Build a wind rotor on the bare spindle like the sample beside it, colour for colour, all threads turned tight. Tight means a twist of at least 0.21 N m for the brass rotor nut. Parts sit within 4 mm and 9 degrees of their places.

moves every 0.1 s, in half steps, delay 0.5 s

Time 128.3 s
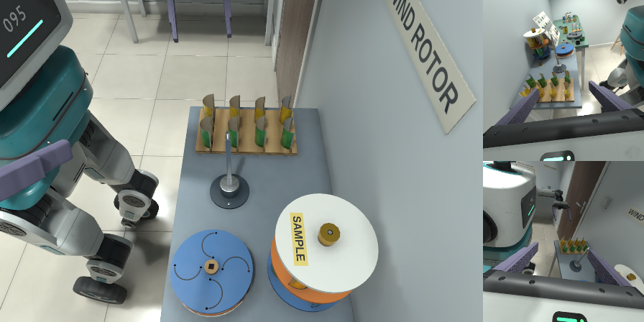C555 R432578311533545583594487469128e363604240 L475624432512552415401504489128e394599502

hold
B499500495
B496500483
B492500468
R498500499 L500498498 B488500454
B486501442
L499500498 B484501435
B483501432
R498500501 B484501434
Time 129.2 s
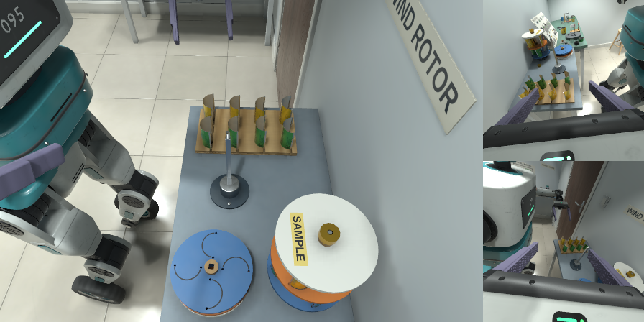C555 R428578309537545581593487465128e354604241 L477624428507552415400504494128e399599501

B485501439
B487501448
B490501461
L501500502 B494500476
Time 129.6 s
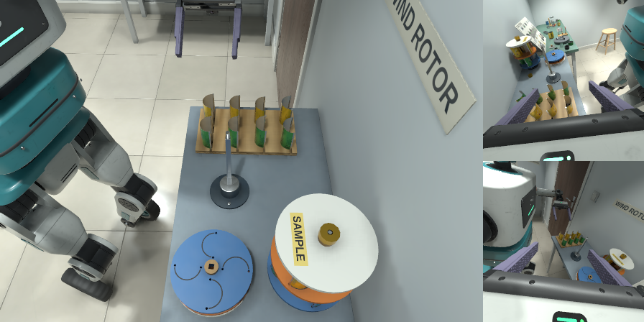C555 R408578302552545572584487447128e323604249 L479624408491552415401504513128e417599496

R503500500 B498500491
L501500502
R503500500
hold
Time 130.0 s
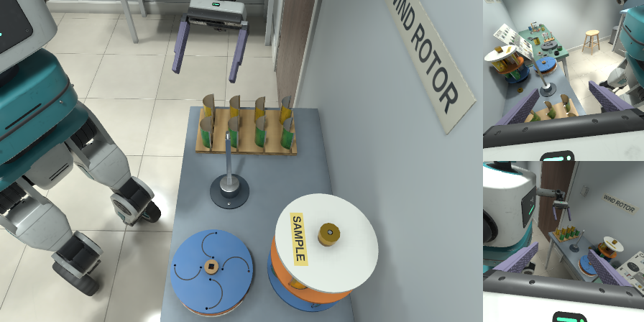C555 R390578299564545563574487434128e298605261 L478624393477552418405504529128e431599489

hold
hold
hold
E510500
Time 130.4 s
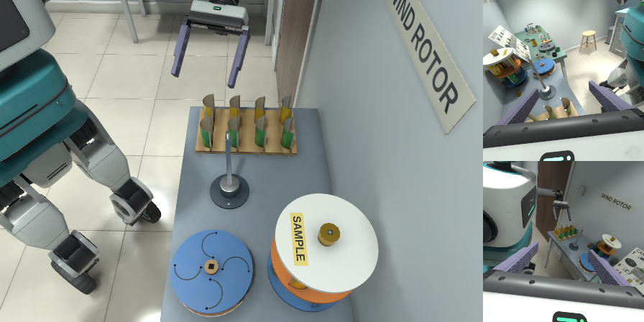C555 R389578299564545562573487433128e296604262 L478624392476552418405504531128e432599489

E535500
E566500
E588500
E591500
E572500
hold
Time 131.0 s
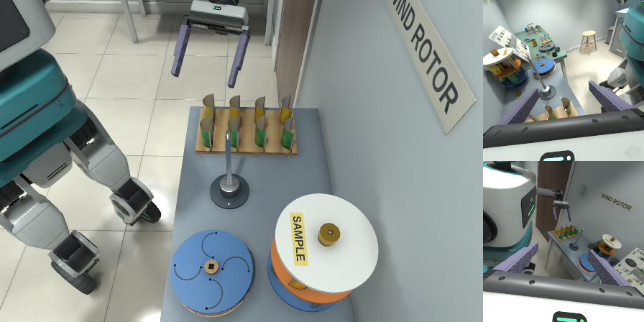C555 R389578299564545562573487433128e296604262 L478624392476552418405504531128e432599489

hold
hold
hold
hold
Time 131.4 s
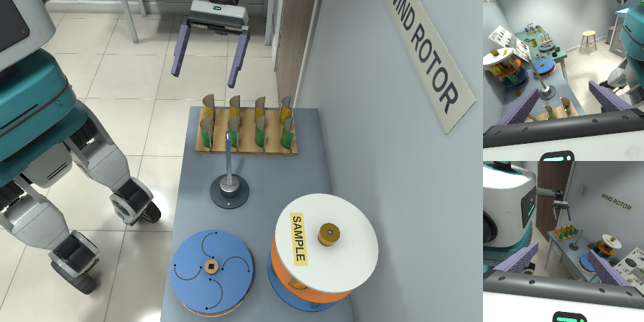C555 R389578299564545562573487433128e296604262 L478624392476552418405504531128e432599489

hold
hold
hold
hold
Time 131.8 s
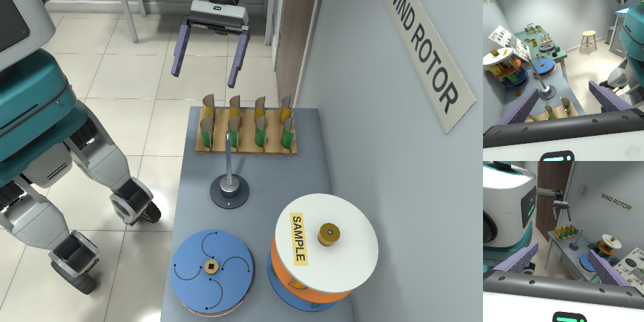C555 R389578299564545562573487433128e296604262 L478624392476552418405504531128e432599489

L499500496500500502500
L499502492e504506497
L498502490501498504500e501512496
L498500488499498506500e505512493
L498502486499498506500e507510493
L497502482501498508500e510514490
L496502478501498508500e512516488
L496500476502496510500e512516488
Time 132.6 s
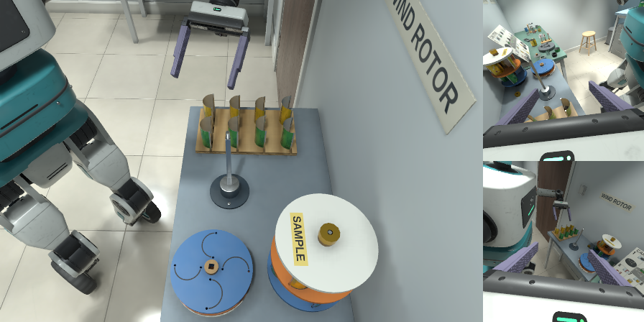C555 R389578299564545562573487433128e296604262 L477624390475552418405502530128e433600488

L496500474502496510500e514516485
L495500470502498510500e517518483
L492500467502498512500e519518481
L492498463502498512500e521518480
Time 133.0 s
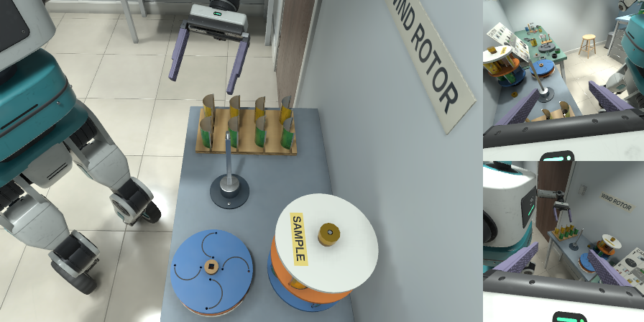C555 R389578299564545562573487433128e296604262 L477625386473551418404497529128e435603486

L491496461502498512500e525518478
L491496459504498513500e526518475
L489494457504498513500e526516473
L486492456506500511500e529514471
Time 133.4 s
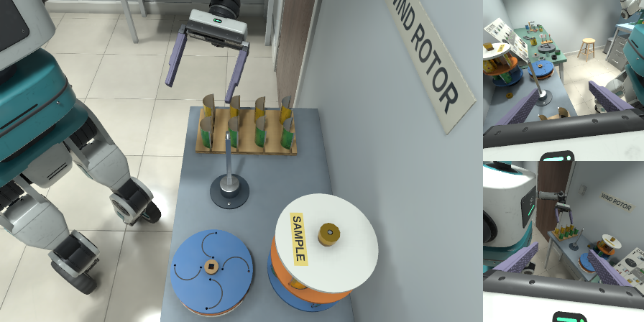C555 R389578299564545562573487433128e296604262 L475625380471550418404488527128e439607482

L486492454506500511500e533510468
L486492452508500511500e533508468
L484490452510498510500e535504468
L484488452510498509500
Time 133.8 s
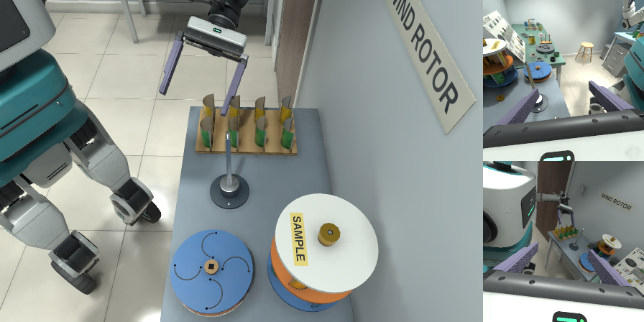C555 R389578299564545562573487433128e296604262 L473624371467549419406477525128e445610477

L482488454511500506500
L482488454513498506500
L482488456513498506500e538486463
L483488458513498504500e539478467
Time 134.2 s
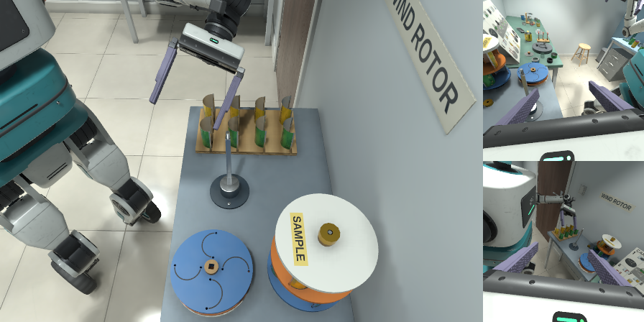C555 R389578299564545562573487433128e296604262 L470622360462551423408468523128e453612469

L485488462514496502500e539474467
L484488464516494499500e537472465
L486490468516492499500e535466466
L489492471516492497500e533462468
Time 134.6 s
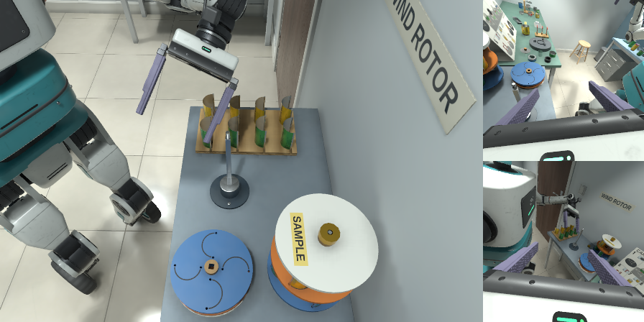C555 R389578299564545562573487433128e296604262 L466619350460557428410461519128e462610461

L494492475517490495500e531458470
L498492478517488493500e528456473
L501494482515488491500e524452476
L503494483515486491500e523448478
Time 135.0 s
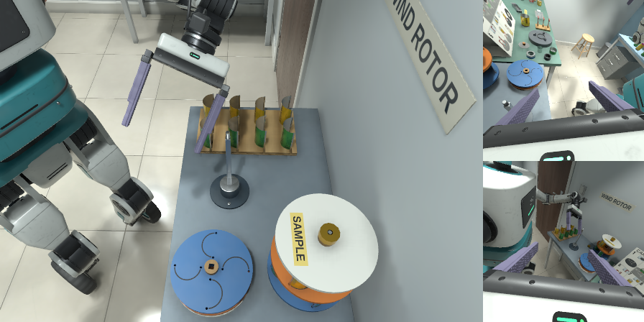C555 R389578299564545562573487433128e296604262 L462617341463565434409459510128e470604453

L508494486515484491500e519448481
L513494492514484489500e515448483
L517494495512482490500e511446484
L520492497510480488500e509448490
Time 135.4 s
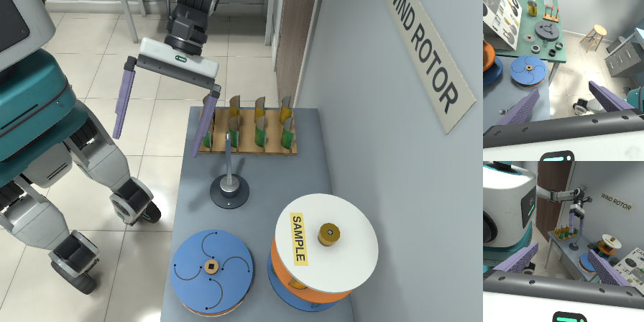C555 R389578299564545562573487433128e296604262 L461616336472575440407463497128e477594446

Re500500500 L522490498510480488500e506446489
Re500500500 L525490502510480488500e503446491
L529490503508480486500e501450494
L529490505506480487500e498452498
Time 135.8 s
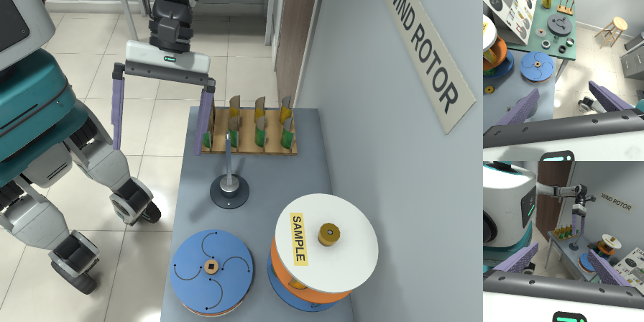C555 R389578299564545562573487433128e296604262 L464614334485583446406471481128e480582442

L530488507504480489500e496454499
L530486509504482489500e494456501
L530486509504482489500e494458499
L528488509502482489500e494468499
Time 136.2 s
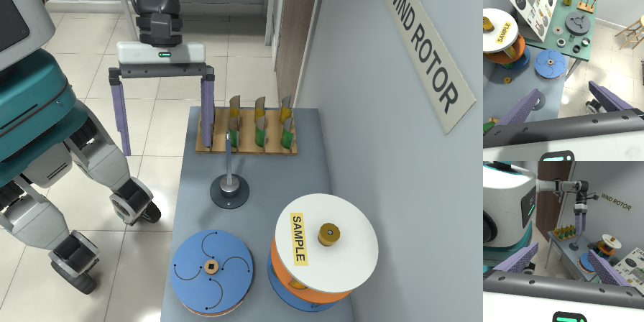C555 R389578299564545562573487433128e296604262 L471612335504588452409484463128e481570439

L526488510501484492500e492470503
L524488510501486492500e492472503
L522486510501488492500e492474499
L520488509501490494500e492476501
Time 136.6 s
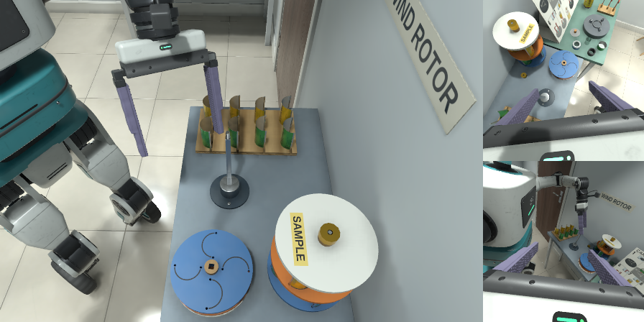C555 R389578299564545562573487433128e296604262 L476610336516588455413491451128e480560439

L517490507501490494500e494480501
L513492506499492496500e494486501
L509494505500494498500e496490503
L507498503500496498500e498492500
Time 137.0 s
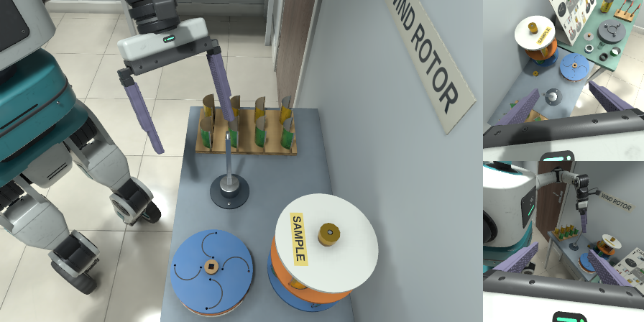C555 R389578299564545562573487433128e296604262 L482607338527587458419497442128e478554440

L502498502
hold
hold
L501506484500500500460
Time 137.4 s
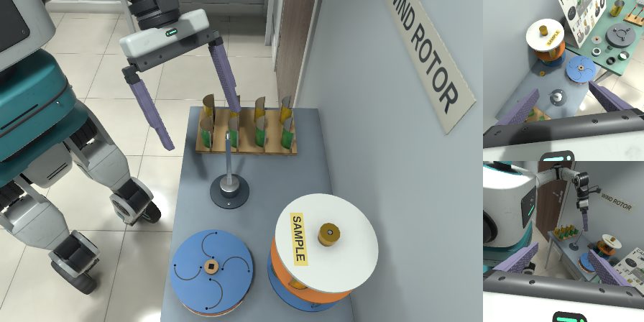C555 R389578299564545562573487433128e296604262 L485605340532586460423499437128e477551440

L504514465500500500460
L506532442500500500460
L507548424500500500460
L508560413500500500460
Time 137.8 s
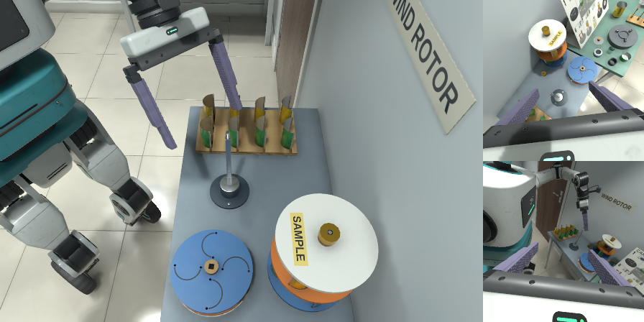C555 R389578299564545562573487433128e296604262 L485605340533586460423500436128e477550441

L509564411500500500466
L507568412
L506572414498500498500e497526411
L505578420e494534420
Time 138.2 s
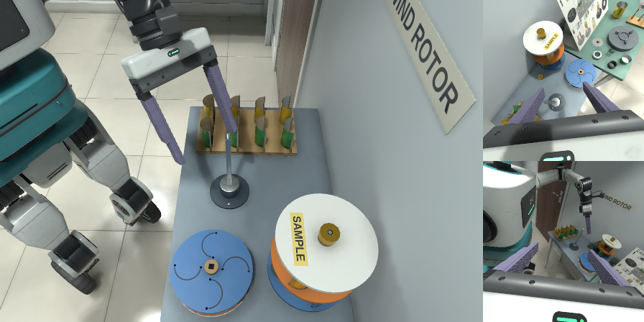C555 R389578299564545562573487433128e296604262 L486611328533586461423500436079e480551428

L502584431
L499590445
L497588458
L498570474
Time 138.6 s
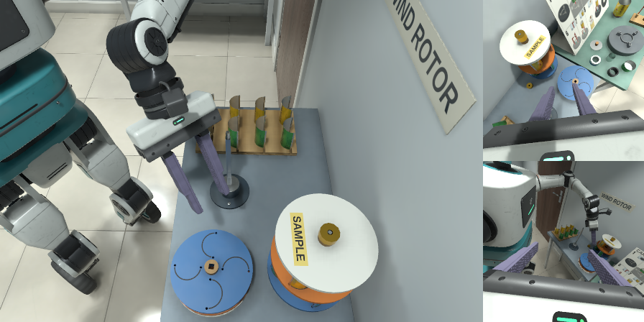C555 R389578299564545562573487433128e296604262 L488627309533586461423500436045e481556408

L498548488
L499524496
hold
hold
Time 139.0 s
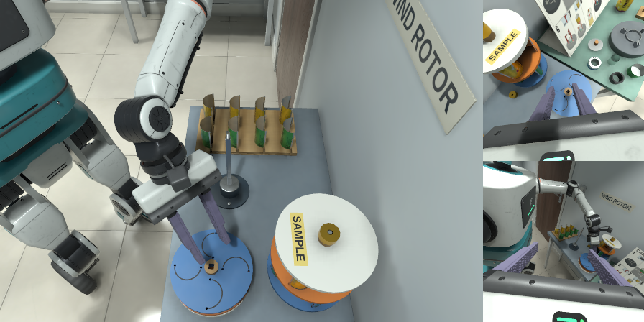C555 R389578299564545562573487433128e296604262 L488646296533586461423500436045e479567393

hold
hold
hold
hold
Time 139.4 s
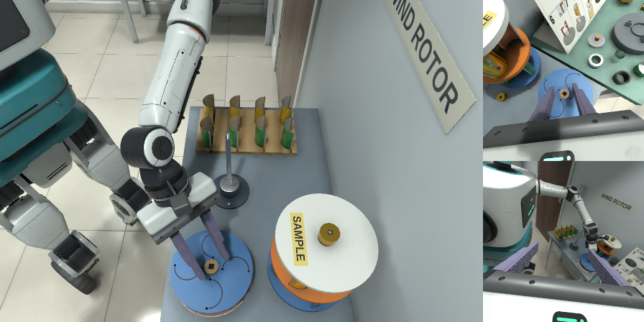C555 R389578299564545562573487433128e296604262 L488652294533586460423500436045e479571391

hold
L502510502
L500520502
L500526502
L500526500
L500524500e499508494
L498520500500502500471e499502492
Le499502496
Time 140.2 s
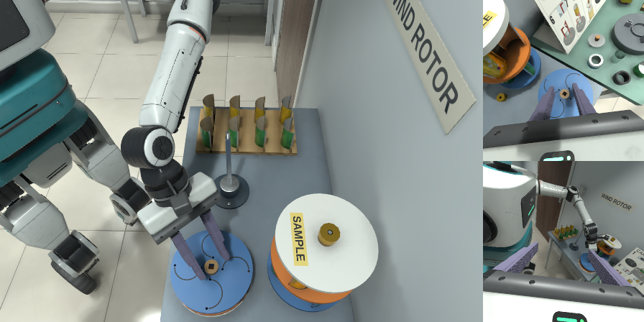C555 R389578299564545562573487433128e296604262 L488654294533586460423500436045e479573391

L500502500
hold
hold
hold
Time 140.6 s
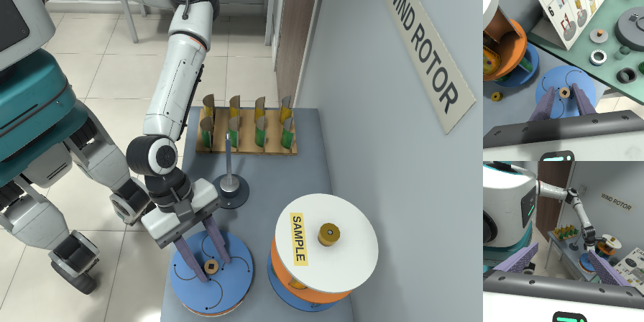C555 R389578299564545562573487433128e296604262 L488660295533586460423500436045e478575390

L500496500
L500476500
L498450502
L498422513
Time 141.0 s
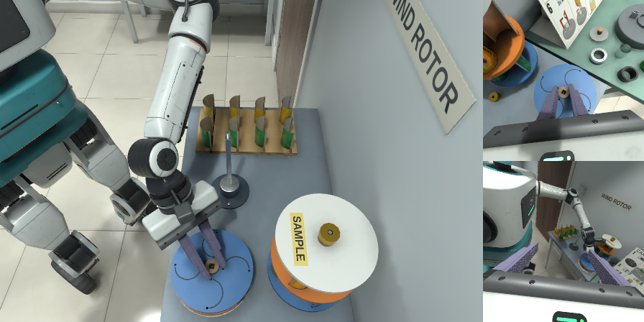C555 R389578299564545562573487433128e296604262 L488660295533586460423500436027e478575390

L498402523500498500500
L496396535
L493398544502498500500e504438546
L495400552500496500500e501438553
L498402557
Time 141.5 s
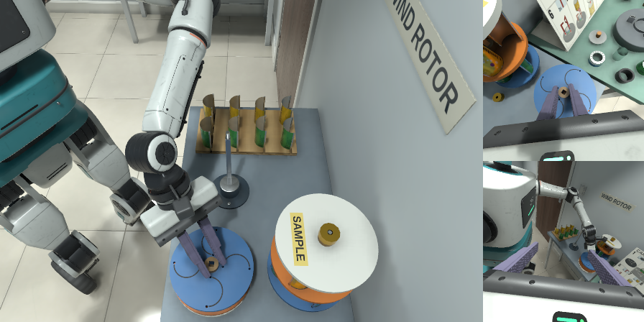C555 R389578299564545562573487433128e296604262 L488653295533586460423500437027e479569393

L503408564500498502500
L508414570502498502500
L513428577502496500500
L518448584
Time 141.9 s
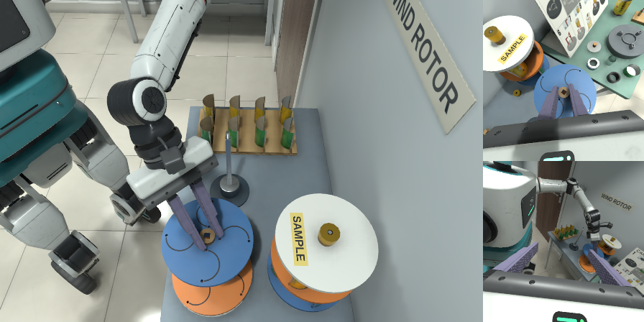C555 R389578299564545562573487433128e296604262 L487630303534585461424500435027e480556404

L524476593500496500500
L529498597e488514597
L529512586
L522520567502498500500
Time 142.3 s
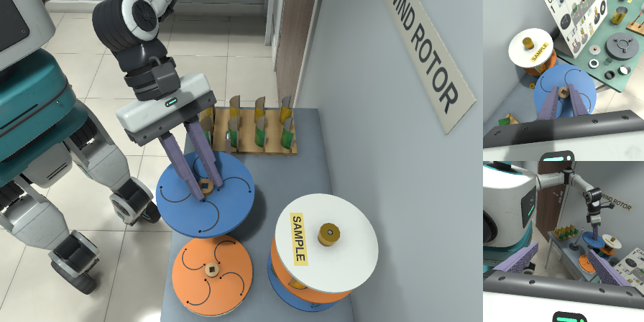C555 R389578299564545562573487433128e296604262 L487610318534586461425500434027e480549420

L513526540502496500500
L507522515
L503512504
L500504502
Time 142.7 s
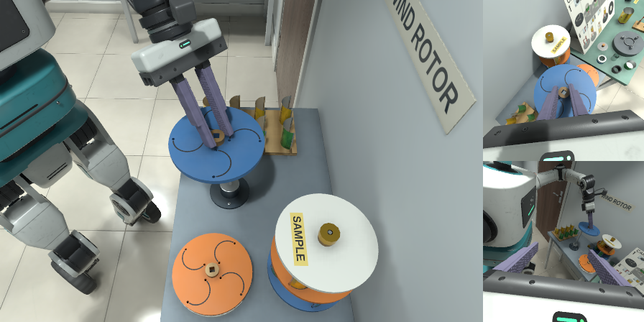C555 R389578299564545562573487433128e296604262 L493606338535585461426500432027e477552441

hold
hold
L500510498500502502500
L500520498
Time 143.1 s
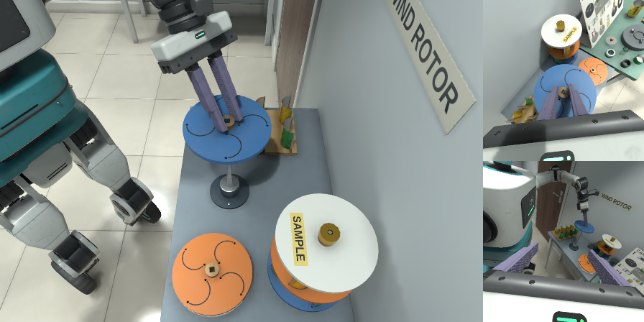C555 R389578299564545562573487433128e296604262 L496610346536586463427500431027e477555446

L500526500
L498530500
L500542500
L500556500e504516501
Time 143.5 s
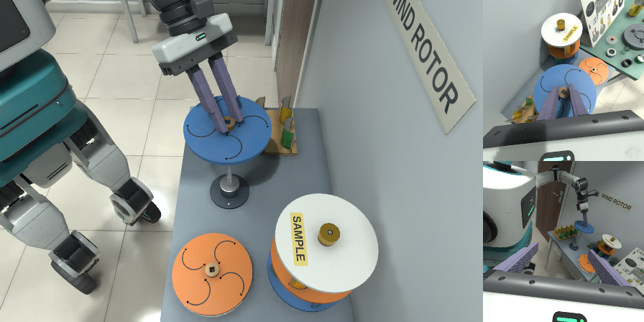C555 R389578299564545562573487433128e296604262 L495611346535586463427500432027e477556446

L500572500e506520497
L500584500e508526497
L500590500
L500588500
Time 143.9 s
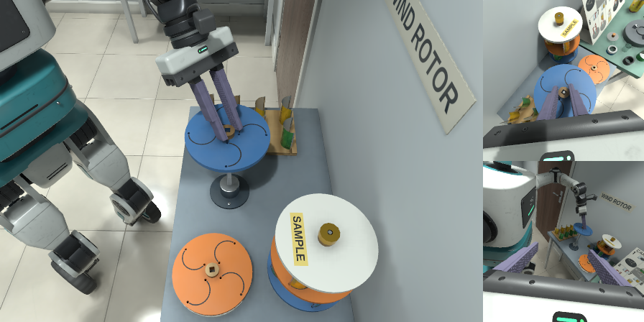C555 R389578299564545562573487433128e296604262 L495619346535586463427500432027e478559446

L500588500
L498586500
L498570500
L500550500e504518487
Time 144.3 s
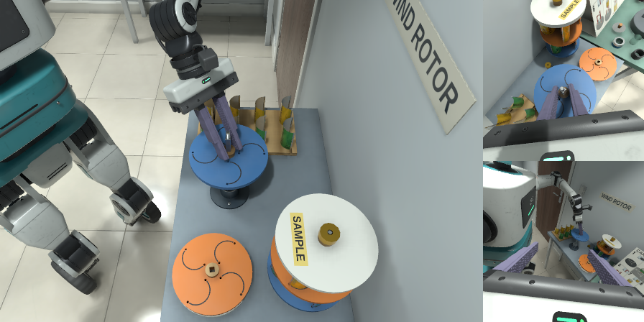C555 R389578299564545562573487433128e296604262 L496637346535586463427500432027e479564445

L500532500
L500520500
L500510502
hold
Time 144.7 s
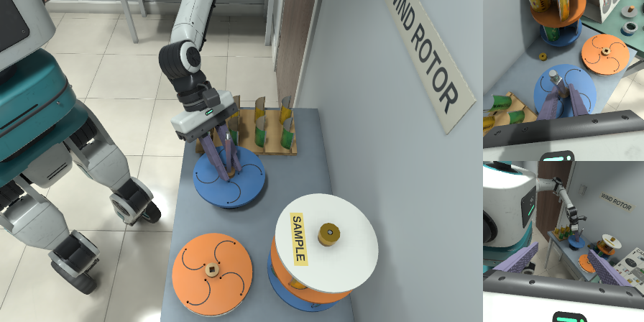C555 R389578299564545562573487433128e296604262 L495655346535586463427500432027e481573442

hold
hold
L500500500500500502519
hold
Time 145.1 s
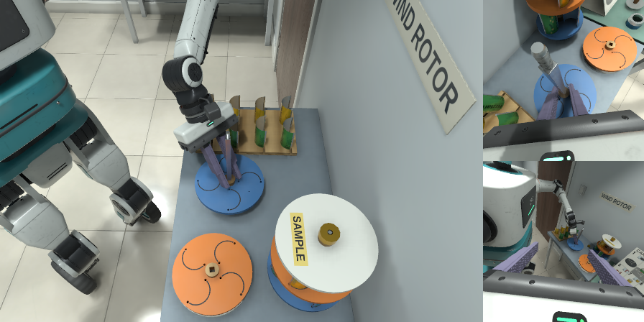C555 R389578299564545562573487433128e296604262 L495660346535586462427500432027e481575440

hold
hold
hold
hold
L496488503
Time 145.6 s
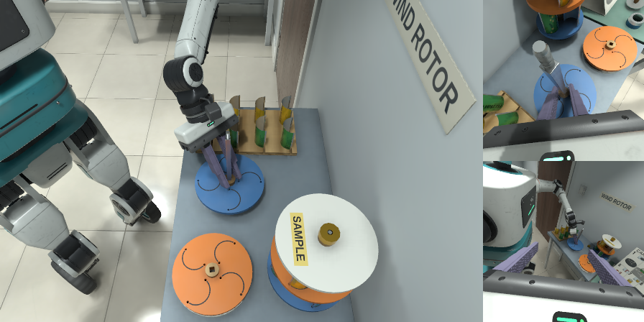C555 R389578299564545562573487433128e296604262 L496660346534586462427499432027e481575441

L491466510
L482446525500498500500
L469436546503494504500
L457440566505490507500e475472557
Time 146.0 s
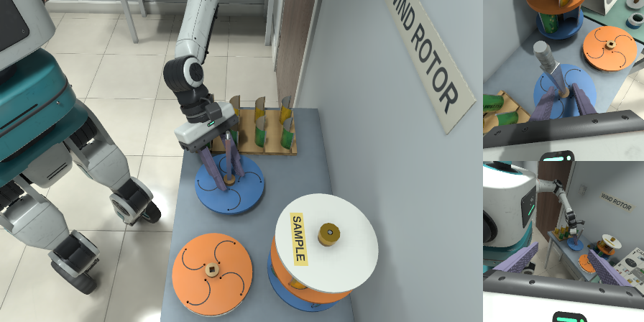C555 R389578299564545562573487433128e296604262 L495660346534586463427499432046e481575441

L449450584508486509500e468480564
L453468591508484509514e462494573
L467486591508482509500
L481506589510480510500
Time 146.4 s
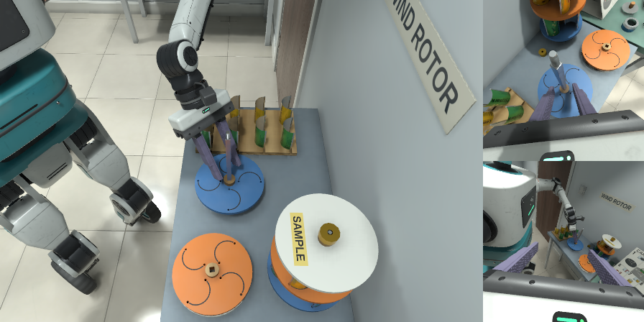C555 R389578299564545562573487433128e296604262 L491650352534587464428499430046e479571448

L492524585512478512500
L497534567510482510500
L500534536507488505500
L502526514
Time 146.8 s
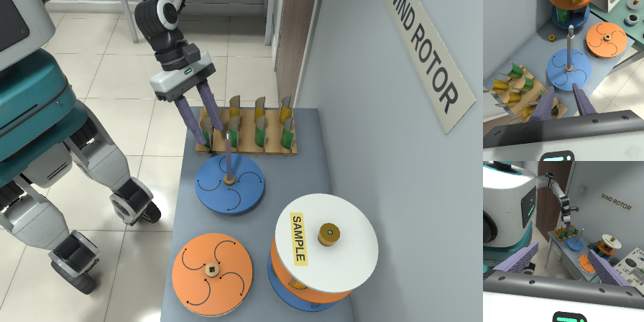C555 R389578299564545562573487433128e296604262 L482642371532590472437498422046e470569463

hold
hold
hold
hold
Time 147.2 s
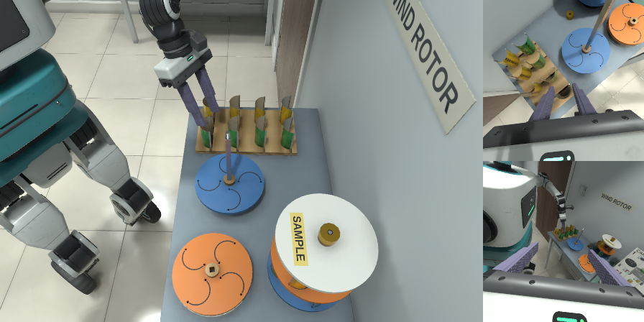C555 R389578299564545562573487433128e296604262 L481649385530594482448500415051e464572471

hold
L498516498
L496530499
L496536499
L498532498500500500486
L500518500
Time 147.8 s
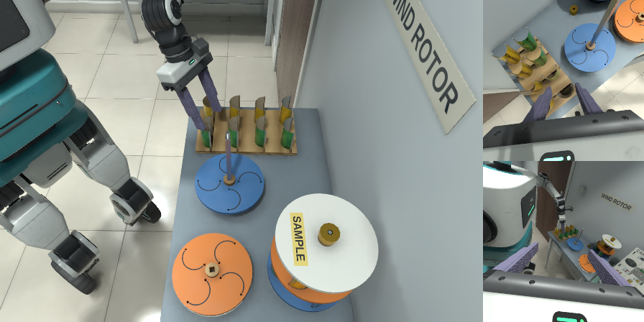C555 R389578299564545562573487433128e296604262 L481650385530594482448500415060e465573471

hold
L500500500
L500496500
L500478500
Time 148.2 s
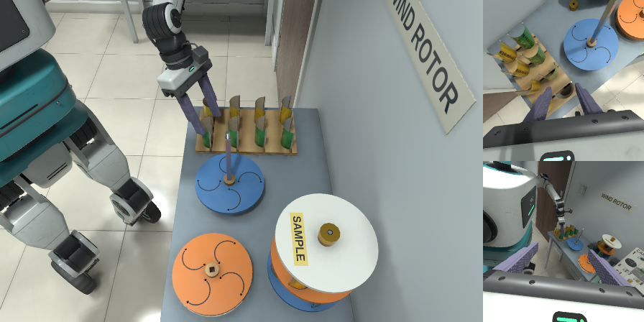C555 R389578299564545562573487433128e296604262 L480656385529594482448500415060e466574469

L502454500500502500500
L506424497504510501500
L513402492510522500500e501468496
L526398485518540501500
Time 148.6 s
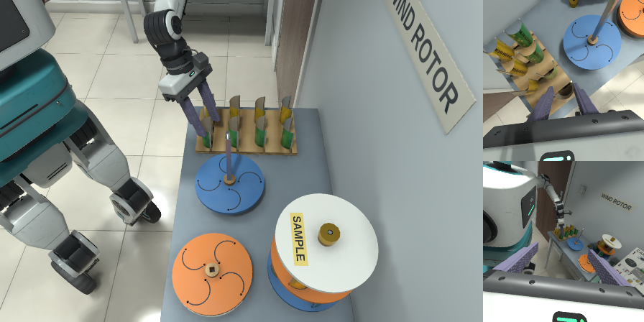C555 R389578299564545562573487433128e296604262 L480657385530594482448500415050e466574469

L537402479523556502500
L539418477523564504500
L540434475523568504500
L542446473521570505500
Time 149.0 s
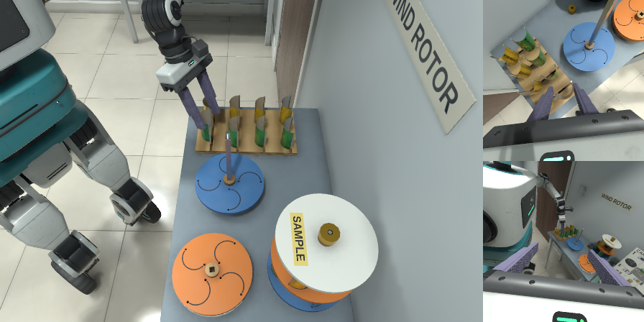C555 R389578299564545562573487433128e296604262 L481644384528594483443502418050e465570470

L539454469519572507500
L536462463517572507500e526470437
L535468455515570508500e524468429
L534476450514570508500e523474421
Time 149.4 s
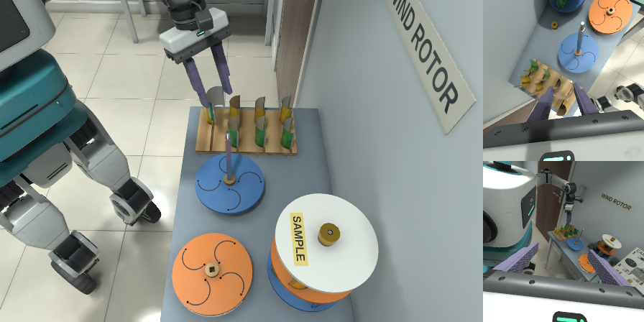C555 R389578299565545562573487433128e296604262 L489624380520597488414511450050e471562461

L531482444512572510500
L528488438508572511500
L527494432506572511500
L524500429506572513500
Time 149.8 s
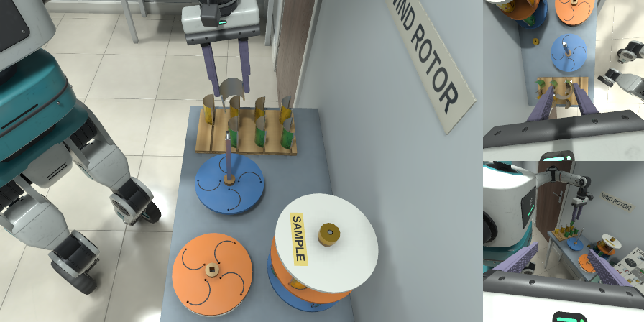C555 R389578299565545562573487433128e296604262 L498614372509599494400509504050e476555447

L520506426504572513500
L515514431500570514500
L508522440499570516500
L499532447497570517500
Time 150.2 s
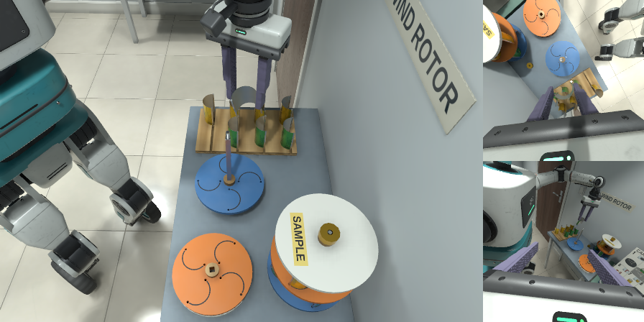C555 R389578299564545562573487433128e296604262 L504611359498600501417498556050e481553426

L489542457497570517500
L475556472495570519500
L465570484494568521500
L458580493492566522500
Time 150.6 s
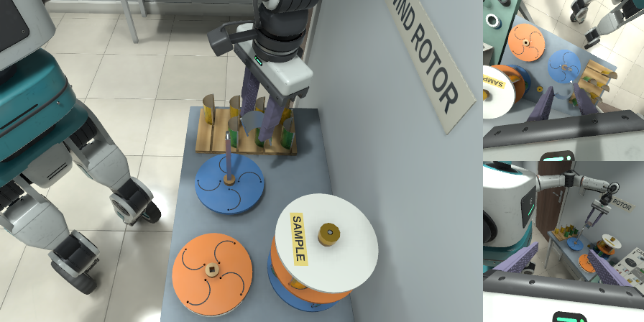C555 R389578299565545562573487433128e296604262 L507613342486599508465488593050e480557402

L455582500489560520500
L467566499492540515500
L484546501495520509500
L492524499498510502500
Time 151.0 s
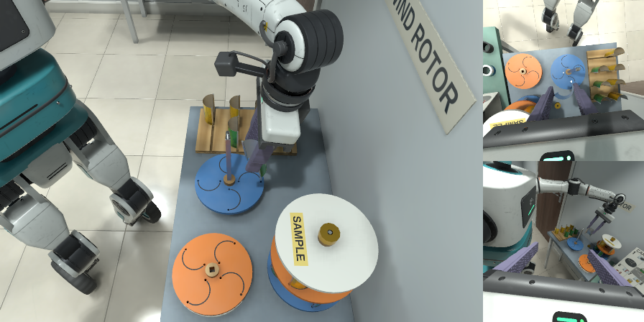C555 R389578299564545562573487433128e296604262 L502626335477596514519490598050e477565388

L498506500
hold
hold
L500510502498498500500
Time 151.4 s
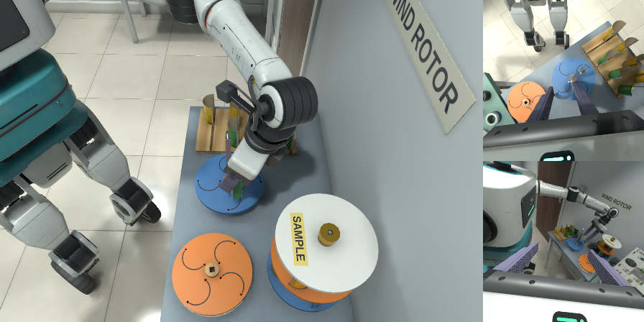C555 R389578299564545562573487433128e296604262 L495639335471594518549499587050e477573388

L498520502
L498520502
L500516500
L500514500
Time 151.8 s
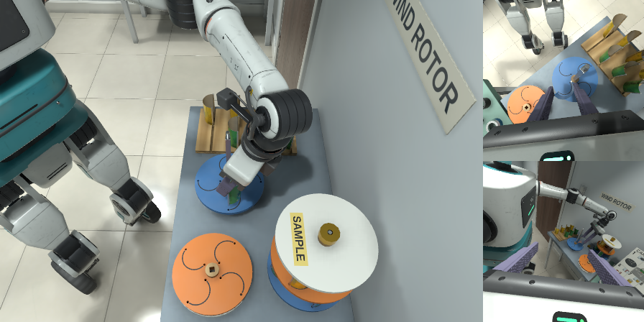C555 R389578299564545562573487433128e296604262 L495641335471594518552500586050e477574388

L500514500
L500514500
L500512500
L500508500
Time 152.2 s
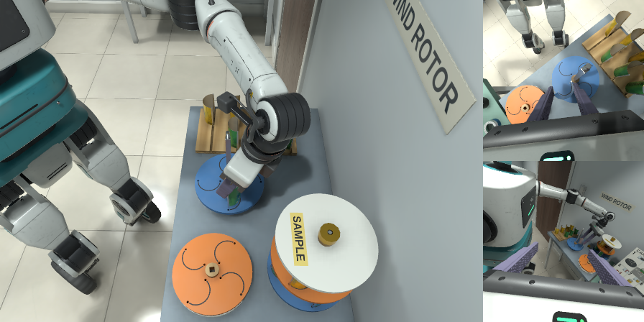C555 R389578299564545562573487433128e296604262 L495645335471594517551500586050e478576389

hold
hold
hold
hold
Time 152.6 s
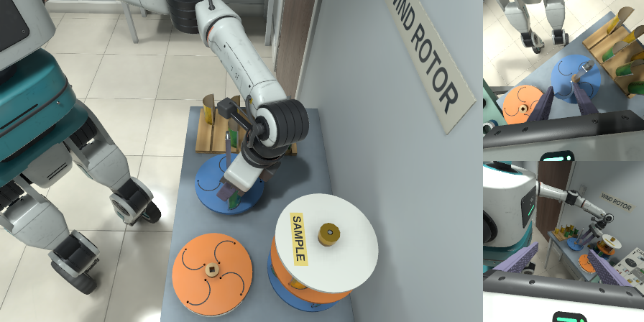C555 R389578299564545562573487433128e296604262 L495648335471594517551500586050e478577389

hold
L500502500
hold
hold
L500502500500500500510
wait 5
L500488500
L500470500
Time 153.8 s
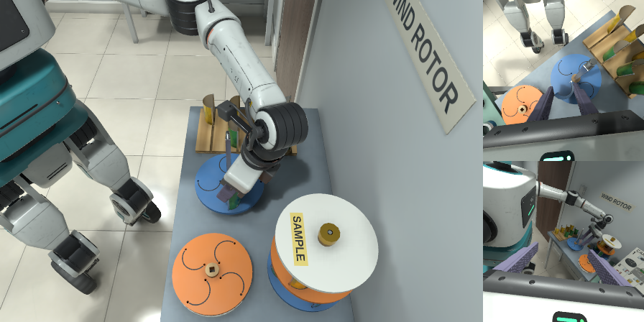C555 R389578299564545562573487433128e296604262 L495649335471594517551500586050e478577389

L505458505502492498500
L515458516503476491500e511466531
L525458526505458483500
L535456539506444479500
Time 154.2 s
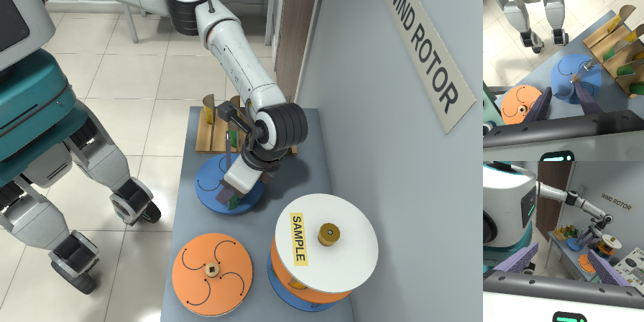C555 R389578299564545562573487433128e296604262 L494649335471594517551500586060e478577389

L538458542504436477500
L534462543502432477500
L527472542502430477500
L521482541501430480500
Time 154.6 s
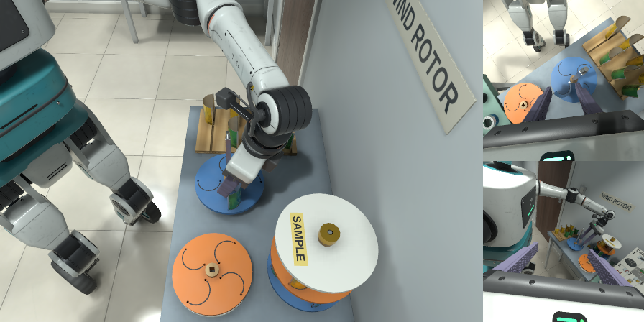C555 R389578299564545562573487433128e296604262 L498639339475596514535495594060e480570396

L515492538497430482500
L508498537495430483500
L502506536493428483500
L498512535489428484500e491494568
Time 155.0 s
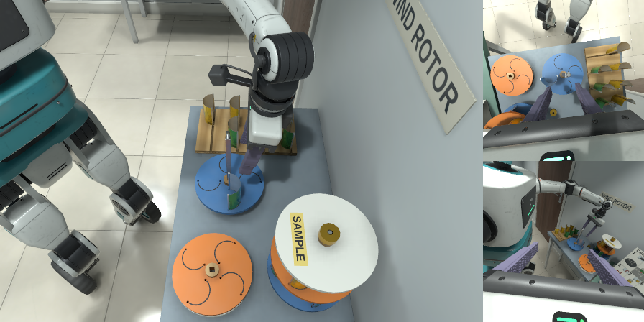C555 R389578299564545562573487433128e296604262 L504631347486599507490491599060e483564412

L494516536487430486500
L492516536486430488500
L492518536484430489500
L492520536480430491500
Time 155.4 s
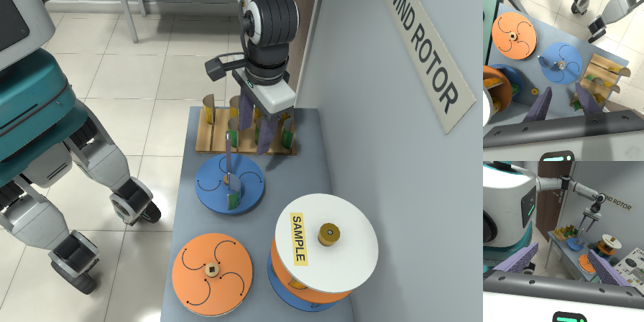C555 R389578299564545562573487433128e296604262 L507630357500600499434501575060e483562428

L490522536478430492500
L488524539477432494500
L488524539475432494500
L488524537473432495500
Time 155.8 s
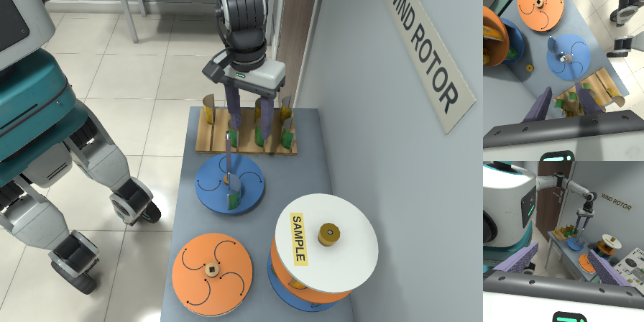C555 R389578299564545562573487433128e296604262 L506633363512599493408514536060e479563443

L486524537469434497500
L486524539467434499500
L486526537467438499500
L487528533467444499500
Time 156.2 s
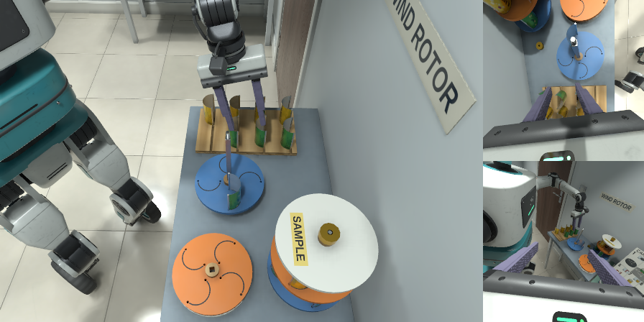C555 R389578299564545562573487433128e296604262 L504638372524596485404521482060e474568457

L490526526474456500500
L494524515486474500500
L499520506494490501500
L500510502
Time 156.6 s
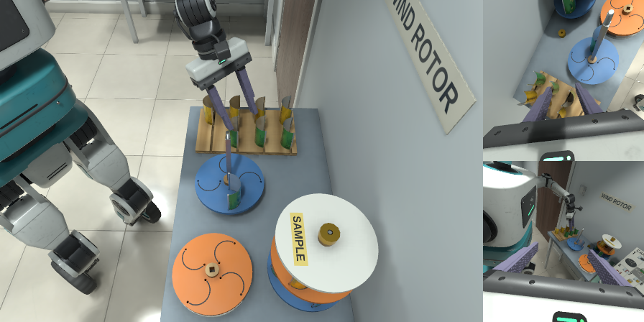C555 R389578299564545562573487433128e296604262 L500644381537590477430511429060e465573470

hold
L500500500500500500500
hold
L500508500
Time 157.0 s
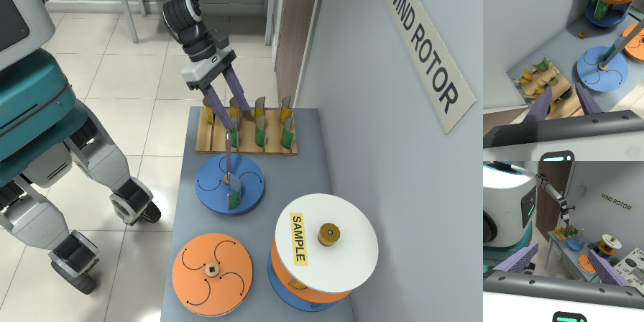C555 R389578299564545562573487433128e296604262 L499649385543587474448501415060e461576475

L500522502
L500532502
L500532500
L500524500500500500486
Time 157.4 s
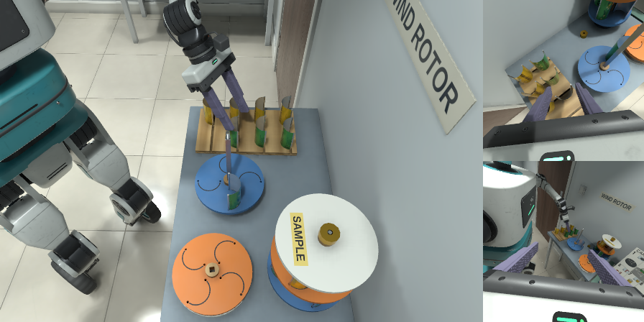C555 R389578299564545562573487433128e296604262 L499650385543587474448500415060e460576475

hold
L500502500
hold
hold
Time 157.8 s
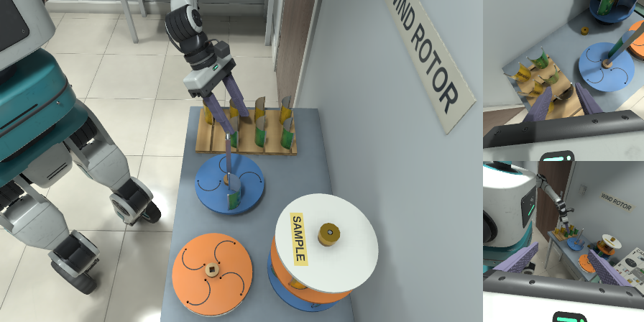C555 R389578299564545562573487433128e296604262 L499656385543587474448500415060e461577474

hold
L498490498
L497472496
L495452481
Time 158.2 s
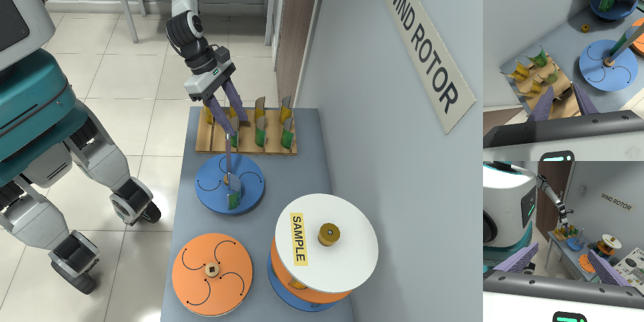C555 R389578299564545562573487433128e296604262 L499657385543587474448500415050e462577474

Re498500500 L487436458500498500500e529480469
L482436430
L483444410
L483462412
L488476427
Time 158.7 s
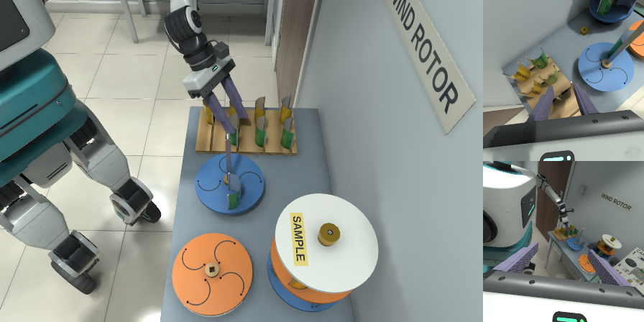C555 R389578299564545562573487433128e296604262 L498651383543587474448500415050e462576474

L494494450
L498516478
L501520494e503500493
L500512500
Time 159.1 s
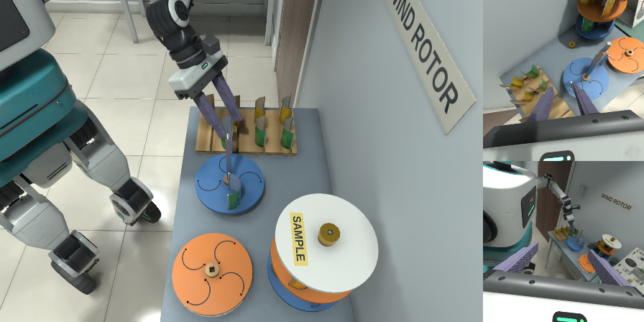C555 R389578299564545562573487433128e296604262 L494639366543587475449500414050e474571457

hold
hold
hold
L502510502500498500500
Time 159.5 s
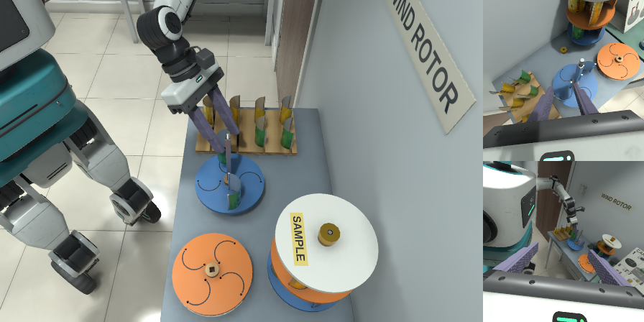C555 R389578299564545562573487433128e296604262 L493641359543587474449500414050e478570449

L506522501
L506522501
L502516500
L500512500
L498514500500500502500
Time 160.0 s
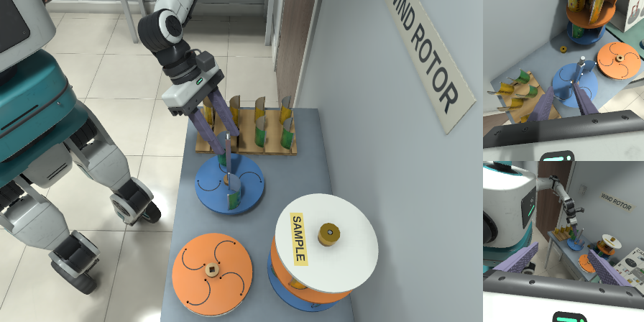C555 R389578299564545562573487433128e296604262 L493641359543586474449500414050e478570449

L500514500
L500514500
hold
L500502500
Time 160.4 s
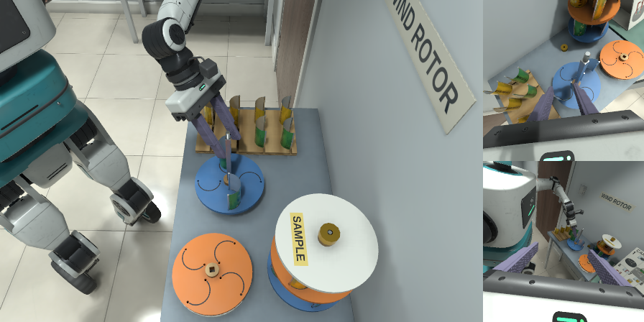C555 R389578299564545562573487433128e296604262 L494646359543586475449500414050e478572449

hold
hold
L500502500500500500510
hold
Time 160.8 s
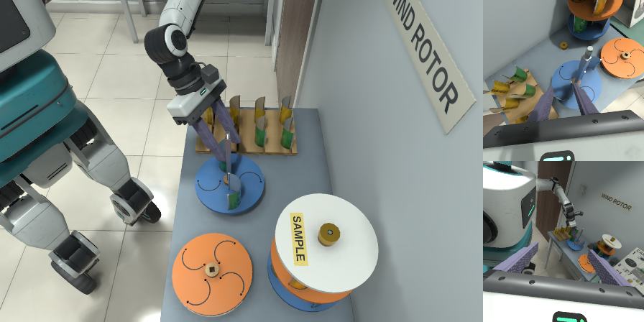C555 R389578299564545562573487433128e296604262 L494648359543587475449500414050e478573449

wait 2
L500488500
L500470500
L505464507
L513468518
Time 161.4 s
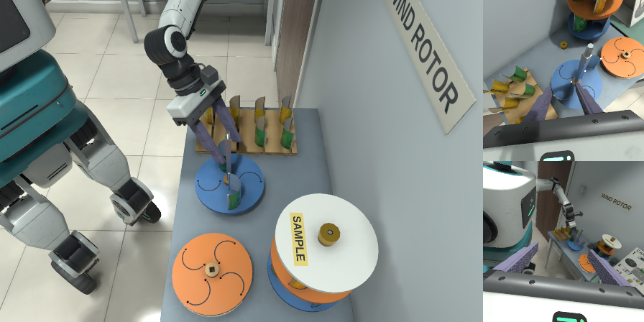C555 R389578299564545562573487433128e296604262 L494649359543587475449500414060e478573449

L527474540
L546480565500502500500
L558488577e451504579
L561502573e454502565
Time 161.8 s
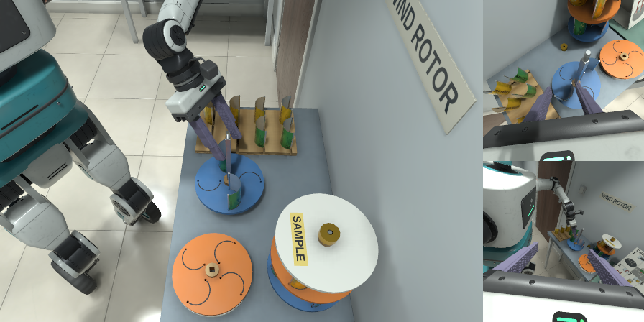C555 R389578299564545562573487433128e296604262 L495644360543587475449500414060e478571450

L559520563500502498500
L558538555
L546544541
L526538522
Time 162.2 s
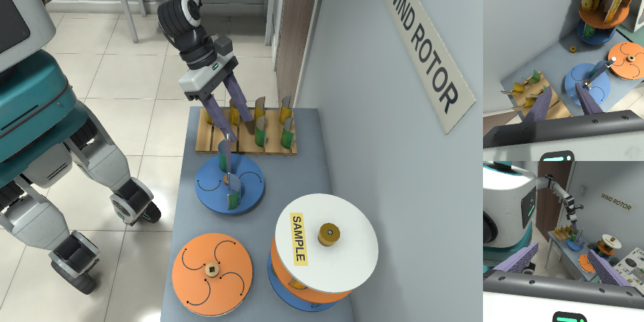C555 R389578299564545562573487433128e296604262 L504639373542587474449500414060e470572465

L509526507
L502512502
L500502500
hold
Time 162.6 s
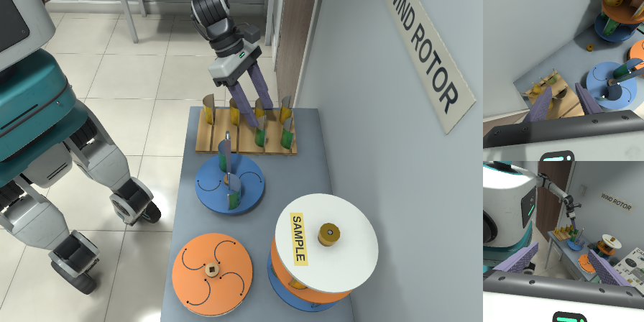C555 R389578299564545562573487433128e296604262 L516646385542587473448500415060e463574472

hold
hold
L500516500
L498530500
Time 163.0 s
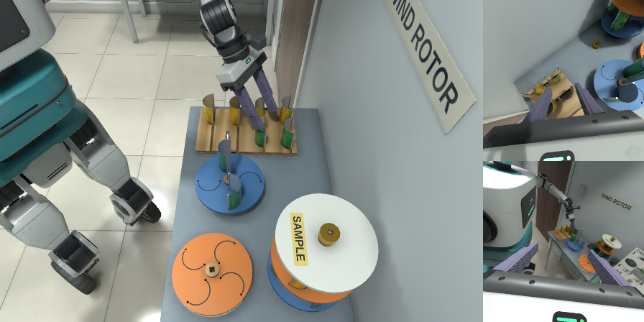C555 R389578299564545562573487433128e296604262 L517650386543586474448500415060e463574472

L498534500
L500530500500500500486
L500520500
hold
hold
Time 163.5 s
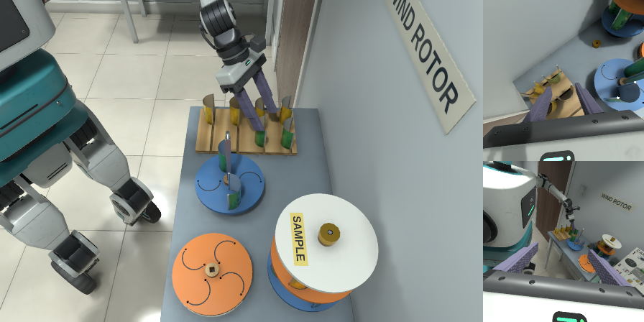C555 R389578299564545562573487433128e296604262 L517653386543587474448500415060e464575472

hold
hold
L500496500
L500482498502502500500
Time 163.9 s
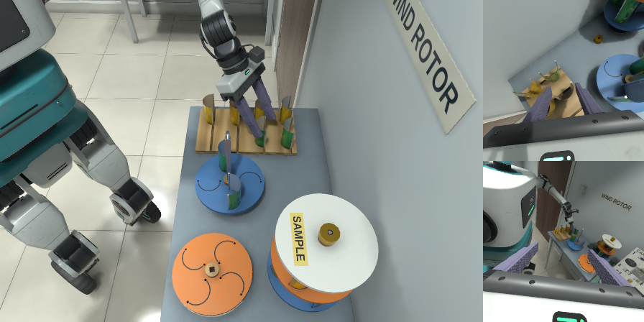C555 R389578299564545562573487433128e296604262 L517657386543586474448500415060e465576471

L499466494502508502500
L496452478507526507500
L495442460514548510500
L494440450514560510500
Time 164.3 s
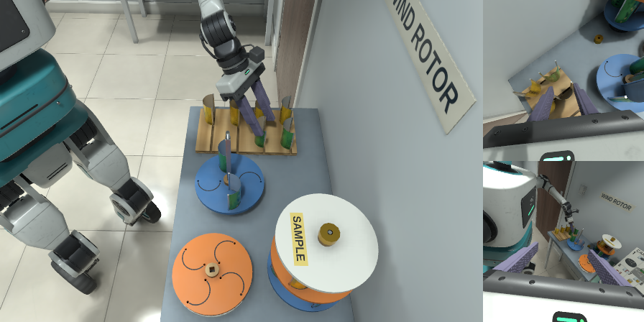C555 R389578299564545562573487433128e296604262 L517656386543587474448500415050e465576471

L491444445512566508500
L488456443507570507500e529476456
L486470442503570508500
L484484442499570506500
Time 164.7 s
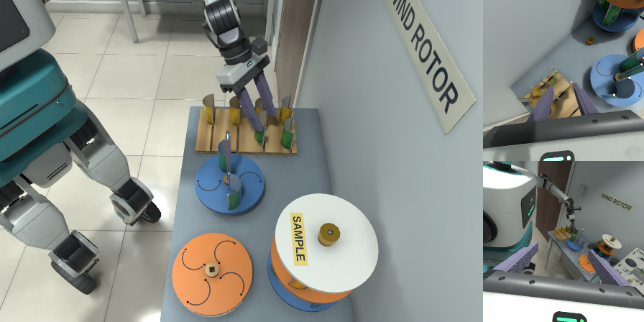C555 R389578299564545562573487433128e296604262 L516647381534590471432502427050e466573469

L480496443495570505500
L478502441490570504500
L476506441486568502500
L478510445484562501500
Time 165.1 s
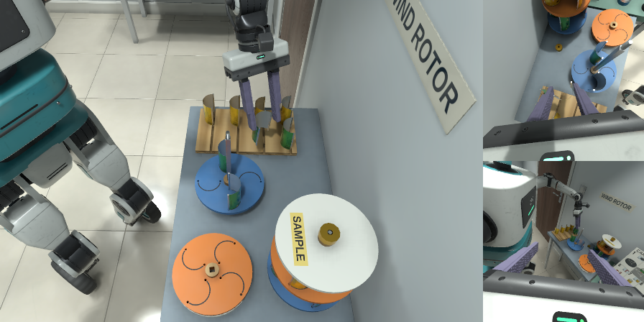C555 R389578299564545562573487433128e296604262 L514637368511593465404500471050e473569459

L482514454484554501500
L487518470488536500500
L494520487494516499500
L499512496498506498500
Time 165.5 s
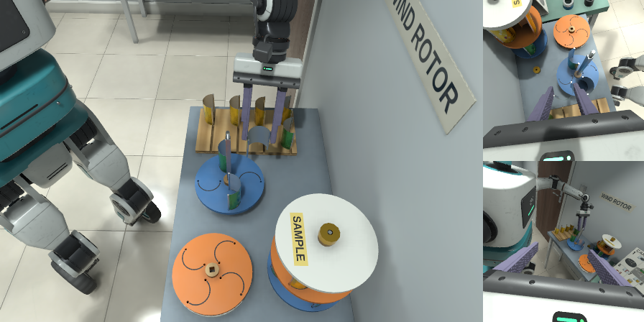C555 R389578299565545562573487433128e296604262 L509637355487591459403497523050e479571447

hold
L500500500
hold
L500502500
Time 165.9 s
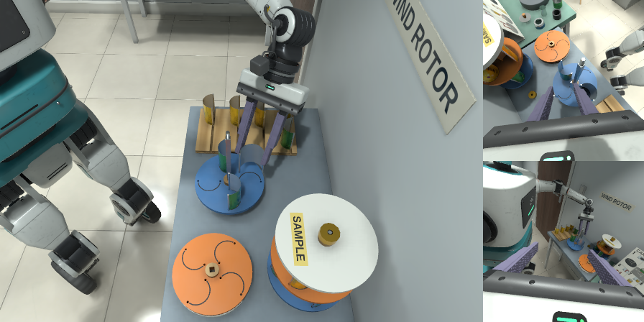C555 R389578299564545562573487433128e296604262 L506641348475587457413500550050e481575440

L500512498
L499522494498500502500
L499522496
L500516498e503498493
L500512500e503496493
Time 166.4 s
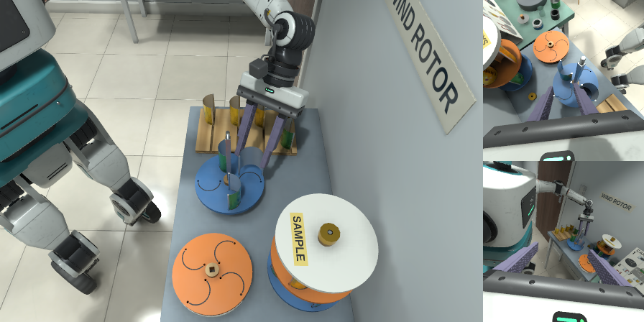C555 R389578299564545562573487433128e296604262 L506641348475587457414500551050e481575439

L500512500
L500516500
L500514500
hold
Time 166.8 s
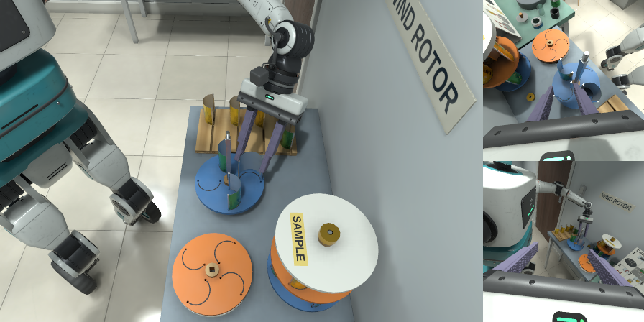C555 R389578299564545562573487433128e296604262 L506646347474586456414499551050e482576438

hold
L500502500502500500510
hold
hold
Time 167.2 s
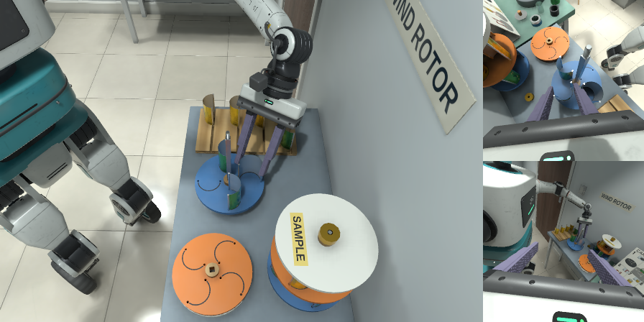C555 R389578299564545562573487433128e296604262 L506649347474586456414500551050e482577438

hold
L500496500
L500480500
L502464502500498500500
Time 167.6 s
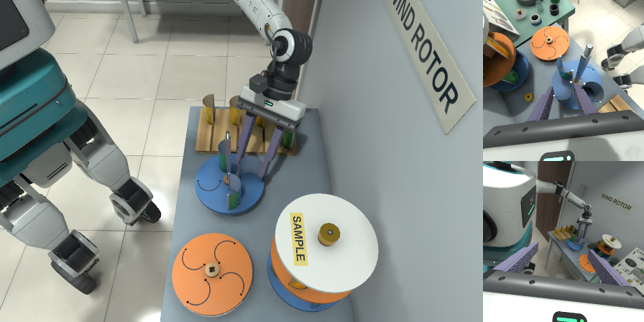C555 R389578299564545562573487433128e296604262 L506649347474587457414499551050e482577438

L511462514504488499500
L523470530510474500500
L541474550514454500500
L552474566516436497500
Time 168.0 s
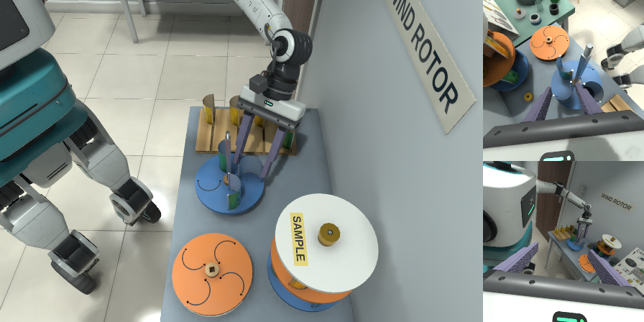C555 R389578299564545562573487433128e296604262 L506646347474587457414499550060e482576438

L558474575515428495500
L558476575511428496500
L555482574505428495500
L553486572501428494500
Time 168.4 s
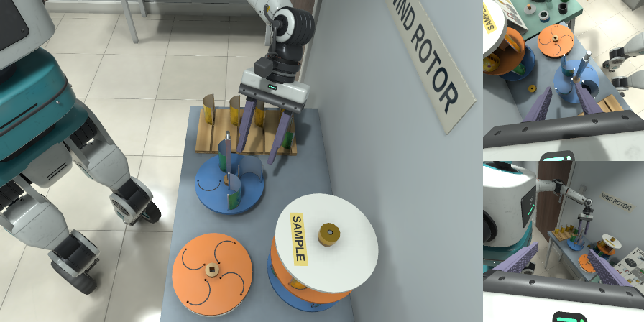C555 R389578299564545562573487433128e296604262 L511640354483589459405497531060e480572444

L547500563499428492500
L539520550495428493500
L530546535488430492500
L524564524486436490500e489512516
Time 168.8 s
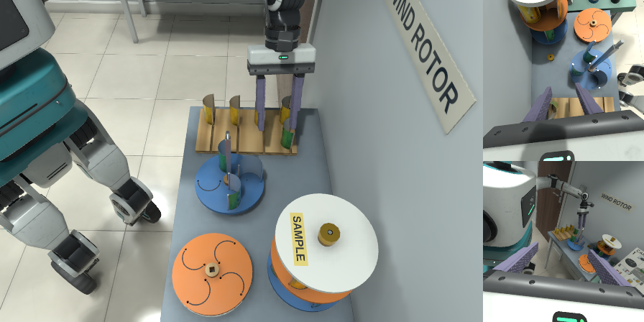C555 R389578299564545562573487433128e296604262 L524635370509593464403500477060e475569456

L515562516488454492500e495506507
L507546507491474495500e500512502
L502526502495488497500e500508500
hold
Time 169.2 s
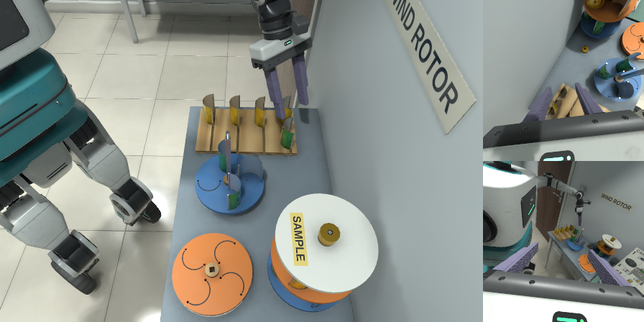C555 R389578299564545562573487433128e296604262 L533641383535589472434502425060e470571464

hold
hold
L500516500
L500532500
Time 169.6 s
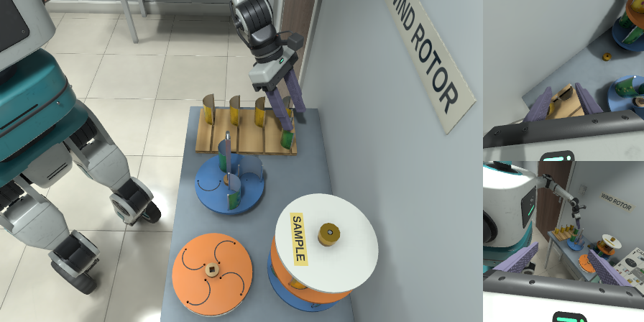C555 R389578299564545562573487433128e296604262 L535650384543587474448500415060e469573465

L498536500
L500530500500500500486
L500518502
hold
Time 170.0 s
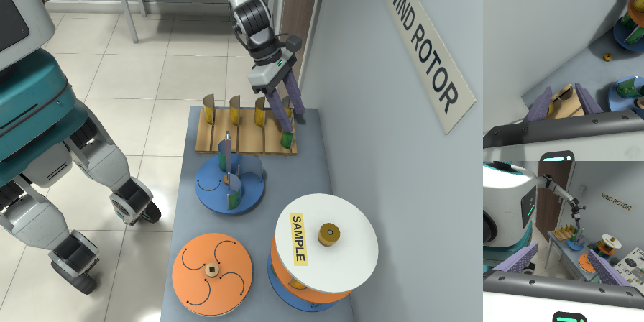C555 R389578299564545562573487433128e296604262 L535651384543586474448500415060e470573465

hold
hold
hold
L500496500
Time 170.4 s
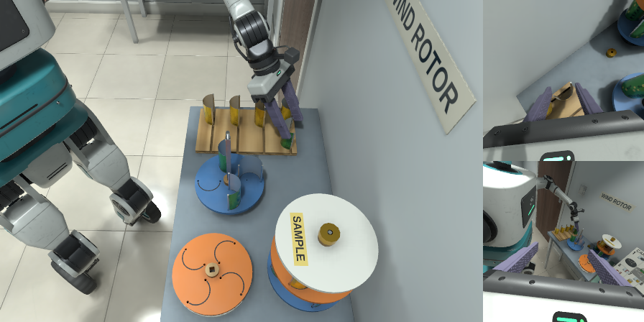C555 R389578299564545562573487433128e296604262 L535657384543586474448500415060e470574464

L500480500
L496458499500496502500
L481434495501486506500
L465416488502476510500
L448414480502464512500
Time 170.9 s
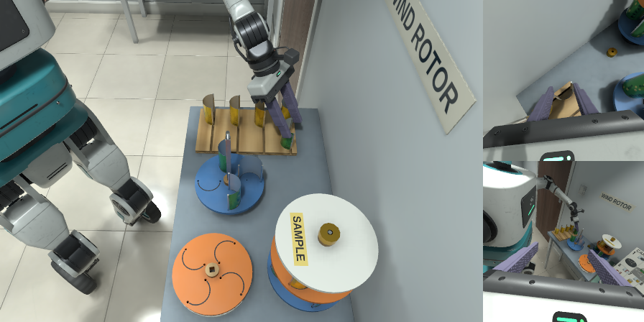C555 R389578299564545562573487433128e296604262 L535657384543586474448500415050e470574464

L431420473502456514500e519466468
L417432467502458512500e523460456
L408444461504462510500
L405454455503466508500
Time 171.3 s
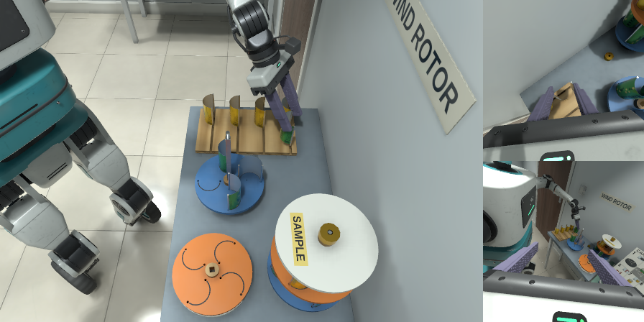C555 R389578299564545562573487433128e296604262 L532646384542588477454499411050e470572464

L402462452503468508500
L400468450503470506500
L400474448503470504500e519456410
L406484447503464504500
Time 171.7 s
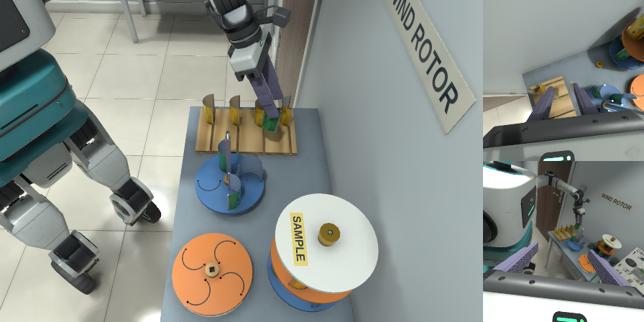C555 R389578299564545562573487433128e296604262 L516629377540591490483497401050e474564456

L416494445503458504500
L439512450504452501500
L464528457506448499500
L490544463505442495500e490500406
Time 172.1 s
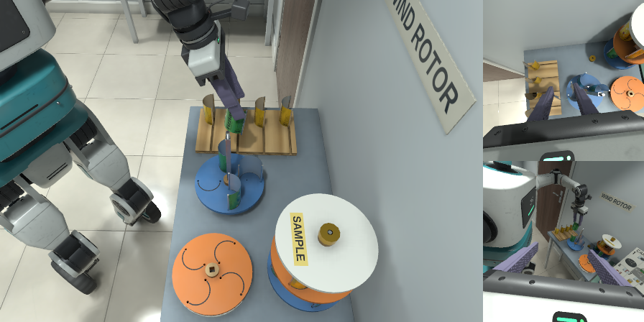C555 R389578299564545562573487433128e296604262 L491620365537593503511499401050e480556437

L509558468507438491500e482498408
L521566470508438486500
L526566473508442485500
L519556482504460489500
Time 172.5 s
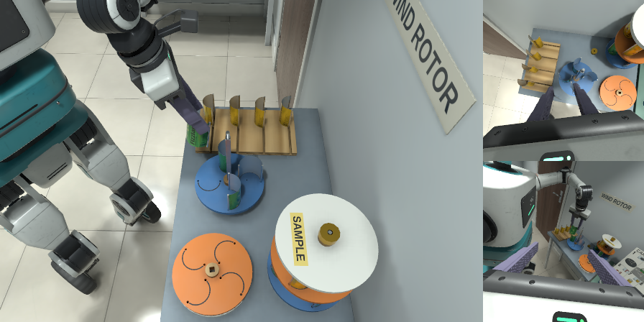C555 R389578299564545562573487433128e296604262 L478621355533593517540502409050e480552412

L510540490501480494500
L504520497499492496500
hold
hold
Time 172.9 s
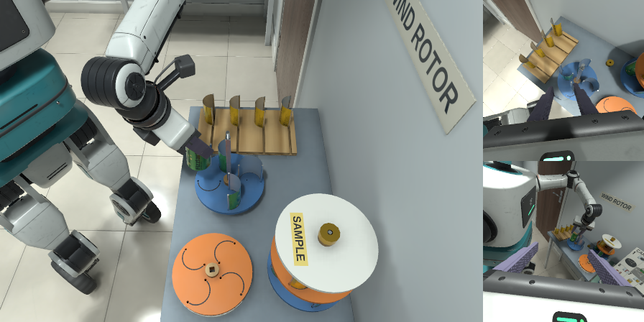C555 R389578299564545562573487433128e296604262 L480634348527588538578503437050e477556392

hold
hold
L501510504500502500500
L501520508
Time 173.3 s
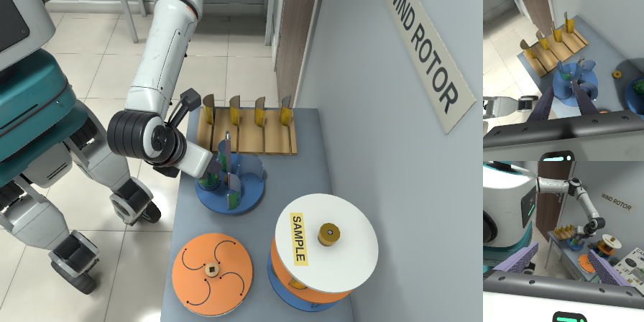C555 R389578299564545562573487433128e296604262 L482641346525587543587500450050e476560388

L501522508
L501518504
L500514500
L500512498
L500514500
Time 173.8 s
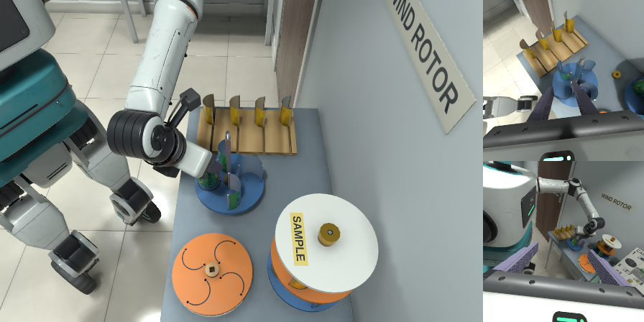C555 R389578299564545562573487433128e296604262 L482643347526587543586500449050e476561389

L500514500
hold
hold
L500502500500500500510
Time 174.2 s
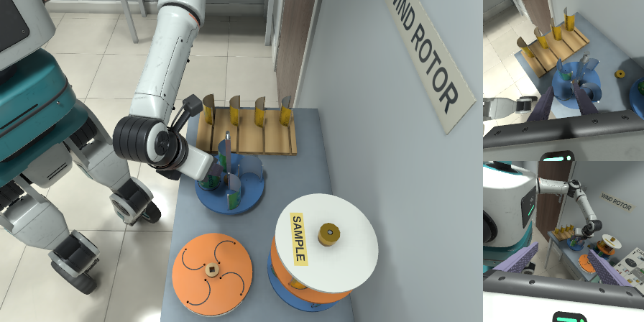C555 R389578299564545562573487433128e296604262 L482646348526587543586500449050e477563389

hold
hold
hold
L500496500
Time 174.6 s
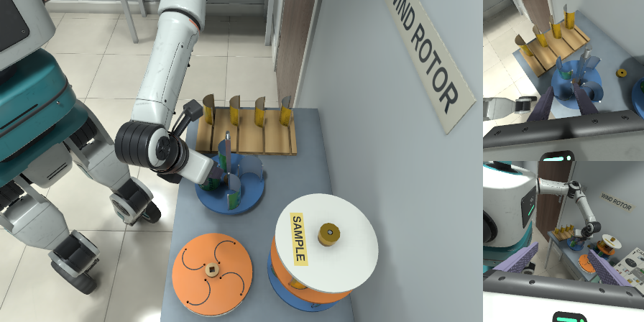C555 R389578299564545562573487433128e296604262 L482648348526587543586500449050e477564388

L500480500
L500464498498502502500
L501466484497514505500
L501476467495526509500
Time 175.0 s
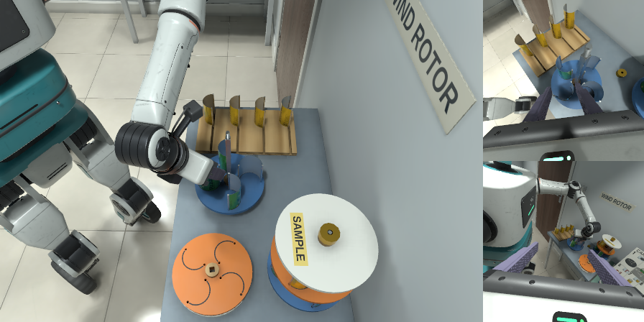C555 R389578299564545562573487433128e296604262 L482649348526587543586500449060e477564388

L500484443494544515500
L503486424491562518500
L502488418489570516500
L502490418490570514485
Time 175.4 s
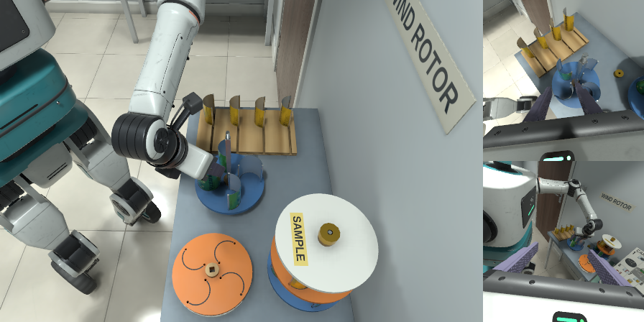C555 R389578299564545562573487433128e296604262 L483643346526588541584500445060e477561389

L504494418491570508500
L504498418490572504500
L507504420490574502500
L510510425491572497500e500504498
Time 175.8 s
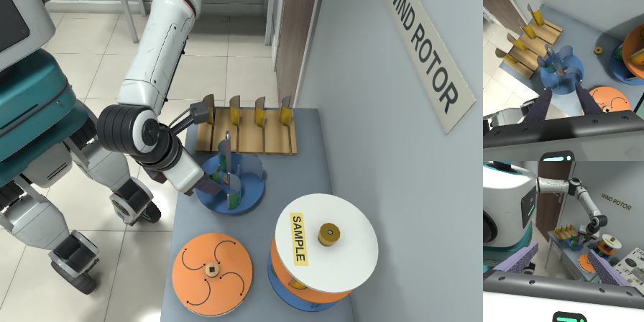C555 R389578299564545562573487433128e296604262 L483640331529593523553505415060e476560388

L511522431490572491500
L511536435492572487500
L513556445493570483500
L512568453493564481500
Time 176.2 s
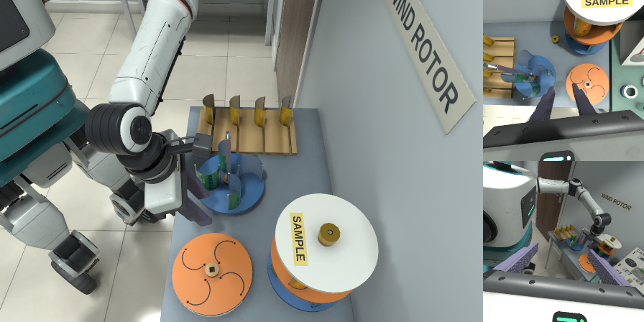C555 R389578299564545562573487433128e296604262 L484639313531595500500500400045e475561386

L509562470494544487500
L506548487497524492500
L501528496497510496500
hold
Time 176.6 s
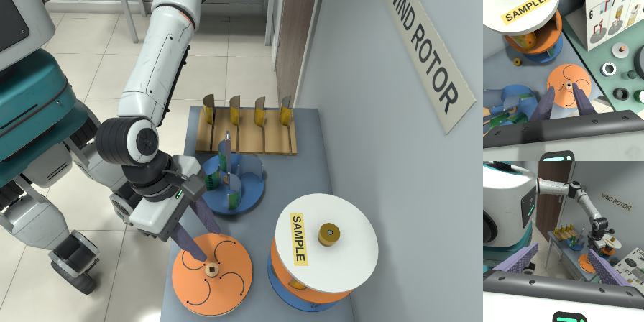C555 R389578299564545562573487433128e296604262 L486647299533591477448498414045e475566385

hold
hold
L502510502
L502520502
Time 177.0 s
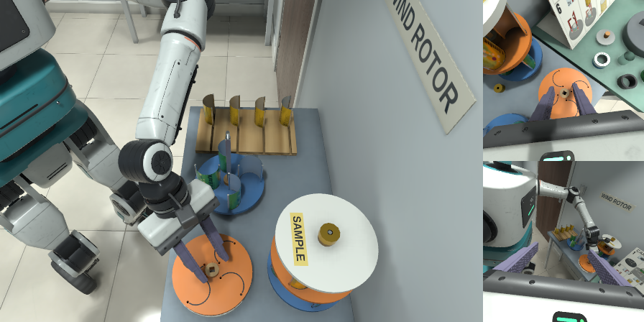C555 R389578299564545562573487433128e296604262 L488658294533588467430500429045e476572386

L502526502
L500526500
L500524500
L500520500500500500471
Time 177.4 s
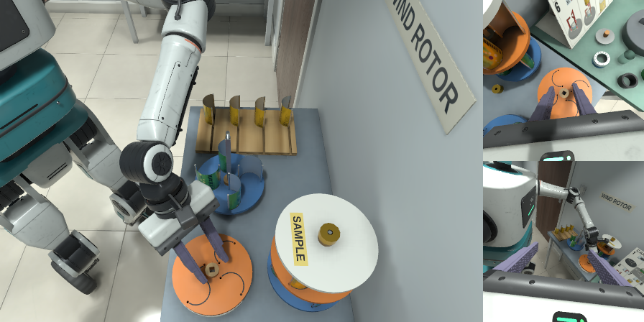C555 R389578299564545562573487433128e296604262 L488659295534588467430500428045e476573386

L500512500
hold
hold
hold
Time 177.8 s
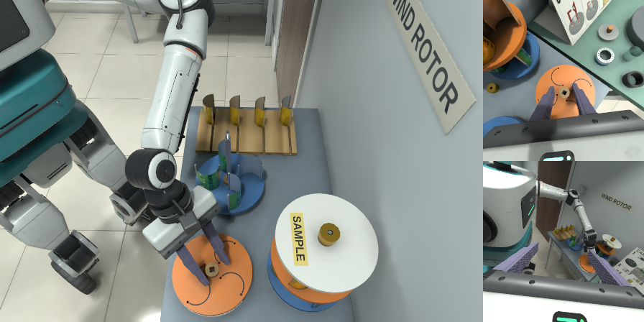C555 R389578299564545562573487433128e296604262 L488665295534588467430500428045e476576386

hold
L500496500
L501476504
L499448508
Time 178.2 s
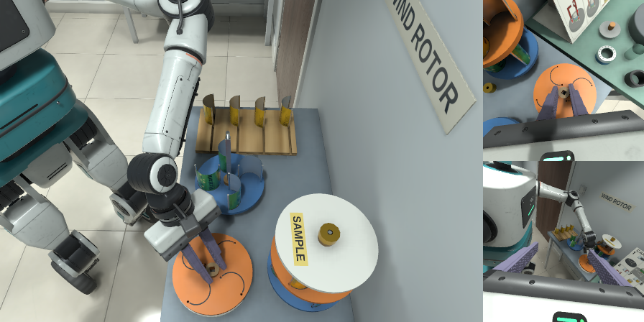C555 R389578299564545562573487433128e296604262 L488666295533588467430500428027e476577385

L499420516e508444521
L500400524e510434533
L499390531
L497388533502502500500
L499390539
L501392544500502500500
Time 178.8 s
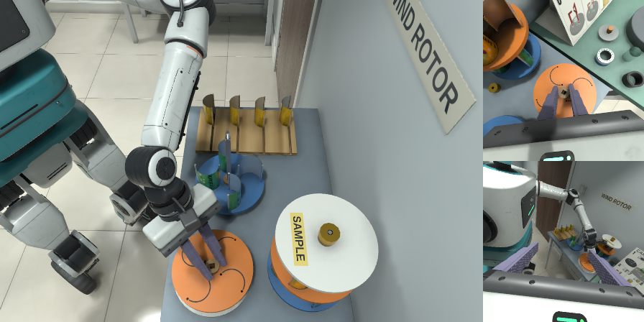C555 R389578299564545562573487433128e296604262 L488658296533588467430500428027e477570389

L503398554500504500500
L505406564500508502500e498456573
L509422578502510502500
L513440589502510500500
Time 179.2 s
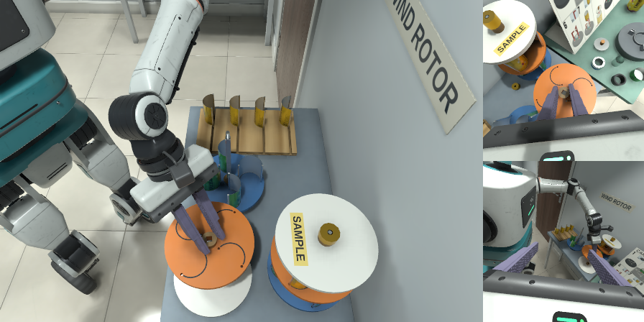C555 R389578299564545562573487433128e296604262 L488631304534588467429500429027e479557399

L521468600500508500500
L526490605500508500500
L524508595500508500500
L519518576502506502500
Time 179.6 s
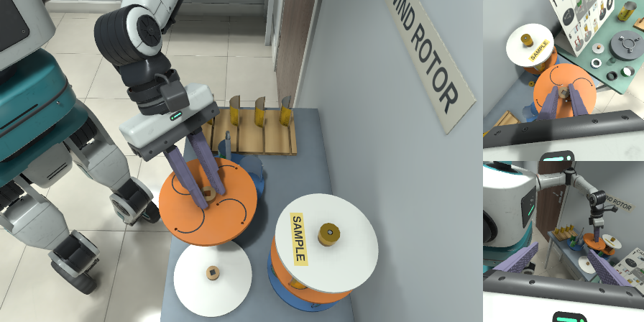C555 R389578299564545562573487433128e296604262 L489612316532588465426500432027e479548416

L510522545
L503522518
L501516504
hold
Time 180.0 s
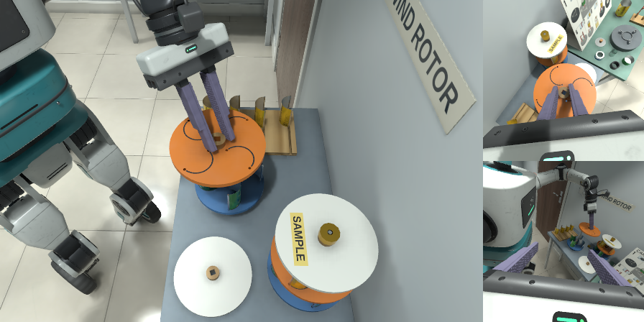C555 R389578299564545562573487433128e296604262 L493606337530588463422500438027e478552440

hold
hold
L502506498498500500500e498496502
L504516497
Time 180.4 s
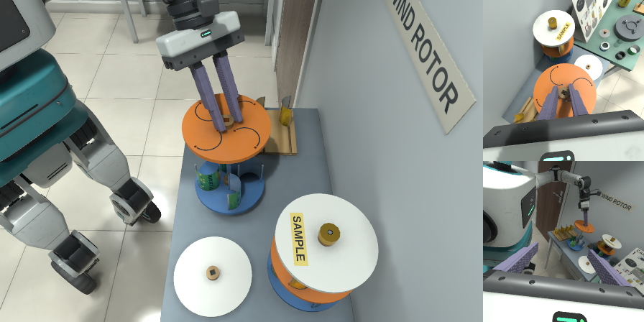C555 R389578299564545562573487433128e296604262 L495611346528589463421500439027e477555446

L504524499
L500532500
L500542500
L500556500
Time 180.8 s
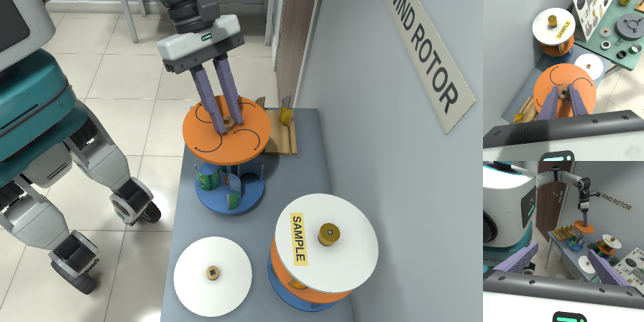C555 R389578299564545562573487433128e296604262 L495612346528588463421500439027e477555446

L500574500
L500582502
L500572502e505524495
L500554500e504512497
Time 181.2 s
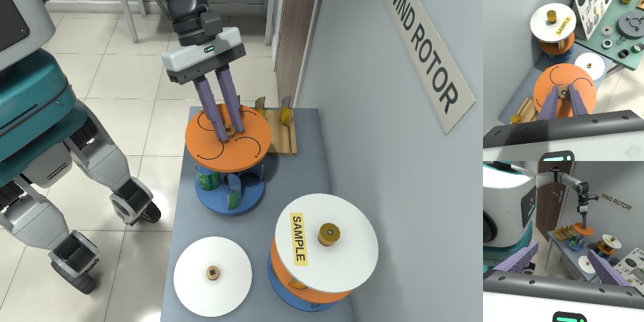C555 R389578299564545562573487433128e296604262 L496619346528588462421499439027e477558446

L500536500
L502522500
hold
L500502500
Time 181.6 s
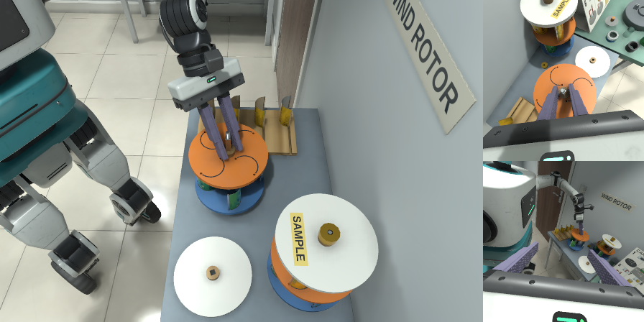C555 R389578299564545562573487433128e296604262 L495635346528588462421499439027e479564445

hold
hold
L500500500500500500519
hold
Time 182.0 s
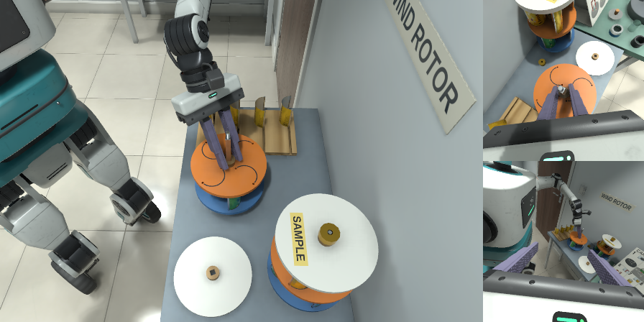C555 R389578299564545562573487433128e296604262 L495641346528588462421499439027e479565444

hold
hold
hold
hold
L499492504
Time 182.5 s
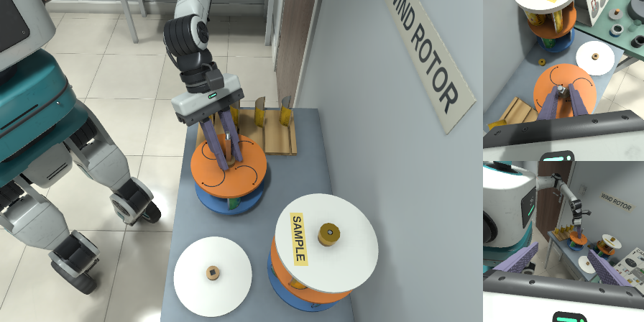C555 R389578299564545562573487433128e296604262 L495641346528588462421499439027e479565444

L495480509
L486474527
L473476553
L459482580500498502500
L452486601503496504500
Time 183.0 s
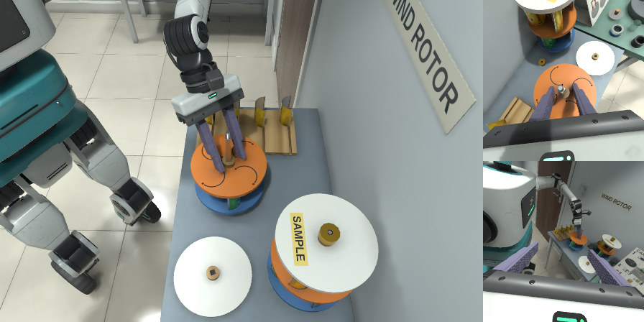C555 R389578299564545562573487433128e296604262 L495640346528588462421499439046e479565445

L452492614508488509514
L457502619515476518500
L470518621520468525500
L484536622522464525500
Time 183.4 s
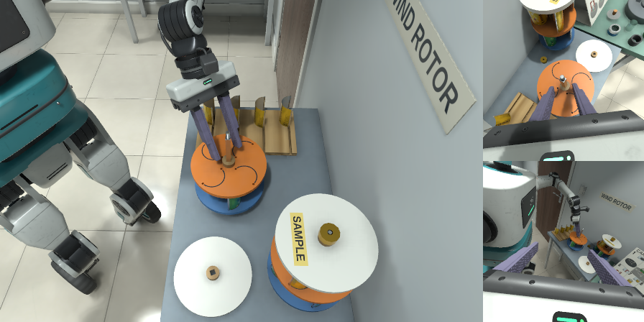C555 R389578299564545562573487433128e296604262 L491635354528588462421499439046e474566457

L494550617522468521500
L501556601519476515500
L503552575512486508500
L503542540507494503500
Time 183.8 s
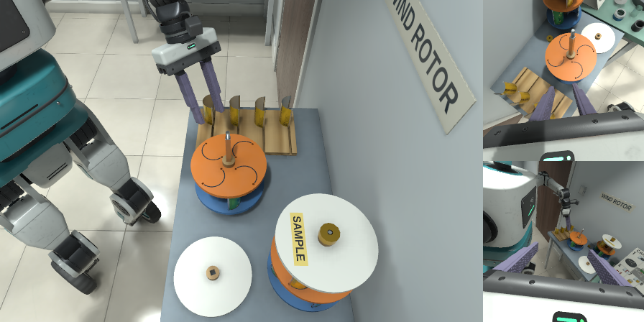C555 R389578299564545562573487433128e296604262 L481635383523594474432497427047e461572475

L501526516
L501512504502498500500
hold
hold
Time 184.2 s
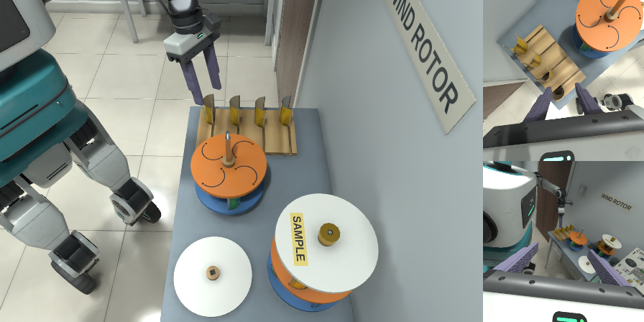C555 R389578299564545562573487433128e296604262 L480645403515598489446499416060e450577484

hold
L498514498
L496530499
L498534500
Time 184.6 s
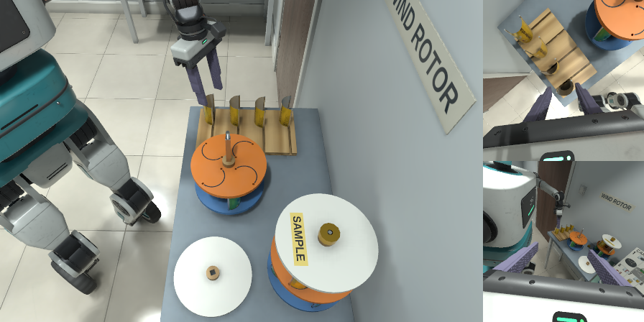C555 R389578299564545562573487433128e296604262 L481650406515598491448500414060e449577484

L500530500500500500487
L500518500
hold
L500500500
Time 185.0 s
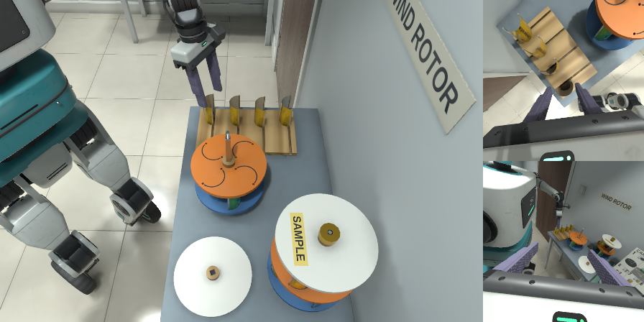C555 R389578299564545562573487433128e296604262 L480654406515598491448501415060e450577484

hold
hold
L500496500
L500480500
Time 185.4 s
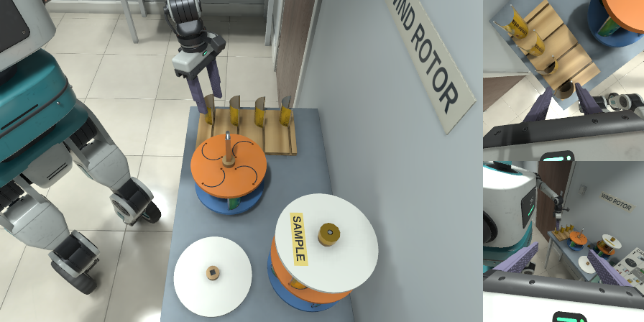C555 R389578299564545562573487433128e296604262 L480658406515598491448501415050e451577483

L502458498500502500500
L507430493500508502500
L513410484502516502500
L525408467506530501500
L538412451509546503500e562464447
L548424439509558505500e568448434
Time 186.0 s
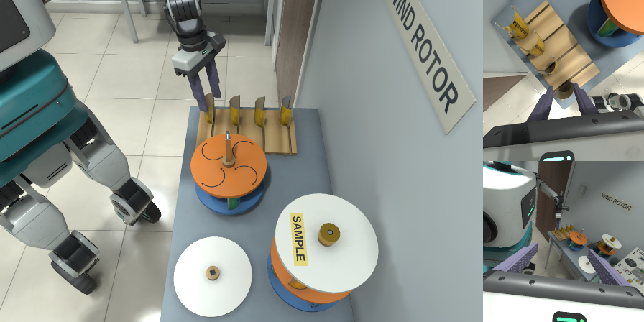C555 R389578299564545562573487433128e296604262 L480655406515598491448500415050e450577484

L553438432507564503500
L557444427507568503500
L556448425505570503500
L560448425503570504500
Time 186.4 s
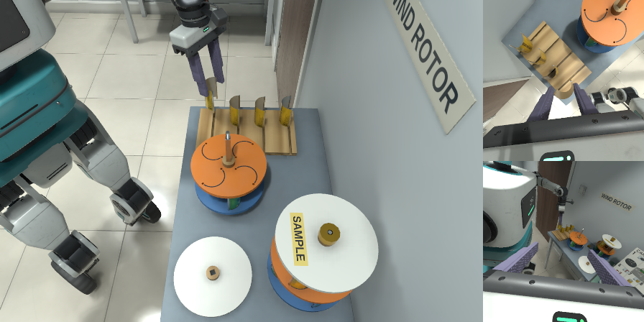C555 R389578299565545562573487433128e296604262 L486633399512599492430502429050e458572477

L560448425502568502500
L556452425500568502500
L548458427500570502500
L535474429498570502500e517480410
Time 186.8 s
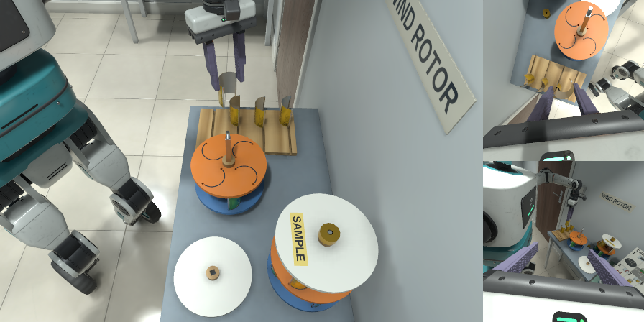C555 R389578299565545562573487433128e296604262 L496621386505600493406502467050e472561459

L519490432496568503500
L503508435496568503500
L487524437495570505500
L478534441493570505500
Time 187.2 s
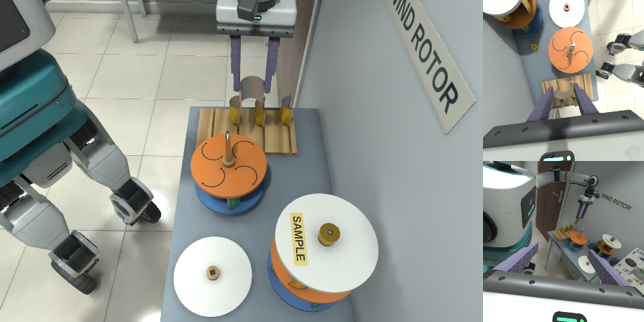C555 R389578299565545562573487433128e296604262 L509610369497600493402499519050e479555437

L472540444492566503500
L471544448492560503500
L476542457493550505500
L487536474494530503500
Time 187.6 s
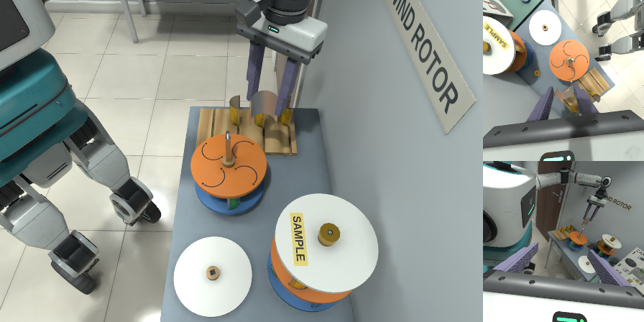C555 R389578299565545562573487433128e296604262 L511609354491599495426497567050e482555420

L494530491498512500500
L498518498
hold
hold
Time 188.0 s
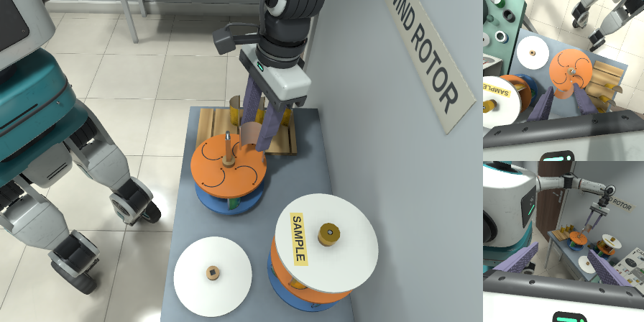C555 R389578299564545562573487433128e296604262 L505618342484599496466499594050e482560410

hold
hold
L500504502
L498510502498500498500
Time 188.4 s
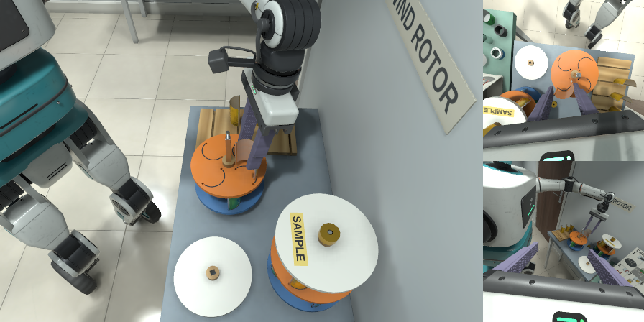C555 R389578299564545562573487433128e296604262 L504624339483598496475500597050e482563409

L498516500
L500518500500500500500
L500522500
L500520500
L500512500
hold
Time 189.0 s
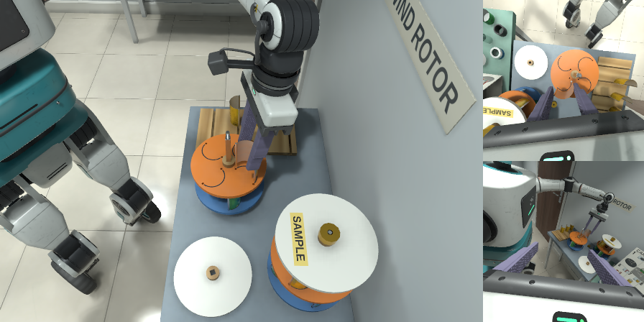C555 R389578299564545562573487433128e296604262 L504625339484599495475501597050e483563411

hold
L500502500500500500510
hold
hold
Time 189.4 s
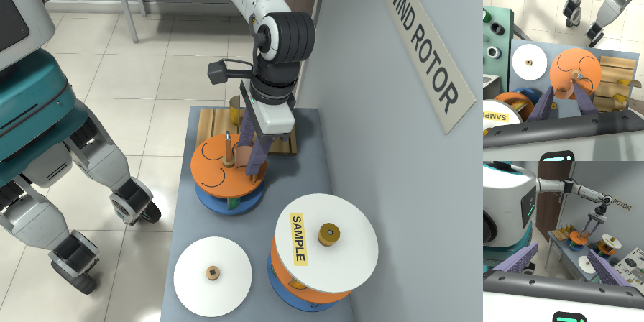C555 R389578299564545562573487433128e296604262 L504629339484599495475501597050e483565411

hold
hold
hold
L500488500
L500470500
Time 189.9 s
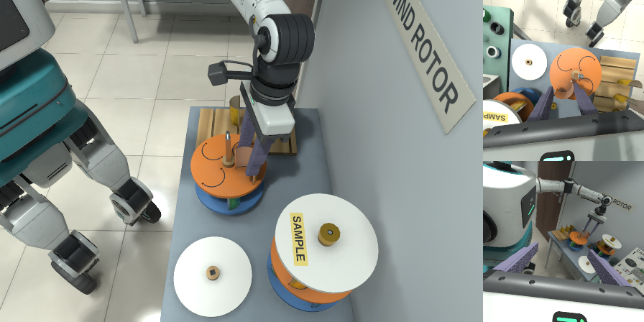C555 R389578299564545562573487433128e296604262 L504629339484599495475501597051e483565411

L501464508500494498500
L504474522501482496500e499478529
L507484543501464494500
L509488563500444490500
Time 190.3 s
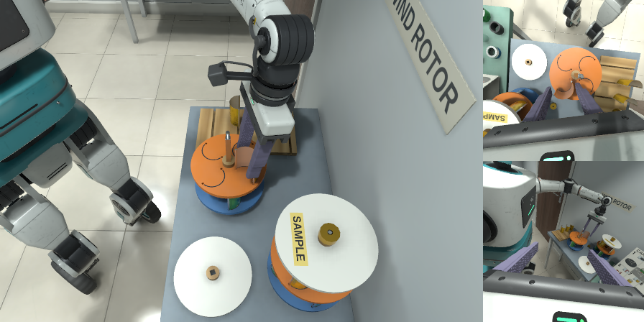C555 R389578299564545562573487433128e296604262 L504629339484599495475500597060e483565411

L509494578500432488500
L508498580496428489500
L506500580494428491500
L504502583493428493500
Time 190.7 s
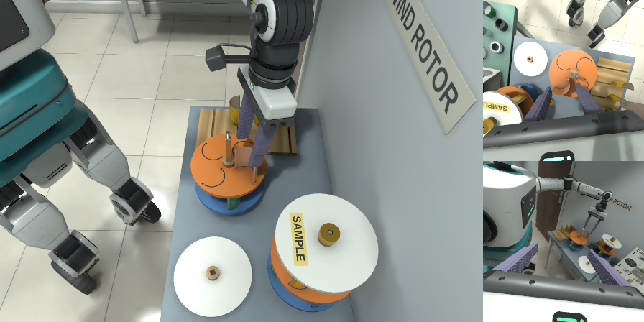C555 R389578299564545562573487433128e296604262 L504623344488599493461501592060e483561418

L502504583491428493500
L500506581486430492500
L495514578485430492500
L492520574483430495500
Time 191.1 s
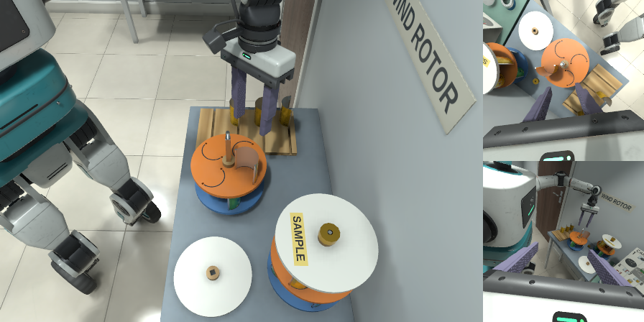C555 R389578299564545562573487433128e296604262 L506622362502599488419509559060e480561441

L491530568481430497500
L490538563477430498500
L487548557475432498500
L484556551473434498500
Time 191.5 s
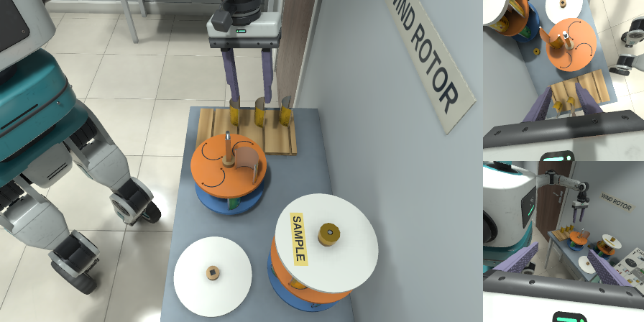C555 R389578299564545562573487433128e296604262 L506624380516597483402518507060e471566462

L483562545469436499500
L483564543469438499500e425528545
L486558535476452500500e441526532
L493544517484472499500e466514516
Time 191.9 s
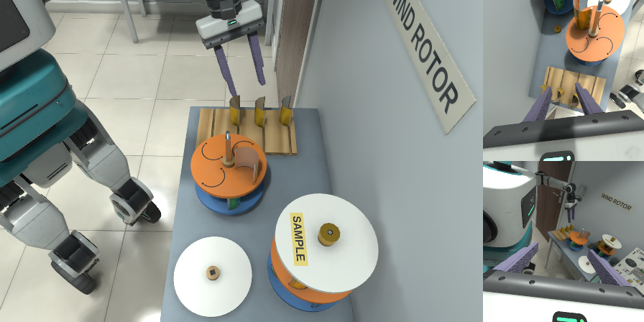C555 R389578299564545562573487433128e296604262 L504632394530593478413517453060e457574479

L497530509492486499500e487498506
Le498498500
hold
hold
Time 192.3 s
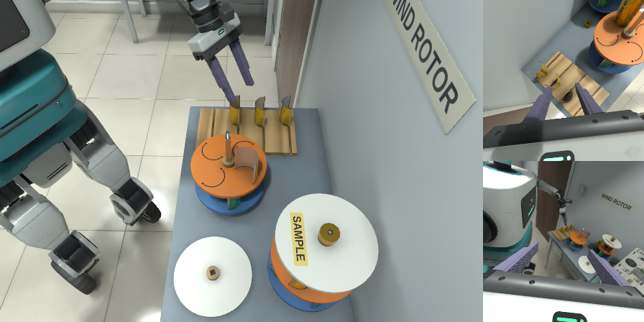C555 R389578299564545562573487433128e296604262 L500646404541588474443503418060e441579489

L500500500
L500510500
L498524500
L498532500
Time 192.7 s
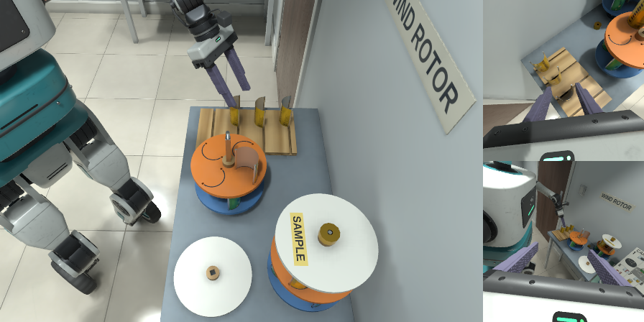C555 R389578299564545562573487433128e296604262 L500649405543586474448500415060e440580490

L500532500
L500526500500500500486
hold
hold
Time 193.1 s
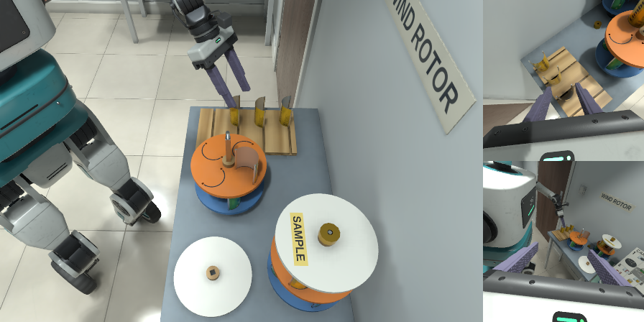C555 R389578299564545562573487433128e296604262 L500652405543586474448500415060e440579489

hold
hold
hold
L500492498
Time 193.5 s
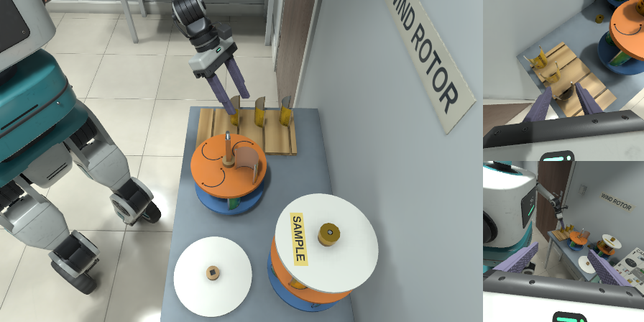C555 R389578299564545562573487433128e296604262 L500657405543586474448500415060e442579489

L500476498500498500500
L496458489500492502500
L489444471501482504500
L482432456503472506500
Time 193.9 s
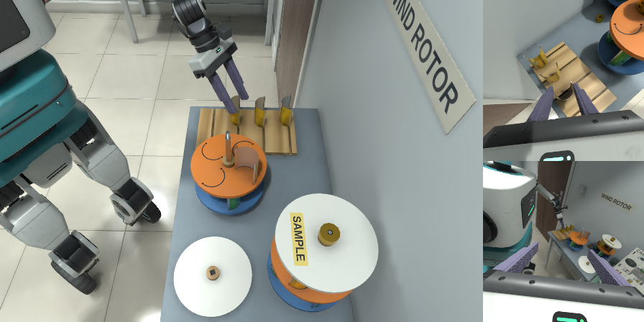C555 R389578299564545562573487433128e296604262 L500657405543586474448500415050e442579489

L478422445503464504500
L477418437503460504500
L476418433502456502500e607434388
L476424429500456500500e592424373
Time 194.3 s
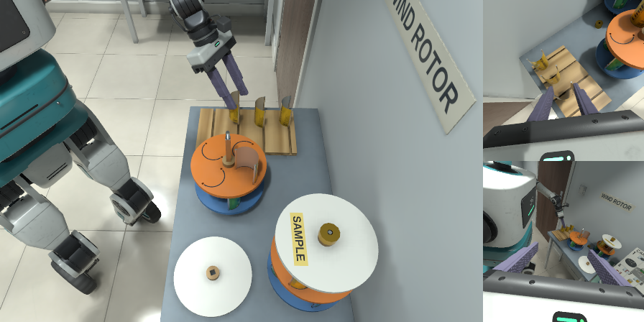C555 R389578299564545562573487433128e296604262 L498648401543587477454499411050e445578487

L479434422500456500500e573422360
L477450413500460498500
L477468402501466496500
L477488402499472496500
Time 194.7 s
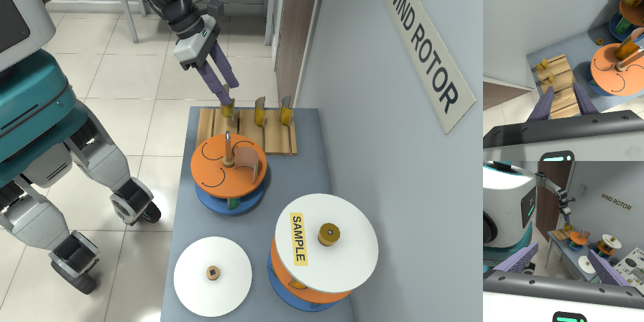C555 R389578299564545562573487433128e296604262 L493630388546588492482500402050e466569469

L481500414499478496500
L486508440497486496500
L492514467498494498500
L498514488498498500500
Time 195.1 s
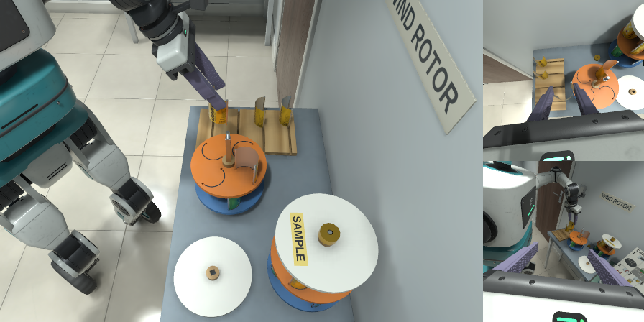C555 R389578299564545562573487433128e296604262 L488619369548588507513501401050e480554436

hold
L500502500
hold
hold
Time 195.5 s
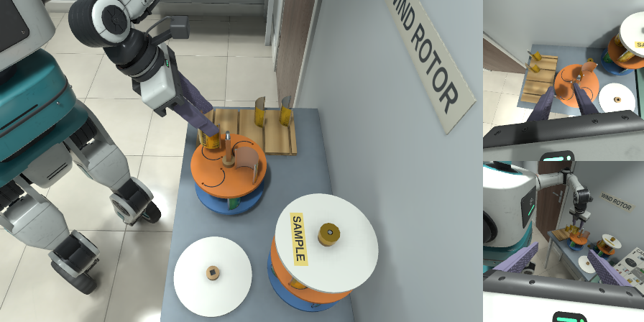C555 R389578299564545562573487433128e296604262 L485621355548587513525500403050e481553416

L503512504502500498500
L505522505502502498500
L505522503
L502516502
L500514500
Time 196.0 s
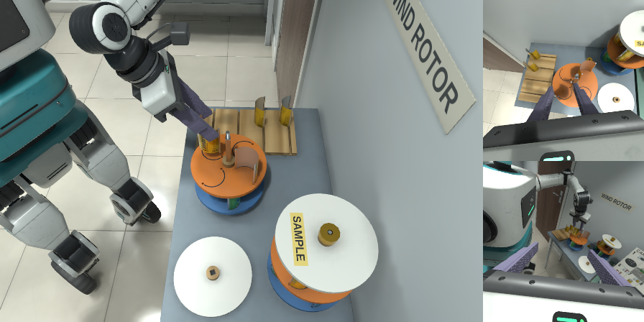C555 R389578299564545562573487433128e296604262 L485621355548587512525500403050e481553416

L500512500
L500514500
L500514500
hold
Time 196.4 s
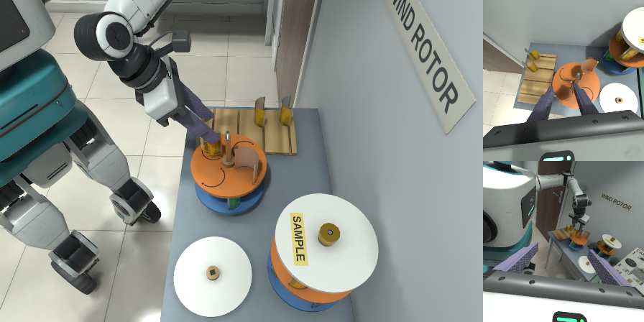C555 R389578299564545562573487433128e296604262 L486625356549586513524500403050e481555416

L500502500
hold
hold
L500502500500500500510
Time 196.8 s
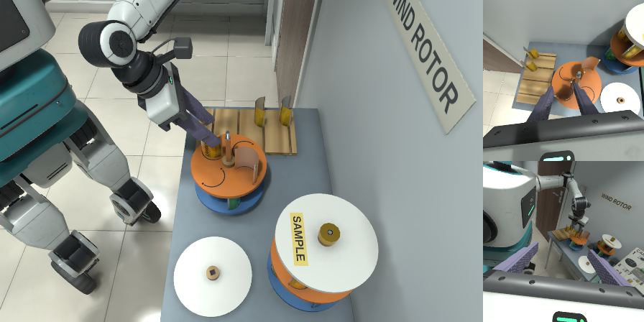C555 R389578299564545562573487433128e296604262 L486628356549586513524500403050e482557415

hold
hold
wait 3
L500486500e496486501
L500464500
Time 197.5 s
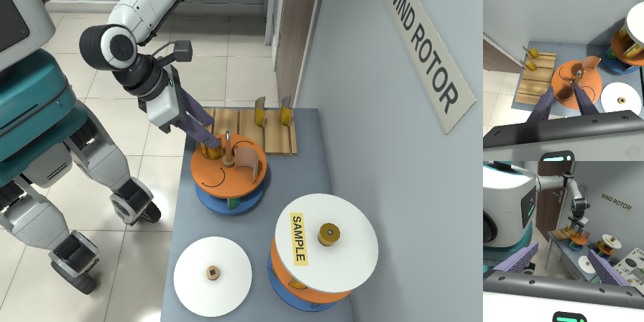C555 R389578299564545562573487433128e296604262 L486629356549586513524500403050e482557415

L501454508500504500500
L506458523500510502500
L512476549501520504500
L519498576501532506500
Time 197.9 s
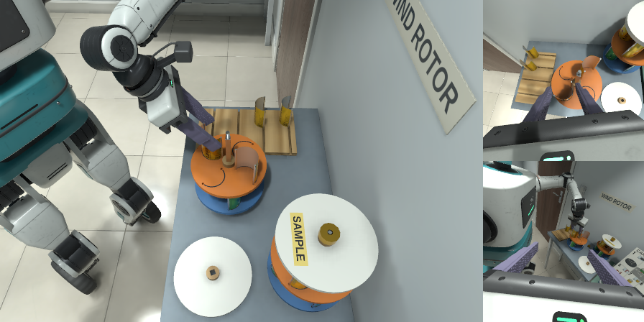C555 R389578299564545562573487433128e296604262 L486628356549586513524500403060e482556415

L524516591499542506500
L529528597499546504500e451548675
L536536593500548502500e427558669
L549546585500548500500e410574651
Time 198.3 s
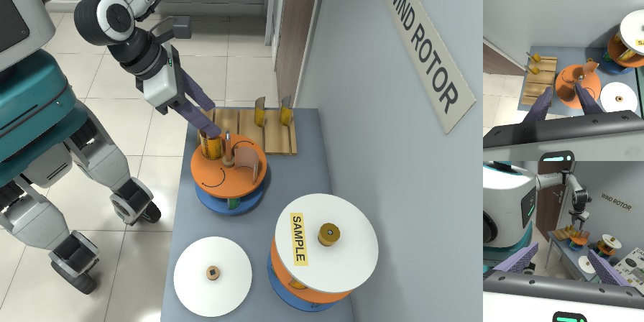C555 R389578299564545562573487433128e296604262 L487619361549587509516501401060e481553426

L564556576500544498500
L575564570499536496500
L576568562499528496500
L570566555499520496500
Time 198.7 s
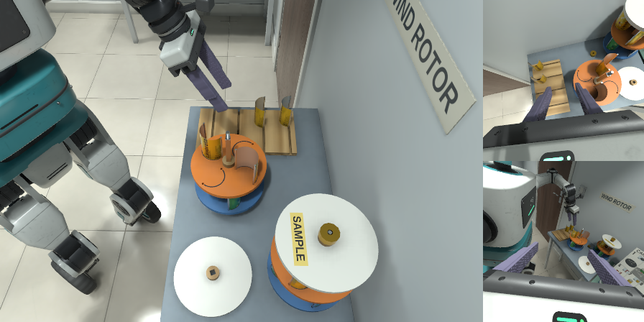C555 R389578299564545562573487433128e296604262 L494625382546588491481500402060e470563462

L556558543499514496500
L533546525500508498500
L514530510
L504514501
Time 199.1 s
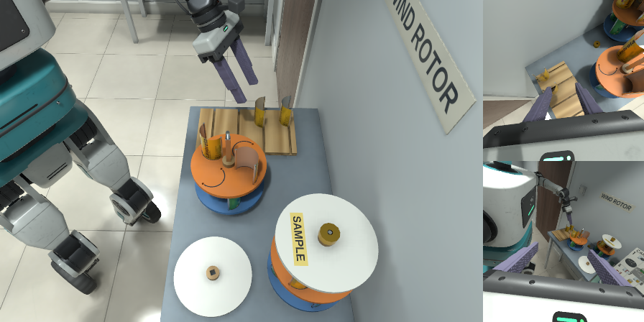C555 R389578299565545562573487433128e296604262 L509639397543587477455499411060e452576482

hold
hold
L500498500
hold
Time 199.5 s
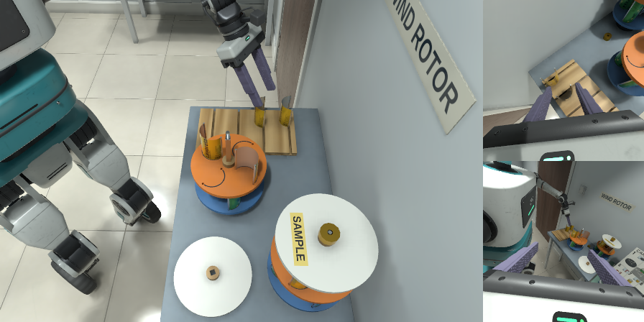C555 R389578299564545562573487433128e296604262 L517649403542587474448499414060e450577484

L500506500
L500520500
L498532500
L498536500
L500528500500502500486
L500514500
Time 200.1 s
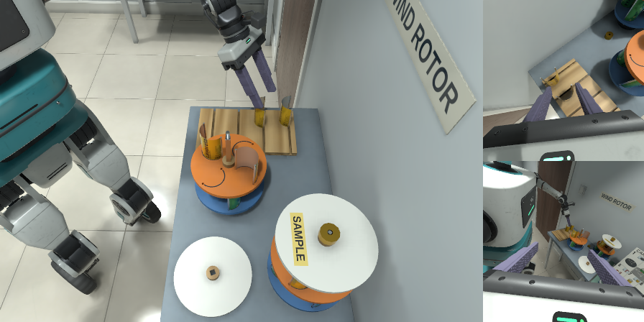C555 R389578299564545562573487433128e296604262 L517649403543587474449500414060e450577484

hold
hold
hold
hold
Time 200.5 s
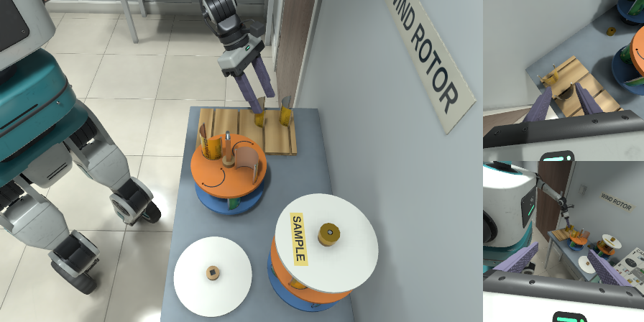C555 R389578299564545562573487433128e296604262 L517656403543587474448500414060e451577483

L500492500
L500472500
L497448492502504500500
L492424475502516502500
L485410458503526504500
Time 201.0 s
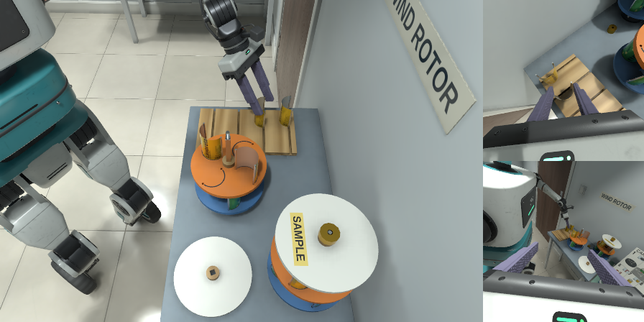C555 R389578299564545562573487433128e296604262 L517657403542587474448500415050e451577483

L477408439503536504500
L475412423503542504500
L471418414502544502500
L470432406500544500500e547464453
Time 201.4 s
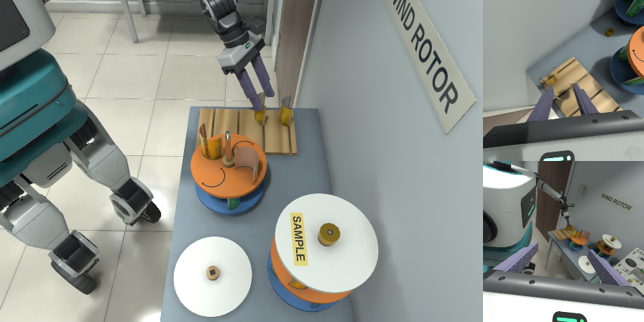C555 R389578299564545562573487433128e296604262 L516646401541587472443500418050e450576484

L468452396498544500500e550460447
L470470394496544499500e547460441
L471488401494538499500e541474442
L479498422494528499500e531486454
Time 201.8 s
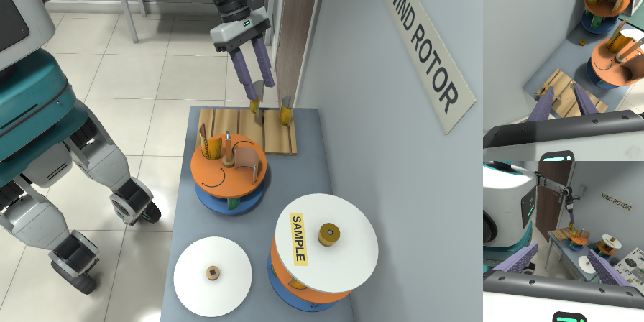C555 R389578299564545562573487433128e296604262 L511629388531588465424500435050e458573477

L486512456496518499500
L495514483
L499508496
L500502500500500500500
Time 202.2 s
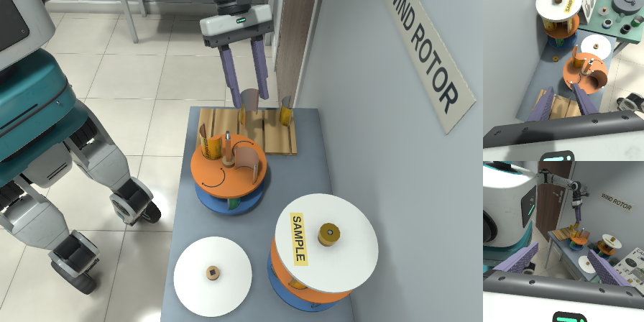C555 R389578299564545562573487433128e296604262 L504619362516588455406500467050e469564464

hold
hold
L502514498
L503526495500502502500
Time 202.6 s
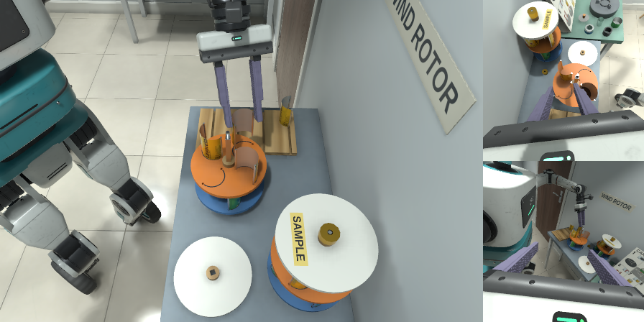C555 R389578299564545562573487433128e296604262 L502621356513587452403500474050e471564461

L503524495
L502516498
L500512500
L500512500
L500514500
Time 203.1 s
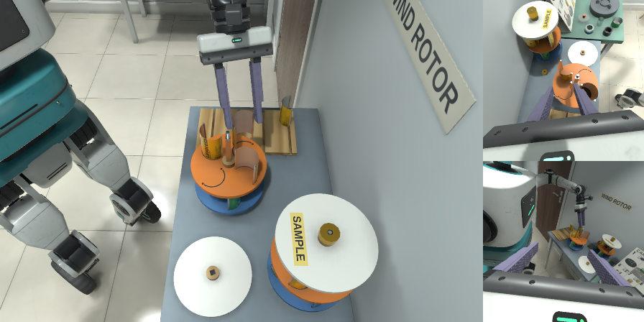C555 R389578299564545562573487433128e296604262 L502623356512587452403500475050e472565460

L500514500
L500508500
hold
hold
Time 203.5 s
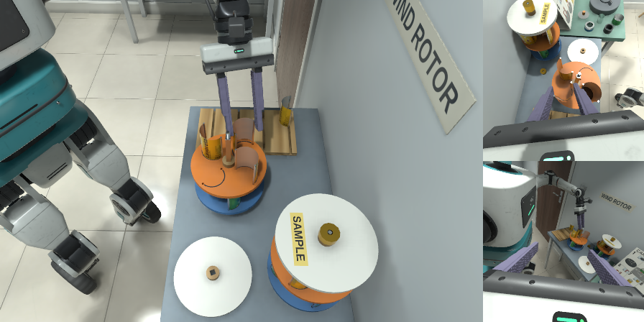C555 R389578299564545562573487433128e296604262 L502627355512587452403499475050e472566460

L500502500500500500510
hold
hold
hold
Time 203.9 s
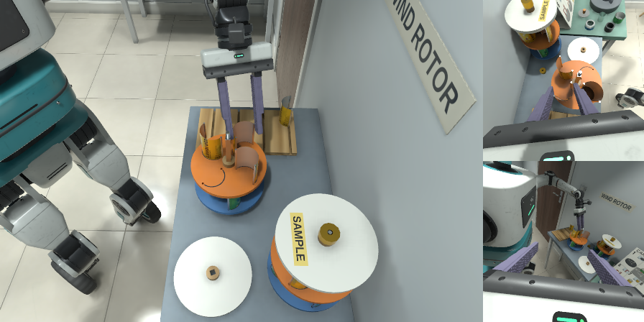C555 R389578299564545562573487433128e296604262 L502629355512587452403499475050e472566460

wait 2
L500490500
L500472500
L503464508501506496500
L511470518506518489500
L521476531511534480500
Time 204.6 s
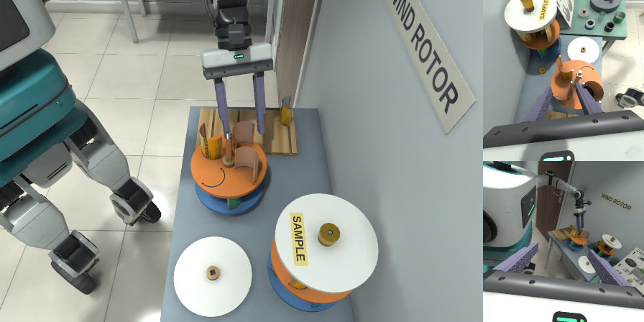C555 R389578299564545562573487433128e296604262 L502629355512587452403499475060e472566460

L530480544515548469500
L535482553518558464500
L538484558520560464500e487498518
L538488558523562466500e489498516
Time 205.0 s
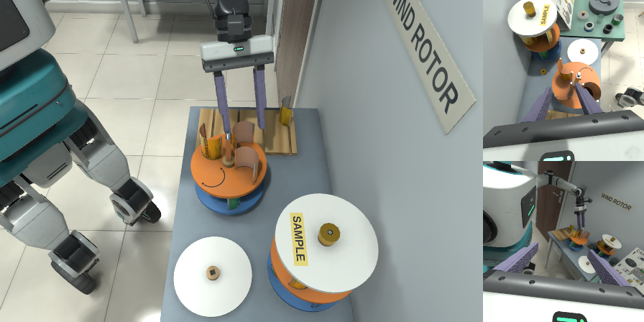C555 R389578299564545562573487433128e296604262 L503623357512587452402502479060e472565461

L538492558523562468500e490502514
L538498556523564468500e490500512
L540504558523564470500e490506514
L541512560525564469500e492510512
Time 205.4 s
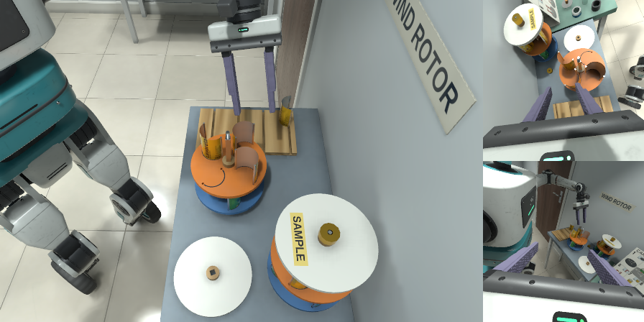C555 R389578299564545562573487433128e296604262 L510619367515589457405525518060e469565465

L540524558526564471500e492508512
L538534556526564473500
L533546551526564473500
L530558546528564475500
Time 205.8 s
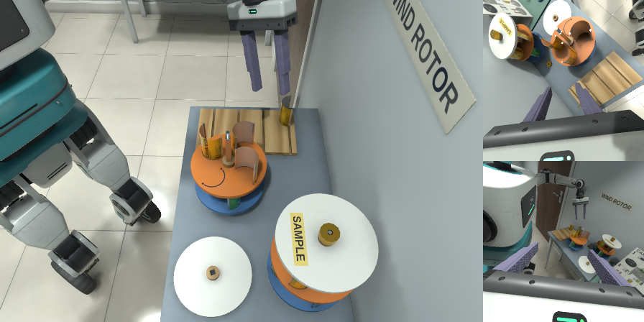C555 R389578299564545562573487433128e296604262 L518618380519591464434539564060e467566468

L527568540529564477500
L523574537529564477500
L521578537529562479500
L517570530524550484500
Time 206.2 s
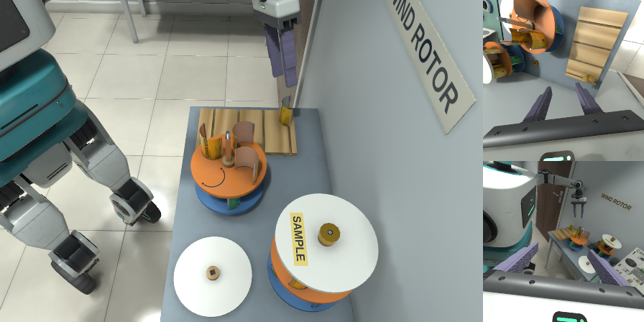C555 R389578299564545562573487433128e296604262 L527624392523593472481533593060e465569471

L511556516515532491500
L503534508505516495500
L500514502502504498500
hold
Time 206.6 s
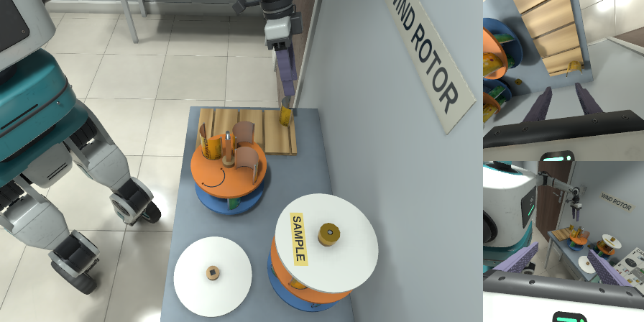C555 R389578299564545562573487433128e296604262 L533639401527594479533511594060e464572471

hold
L500500500500500500500
L500506500
L498522498
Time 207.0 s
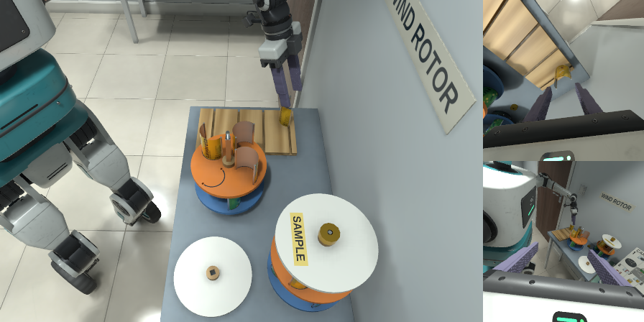C555 R389578299564545562573487433128e296604262 L535650405529594482552500585060e464573471

L498532498
L500534500
L500526500500500500486
hold
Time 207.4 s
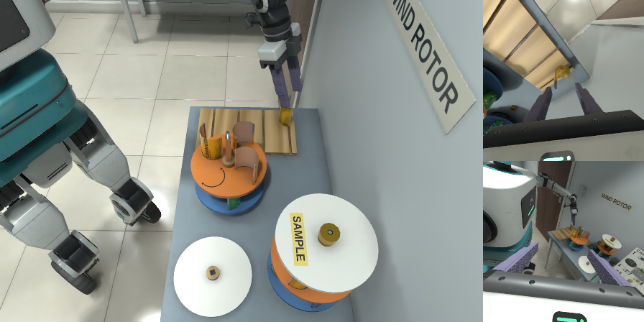C555 R389578299564545562573487433128e296604262 L535650405529594482552500585060e465573471

hold
hold
hold
hold
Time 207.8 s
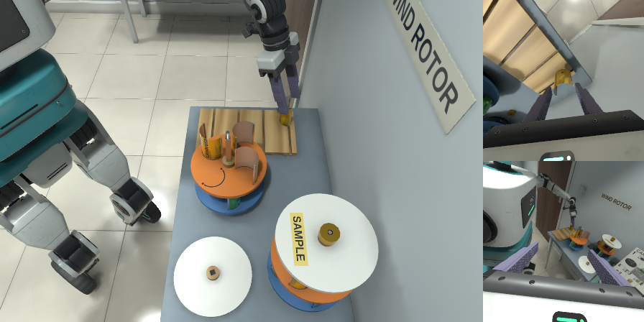C555 R389578299564545562573487433128e296604262 L534657405529594482552500585060e466574470

L500488500
L500466500e494490503
L491438493498492502500e493484505
L479412483499482506500
L461402472500468512500
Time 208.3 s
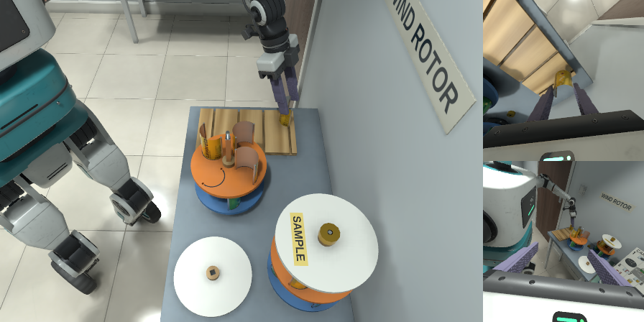C555 R389578299564545562573487433128e296604262 L534657405529594482552500585050e466574470

L442406459499452516500
L428418449497440519500
L419430443499432518500
L416438437501428518500e533450442
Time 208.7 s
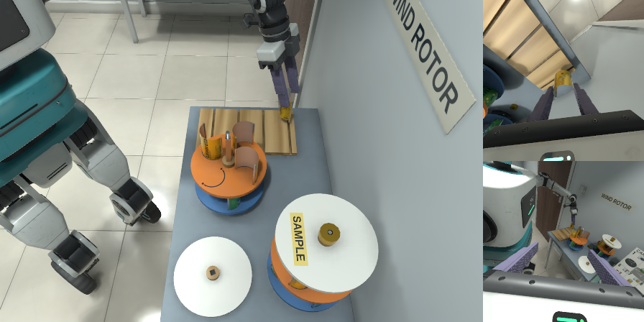C555 R389578299564545562573487433128e296604262 L532644403529594483546501589050e464571471

L416440433503428516500e533446431
L416440433502432514500e530448424
L415442431504434511500
L417442429505436507500
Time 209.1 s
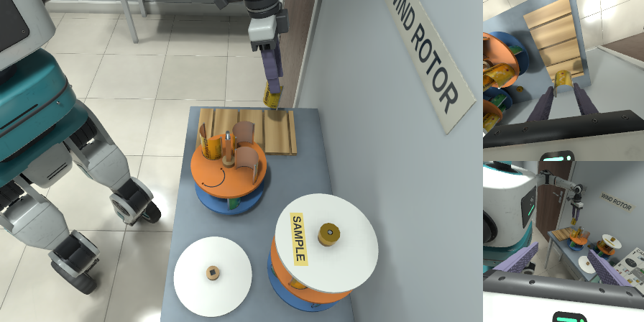C555 R389578299564545562573487433128e296604262 L515624391521598495497506600050e469565465

L418444425505438505500
L426450423507436505500e501444400
L438458421509432503500
L458476420510428500500
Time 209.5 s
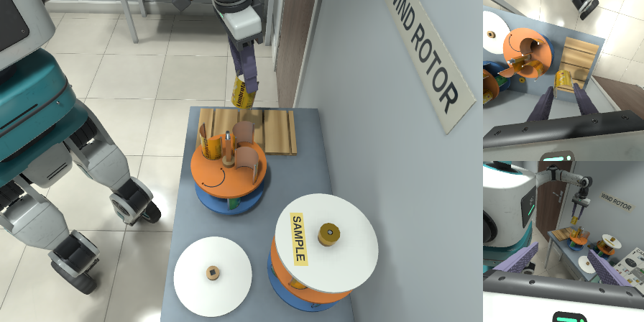C555 R389578299564545562573487433128e296604262 L496611376512599507447501585050e476553448

L481498424512428498500
L504520430515428495500
L521540433517428493500
L529562442515436491500
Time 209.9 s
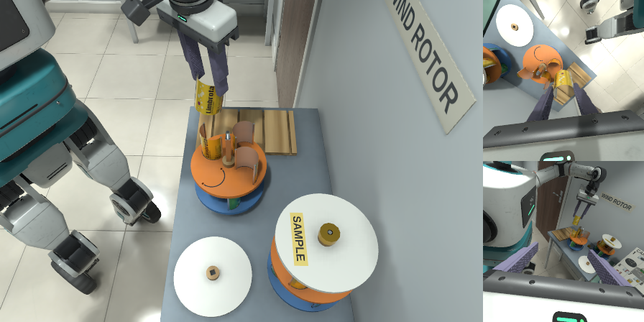C555 R389578299564545562573487433128e296604262 L482601361505599516416496555050e476541425

L527584457513450492500
L520586472507468493500e498540450
L512570488503486495500
L506544497
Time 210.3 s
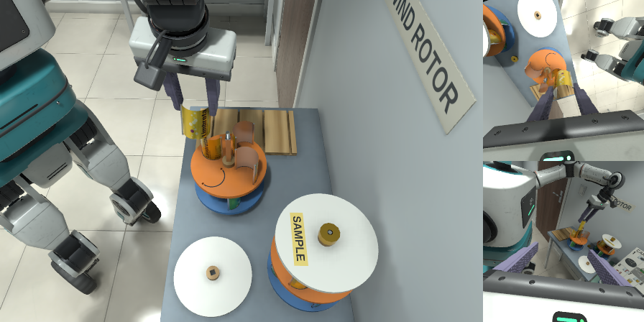C555 R389578299564545562573487433128e296604262 L482604345495596528400494501050e474541400

hold
hold
L500500500
hold
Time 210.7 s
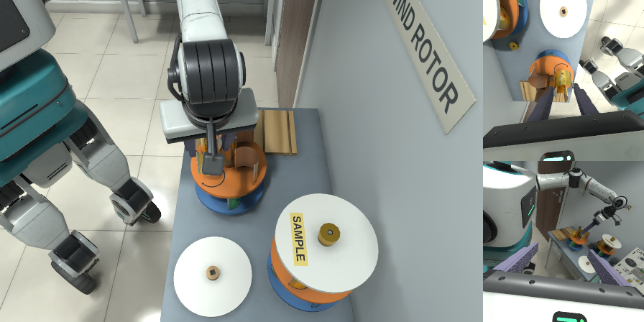C555 R389578299564545562573487433128e296604262 L486621338491594534403500474050e473550388

L500502502
L498504502500502498500
L498510502
L500516502
L500520500
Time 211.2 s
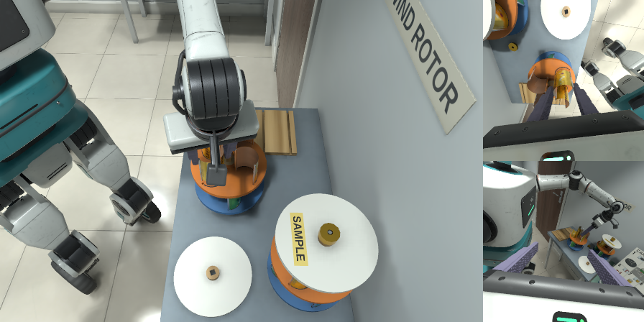C555 R389578299564545562573487433128e296604262 L486624338491594533403500475050e473551388

L500522500
L500516500
hold
hold
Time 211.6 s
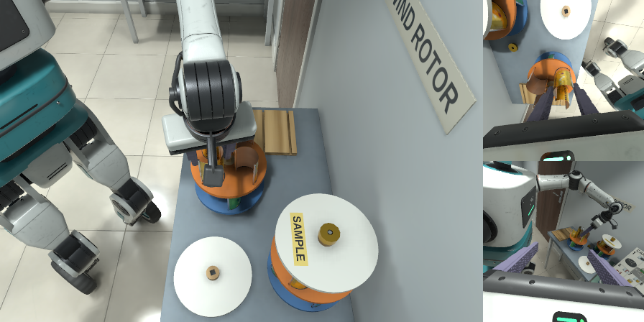C555 R389578299564545562573487433128e296604262 L486626339492594533403501475050e474552389

L500500500500500500510
hold
hold
hold
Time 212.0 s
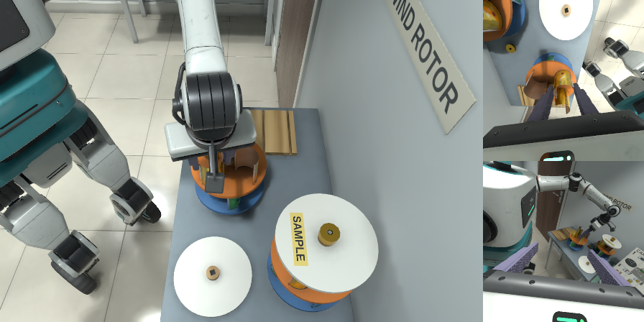C555 R389578299564545562573487433128e296604262 L486629339492594533403501475050e474553388

L500498500
L500482500
L500464498498500498500
L501470482495498497500
L503486459491494493500
L504508428480490487500
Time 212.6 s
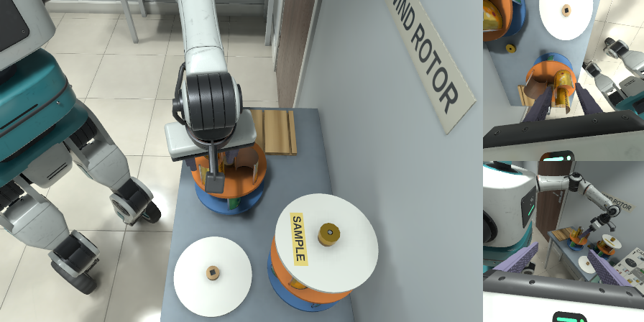C555 R389578299564545562573487433128e296604262 L486629339492594533403501475060e474553388

L506528404470486481485
L508552395457480475500
L508574393446476471500
L506586402440474472500
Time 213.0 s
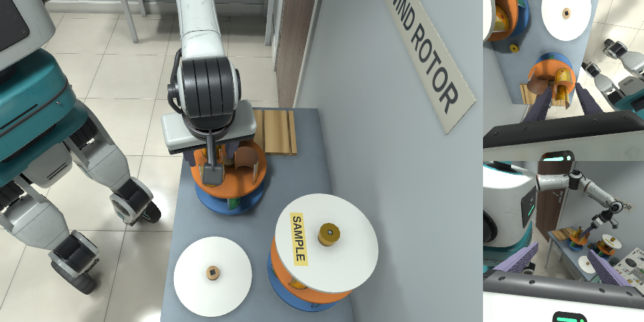C555 R389578299564545562573487433128e296604262 L486623334494595529404502473060e473551387

L503592410439474476500
L500598427446480483500e508528501
L495598446458486489500e504540489
L493582471475492494500e502540487
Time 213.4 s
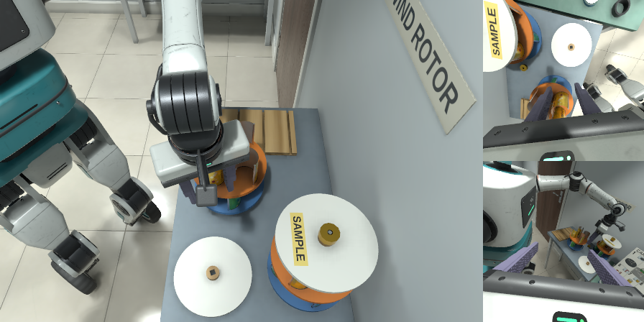C555 R389578299564545562573487433128e296604262 L488632315507600505409509460045e473553386

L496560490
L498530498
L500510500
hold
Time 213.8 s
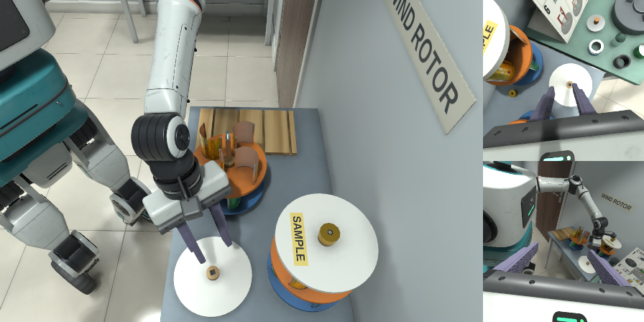C555 R389578299564545562573487433128e296604262 L488652297526591469418503443045e475560386

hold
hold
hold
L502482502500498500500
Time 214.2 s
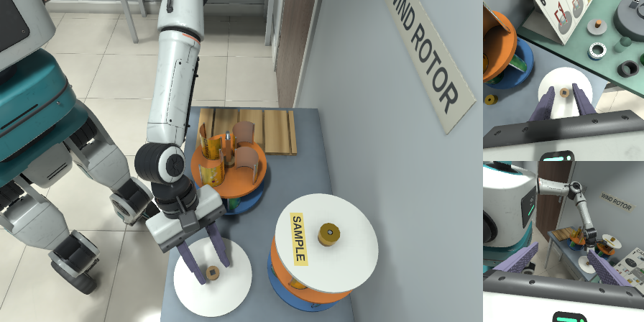C555 R389578299564545562573487433128e296604262 L487663294528589463420500441045e475565384

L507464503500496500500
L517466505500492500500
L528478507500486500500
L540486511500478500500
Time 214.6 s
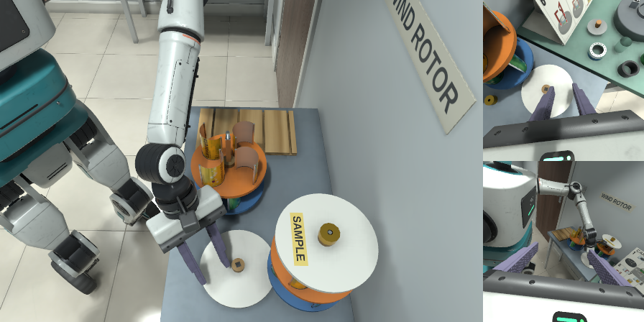C555 R389578299564545562573487433128e296604262 L488663294528589463420500441045e475565384

L545494515500474500500
L535510512500474500500
L522526508500474500500
L509534505500482498500
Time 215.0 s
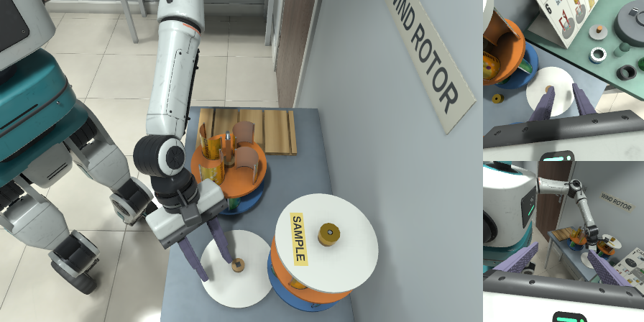C555 R389578299564545562573487433128e296604262 L490657295530588464422500437045e475561386

L502534502500492498500
L500520502
L500506500500498500500
hold
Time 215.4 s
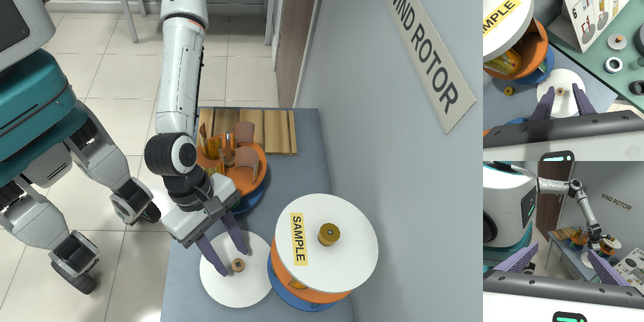C555 R389578299564545562573487433128e296604262 L498657298536589470436500423045e474563384

L500500500
hold
L507510503
L513518502
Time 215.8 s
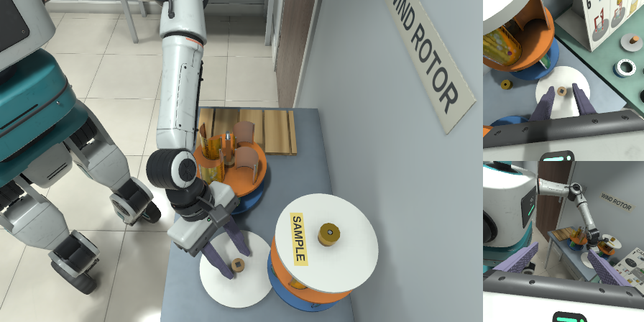C555 R389578299564545562573487433128e296604262 L499663298538588472441500419045e474566382

L511524502e504528501
L504526501e505530507
L502526500
L502522500500500500471
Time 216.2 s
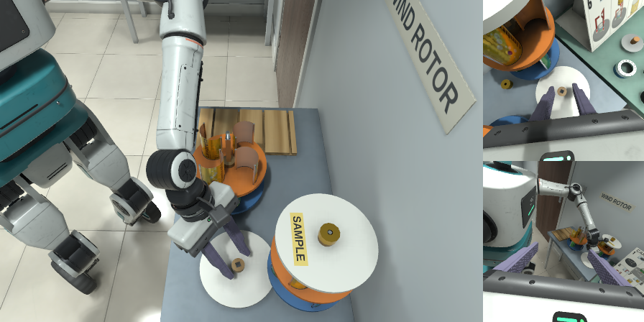C555 R389578299564545562573487433128e296604262 L499663298538588473442500419045e474567382

L500514500
hold
hold
hold
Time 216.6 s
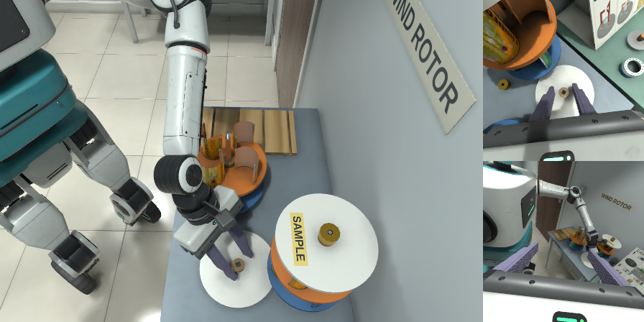C555 R389578299565545562573487433128e296604262 L501669299538588473442500419045e475572383

hold
L500496500
L496482501500502500500
L494464501
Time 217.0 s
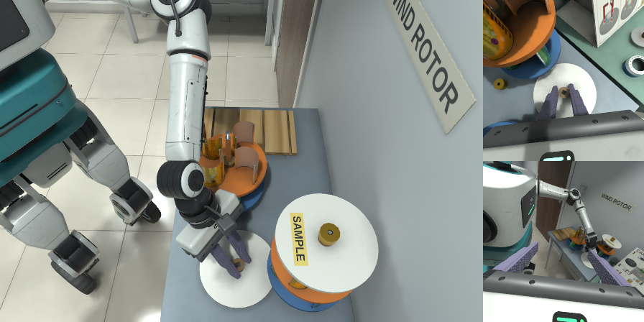C555 R389578299564545562573487433128e296604262 L501671299538588473441500419027e474574382

L490456500500502500500
L486454500500504500500
L484454499500504500500
L482454499500504500500
L480454501500504500500
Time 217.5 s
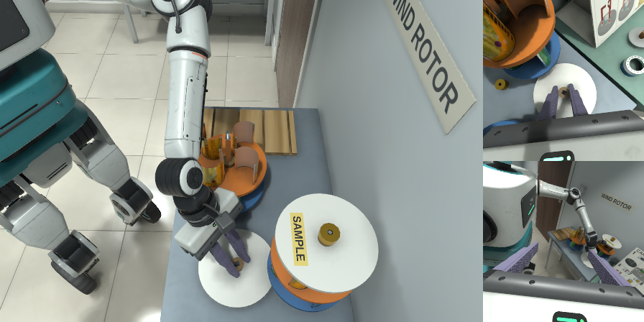C555 R389578299564545562573487433128e296604262 L501667299538588472441500419026e475571383

L480452501500504500500
L474442500502506500500e495458509
L468424501502508500500e492446512
L462406504500510500500
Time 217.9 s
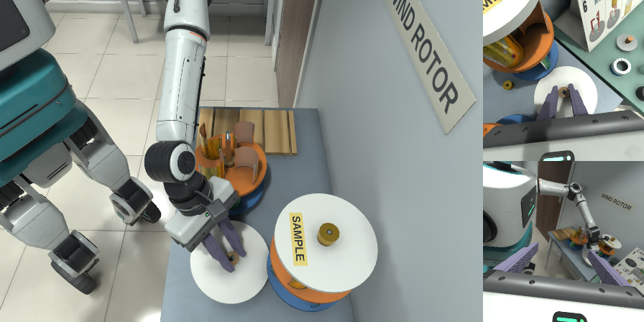C555 R389578299564545562573487433128e296604262 L496656299537588471438500422027e476565386

L460396513500512502500
L468392524500514502500
L478396536500514500500
L493406554502514500500
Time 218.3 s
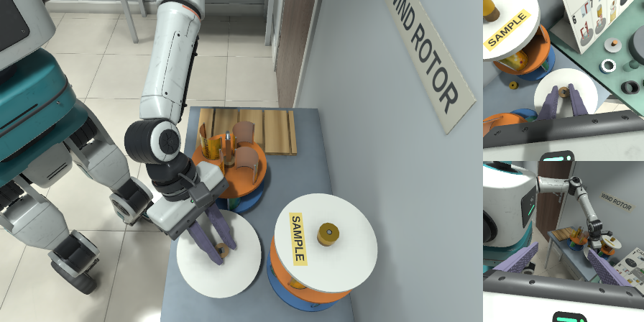C555 R389578299564545562573487433128e296604262 L491644299536588470435500424027e475555389

L506422572502514502500e503468589
L519442588500512502500e506484607
L530460602500512500500e508504618
L535480610500512500500e503518623
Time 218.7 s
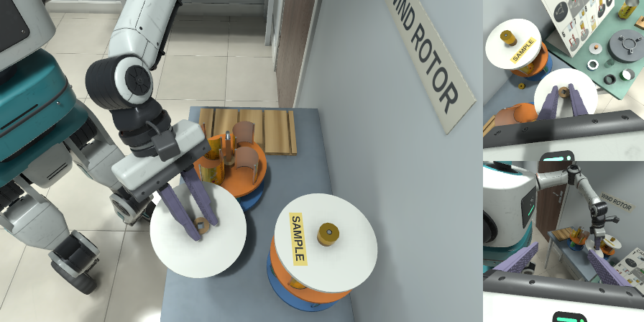C555 R389578299564545562573487433128e296604262 L484618306532588466426500432026e474543399

L535496608500510500500e496530620
L532508594500508500500e493536601
L527516575502506500500
L516524546502504500500
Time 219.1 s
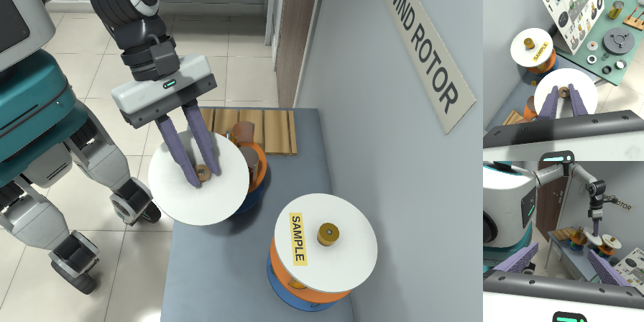C555 R389578299564545562573487433128e296604262 L487606323529588463421500439026e476540422

L507528519
L503518504
hold
hold
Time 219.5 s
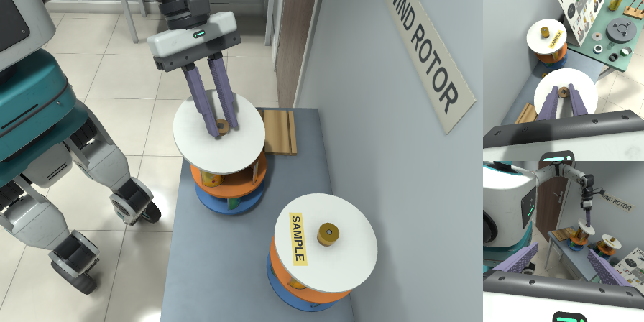C555 R389578299565545562573487433128e296604262 L494607343526588460417500445026e474547445

hold
L500500500495500497500
L500498500491500493500
L500498502484502489500
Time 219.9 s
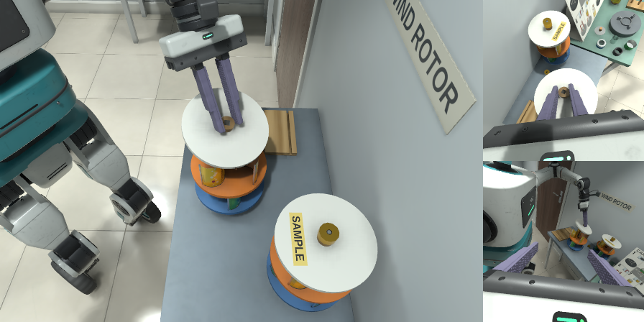C555 R389578299564545562573487433128e296604262 L495611346526588461416500445026e474549447

L502498502479502483500
L500496500477502484500
L500494500479502485500
L500496500486500488500
L498498500491500493500
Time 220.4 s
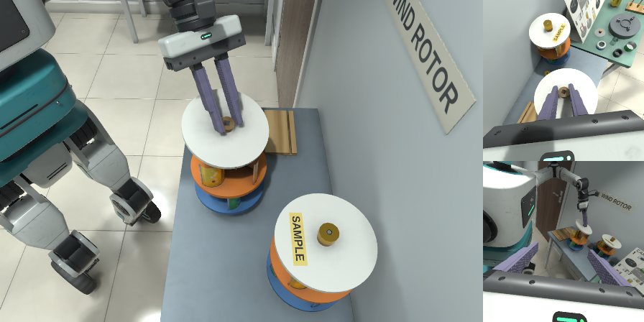C555 R389578299564545562573487433128e296604262 L495611346529585456416501446026e473552452

hold
hold
hold
L500502500500500498500
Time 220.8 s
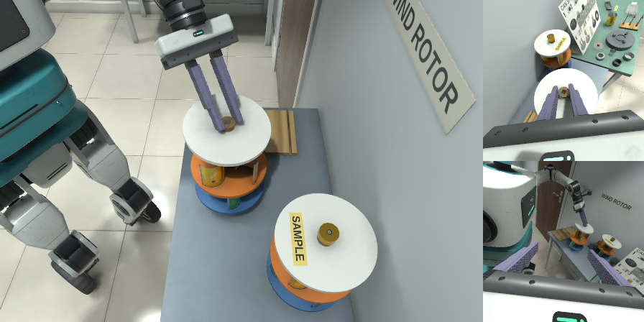C555 R389578299564545562573487433128e296604262 L495610346538573443416502446026e471558460

L500506500
L500510500
L500512500
L500512500
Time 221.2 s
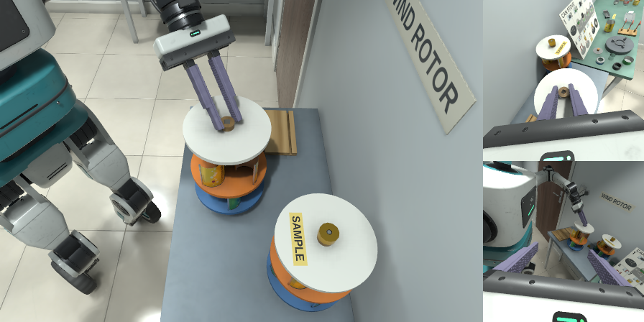C555 R389578299564545562573487433128e296604262 L495610346539571441416502446026e470559461

L500510500
L500510500
L500510500e500496498
L500512502
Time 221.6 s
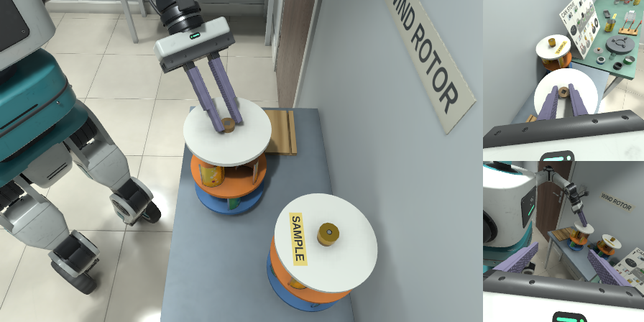C555 R389578299564545562573487433128e296604262 L495611346540570441416503446026e471560461

L500510500
L500510500500498500500
L500510500
L500510500
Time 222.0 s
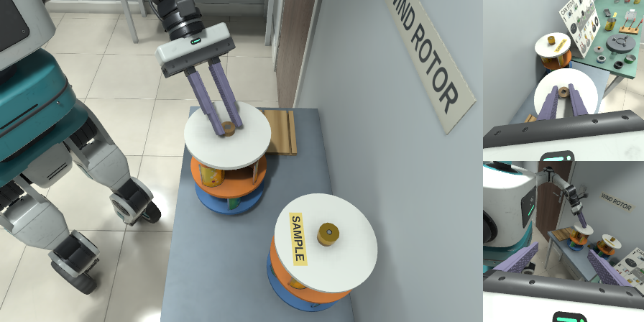C555 R389578299564545562573487433128e296604262 L495614346540570441416503446026e471560460

L500510500
L500510500
L500512500
L500512502
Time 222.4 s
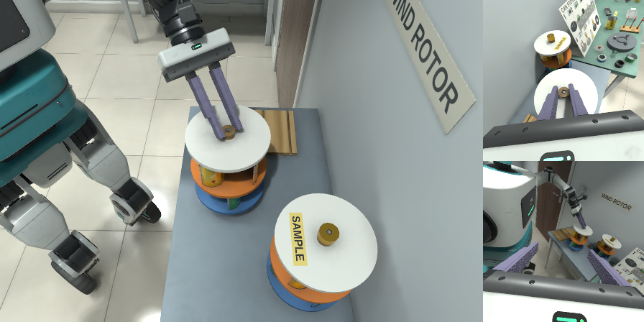C555 R389578299564545562573487433128e296604262 L495617346540570441416503446026e471560460

L500508502
hold
hold
L500502500500500500519
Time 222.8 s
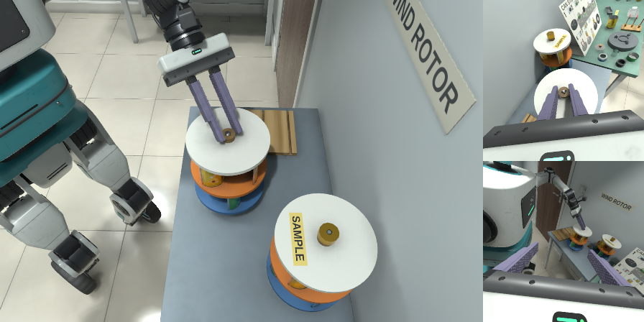C555 R389578299564545562573487433128e296604262 L495619346540570441416503446026e472561460

hold
hold
L500500500
L500498500
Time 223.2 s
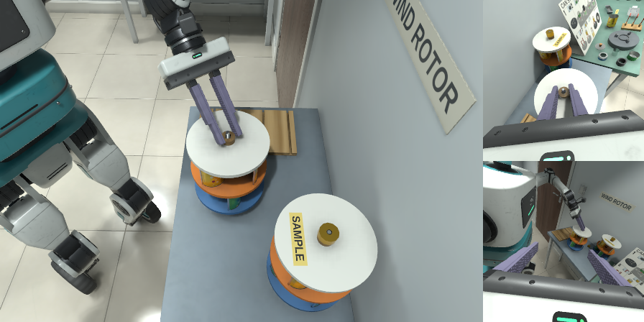C555 R389578299564545562573487433128e296604262 L495620346540570441416503446026e472562460

L499480506502500500500
L496460513502502500500
L508452509506508501500
L531456501513516502500
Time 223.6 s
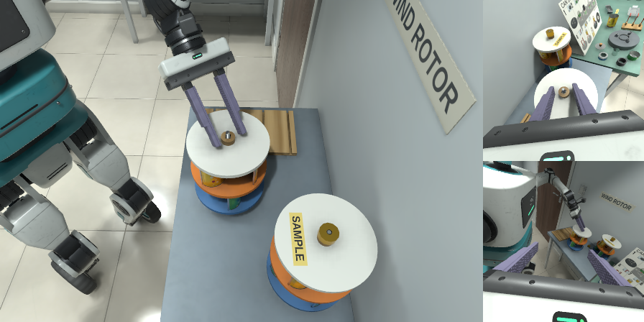C555 R389578299564545562573487433128e296604262 L495621346540570441416503446045e472562460

L561466488517526505500
L587478473521534506496e523466445
L597500461519536505500e533472421
L598522455515532506500
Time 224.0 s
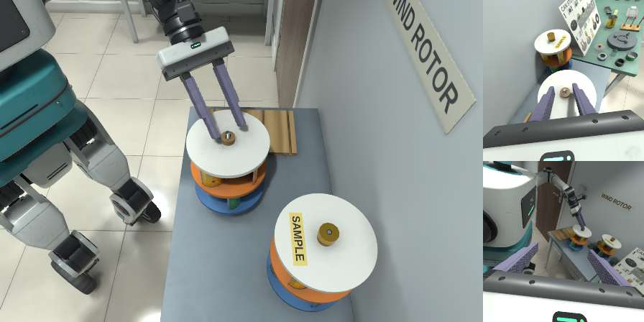C555 R389578299564545562573487433128e296604262 L496614348539571442415504448045e470560462

L592548456513530504500
L582572456511530504500
L562592459509528505500
L542608462509528505500
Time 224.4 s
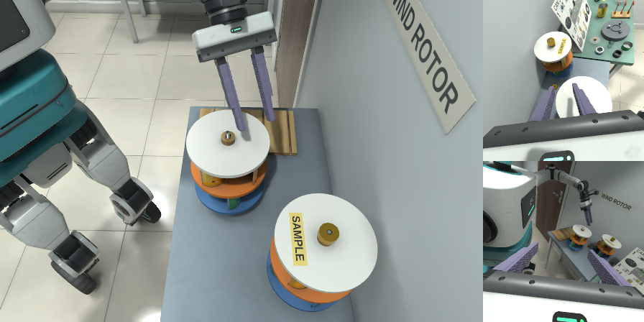C555 R389578299565545562573487433128e296604262 L513609342522581446405506470045e475554451

L528618473507524503500
L519622481504518501500
L512622490504512499500
L507620493502508500500
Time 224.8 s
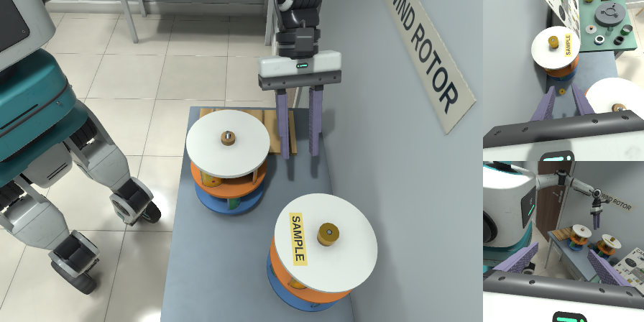C555 R389578299565545562573487433128e296604262 L530623332506586450400503493041e482561428

L506598497
L502568502
L502534502
L500512500
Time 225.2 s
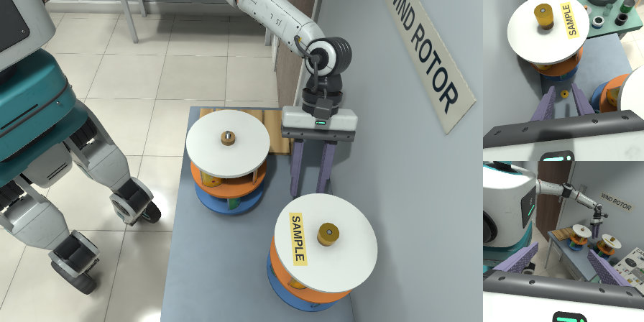C555 R389578299565545562573487433128e296604262 L535649327496588453400500509041e483577410

hold
hold
hold
hold
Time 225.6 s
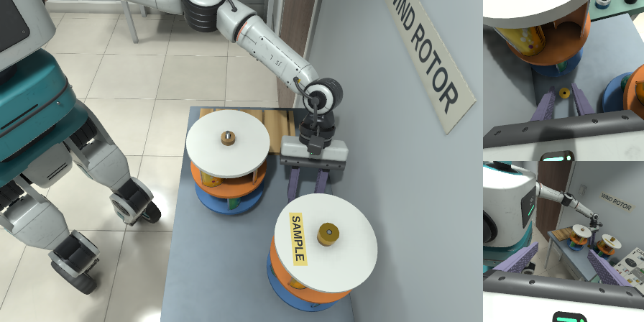C555 R389578299564545562573487433128e296604262 L535665327495588453401500510041e481586404

L500512500
L500524500
L500526500
L502524500
L500522500
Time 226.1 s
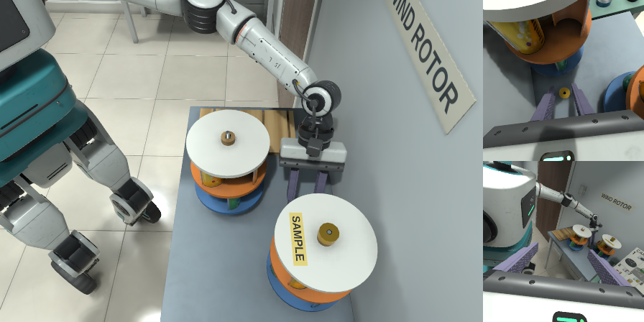C555 R389578299564545562573487433128e296604262 L535665327495588453401500510041e482586404

L500520500500500500484
L500512500
hold
hold
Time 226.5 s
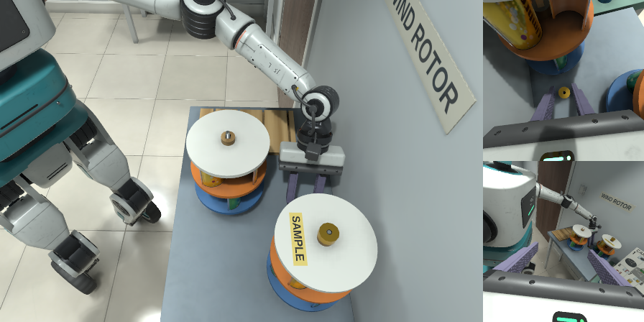C555 R389578299564545562573487433128e296604262 L535669327495588453401500510041e480590402

hold
hold
L500494500
L500472500
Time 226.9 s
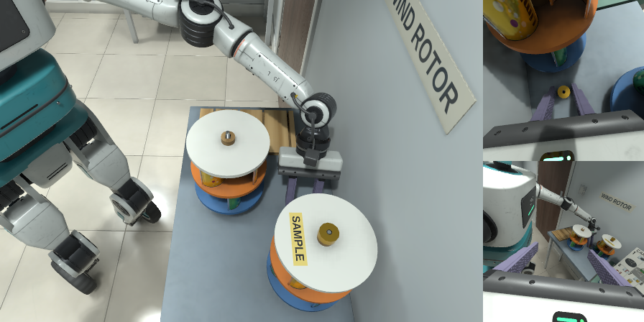C555 R389578299564545562573487433128e296604262 L535673327495588453401500510040e480592400

L500446500
L500416502502498500500e516440532
L498394502502494502500
L494384503502488502500
L493384505502482502500
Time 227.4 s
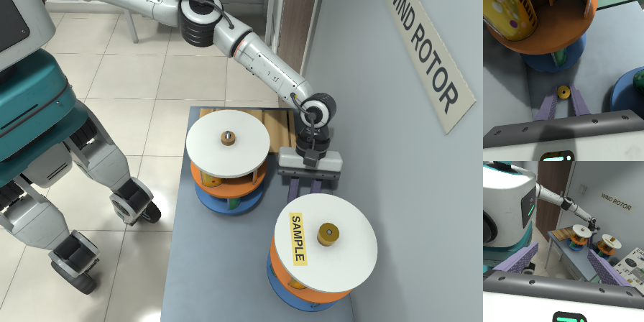C555 R389578299564545562573487433128e296604262 L535671327495588453401500510031e480590402

L488384510504468501500
L478388514507454503500
L461398521506448501500
L442410528504448501500e477412557
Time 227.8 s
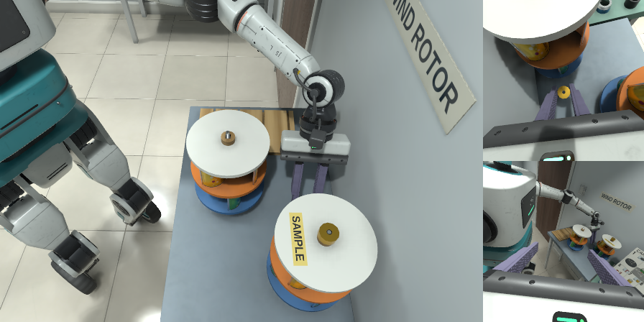C555 R389578299564545562573487433128e296604262 L535652327497589454400500506031e483575410

L423426534500452502500
L409440538500456500500
L404458543498458500500
L404472543496456501500
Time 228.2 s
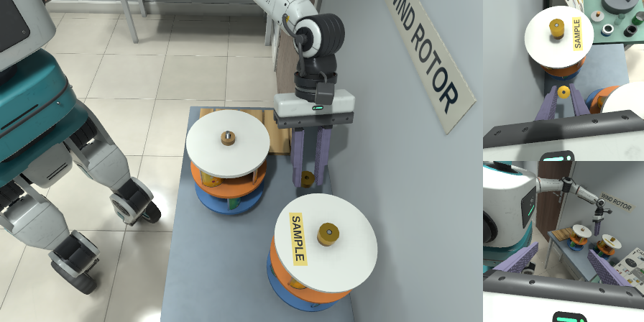C555 R389578299564545562573487433128e296604262 L530624331512591459404501474031e482557422

L413494539496460499500
L428510532498466498500e489490518
L457520520498478500500e501506506
L483524507
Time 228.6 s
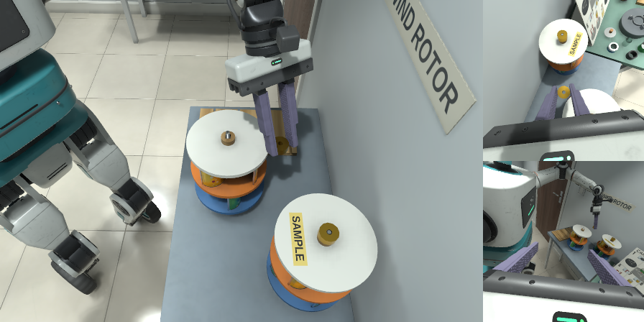C555 R389578299564545562573487433128e296604262 L511610339526590465419501442031e475542436

L494516501500498502500
hold
hold
hold
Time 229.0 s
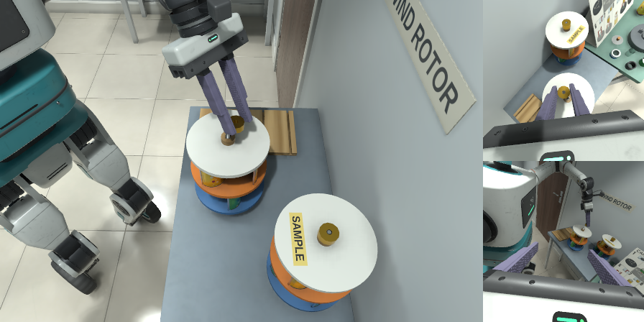C555 R389578299564545562573487433128e296604262 L496611346536588470435501424031e472539441

L502506500
L502510498
L502512500
L502512500
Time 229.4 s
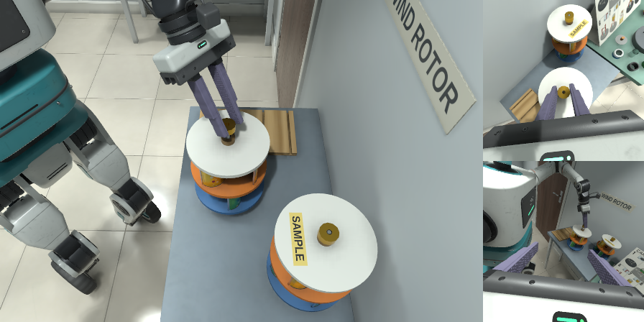C555 R389578299564545562573487433128e296604262 L495613346536588470436500423031e473540440

L500512500
L500510500
L500508500498500500500
hold
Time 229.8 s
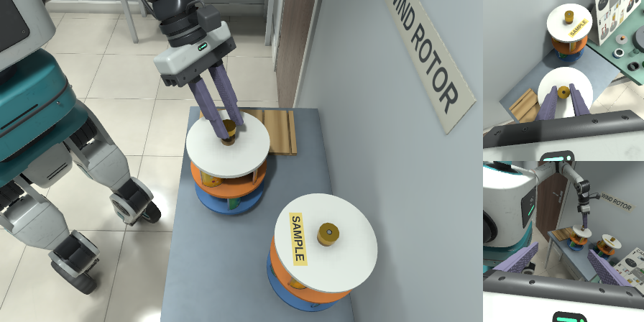C555 R389578299564545562573487433128e296604262 L496614346536588470436500423031e473541440

hold
L500500500500500500511
hold
hold
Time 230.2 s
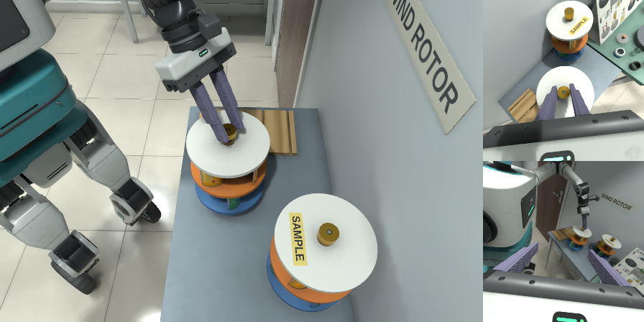C555 R389578299564545562573487433128e296604262 L496617346536588470436500423031e474542440

hold
L500500500500496502500
L500502502498482513500
L501504504498464523500
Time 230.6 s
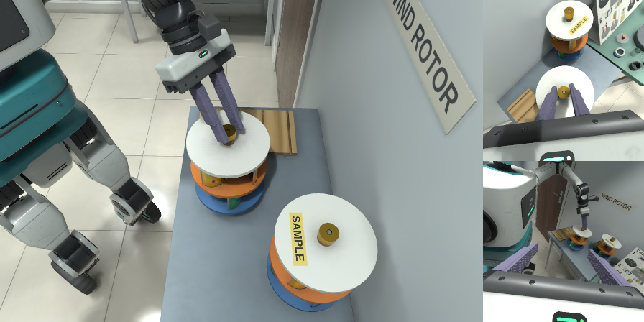C555 R389578299564545562573487433128e296604262 L496617346536588470436500423041e474542440

L501504504497446533500e503490471
L497504505499434539500
L497504505502428538500
L496504503506426535500
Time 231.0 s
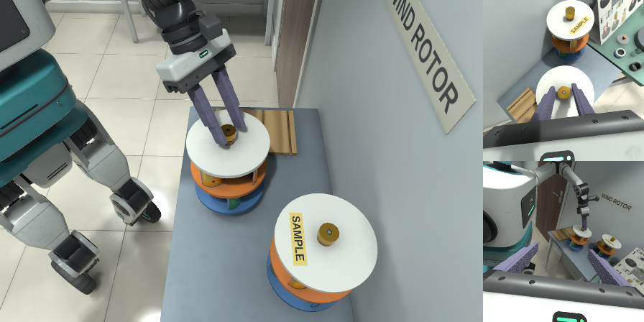C555 R389578299564545562573487433128e296604262 L496617346534589471441497419042e474542439

L494504501509426531500
L494502501511430529500
L496502501512444520500e499494458
L498502500508462513484
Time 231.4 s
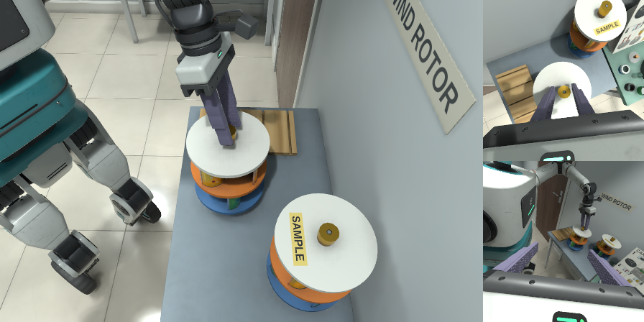C555 R389578299565545562573487433128e296604262 L495618347519597484488486402042e475540432

L498500500505480507500
hold
hold
hold
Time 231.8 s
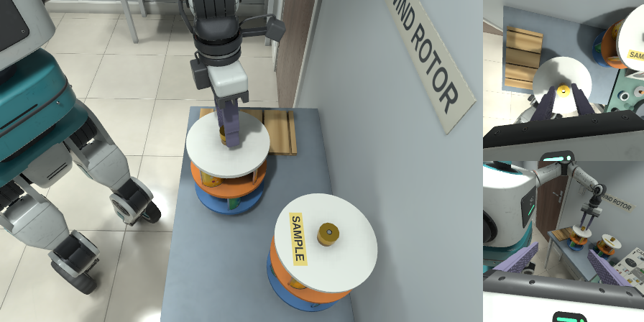C555 R389578299564545562573487433128e296604262 L494619347503600498540497408042e476539421

hold
hold
hold
L500500500500546498500
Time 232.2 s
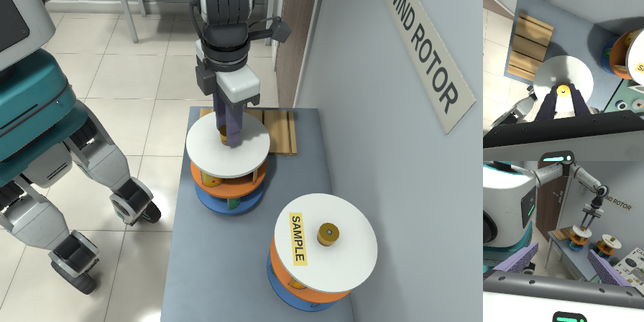C555 R389578299564545562573487433128e296604262 L494619348500600500548501412029e476539419

L500500500500592498500
L500500500500606500500
L500500500500606500500e507514503
L500500500500608500500
L500500500500608500500
L500500500500608502500
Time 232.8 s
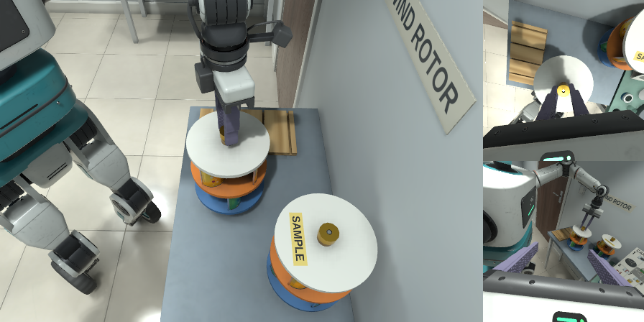C555 R389578299564545562573487433128e296604262 L494619347500600500515500401029e476541420

L500500500500608500500e504512501
L500500502500608500500
L500500502500608500500
L500500502500608500500
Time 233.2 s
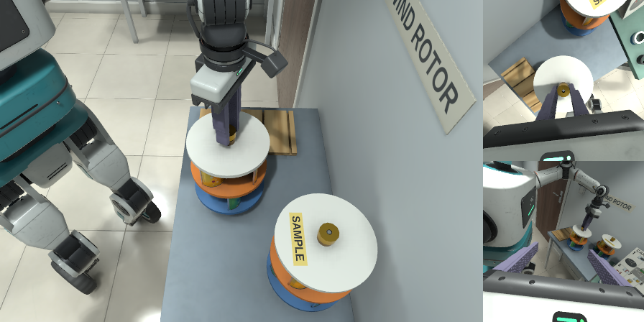C555 R389578299564545562573487433128e296604262 L494619347500600500438500421029e478545421

L502500502500608500500e504510499
L502500502500606500500
L502500502500606500500
L502500502500608500500
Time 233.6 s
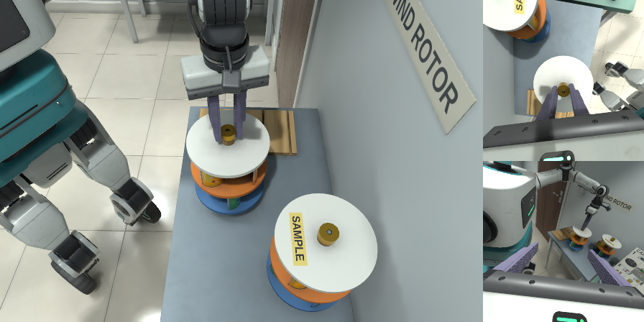C555 R389578299564545562573487433128e296604262 L494619347500600500400500493029e479548421

L502500502500608500500e502506500
L502500502500608498500
L502500502500608498500
L502500500502608500500
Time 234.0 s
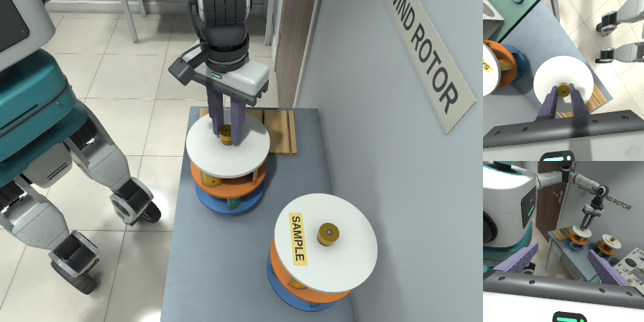C555 R389578299564545562573487433128e296604262 L494619347500600500427500568029e480551422

L502500500500608500500
L502500500500608498500e502506500
L502500500500602498500
L502500500500576500500
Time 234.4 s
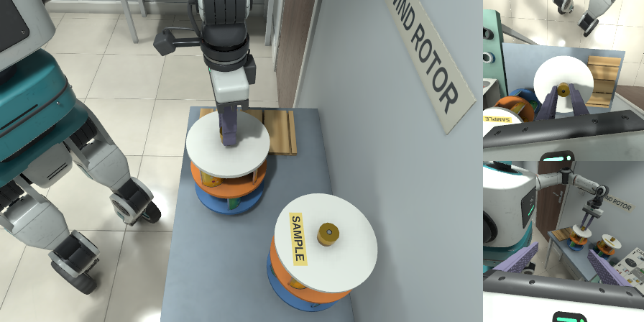C555 R389578299564545562573487433128e296604262 L494619347500600500501500600029e481554422

L502500500500544500510
L502500500500520498500
hold
hold
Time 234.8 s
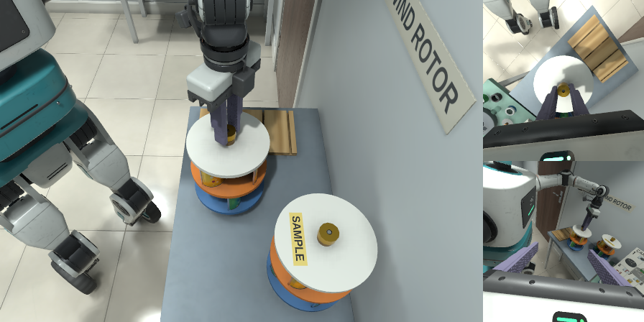C555 R389578299564545562573487433128e296604262 L494619348500600500573500569029e482556421

L500500500500492500500
L500500500500454500500
L500500500500412500500e496488503
L498500500498392500500
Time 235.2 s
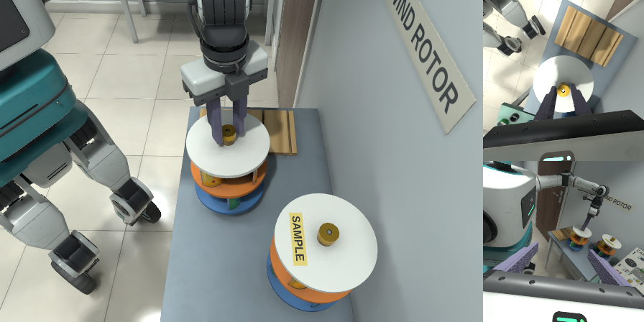C555 R389578299564545562573487433128e296604262 L494619348500600500585499552039e482556421

L498500500500390500500
L500500500500390502500e497488496
L500500498500390500500
L500500500500390500500
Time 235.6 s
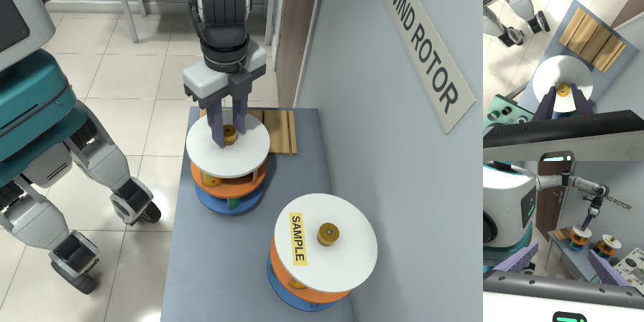C555 R389578299564545562573487433128e296604262 L494619348500600500562499578039e482555421

L500500500498390500500
L500500500498388500500e494482501
L500500500500388500500
L500498500500390500500
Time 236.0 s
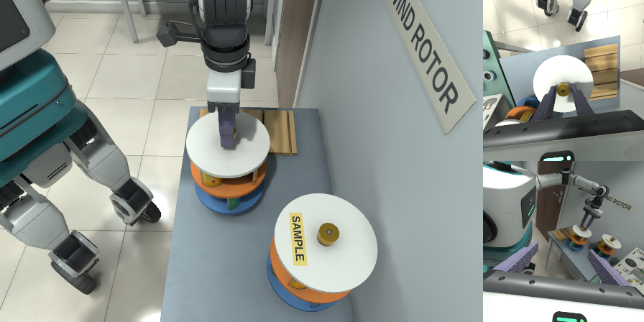C555 R389578299564545562573487433128e296604262 L494619347500600500483500599039e481553421

L500500500500390500500
L500500500500390500500
L500500500500390500500e495484495
L500500500500390500500
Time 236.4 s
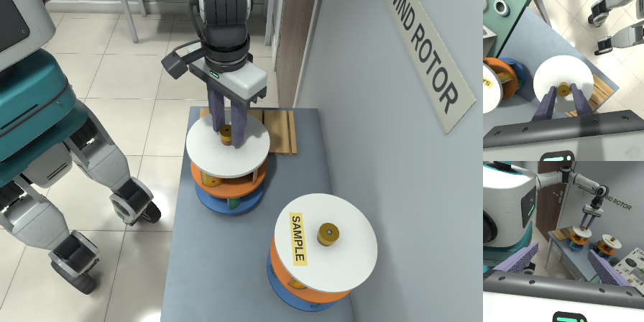C555 R389578299564545562573487433128e296604262 L494619348500600500415500552039e480550421

L500500500500390500500
L500500500500390500500
L500500500500390500500e491480497
L500500500500390500500
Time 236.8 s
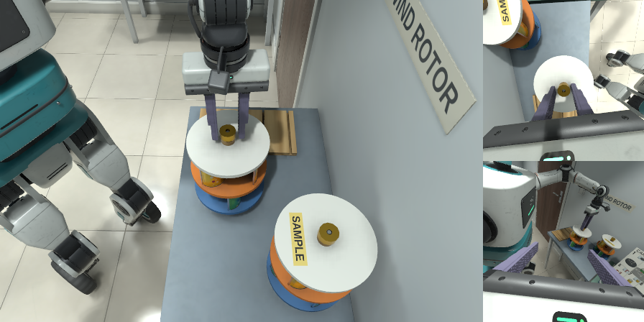C555 R389578299564545562573487433128e296604262 L494619348500600500404500471039e479547421

L500500500500390500500
L500500500500390500500
L500500500500390500500e489478494
L500500500500390500500
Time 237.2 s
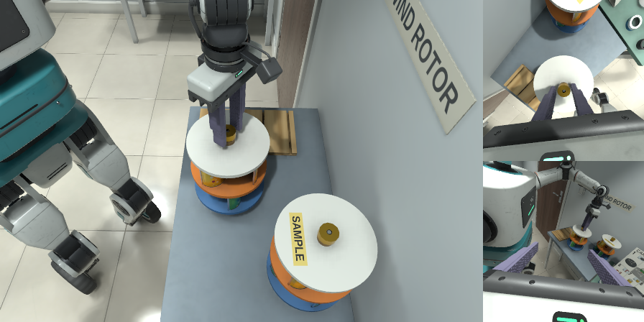C555 R389578299564545562573487433128e296604262 L494619347500600500459500409039e478544420

L500500500500390500500
L500500500500390500500e500498498
L500498500500398500487
L500500500500436500500
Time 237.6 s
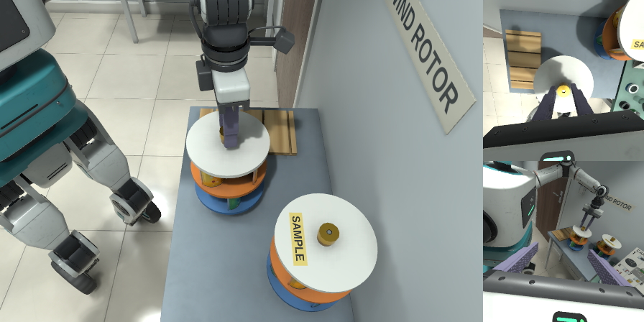C555 R389578299564545562573487433128e296604262 L494619347500600500550500413039e476540420

L500500500500478500500
hold
hold
hold
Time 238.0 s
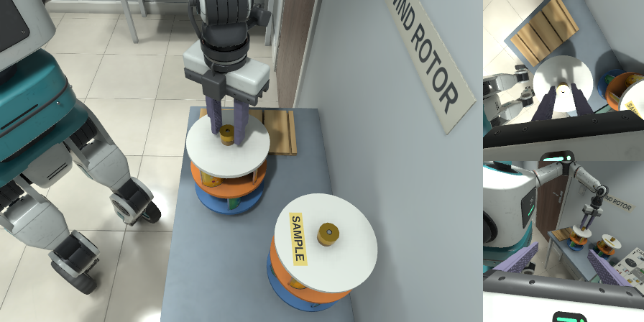C555 R389578299564545562573487433128e296604262 L494619347500600500595500467039e475538419

hold
hold
L502500500500546500500
L502500500500592500500
L502500500500606500500
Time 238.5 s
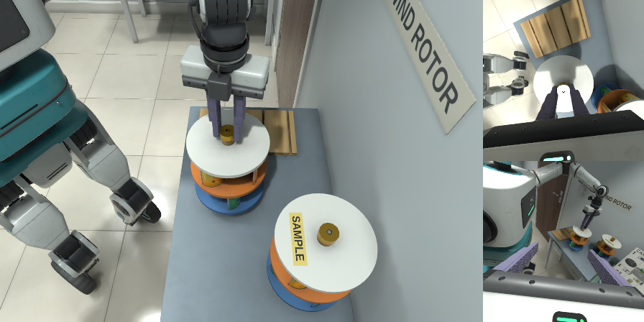C555 R389578299564545562573487433128e296604262 L494619347500600500597500477029e475538419

L502500500500608500500
L502500500500608500500
L502500500500608500500
L502500500500608500500e505510503
L502500500500608500500
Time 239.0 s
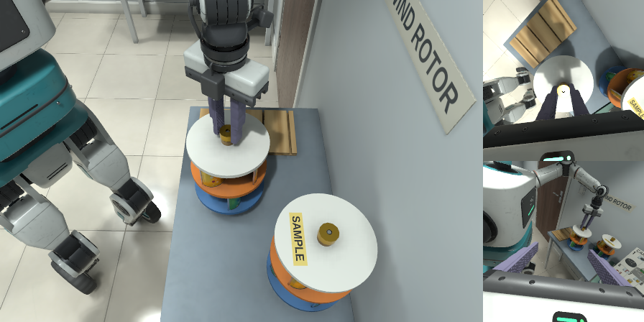C555 R389578299564545562573487433128e296604262 L494619347500600500571500430029e476541420

L502500500500608500500
L502500500500606500500
L502500500500606498500
L502500500500608500500e503510504
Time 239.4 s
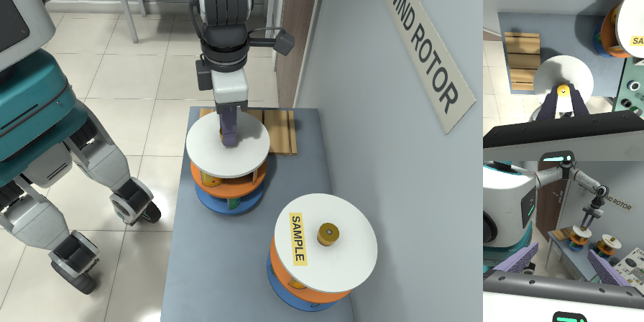C555 R389578299565545562573487433128e296604262 L494619347500600500496500400029e478545420

L502500500500608500500
L502500500500608500500
L502500500500608500500
L502500500500608500500e503508504
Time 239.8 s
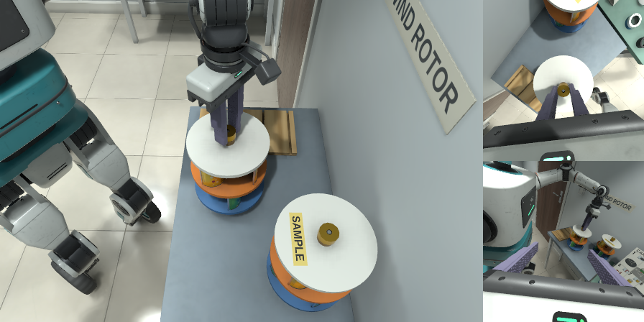C555 R389578299564545562573487433128e296604262 L494619347500600500424500435029e479548421

L502500500500608500500
L502500500500608500500
L502500500500608500500
L502500500500608500500e502508502
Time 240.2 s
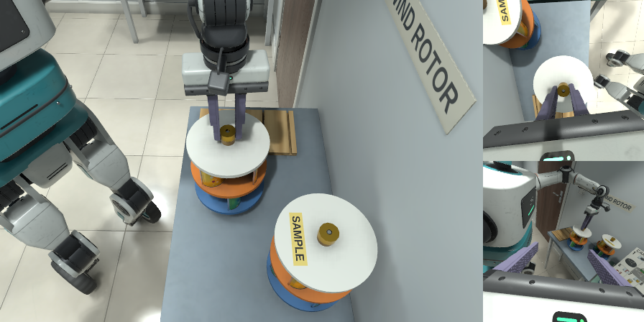C555 R389578299564545562573487433128e296604262 L494619347500600500401500512029e480551421

L502500500500608500500
L502500500500608500500
L502500500500608500500
L502500500500608500500e500502500
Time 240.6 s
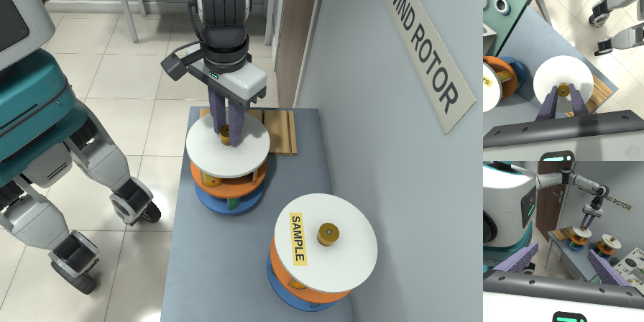C555 R389578299564545562573487433128e296604262 L494619347500600500441500581029e481554421

L502500500500608500500
L502500500500602500500
L502500500500574500500
L502500500500544500510
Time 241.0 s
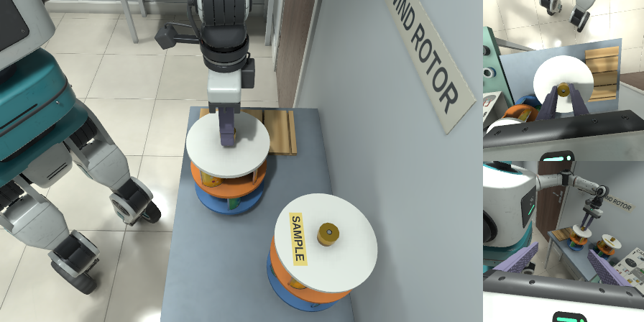C555 R389578299564545562573487433128e296604262 L494619347500600500520500598029e482556421

L502500500500520500500
L502500500500506500500
hold
L498500500500492500500
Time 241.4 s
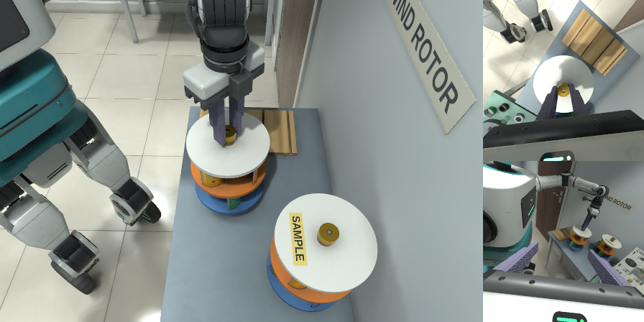C555 R389578299564545562573487433128e296604262 L494619347500600500579500561029e482557421

L498500500500452500500
L500500500500410500500
L500502500500392500500e496484501
L500502500500390500500
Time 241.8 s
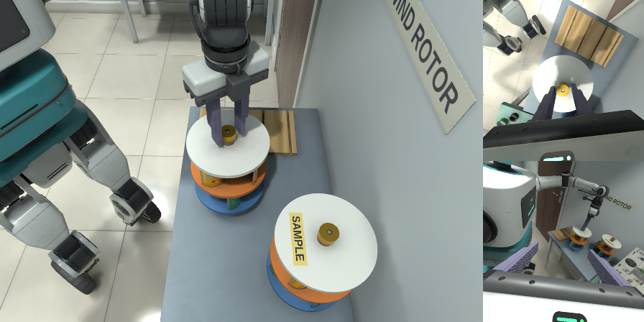C555 R389578299564545562573487433128e296604262 L494619347500600500584500554039e482558421

L500498500500390500500
L500500500500388500500
L500500500500388500500
L498500500500390500500e496488501
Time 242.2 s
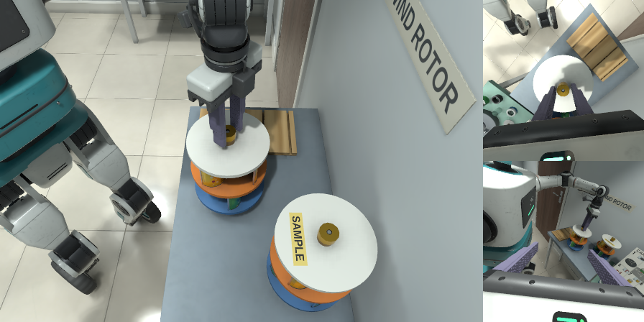C555 R389578299564545562573487433128e296604262 L494620348500600500543500590039e482556421

L500500500498390500500
L500500500500390500500
L500500500500388500500e496484499
L500500498500388500500
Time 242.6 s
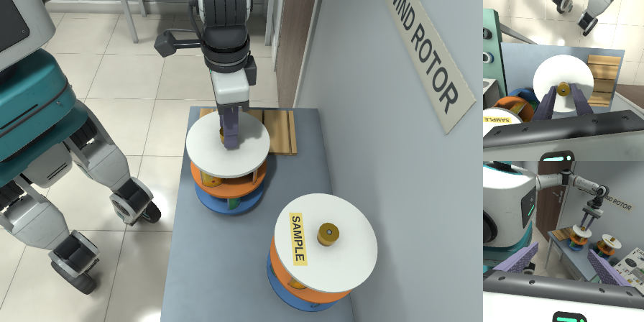C555 R389578299564545562573487433128e296604262 L494619348500600500451500587039e481554421

L500500500500390500500
L500500500500390500500
L500500500500390500500
L500500500500388500500e494482499
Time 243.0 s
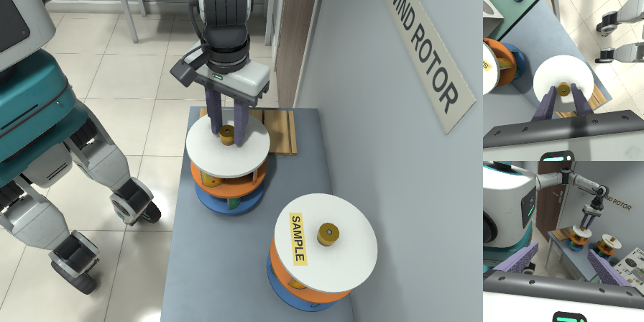C555 R389578299564545562573487433128e296604262 L494619348500600500405500531039e480551421

L500500500500388498500
L500498500500390498500
L500498500500390500500
L500500500500388500500e493484497
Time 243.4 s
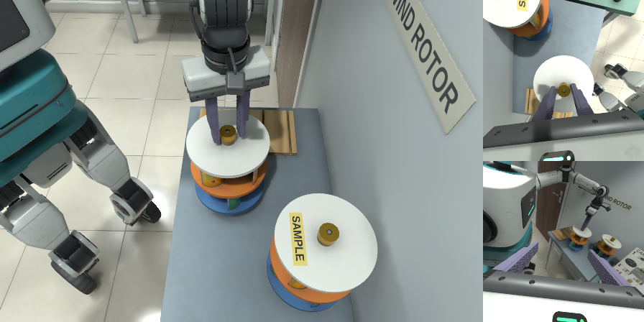C555 R389578299564545562573487433128e296604262 L494620347500600500414500449039e480549421

L500500500500388500500
L498500500500390500500
L500500500500390500500e491480495
L500500500500390500500
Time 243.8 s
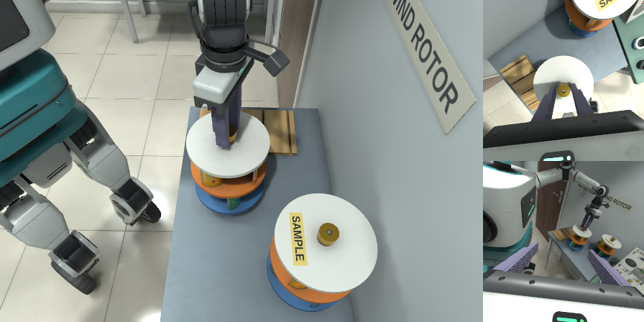C555 R389578299564545562573487433128e296604262 L494619348500600500482500402039e478546421

L500500500500390500500
L500500500500396500487
L500500500500436500500
L500500500500478500500
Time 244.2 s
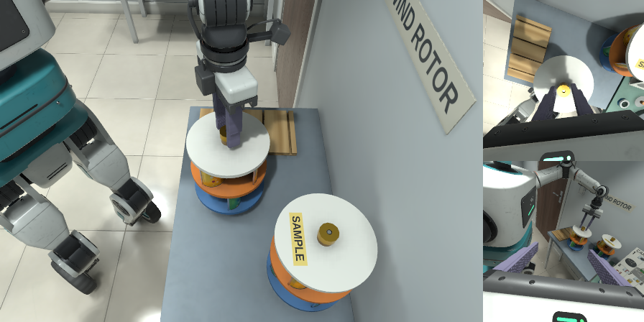C555 R389578299564545562573487433128e296604262 L494619347500600500562500422039e477542420

hold
hold
hold
hold
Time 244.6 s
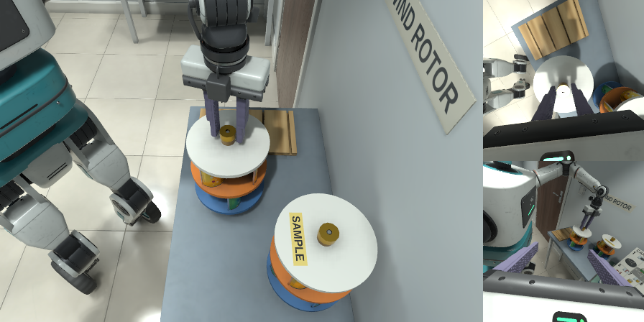C555 R389578299564545562573487433128e296604262 L494619348500600500598500480039e475539419

hold
L502500500500546500500e500502502
L502500500500594500500
L502500500500608500500
L502500500500608500500
L502500500500608500500
L500500500500608500500
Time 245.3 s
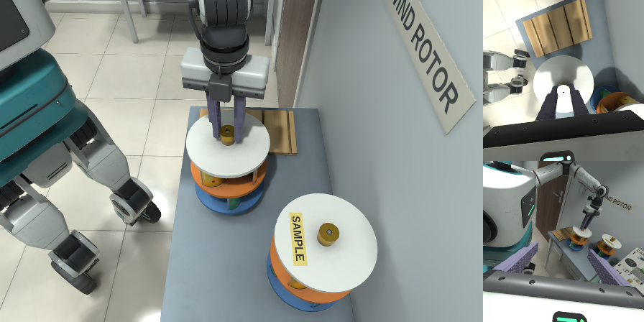C555 R389578299564545562573487433128e296604262 L494619348500600500597500476029e475539419

L500500500500610500500e505512505
L500500500500610500500
L500500500500608500500
L500500500500608500500
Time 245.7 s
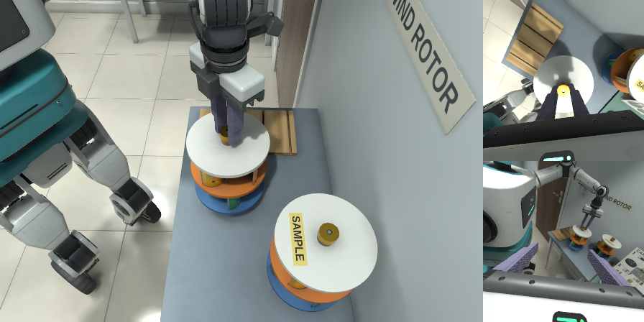C555 R389578299564545562573487433128e296604262 L494619347500600500540500408029e477543420

L500500500500610500500e504512501
L500500500500610500500
L500500500500608500500
L500500502500608500500
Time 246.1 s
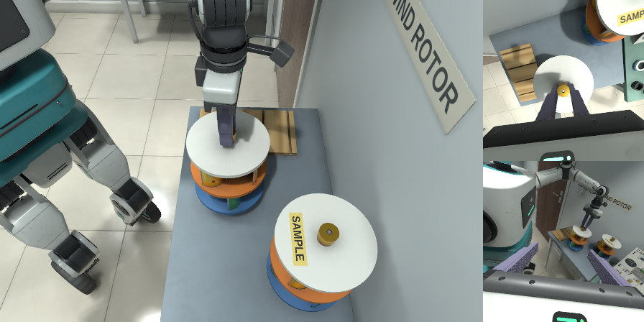C555 R389578299564545562573487433128e296604262 L494619347500600500459500409029e479547421

L502500502500610500500e502508502
L502500502500610500500
L502500502500608500500
L502500502502608500500
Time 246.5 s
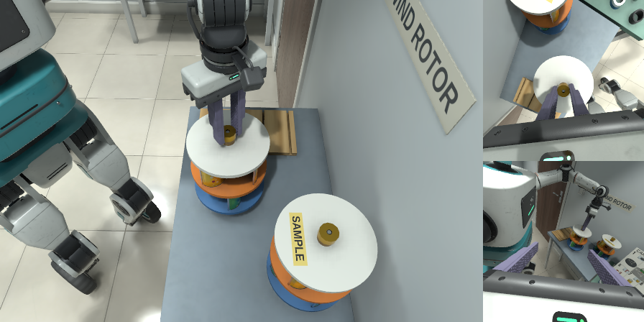C555 R389578299564545562573487433128e296604262 L494620347500600500408500460029e480550421

L502500502502608500500
L502500502500608500500e502506500
L502500502500610500500
L502500500500610500500
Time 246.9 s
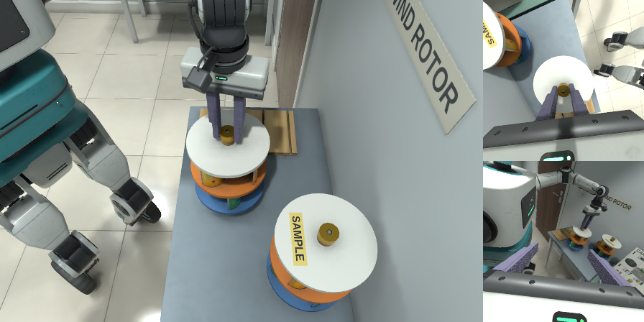C555 R389578299564545562573487433128e296604262 L494620347500600500409500541029e481552422

L502500500500608500500
L502500500500608500500e502504498
L502500500500608498500
L502500500500604498500
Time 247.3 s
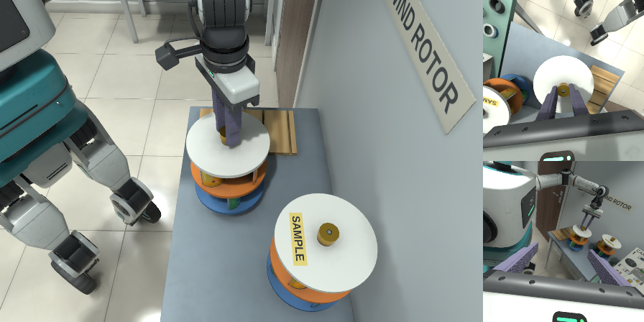C555 R389578299564545562573487433128e296604262 L494620347500600500469500595029e481555422

L502500500500576500500
L502500500500544500510
L502500500500522500500
hold
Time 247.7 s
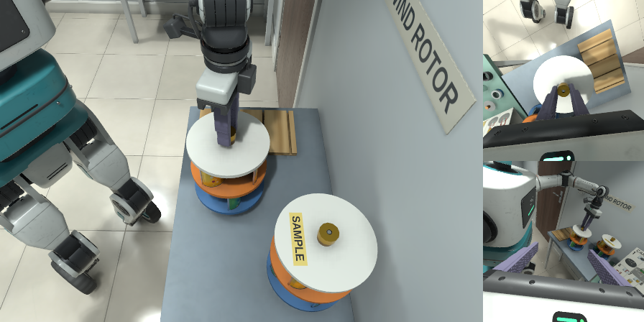C555 R389578299565545562573487433128e296604262 L494620347500600500550500587029e482557422

hold
L498500500500492500500
L498500500500452500500
L500500500500410500500e498490498
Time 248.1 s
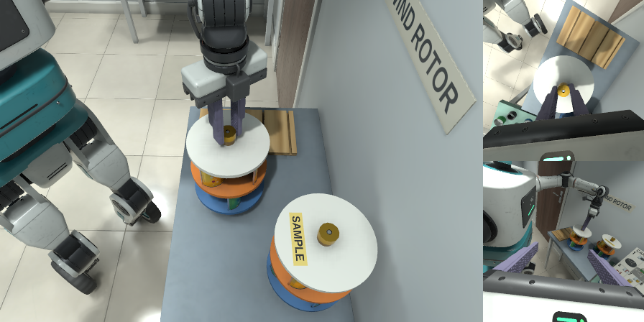C555 R389578299564545562573487433128e296604262 L494620347500600500585500553031e482558421

L500500500500392500500
L500500500500390500500
L500500500500390500500e496486501
L500500500500390500500
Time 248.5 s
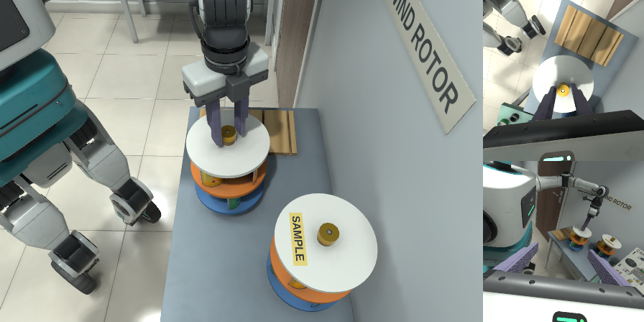C555 R389578299564545562573487433128e296604262 L494620347500600500582500558039e482558422

L500500500500390500500
L500500500498390500500
L500500500498390500500e496486503
L500500500500388500500
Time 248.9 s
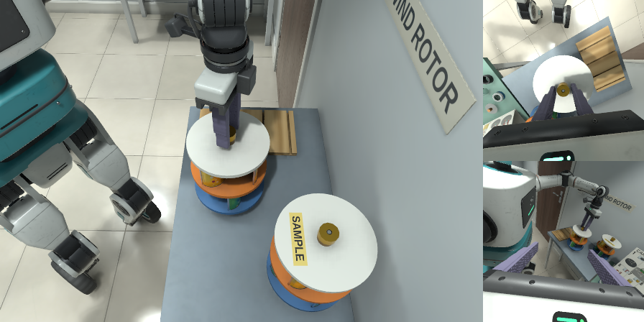C555 R389578299564545562573487433128e296604262 L494620348500600500515500599039e481555421

L500500498500388500500
L500500498500390500500
L500500500500390500500
L500500502500390500500e494482501
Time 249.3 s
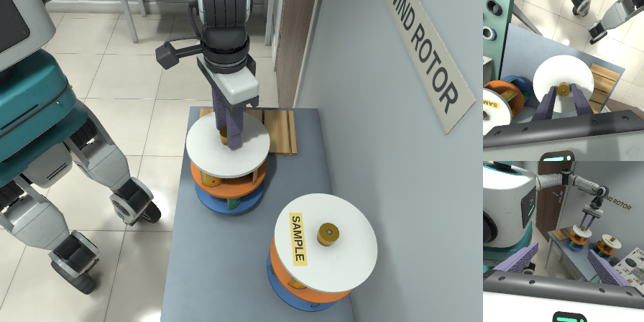C555 R389578299564545562573487433128e296604262 L494620348500600500428500569039e481553422

L500500500500390500500
L500500500500390500500
L500500500500390500500
L500500500500390500500
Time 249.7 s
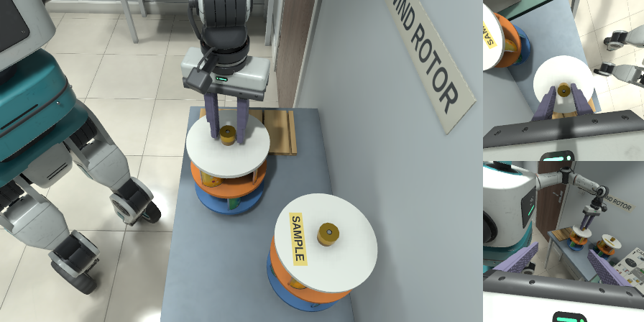C555 R389578299564545562573487433128e296604262 L494620347500600500400500502039e480551421

L500500500500390500500e494482499
L500498500500390500500
L498500500500390500500
L500500500500390500500
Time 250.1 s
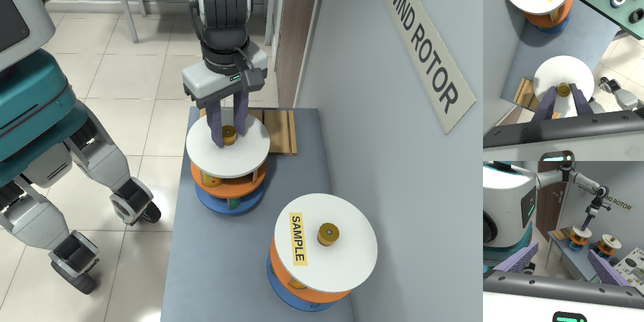C555 R389578299564545562573487433128e296604262 L494620347500600500440500420039e479548421

L500500500500390500500e491480493
L500500500500388500500
L500500500500388500500
L500500500500398500487
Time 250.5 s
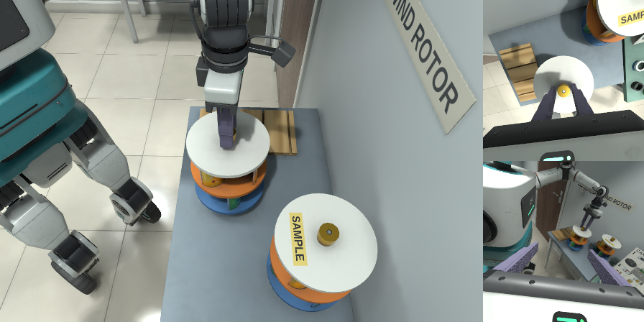C555 R389578299564545562573487433128e296604262 L494620348500600500520500402039e478544421

L500500500500438500500
L500500500500478500500
L500500500
hold
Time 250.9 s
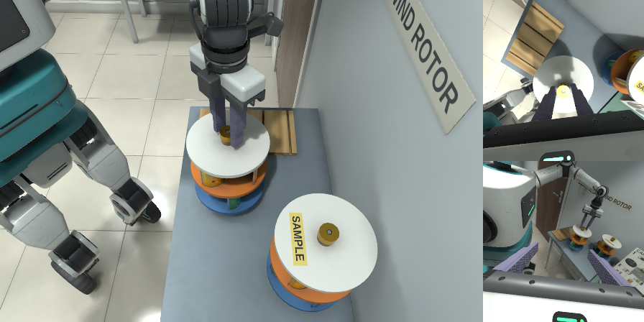C555 R389578299564545562573487433128e296604262 L494620348500600500582500442039e476540420

hold
L502500500500548500500
L502500500500594500500e507512503
L502500500500606500500
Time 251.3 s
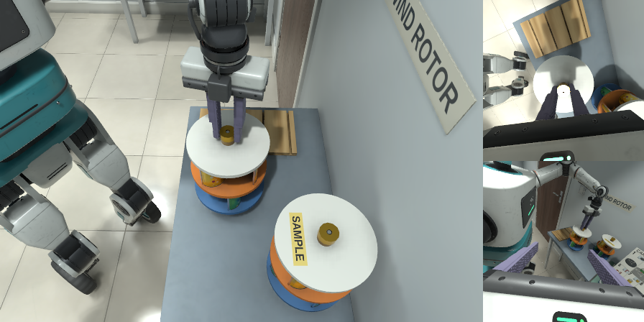C555 R389578299564545562573487433128e296604262 L494620347500600500597500477029e475539419

L502500500500608500500
L502500500500608500500
L502500500500608500500
L502500500500608500500e505512503
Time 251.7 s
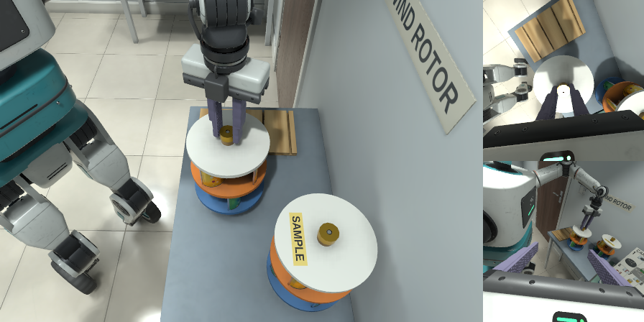C555 R389578299565545562573487433128e296604262 L494620347500600500584500445029e476541420

L502500500500608500500
L502500500500608498500
L502500500500608500500
L502500500500608500500
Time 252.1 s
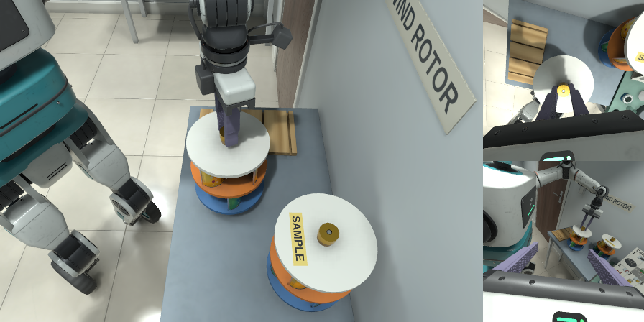C555 R389578299564545562573487433128e296604262 L494620347500600500517500401029e478545420

L502500500500608500500e503510504
L502500500500608500500
L502500500500608500500
L502500500498608500500
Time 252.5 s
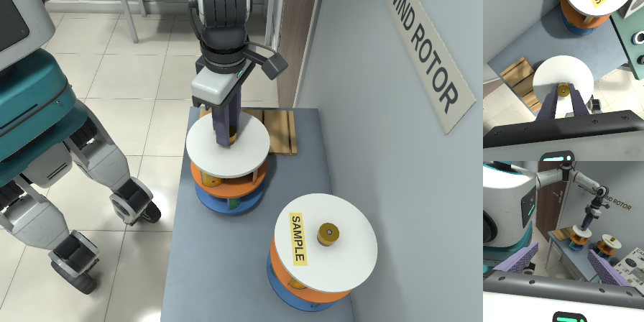C555 R389578299564545562573487433128e296604262 L494620347500600500439500421029e479548421

L502500500498610500500e503508504
L502500500500610500500
L502500500500608500500
L502500500500608500500
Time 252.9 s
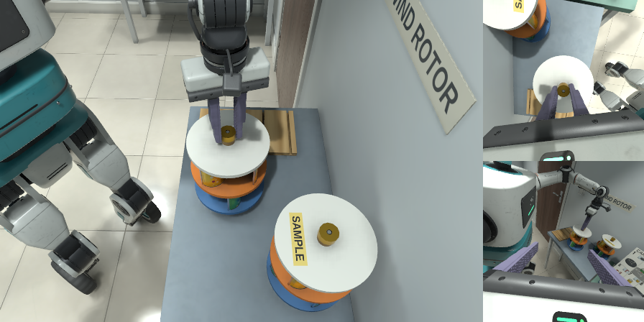C555 R389578299564545562573487433128e296604262 L494620347500600501400500492029e480551421

L502500500500608500500
L502500500500608500500e500504502
L502500500500608500500
L502500500500608498500
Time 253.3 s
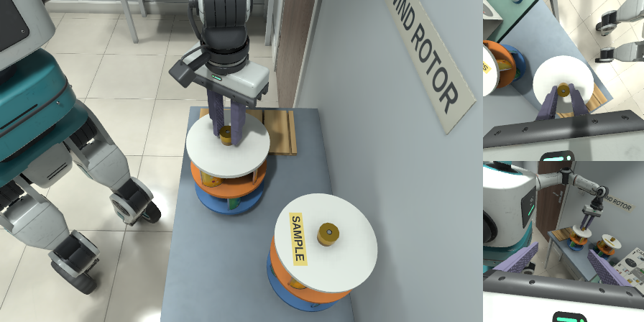C555 R389578299564545562573487433128e296604262 L494620347500600500427500568029e481553421

L502502500500608498500
L502502500500608500500
L502502500500602500500e500502502
L502500500500576500500
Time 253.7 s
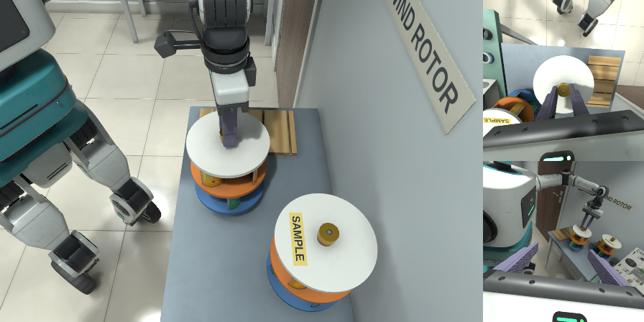C555 R389578299564545562573487433128e296604262 L494620347500600500501500600029e482555421

L502500500500546500510
L502500500500520500500
hold
hold
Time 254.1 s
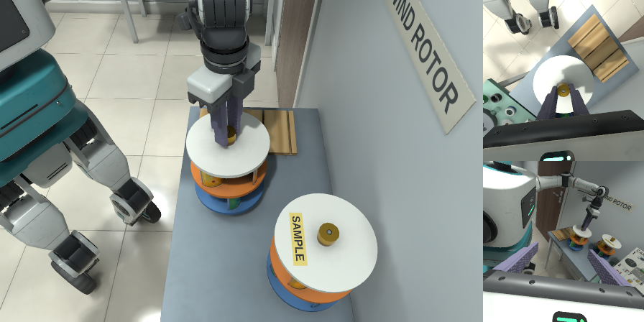C555 R389578299565545562573487433128e296604262 L494620347500600500573500568029e482557421

L500502500500492500500
L498500500500454500500
L498500500500410500500
L500500500500392500500
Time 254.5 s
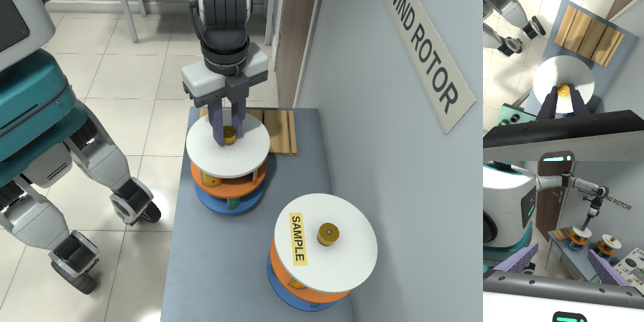C555 R389578299564545562573487433128e296604262 L494620347500600500586500551039e482558421

L500500500500390500500e498488498
L500500500500388500500
L500500500500388500500
L500500500500390500500
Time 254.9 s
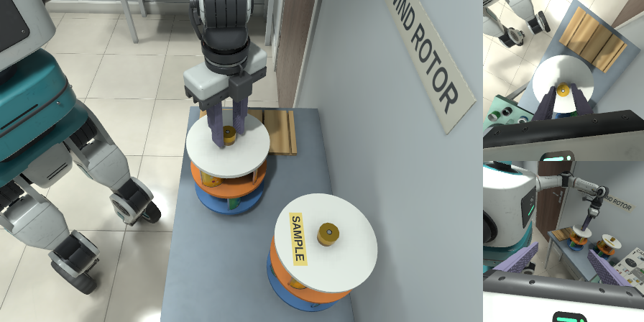C555 R389578299564545562573487433128e296604262 L494620347500600500562500578039e482557421

L500500500500390500500e496486501
L498500500500388500500
L500500500500388500500
L500500500500390500500
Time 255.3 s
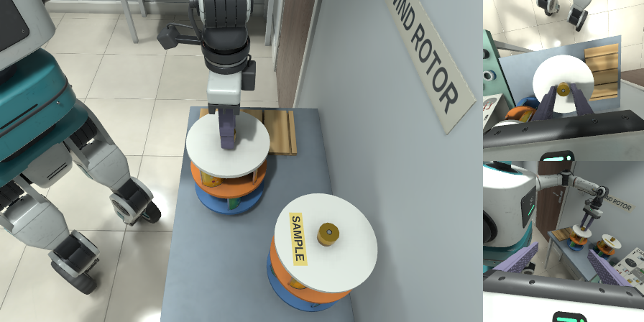C555 R389578299564545562573487433128e296604262 L494620347500600500482500598039e482555421

L500500500500390500500e496486499
L500500498500390500500
L500500500500388498500
L500500500500388498500e494484501
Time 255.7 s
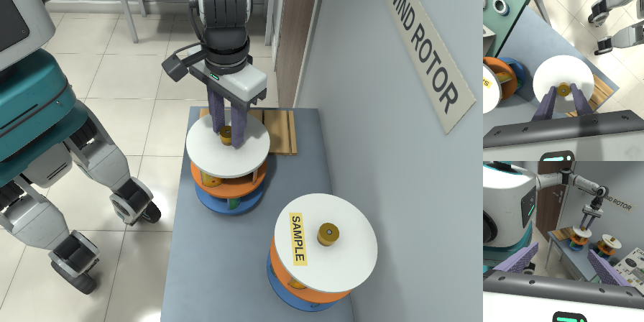C555 R389578299564545562573487433128e296604262 L494620348500600500414500552039e481553421

L500500500500390500500
L500498500500390500500
L500500500498388500500
L500500500500388500500e494482499
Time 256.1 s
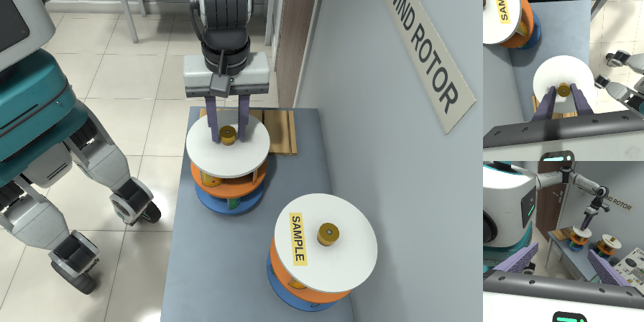C555 R389578299564545562573487433128e296604262 L494620348500600500409500460039e480550421

L500500500500390500500
L500500500500390500500
L500500500500388500500
L500500500500388500500e491480493
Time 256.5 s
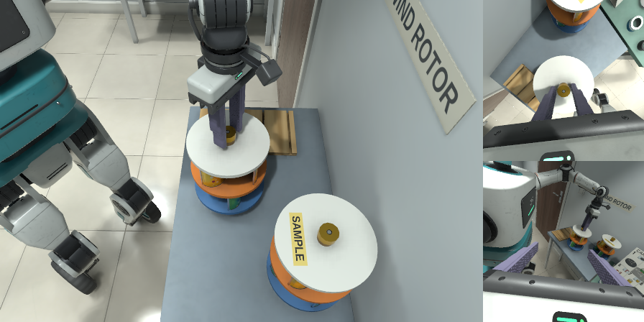C555 R389578299564545562573487433128e296604262 L494620348500600500470500405039e479548421

L500500500500390500500
L500498500500390500500
L500500500500396500479
L500500500500436500500
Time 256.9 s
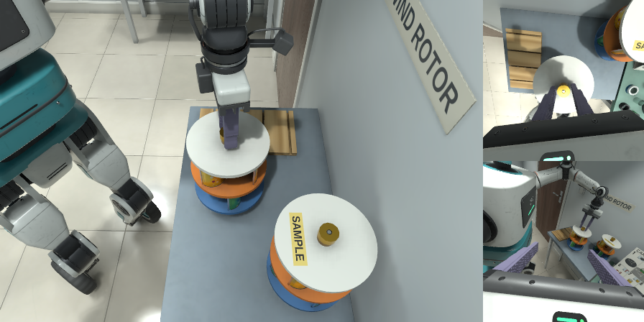C555 R389578299564545562573487433128e296604262 L494620347500600500543500410039e478544420

L500500500500478500500
hold
hold
hold
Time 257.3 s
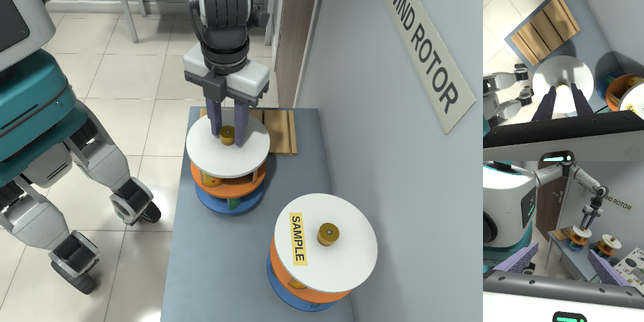C555 R389578299564545562573487433128e296604262 L494620348500600500596500471039e476540419

L502500500500544500500
L502500500500588500500
L502500500500602500500e507512503
L502500500500604500500
L502500500500604500500
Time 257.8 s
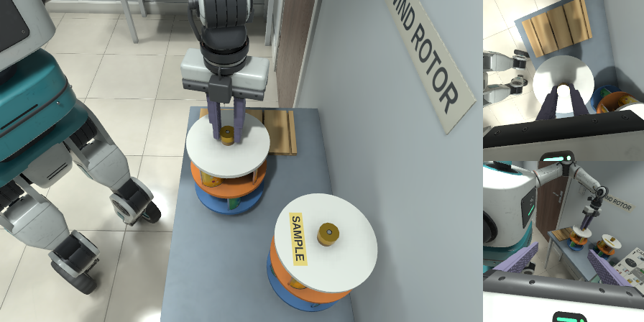C555 R389578299564545562573487433128e296604262 L494620347500600500598500480029e476539419

L502500500500604500500
L502500500500604500500
L502500500500604500500
L502500500500604500500e502508502
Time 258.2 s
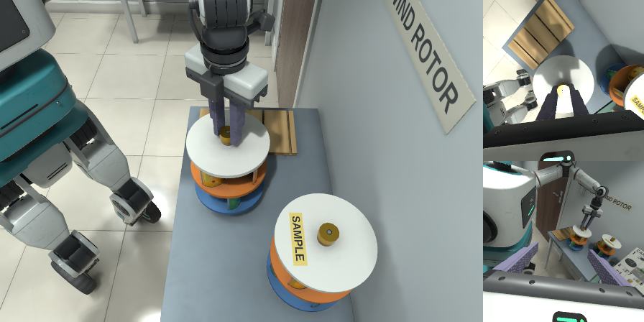C555 R389578299565545562573487433128e296604262 L494620347500600500568500427029e477543420

L502500500500602500500
L502500500500602500500
L502500500500604500500
L502500500500604500500
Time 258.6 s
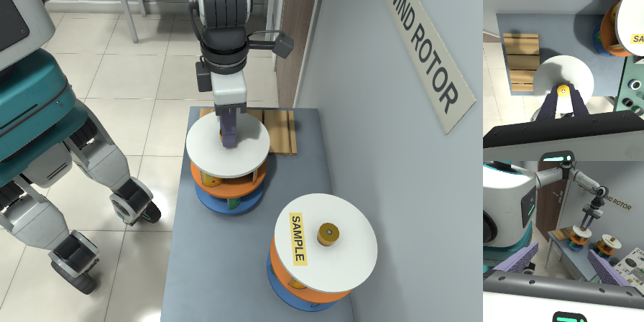C555 R389578299564545562573487433128e296604262 L494620347500600500495500400029e479547421

L502500500500602500500
L502500500500602500500e502506502
L502500500500604500500
L502500500500604500500
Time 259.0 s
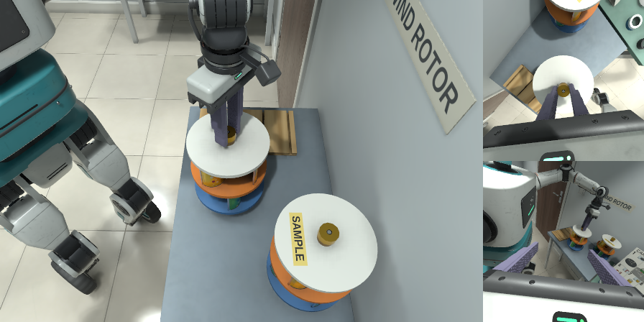C555 R389578299564545562573487433128e296604262 L494620347500600500425500433029e480549421

L502500500500604500500
L502500500500604500500
L502500500500598500500e501506504
L502500500500574500500
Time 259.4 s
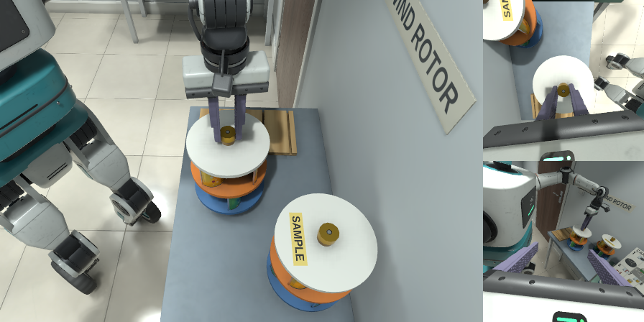C555 R389578299565545562573487433128e296604262 L494620347500600500400500506029e481552421

L502500500500550500500
L502500500500538500500
L502500500500536500500
L502500500500536500500
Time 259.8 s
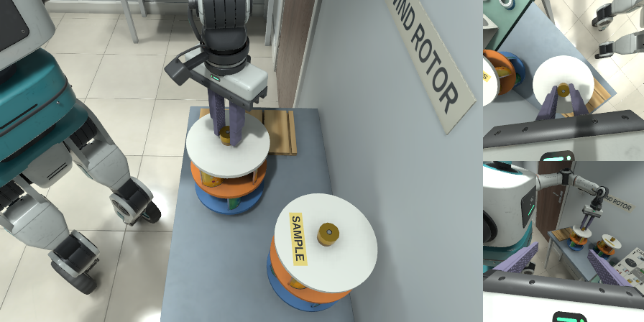C555 R389578299564545562573487433128e296604262 L494620347500600500441500581029e481554421

L502500500500536500500
L502500500500538500500
L502500500500538500500
L502500500500538500500
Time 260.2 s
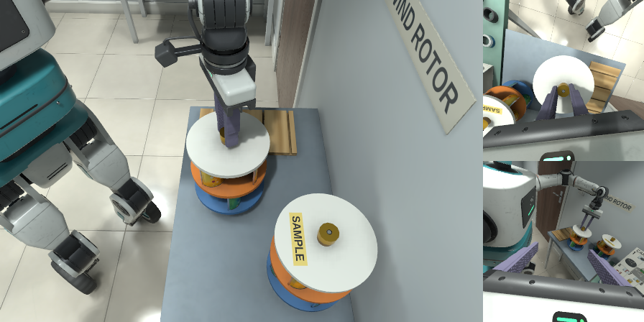C555 R389578299564545562573487433128e296604262 L494620347500600500467500594029e482555421

L502500500500536500500
L502500500500524500500
hold
hold
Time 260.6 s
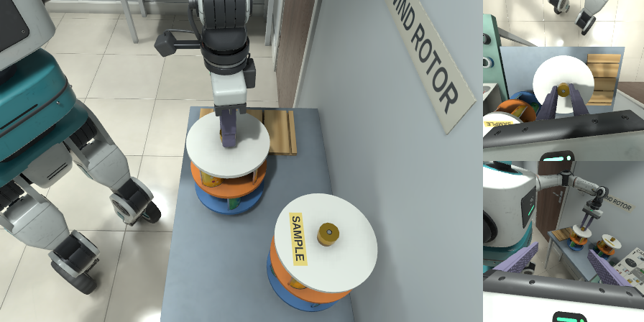C555 R389578299564545562573487433128e296604262 L494620347500600500496500600029e482556421

L500500500500520500500e498494502
L500500500500532500500
L500500500500536498500
L500500500500536500500
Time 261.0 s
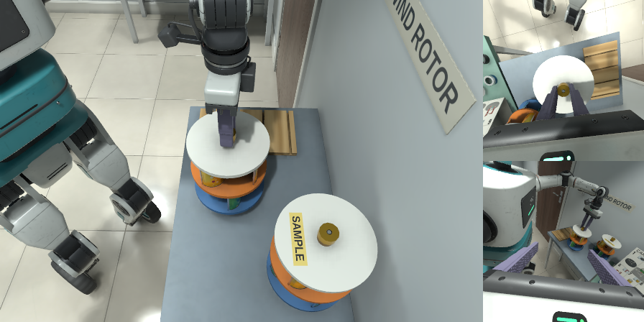C555 R389578299564545562573487433128e296604262 L494620347500600500511500599029e482557421

L500500500500526500500
hold
hold
hold
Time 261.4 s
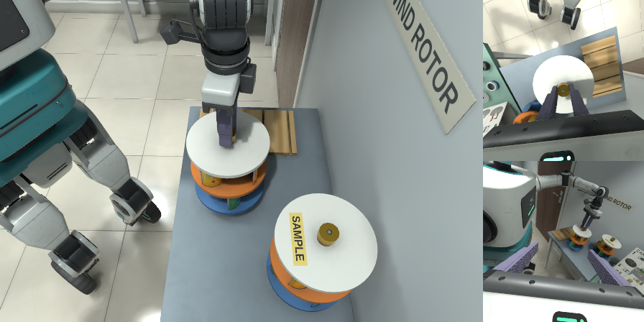C555 R389578299564545562573487433128e296604262 L494620347500600500523500597029e482556421

hold
hold
L498500502
hold
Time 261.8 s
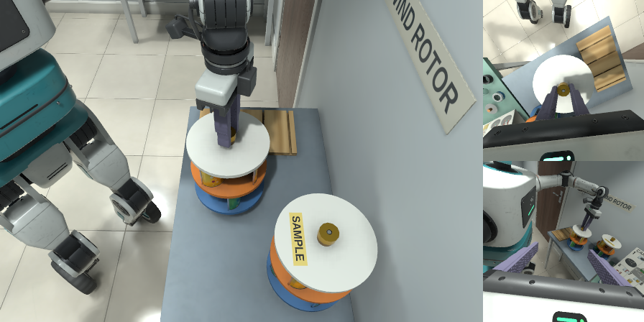C555 R389578299564545562573487433128e296604262 L494620347500600500535500594029e482557421

hold
L498500502500516500500
L498500502500530500500
L498500502500536500500
L500500502500534500500
L500500500500522500500
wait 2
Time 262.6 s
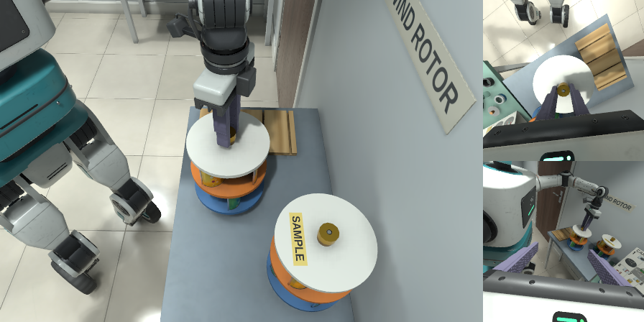C555 R389578299564545562573487433128e296604262 L494620347500600500544500590030e482557422

hold
hold
hold
L502500500
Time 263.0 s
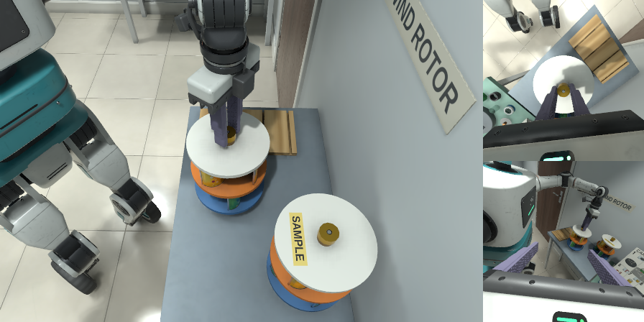C555 R389578299564545562573487433128e296604262 L494620347500600500557500582031e482557422

hold
hold
L502500500500502500511
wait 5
L500488500500500500540
L500468500500500500540
L496454503498496498540
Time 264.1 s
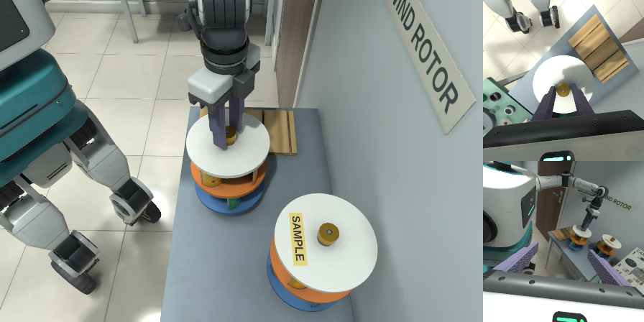C555 R389578299564545562573487433128e296604262 L494620347500600500558500582042e482558422

L491452508495486495540
L486458513490474490540
L479466518485462486540e488478551
L475474520481456485536
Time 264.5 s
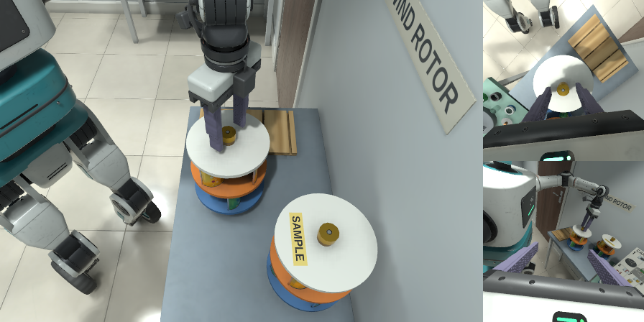C555 R389578299564545562573487433128e296604262 L494617347500600500558500582082e482556421

L473478521477454486500
L475478520476454488500
L475478520476456490500
L479482518478462492500
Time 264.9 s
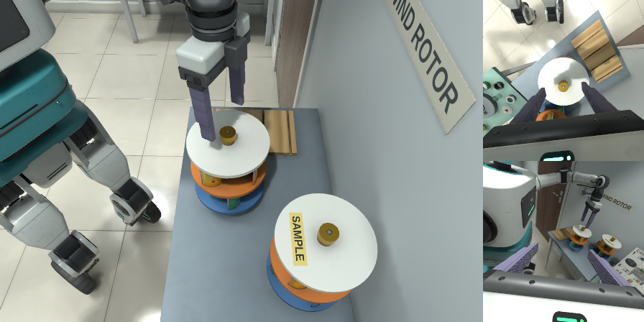C555 R389578299564545562573487433128e296604262 L491608350508599493541503591113e480552429

L484488513483472495500
L491492508489484498500
hold
hold
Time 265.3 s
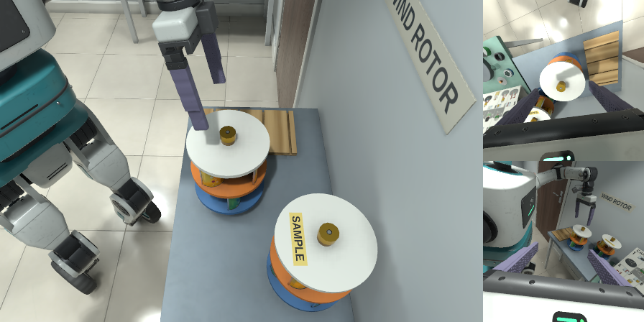C555 R389578299564545562573487433128e296604262 L485603355523595481509518598128e477551442

hold
hold
hold
hold
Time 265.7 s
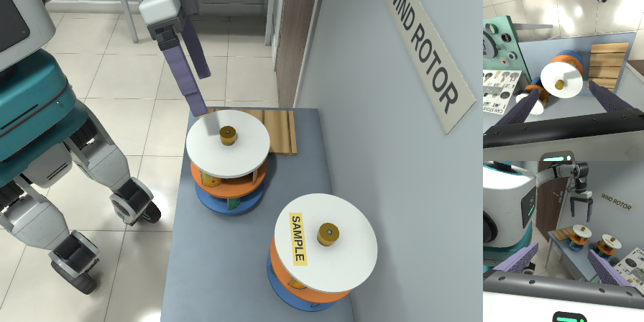C555 R389578299564545562573487433128e296604262 L483601357529592476496527596128e475551446

hold
hold
hold
hold
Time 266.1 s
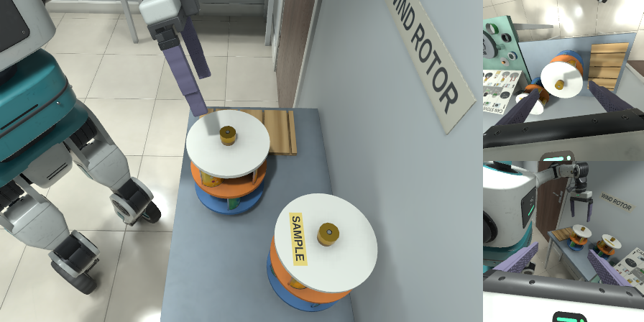C555 R389578299564545562573487433128e296604262 L483601357529593476496526596128e476551446

hold
hold
hold
hold
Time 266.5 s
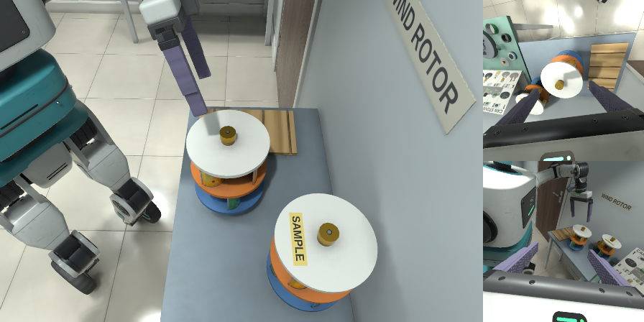C555 R389578299564545562573487433128e296604262 L483601357529593476496526596128e476551446

done
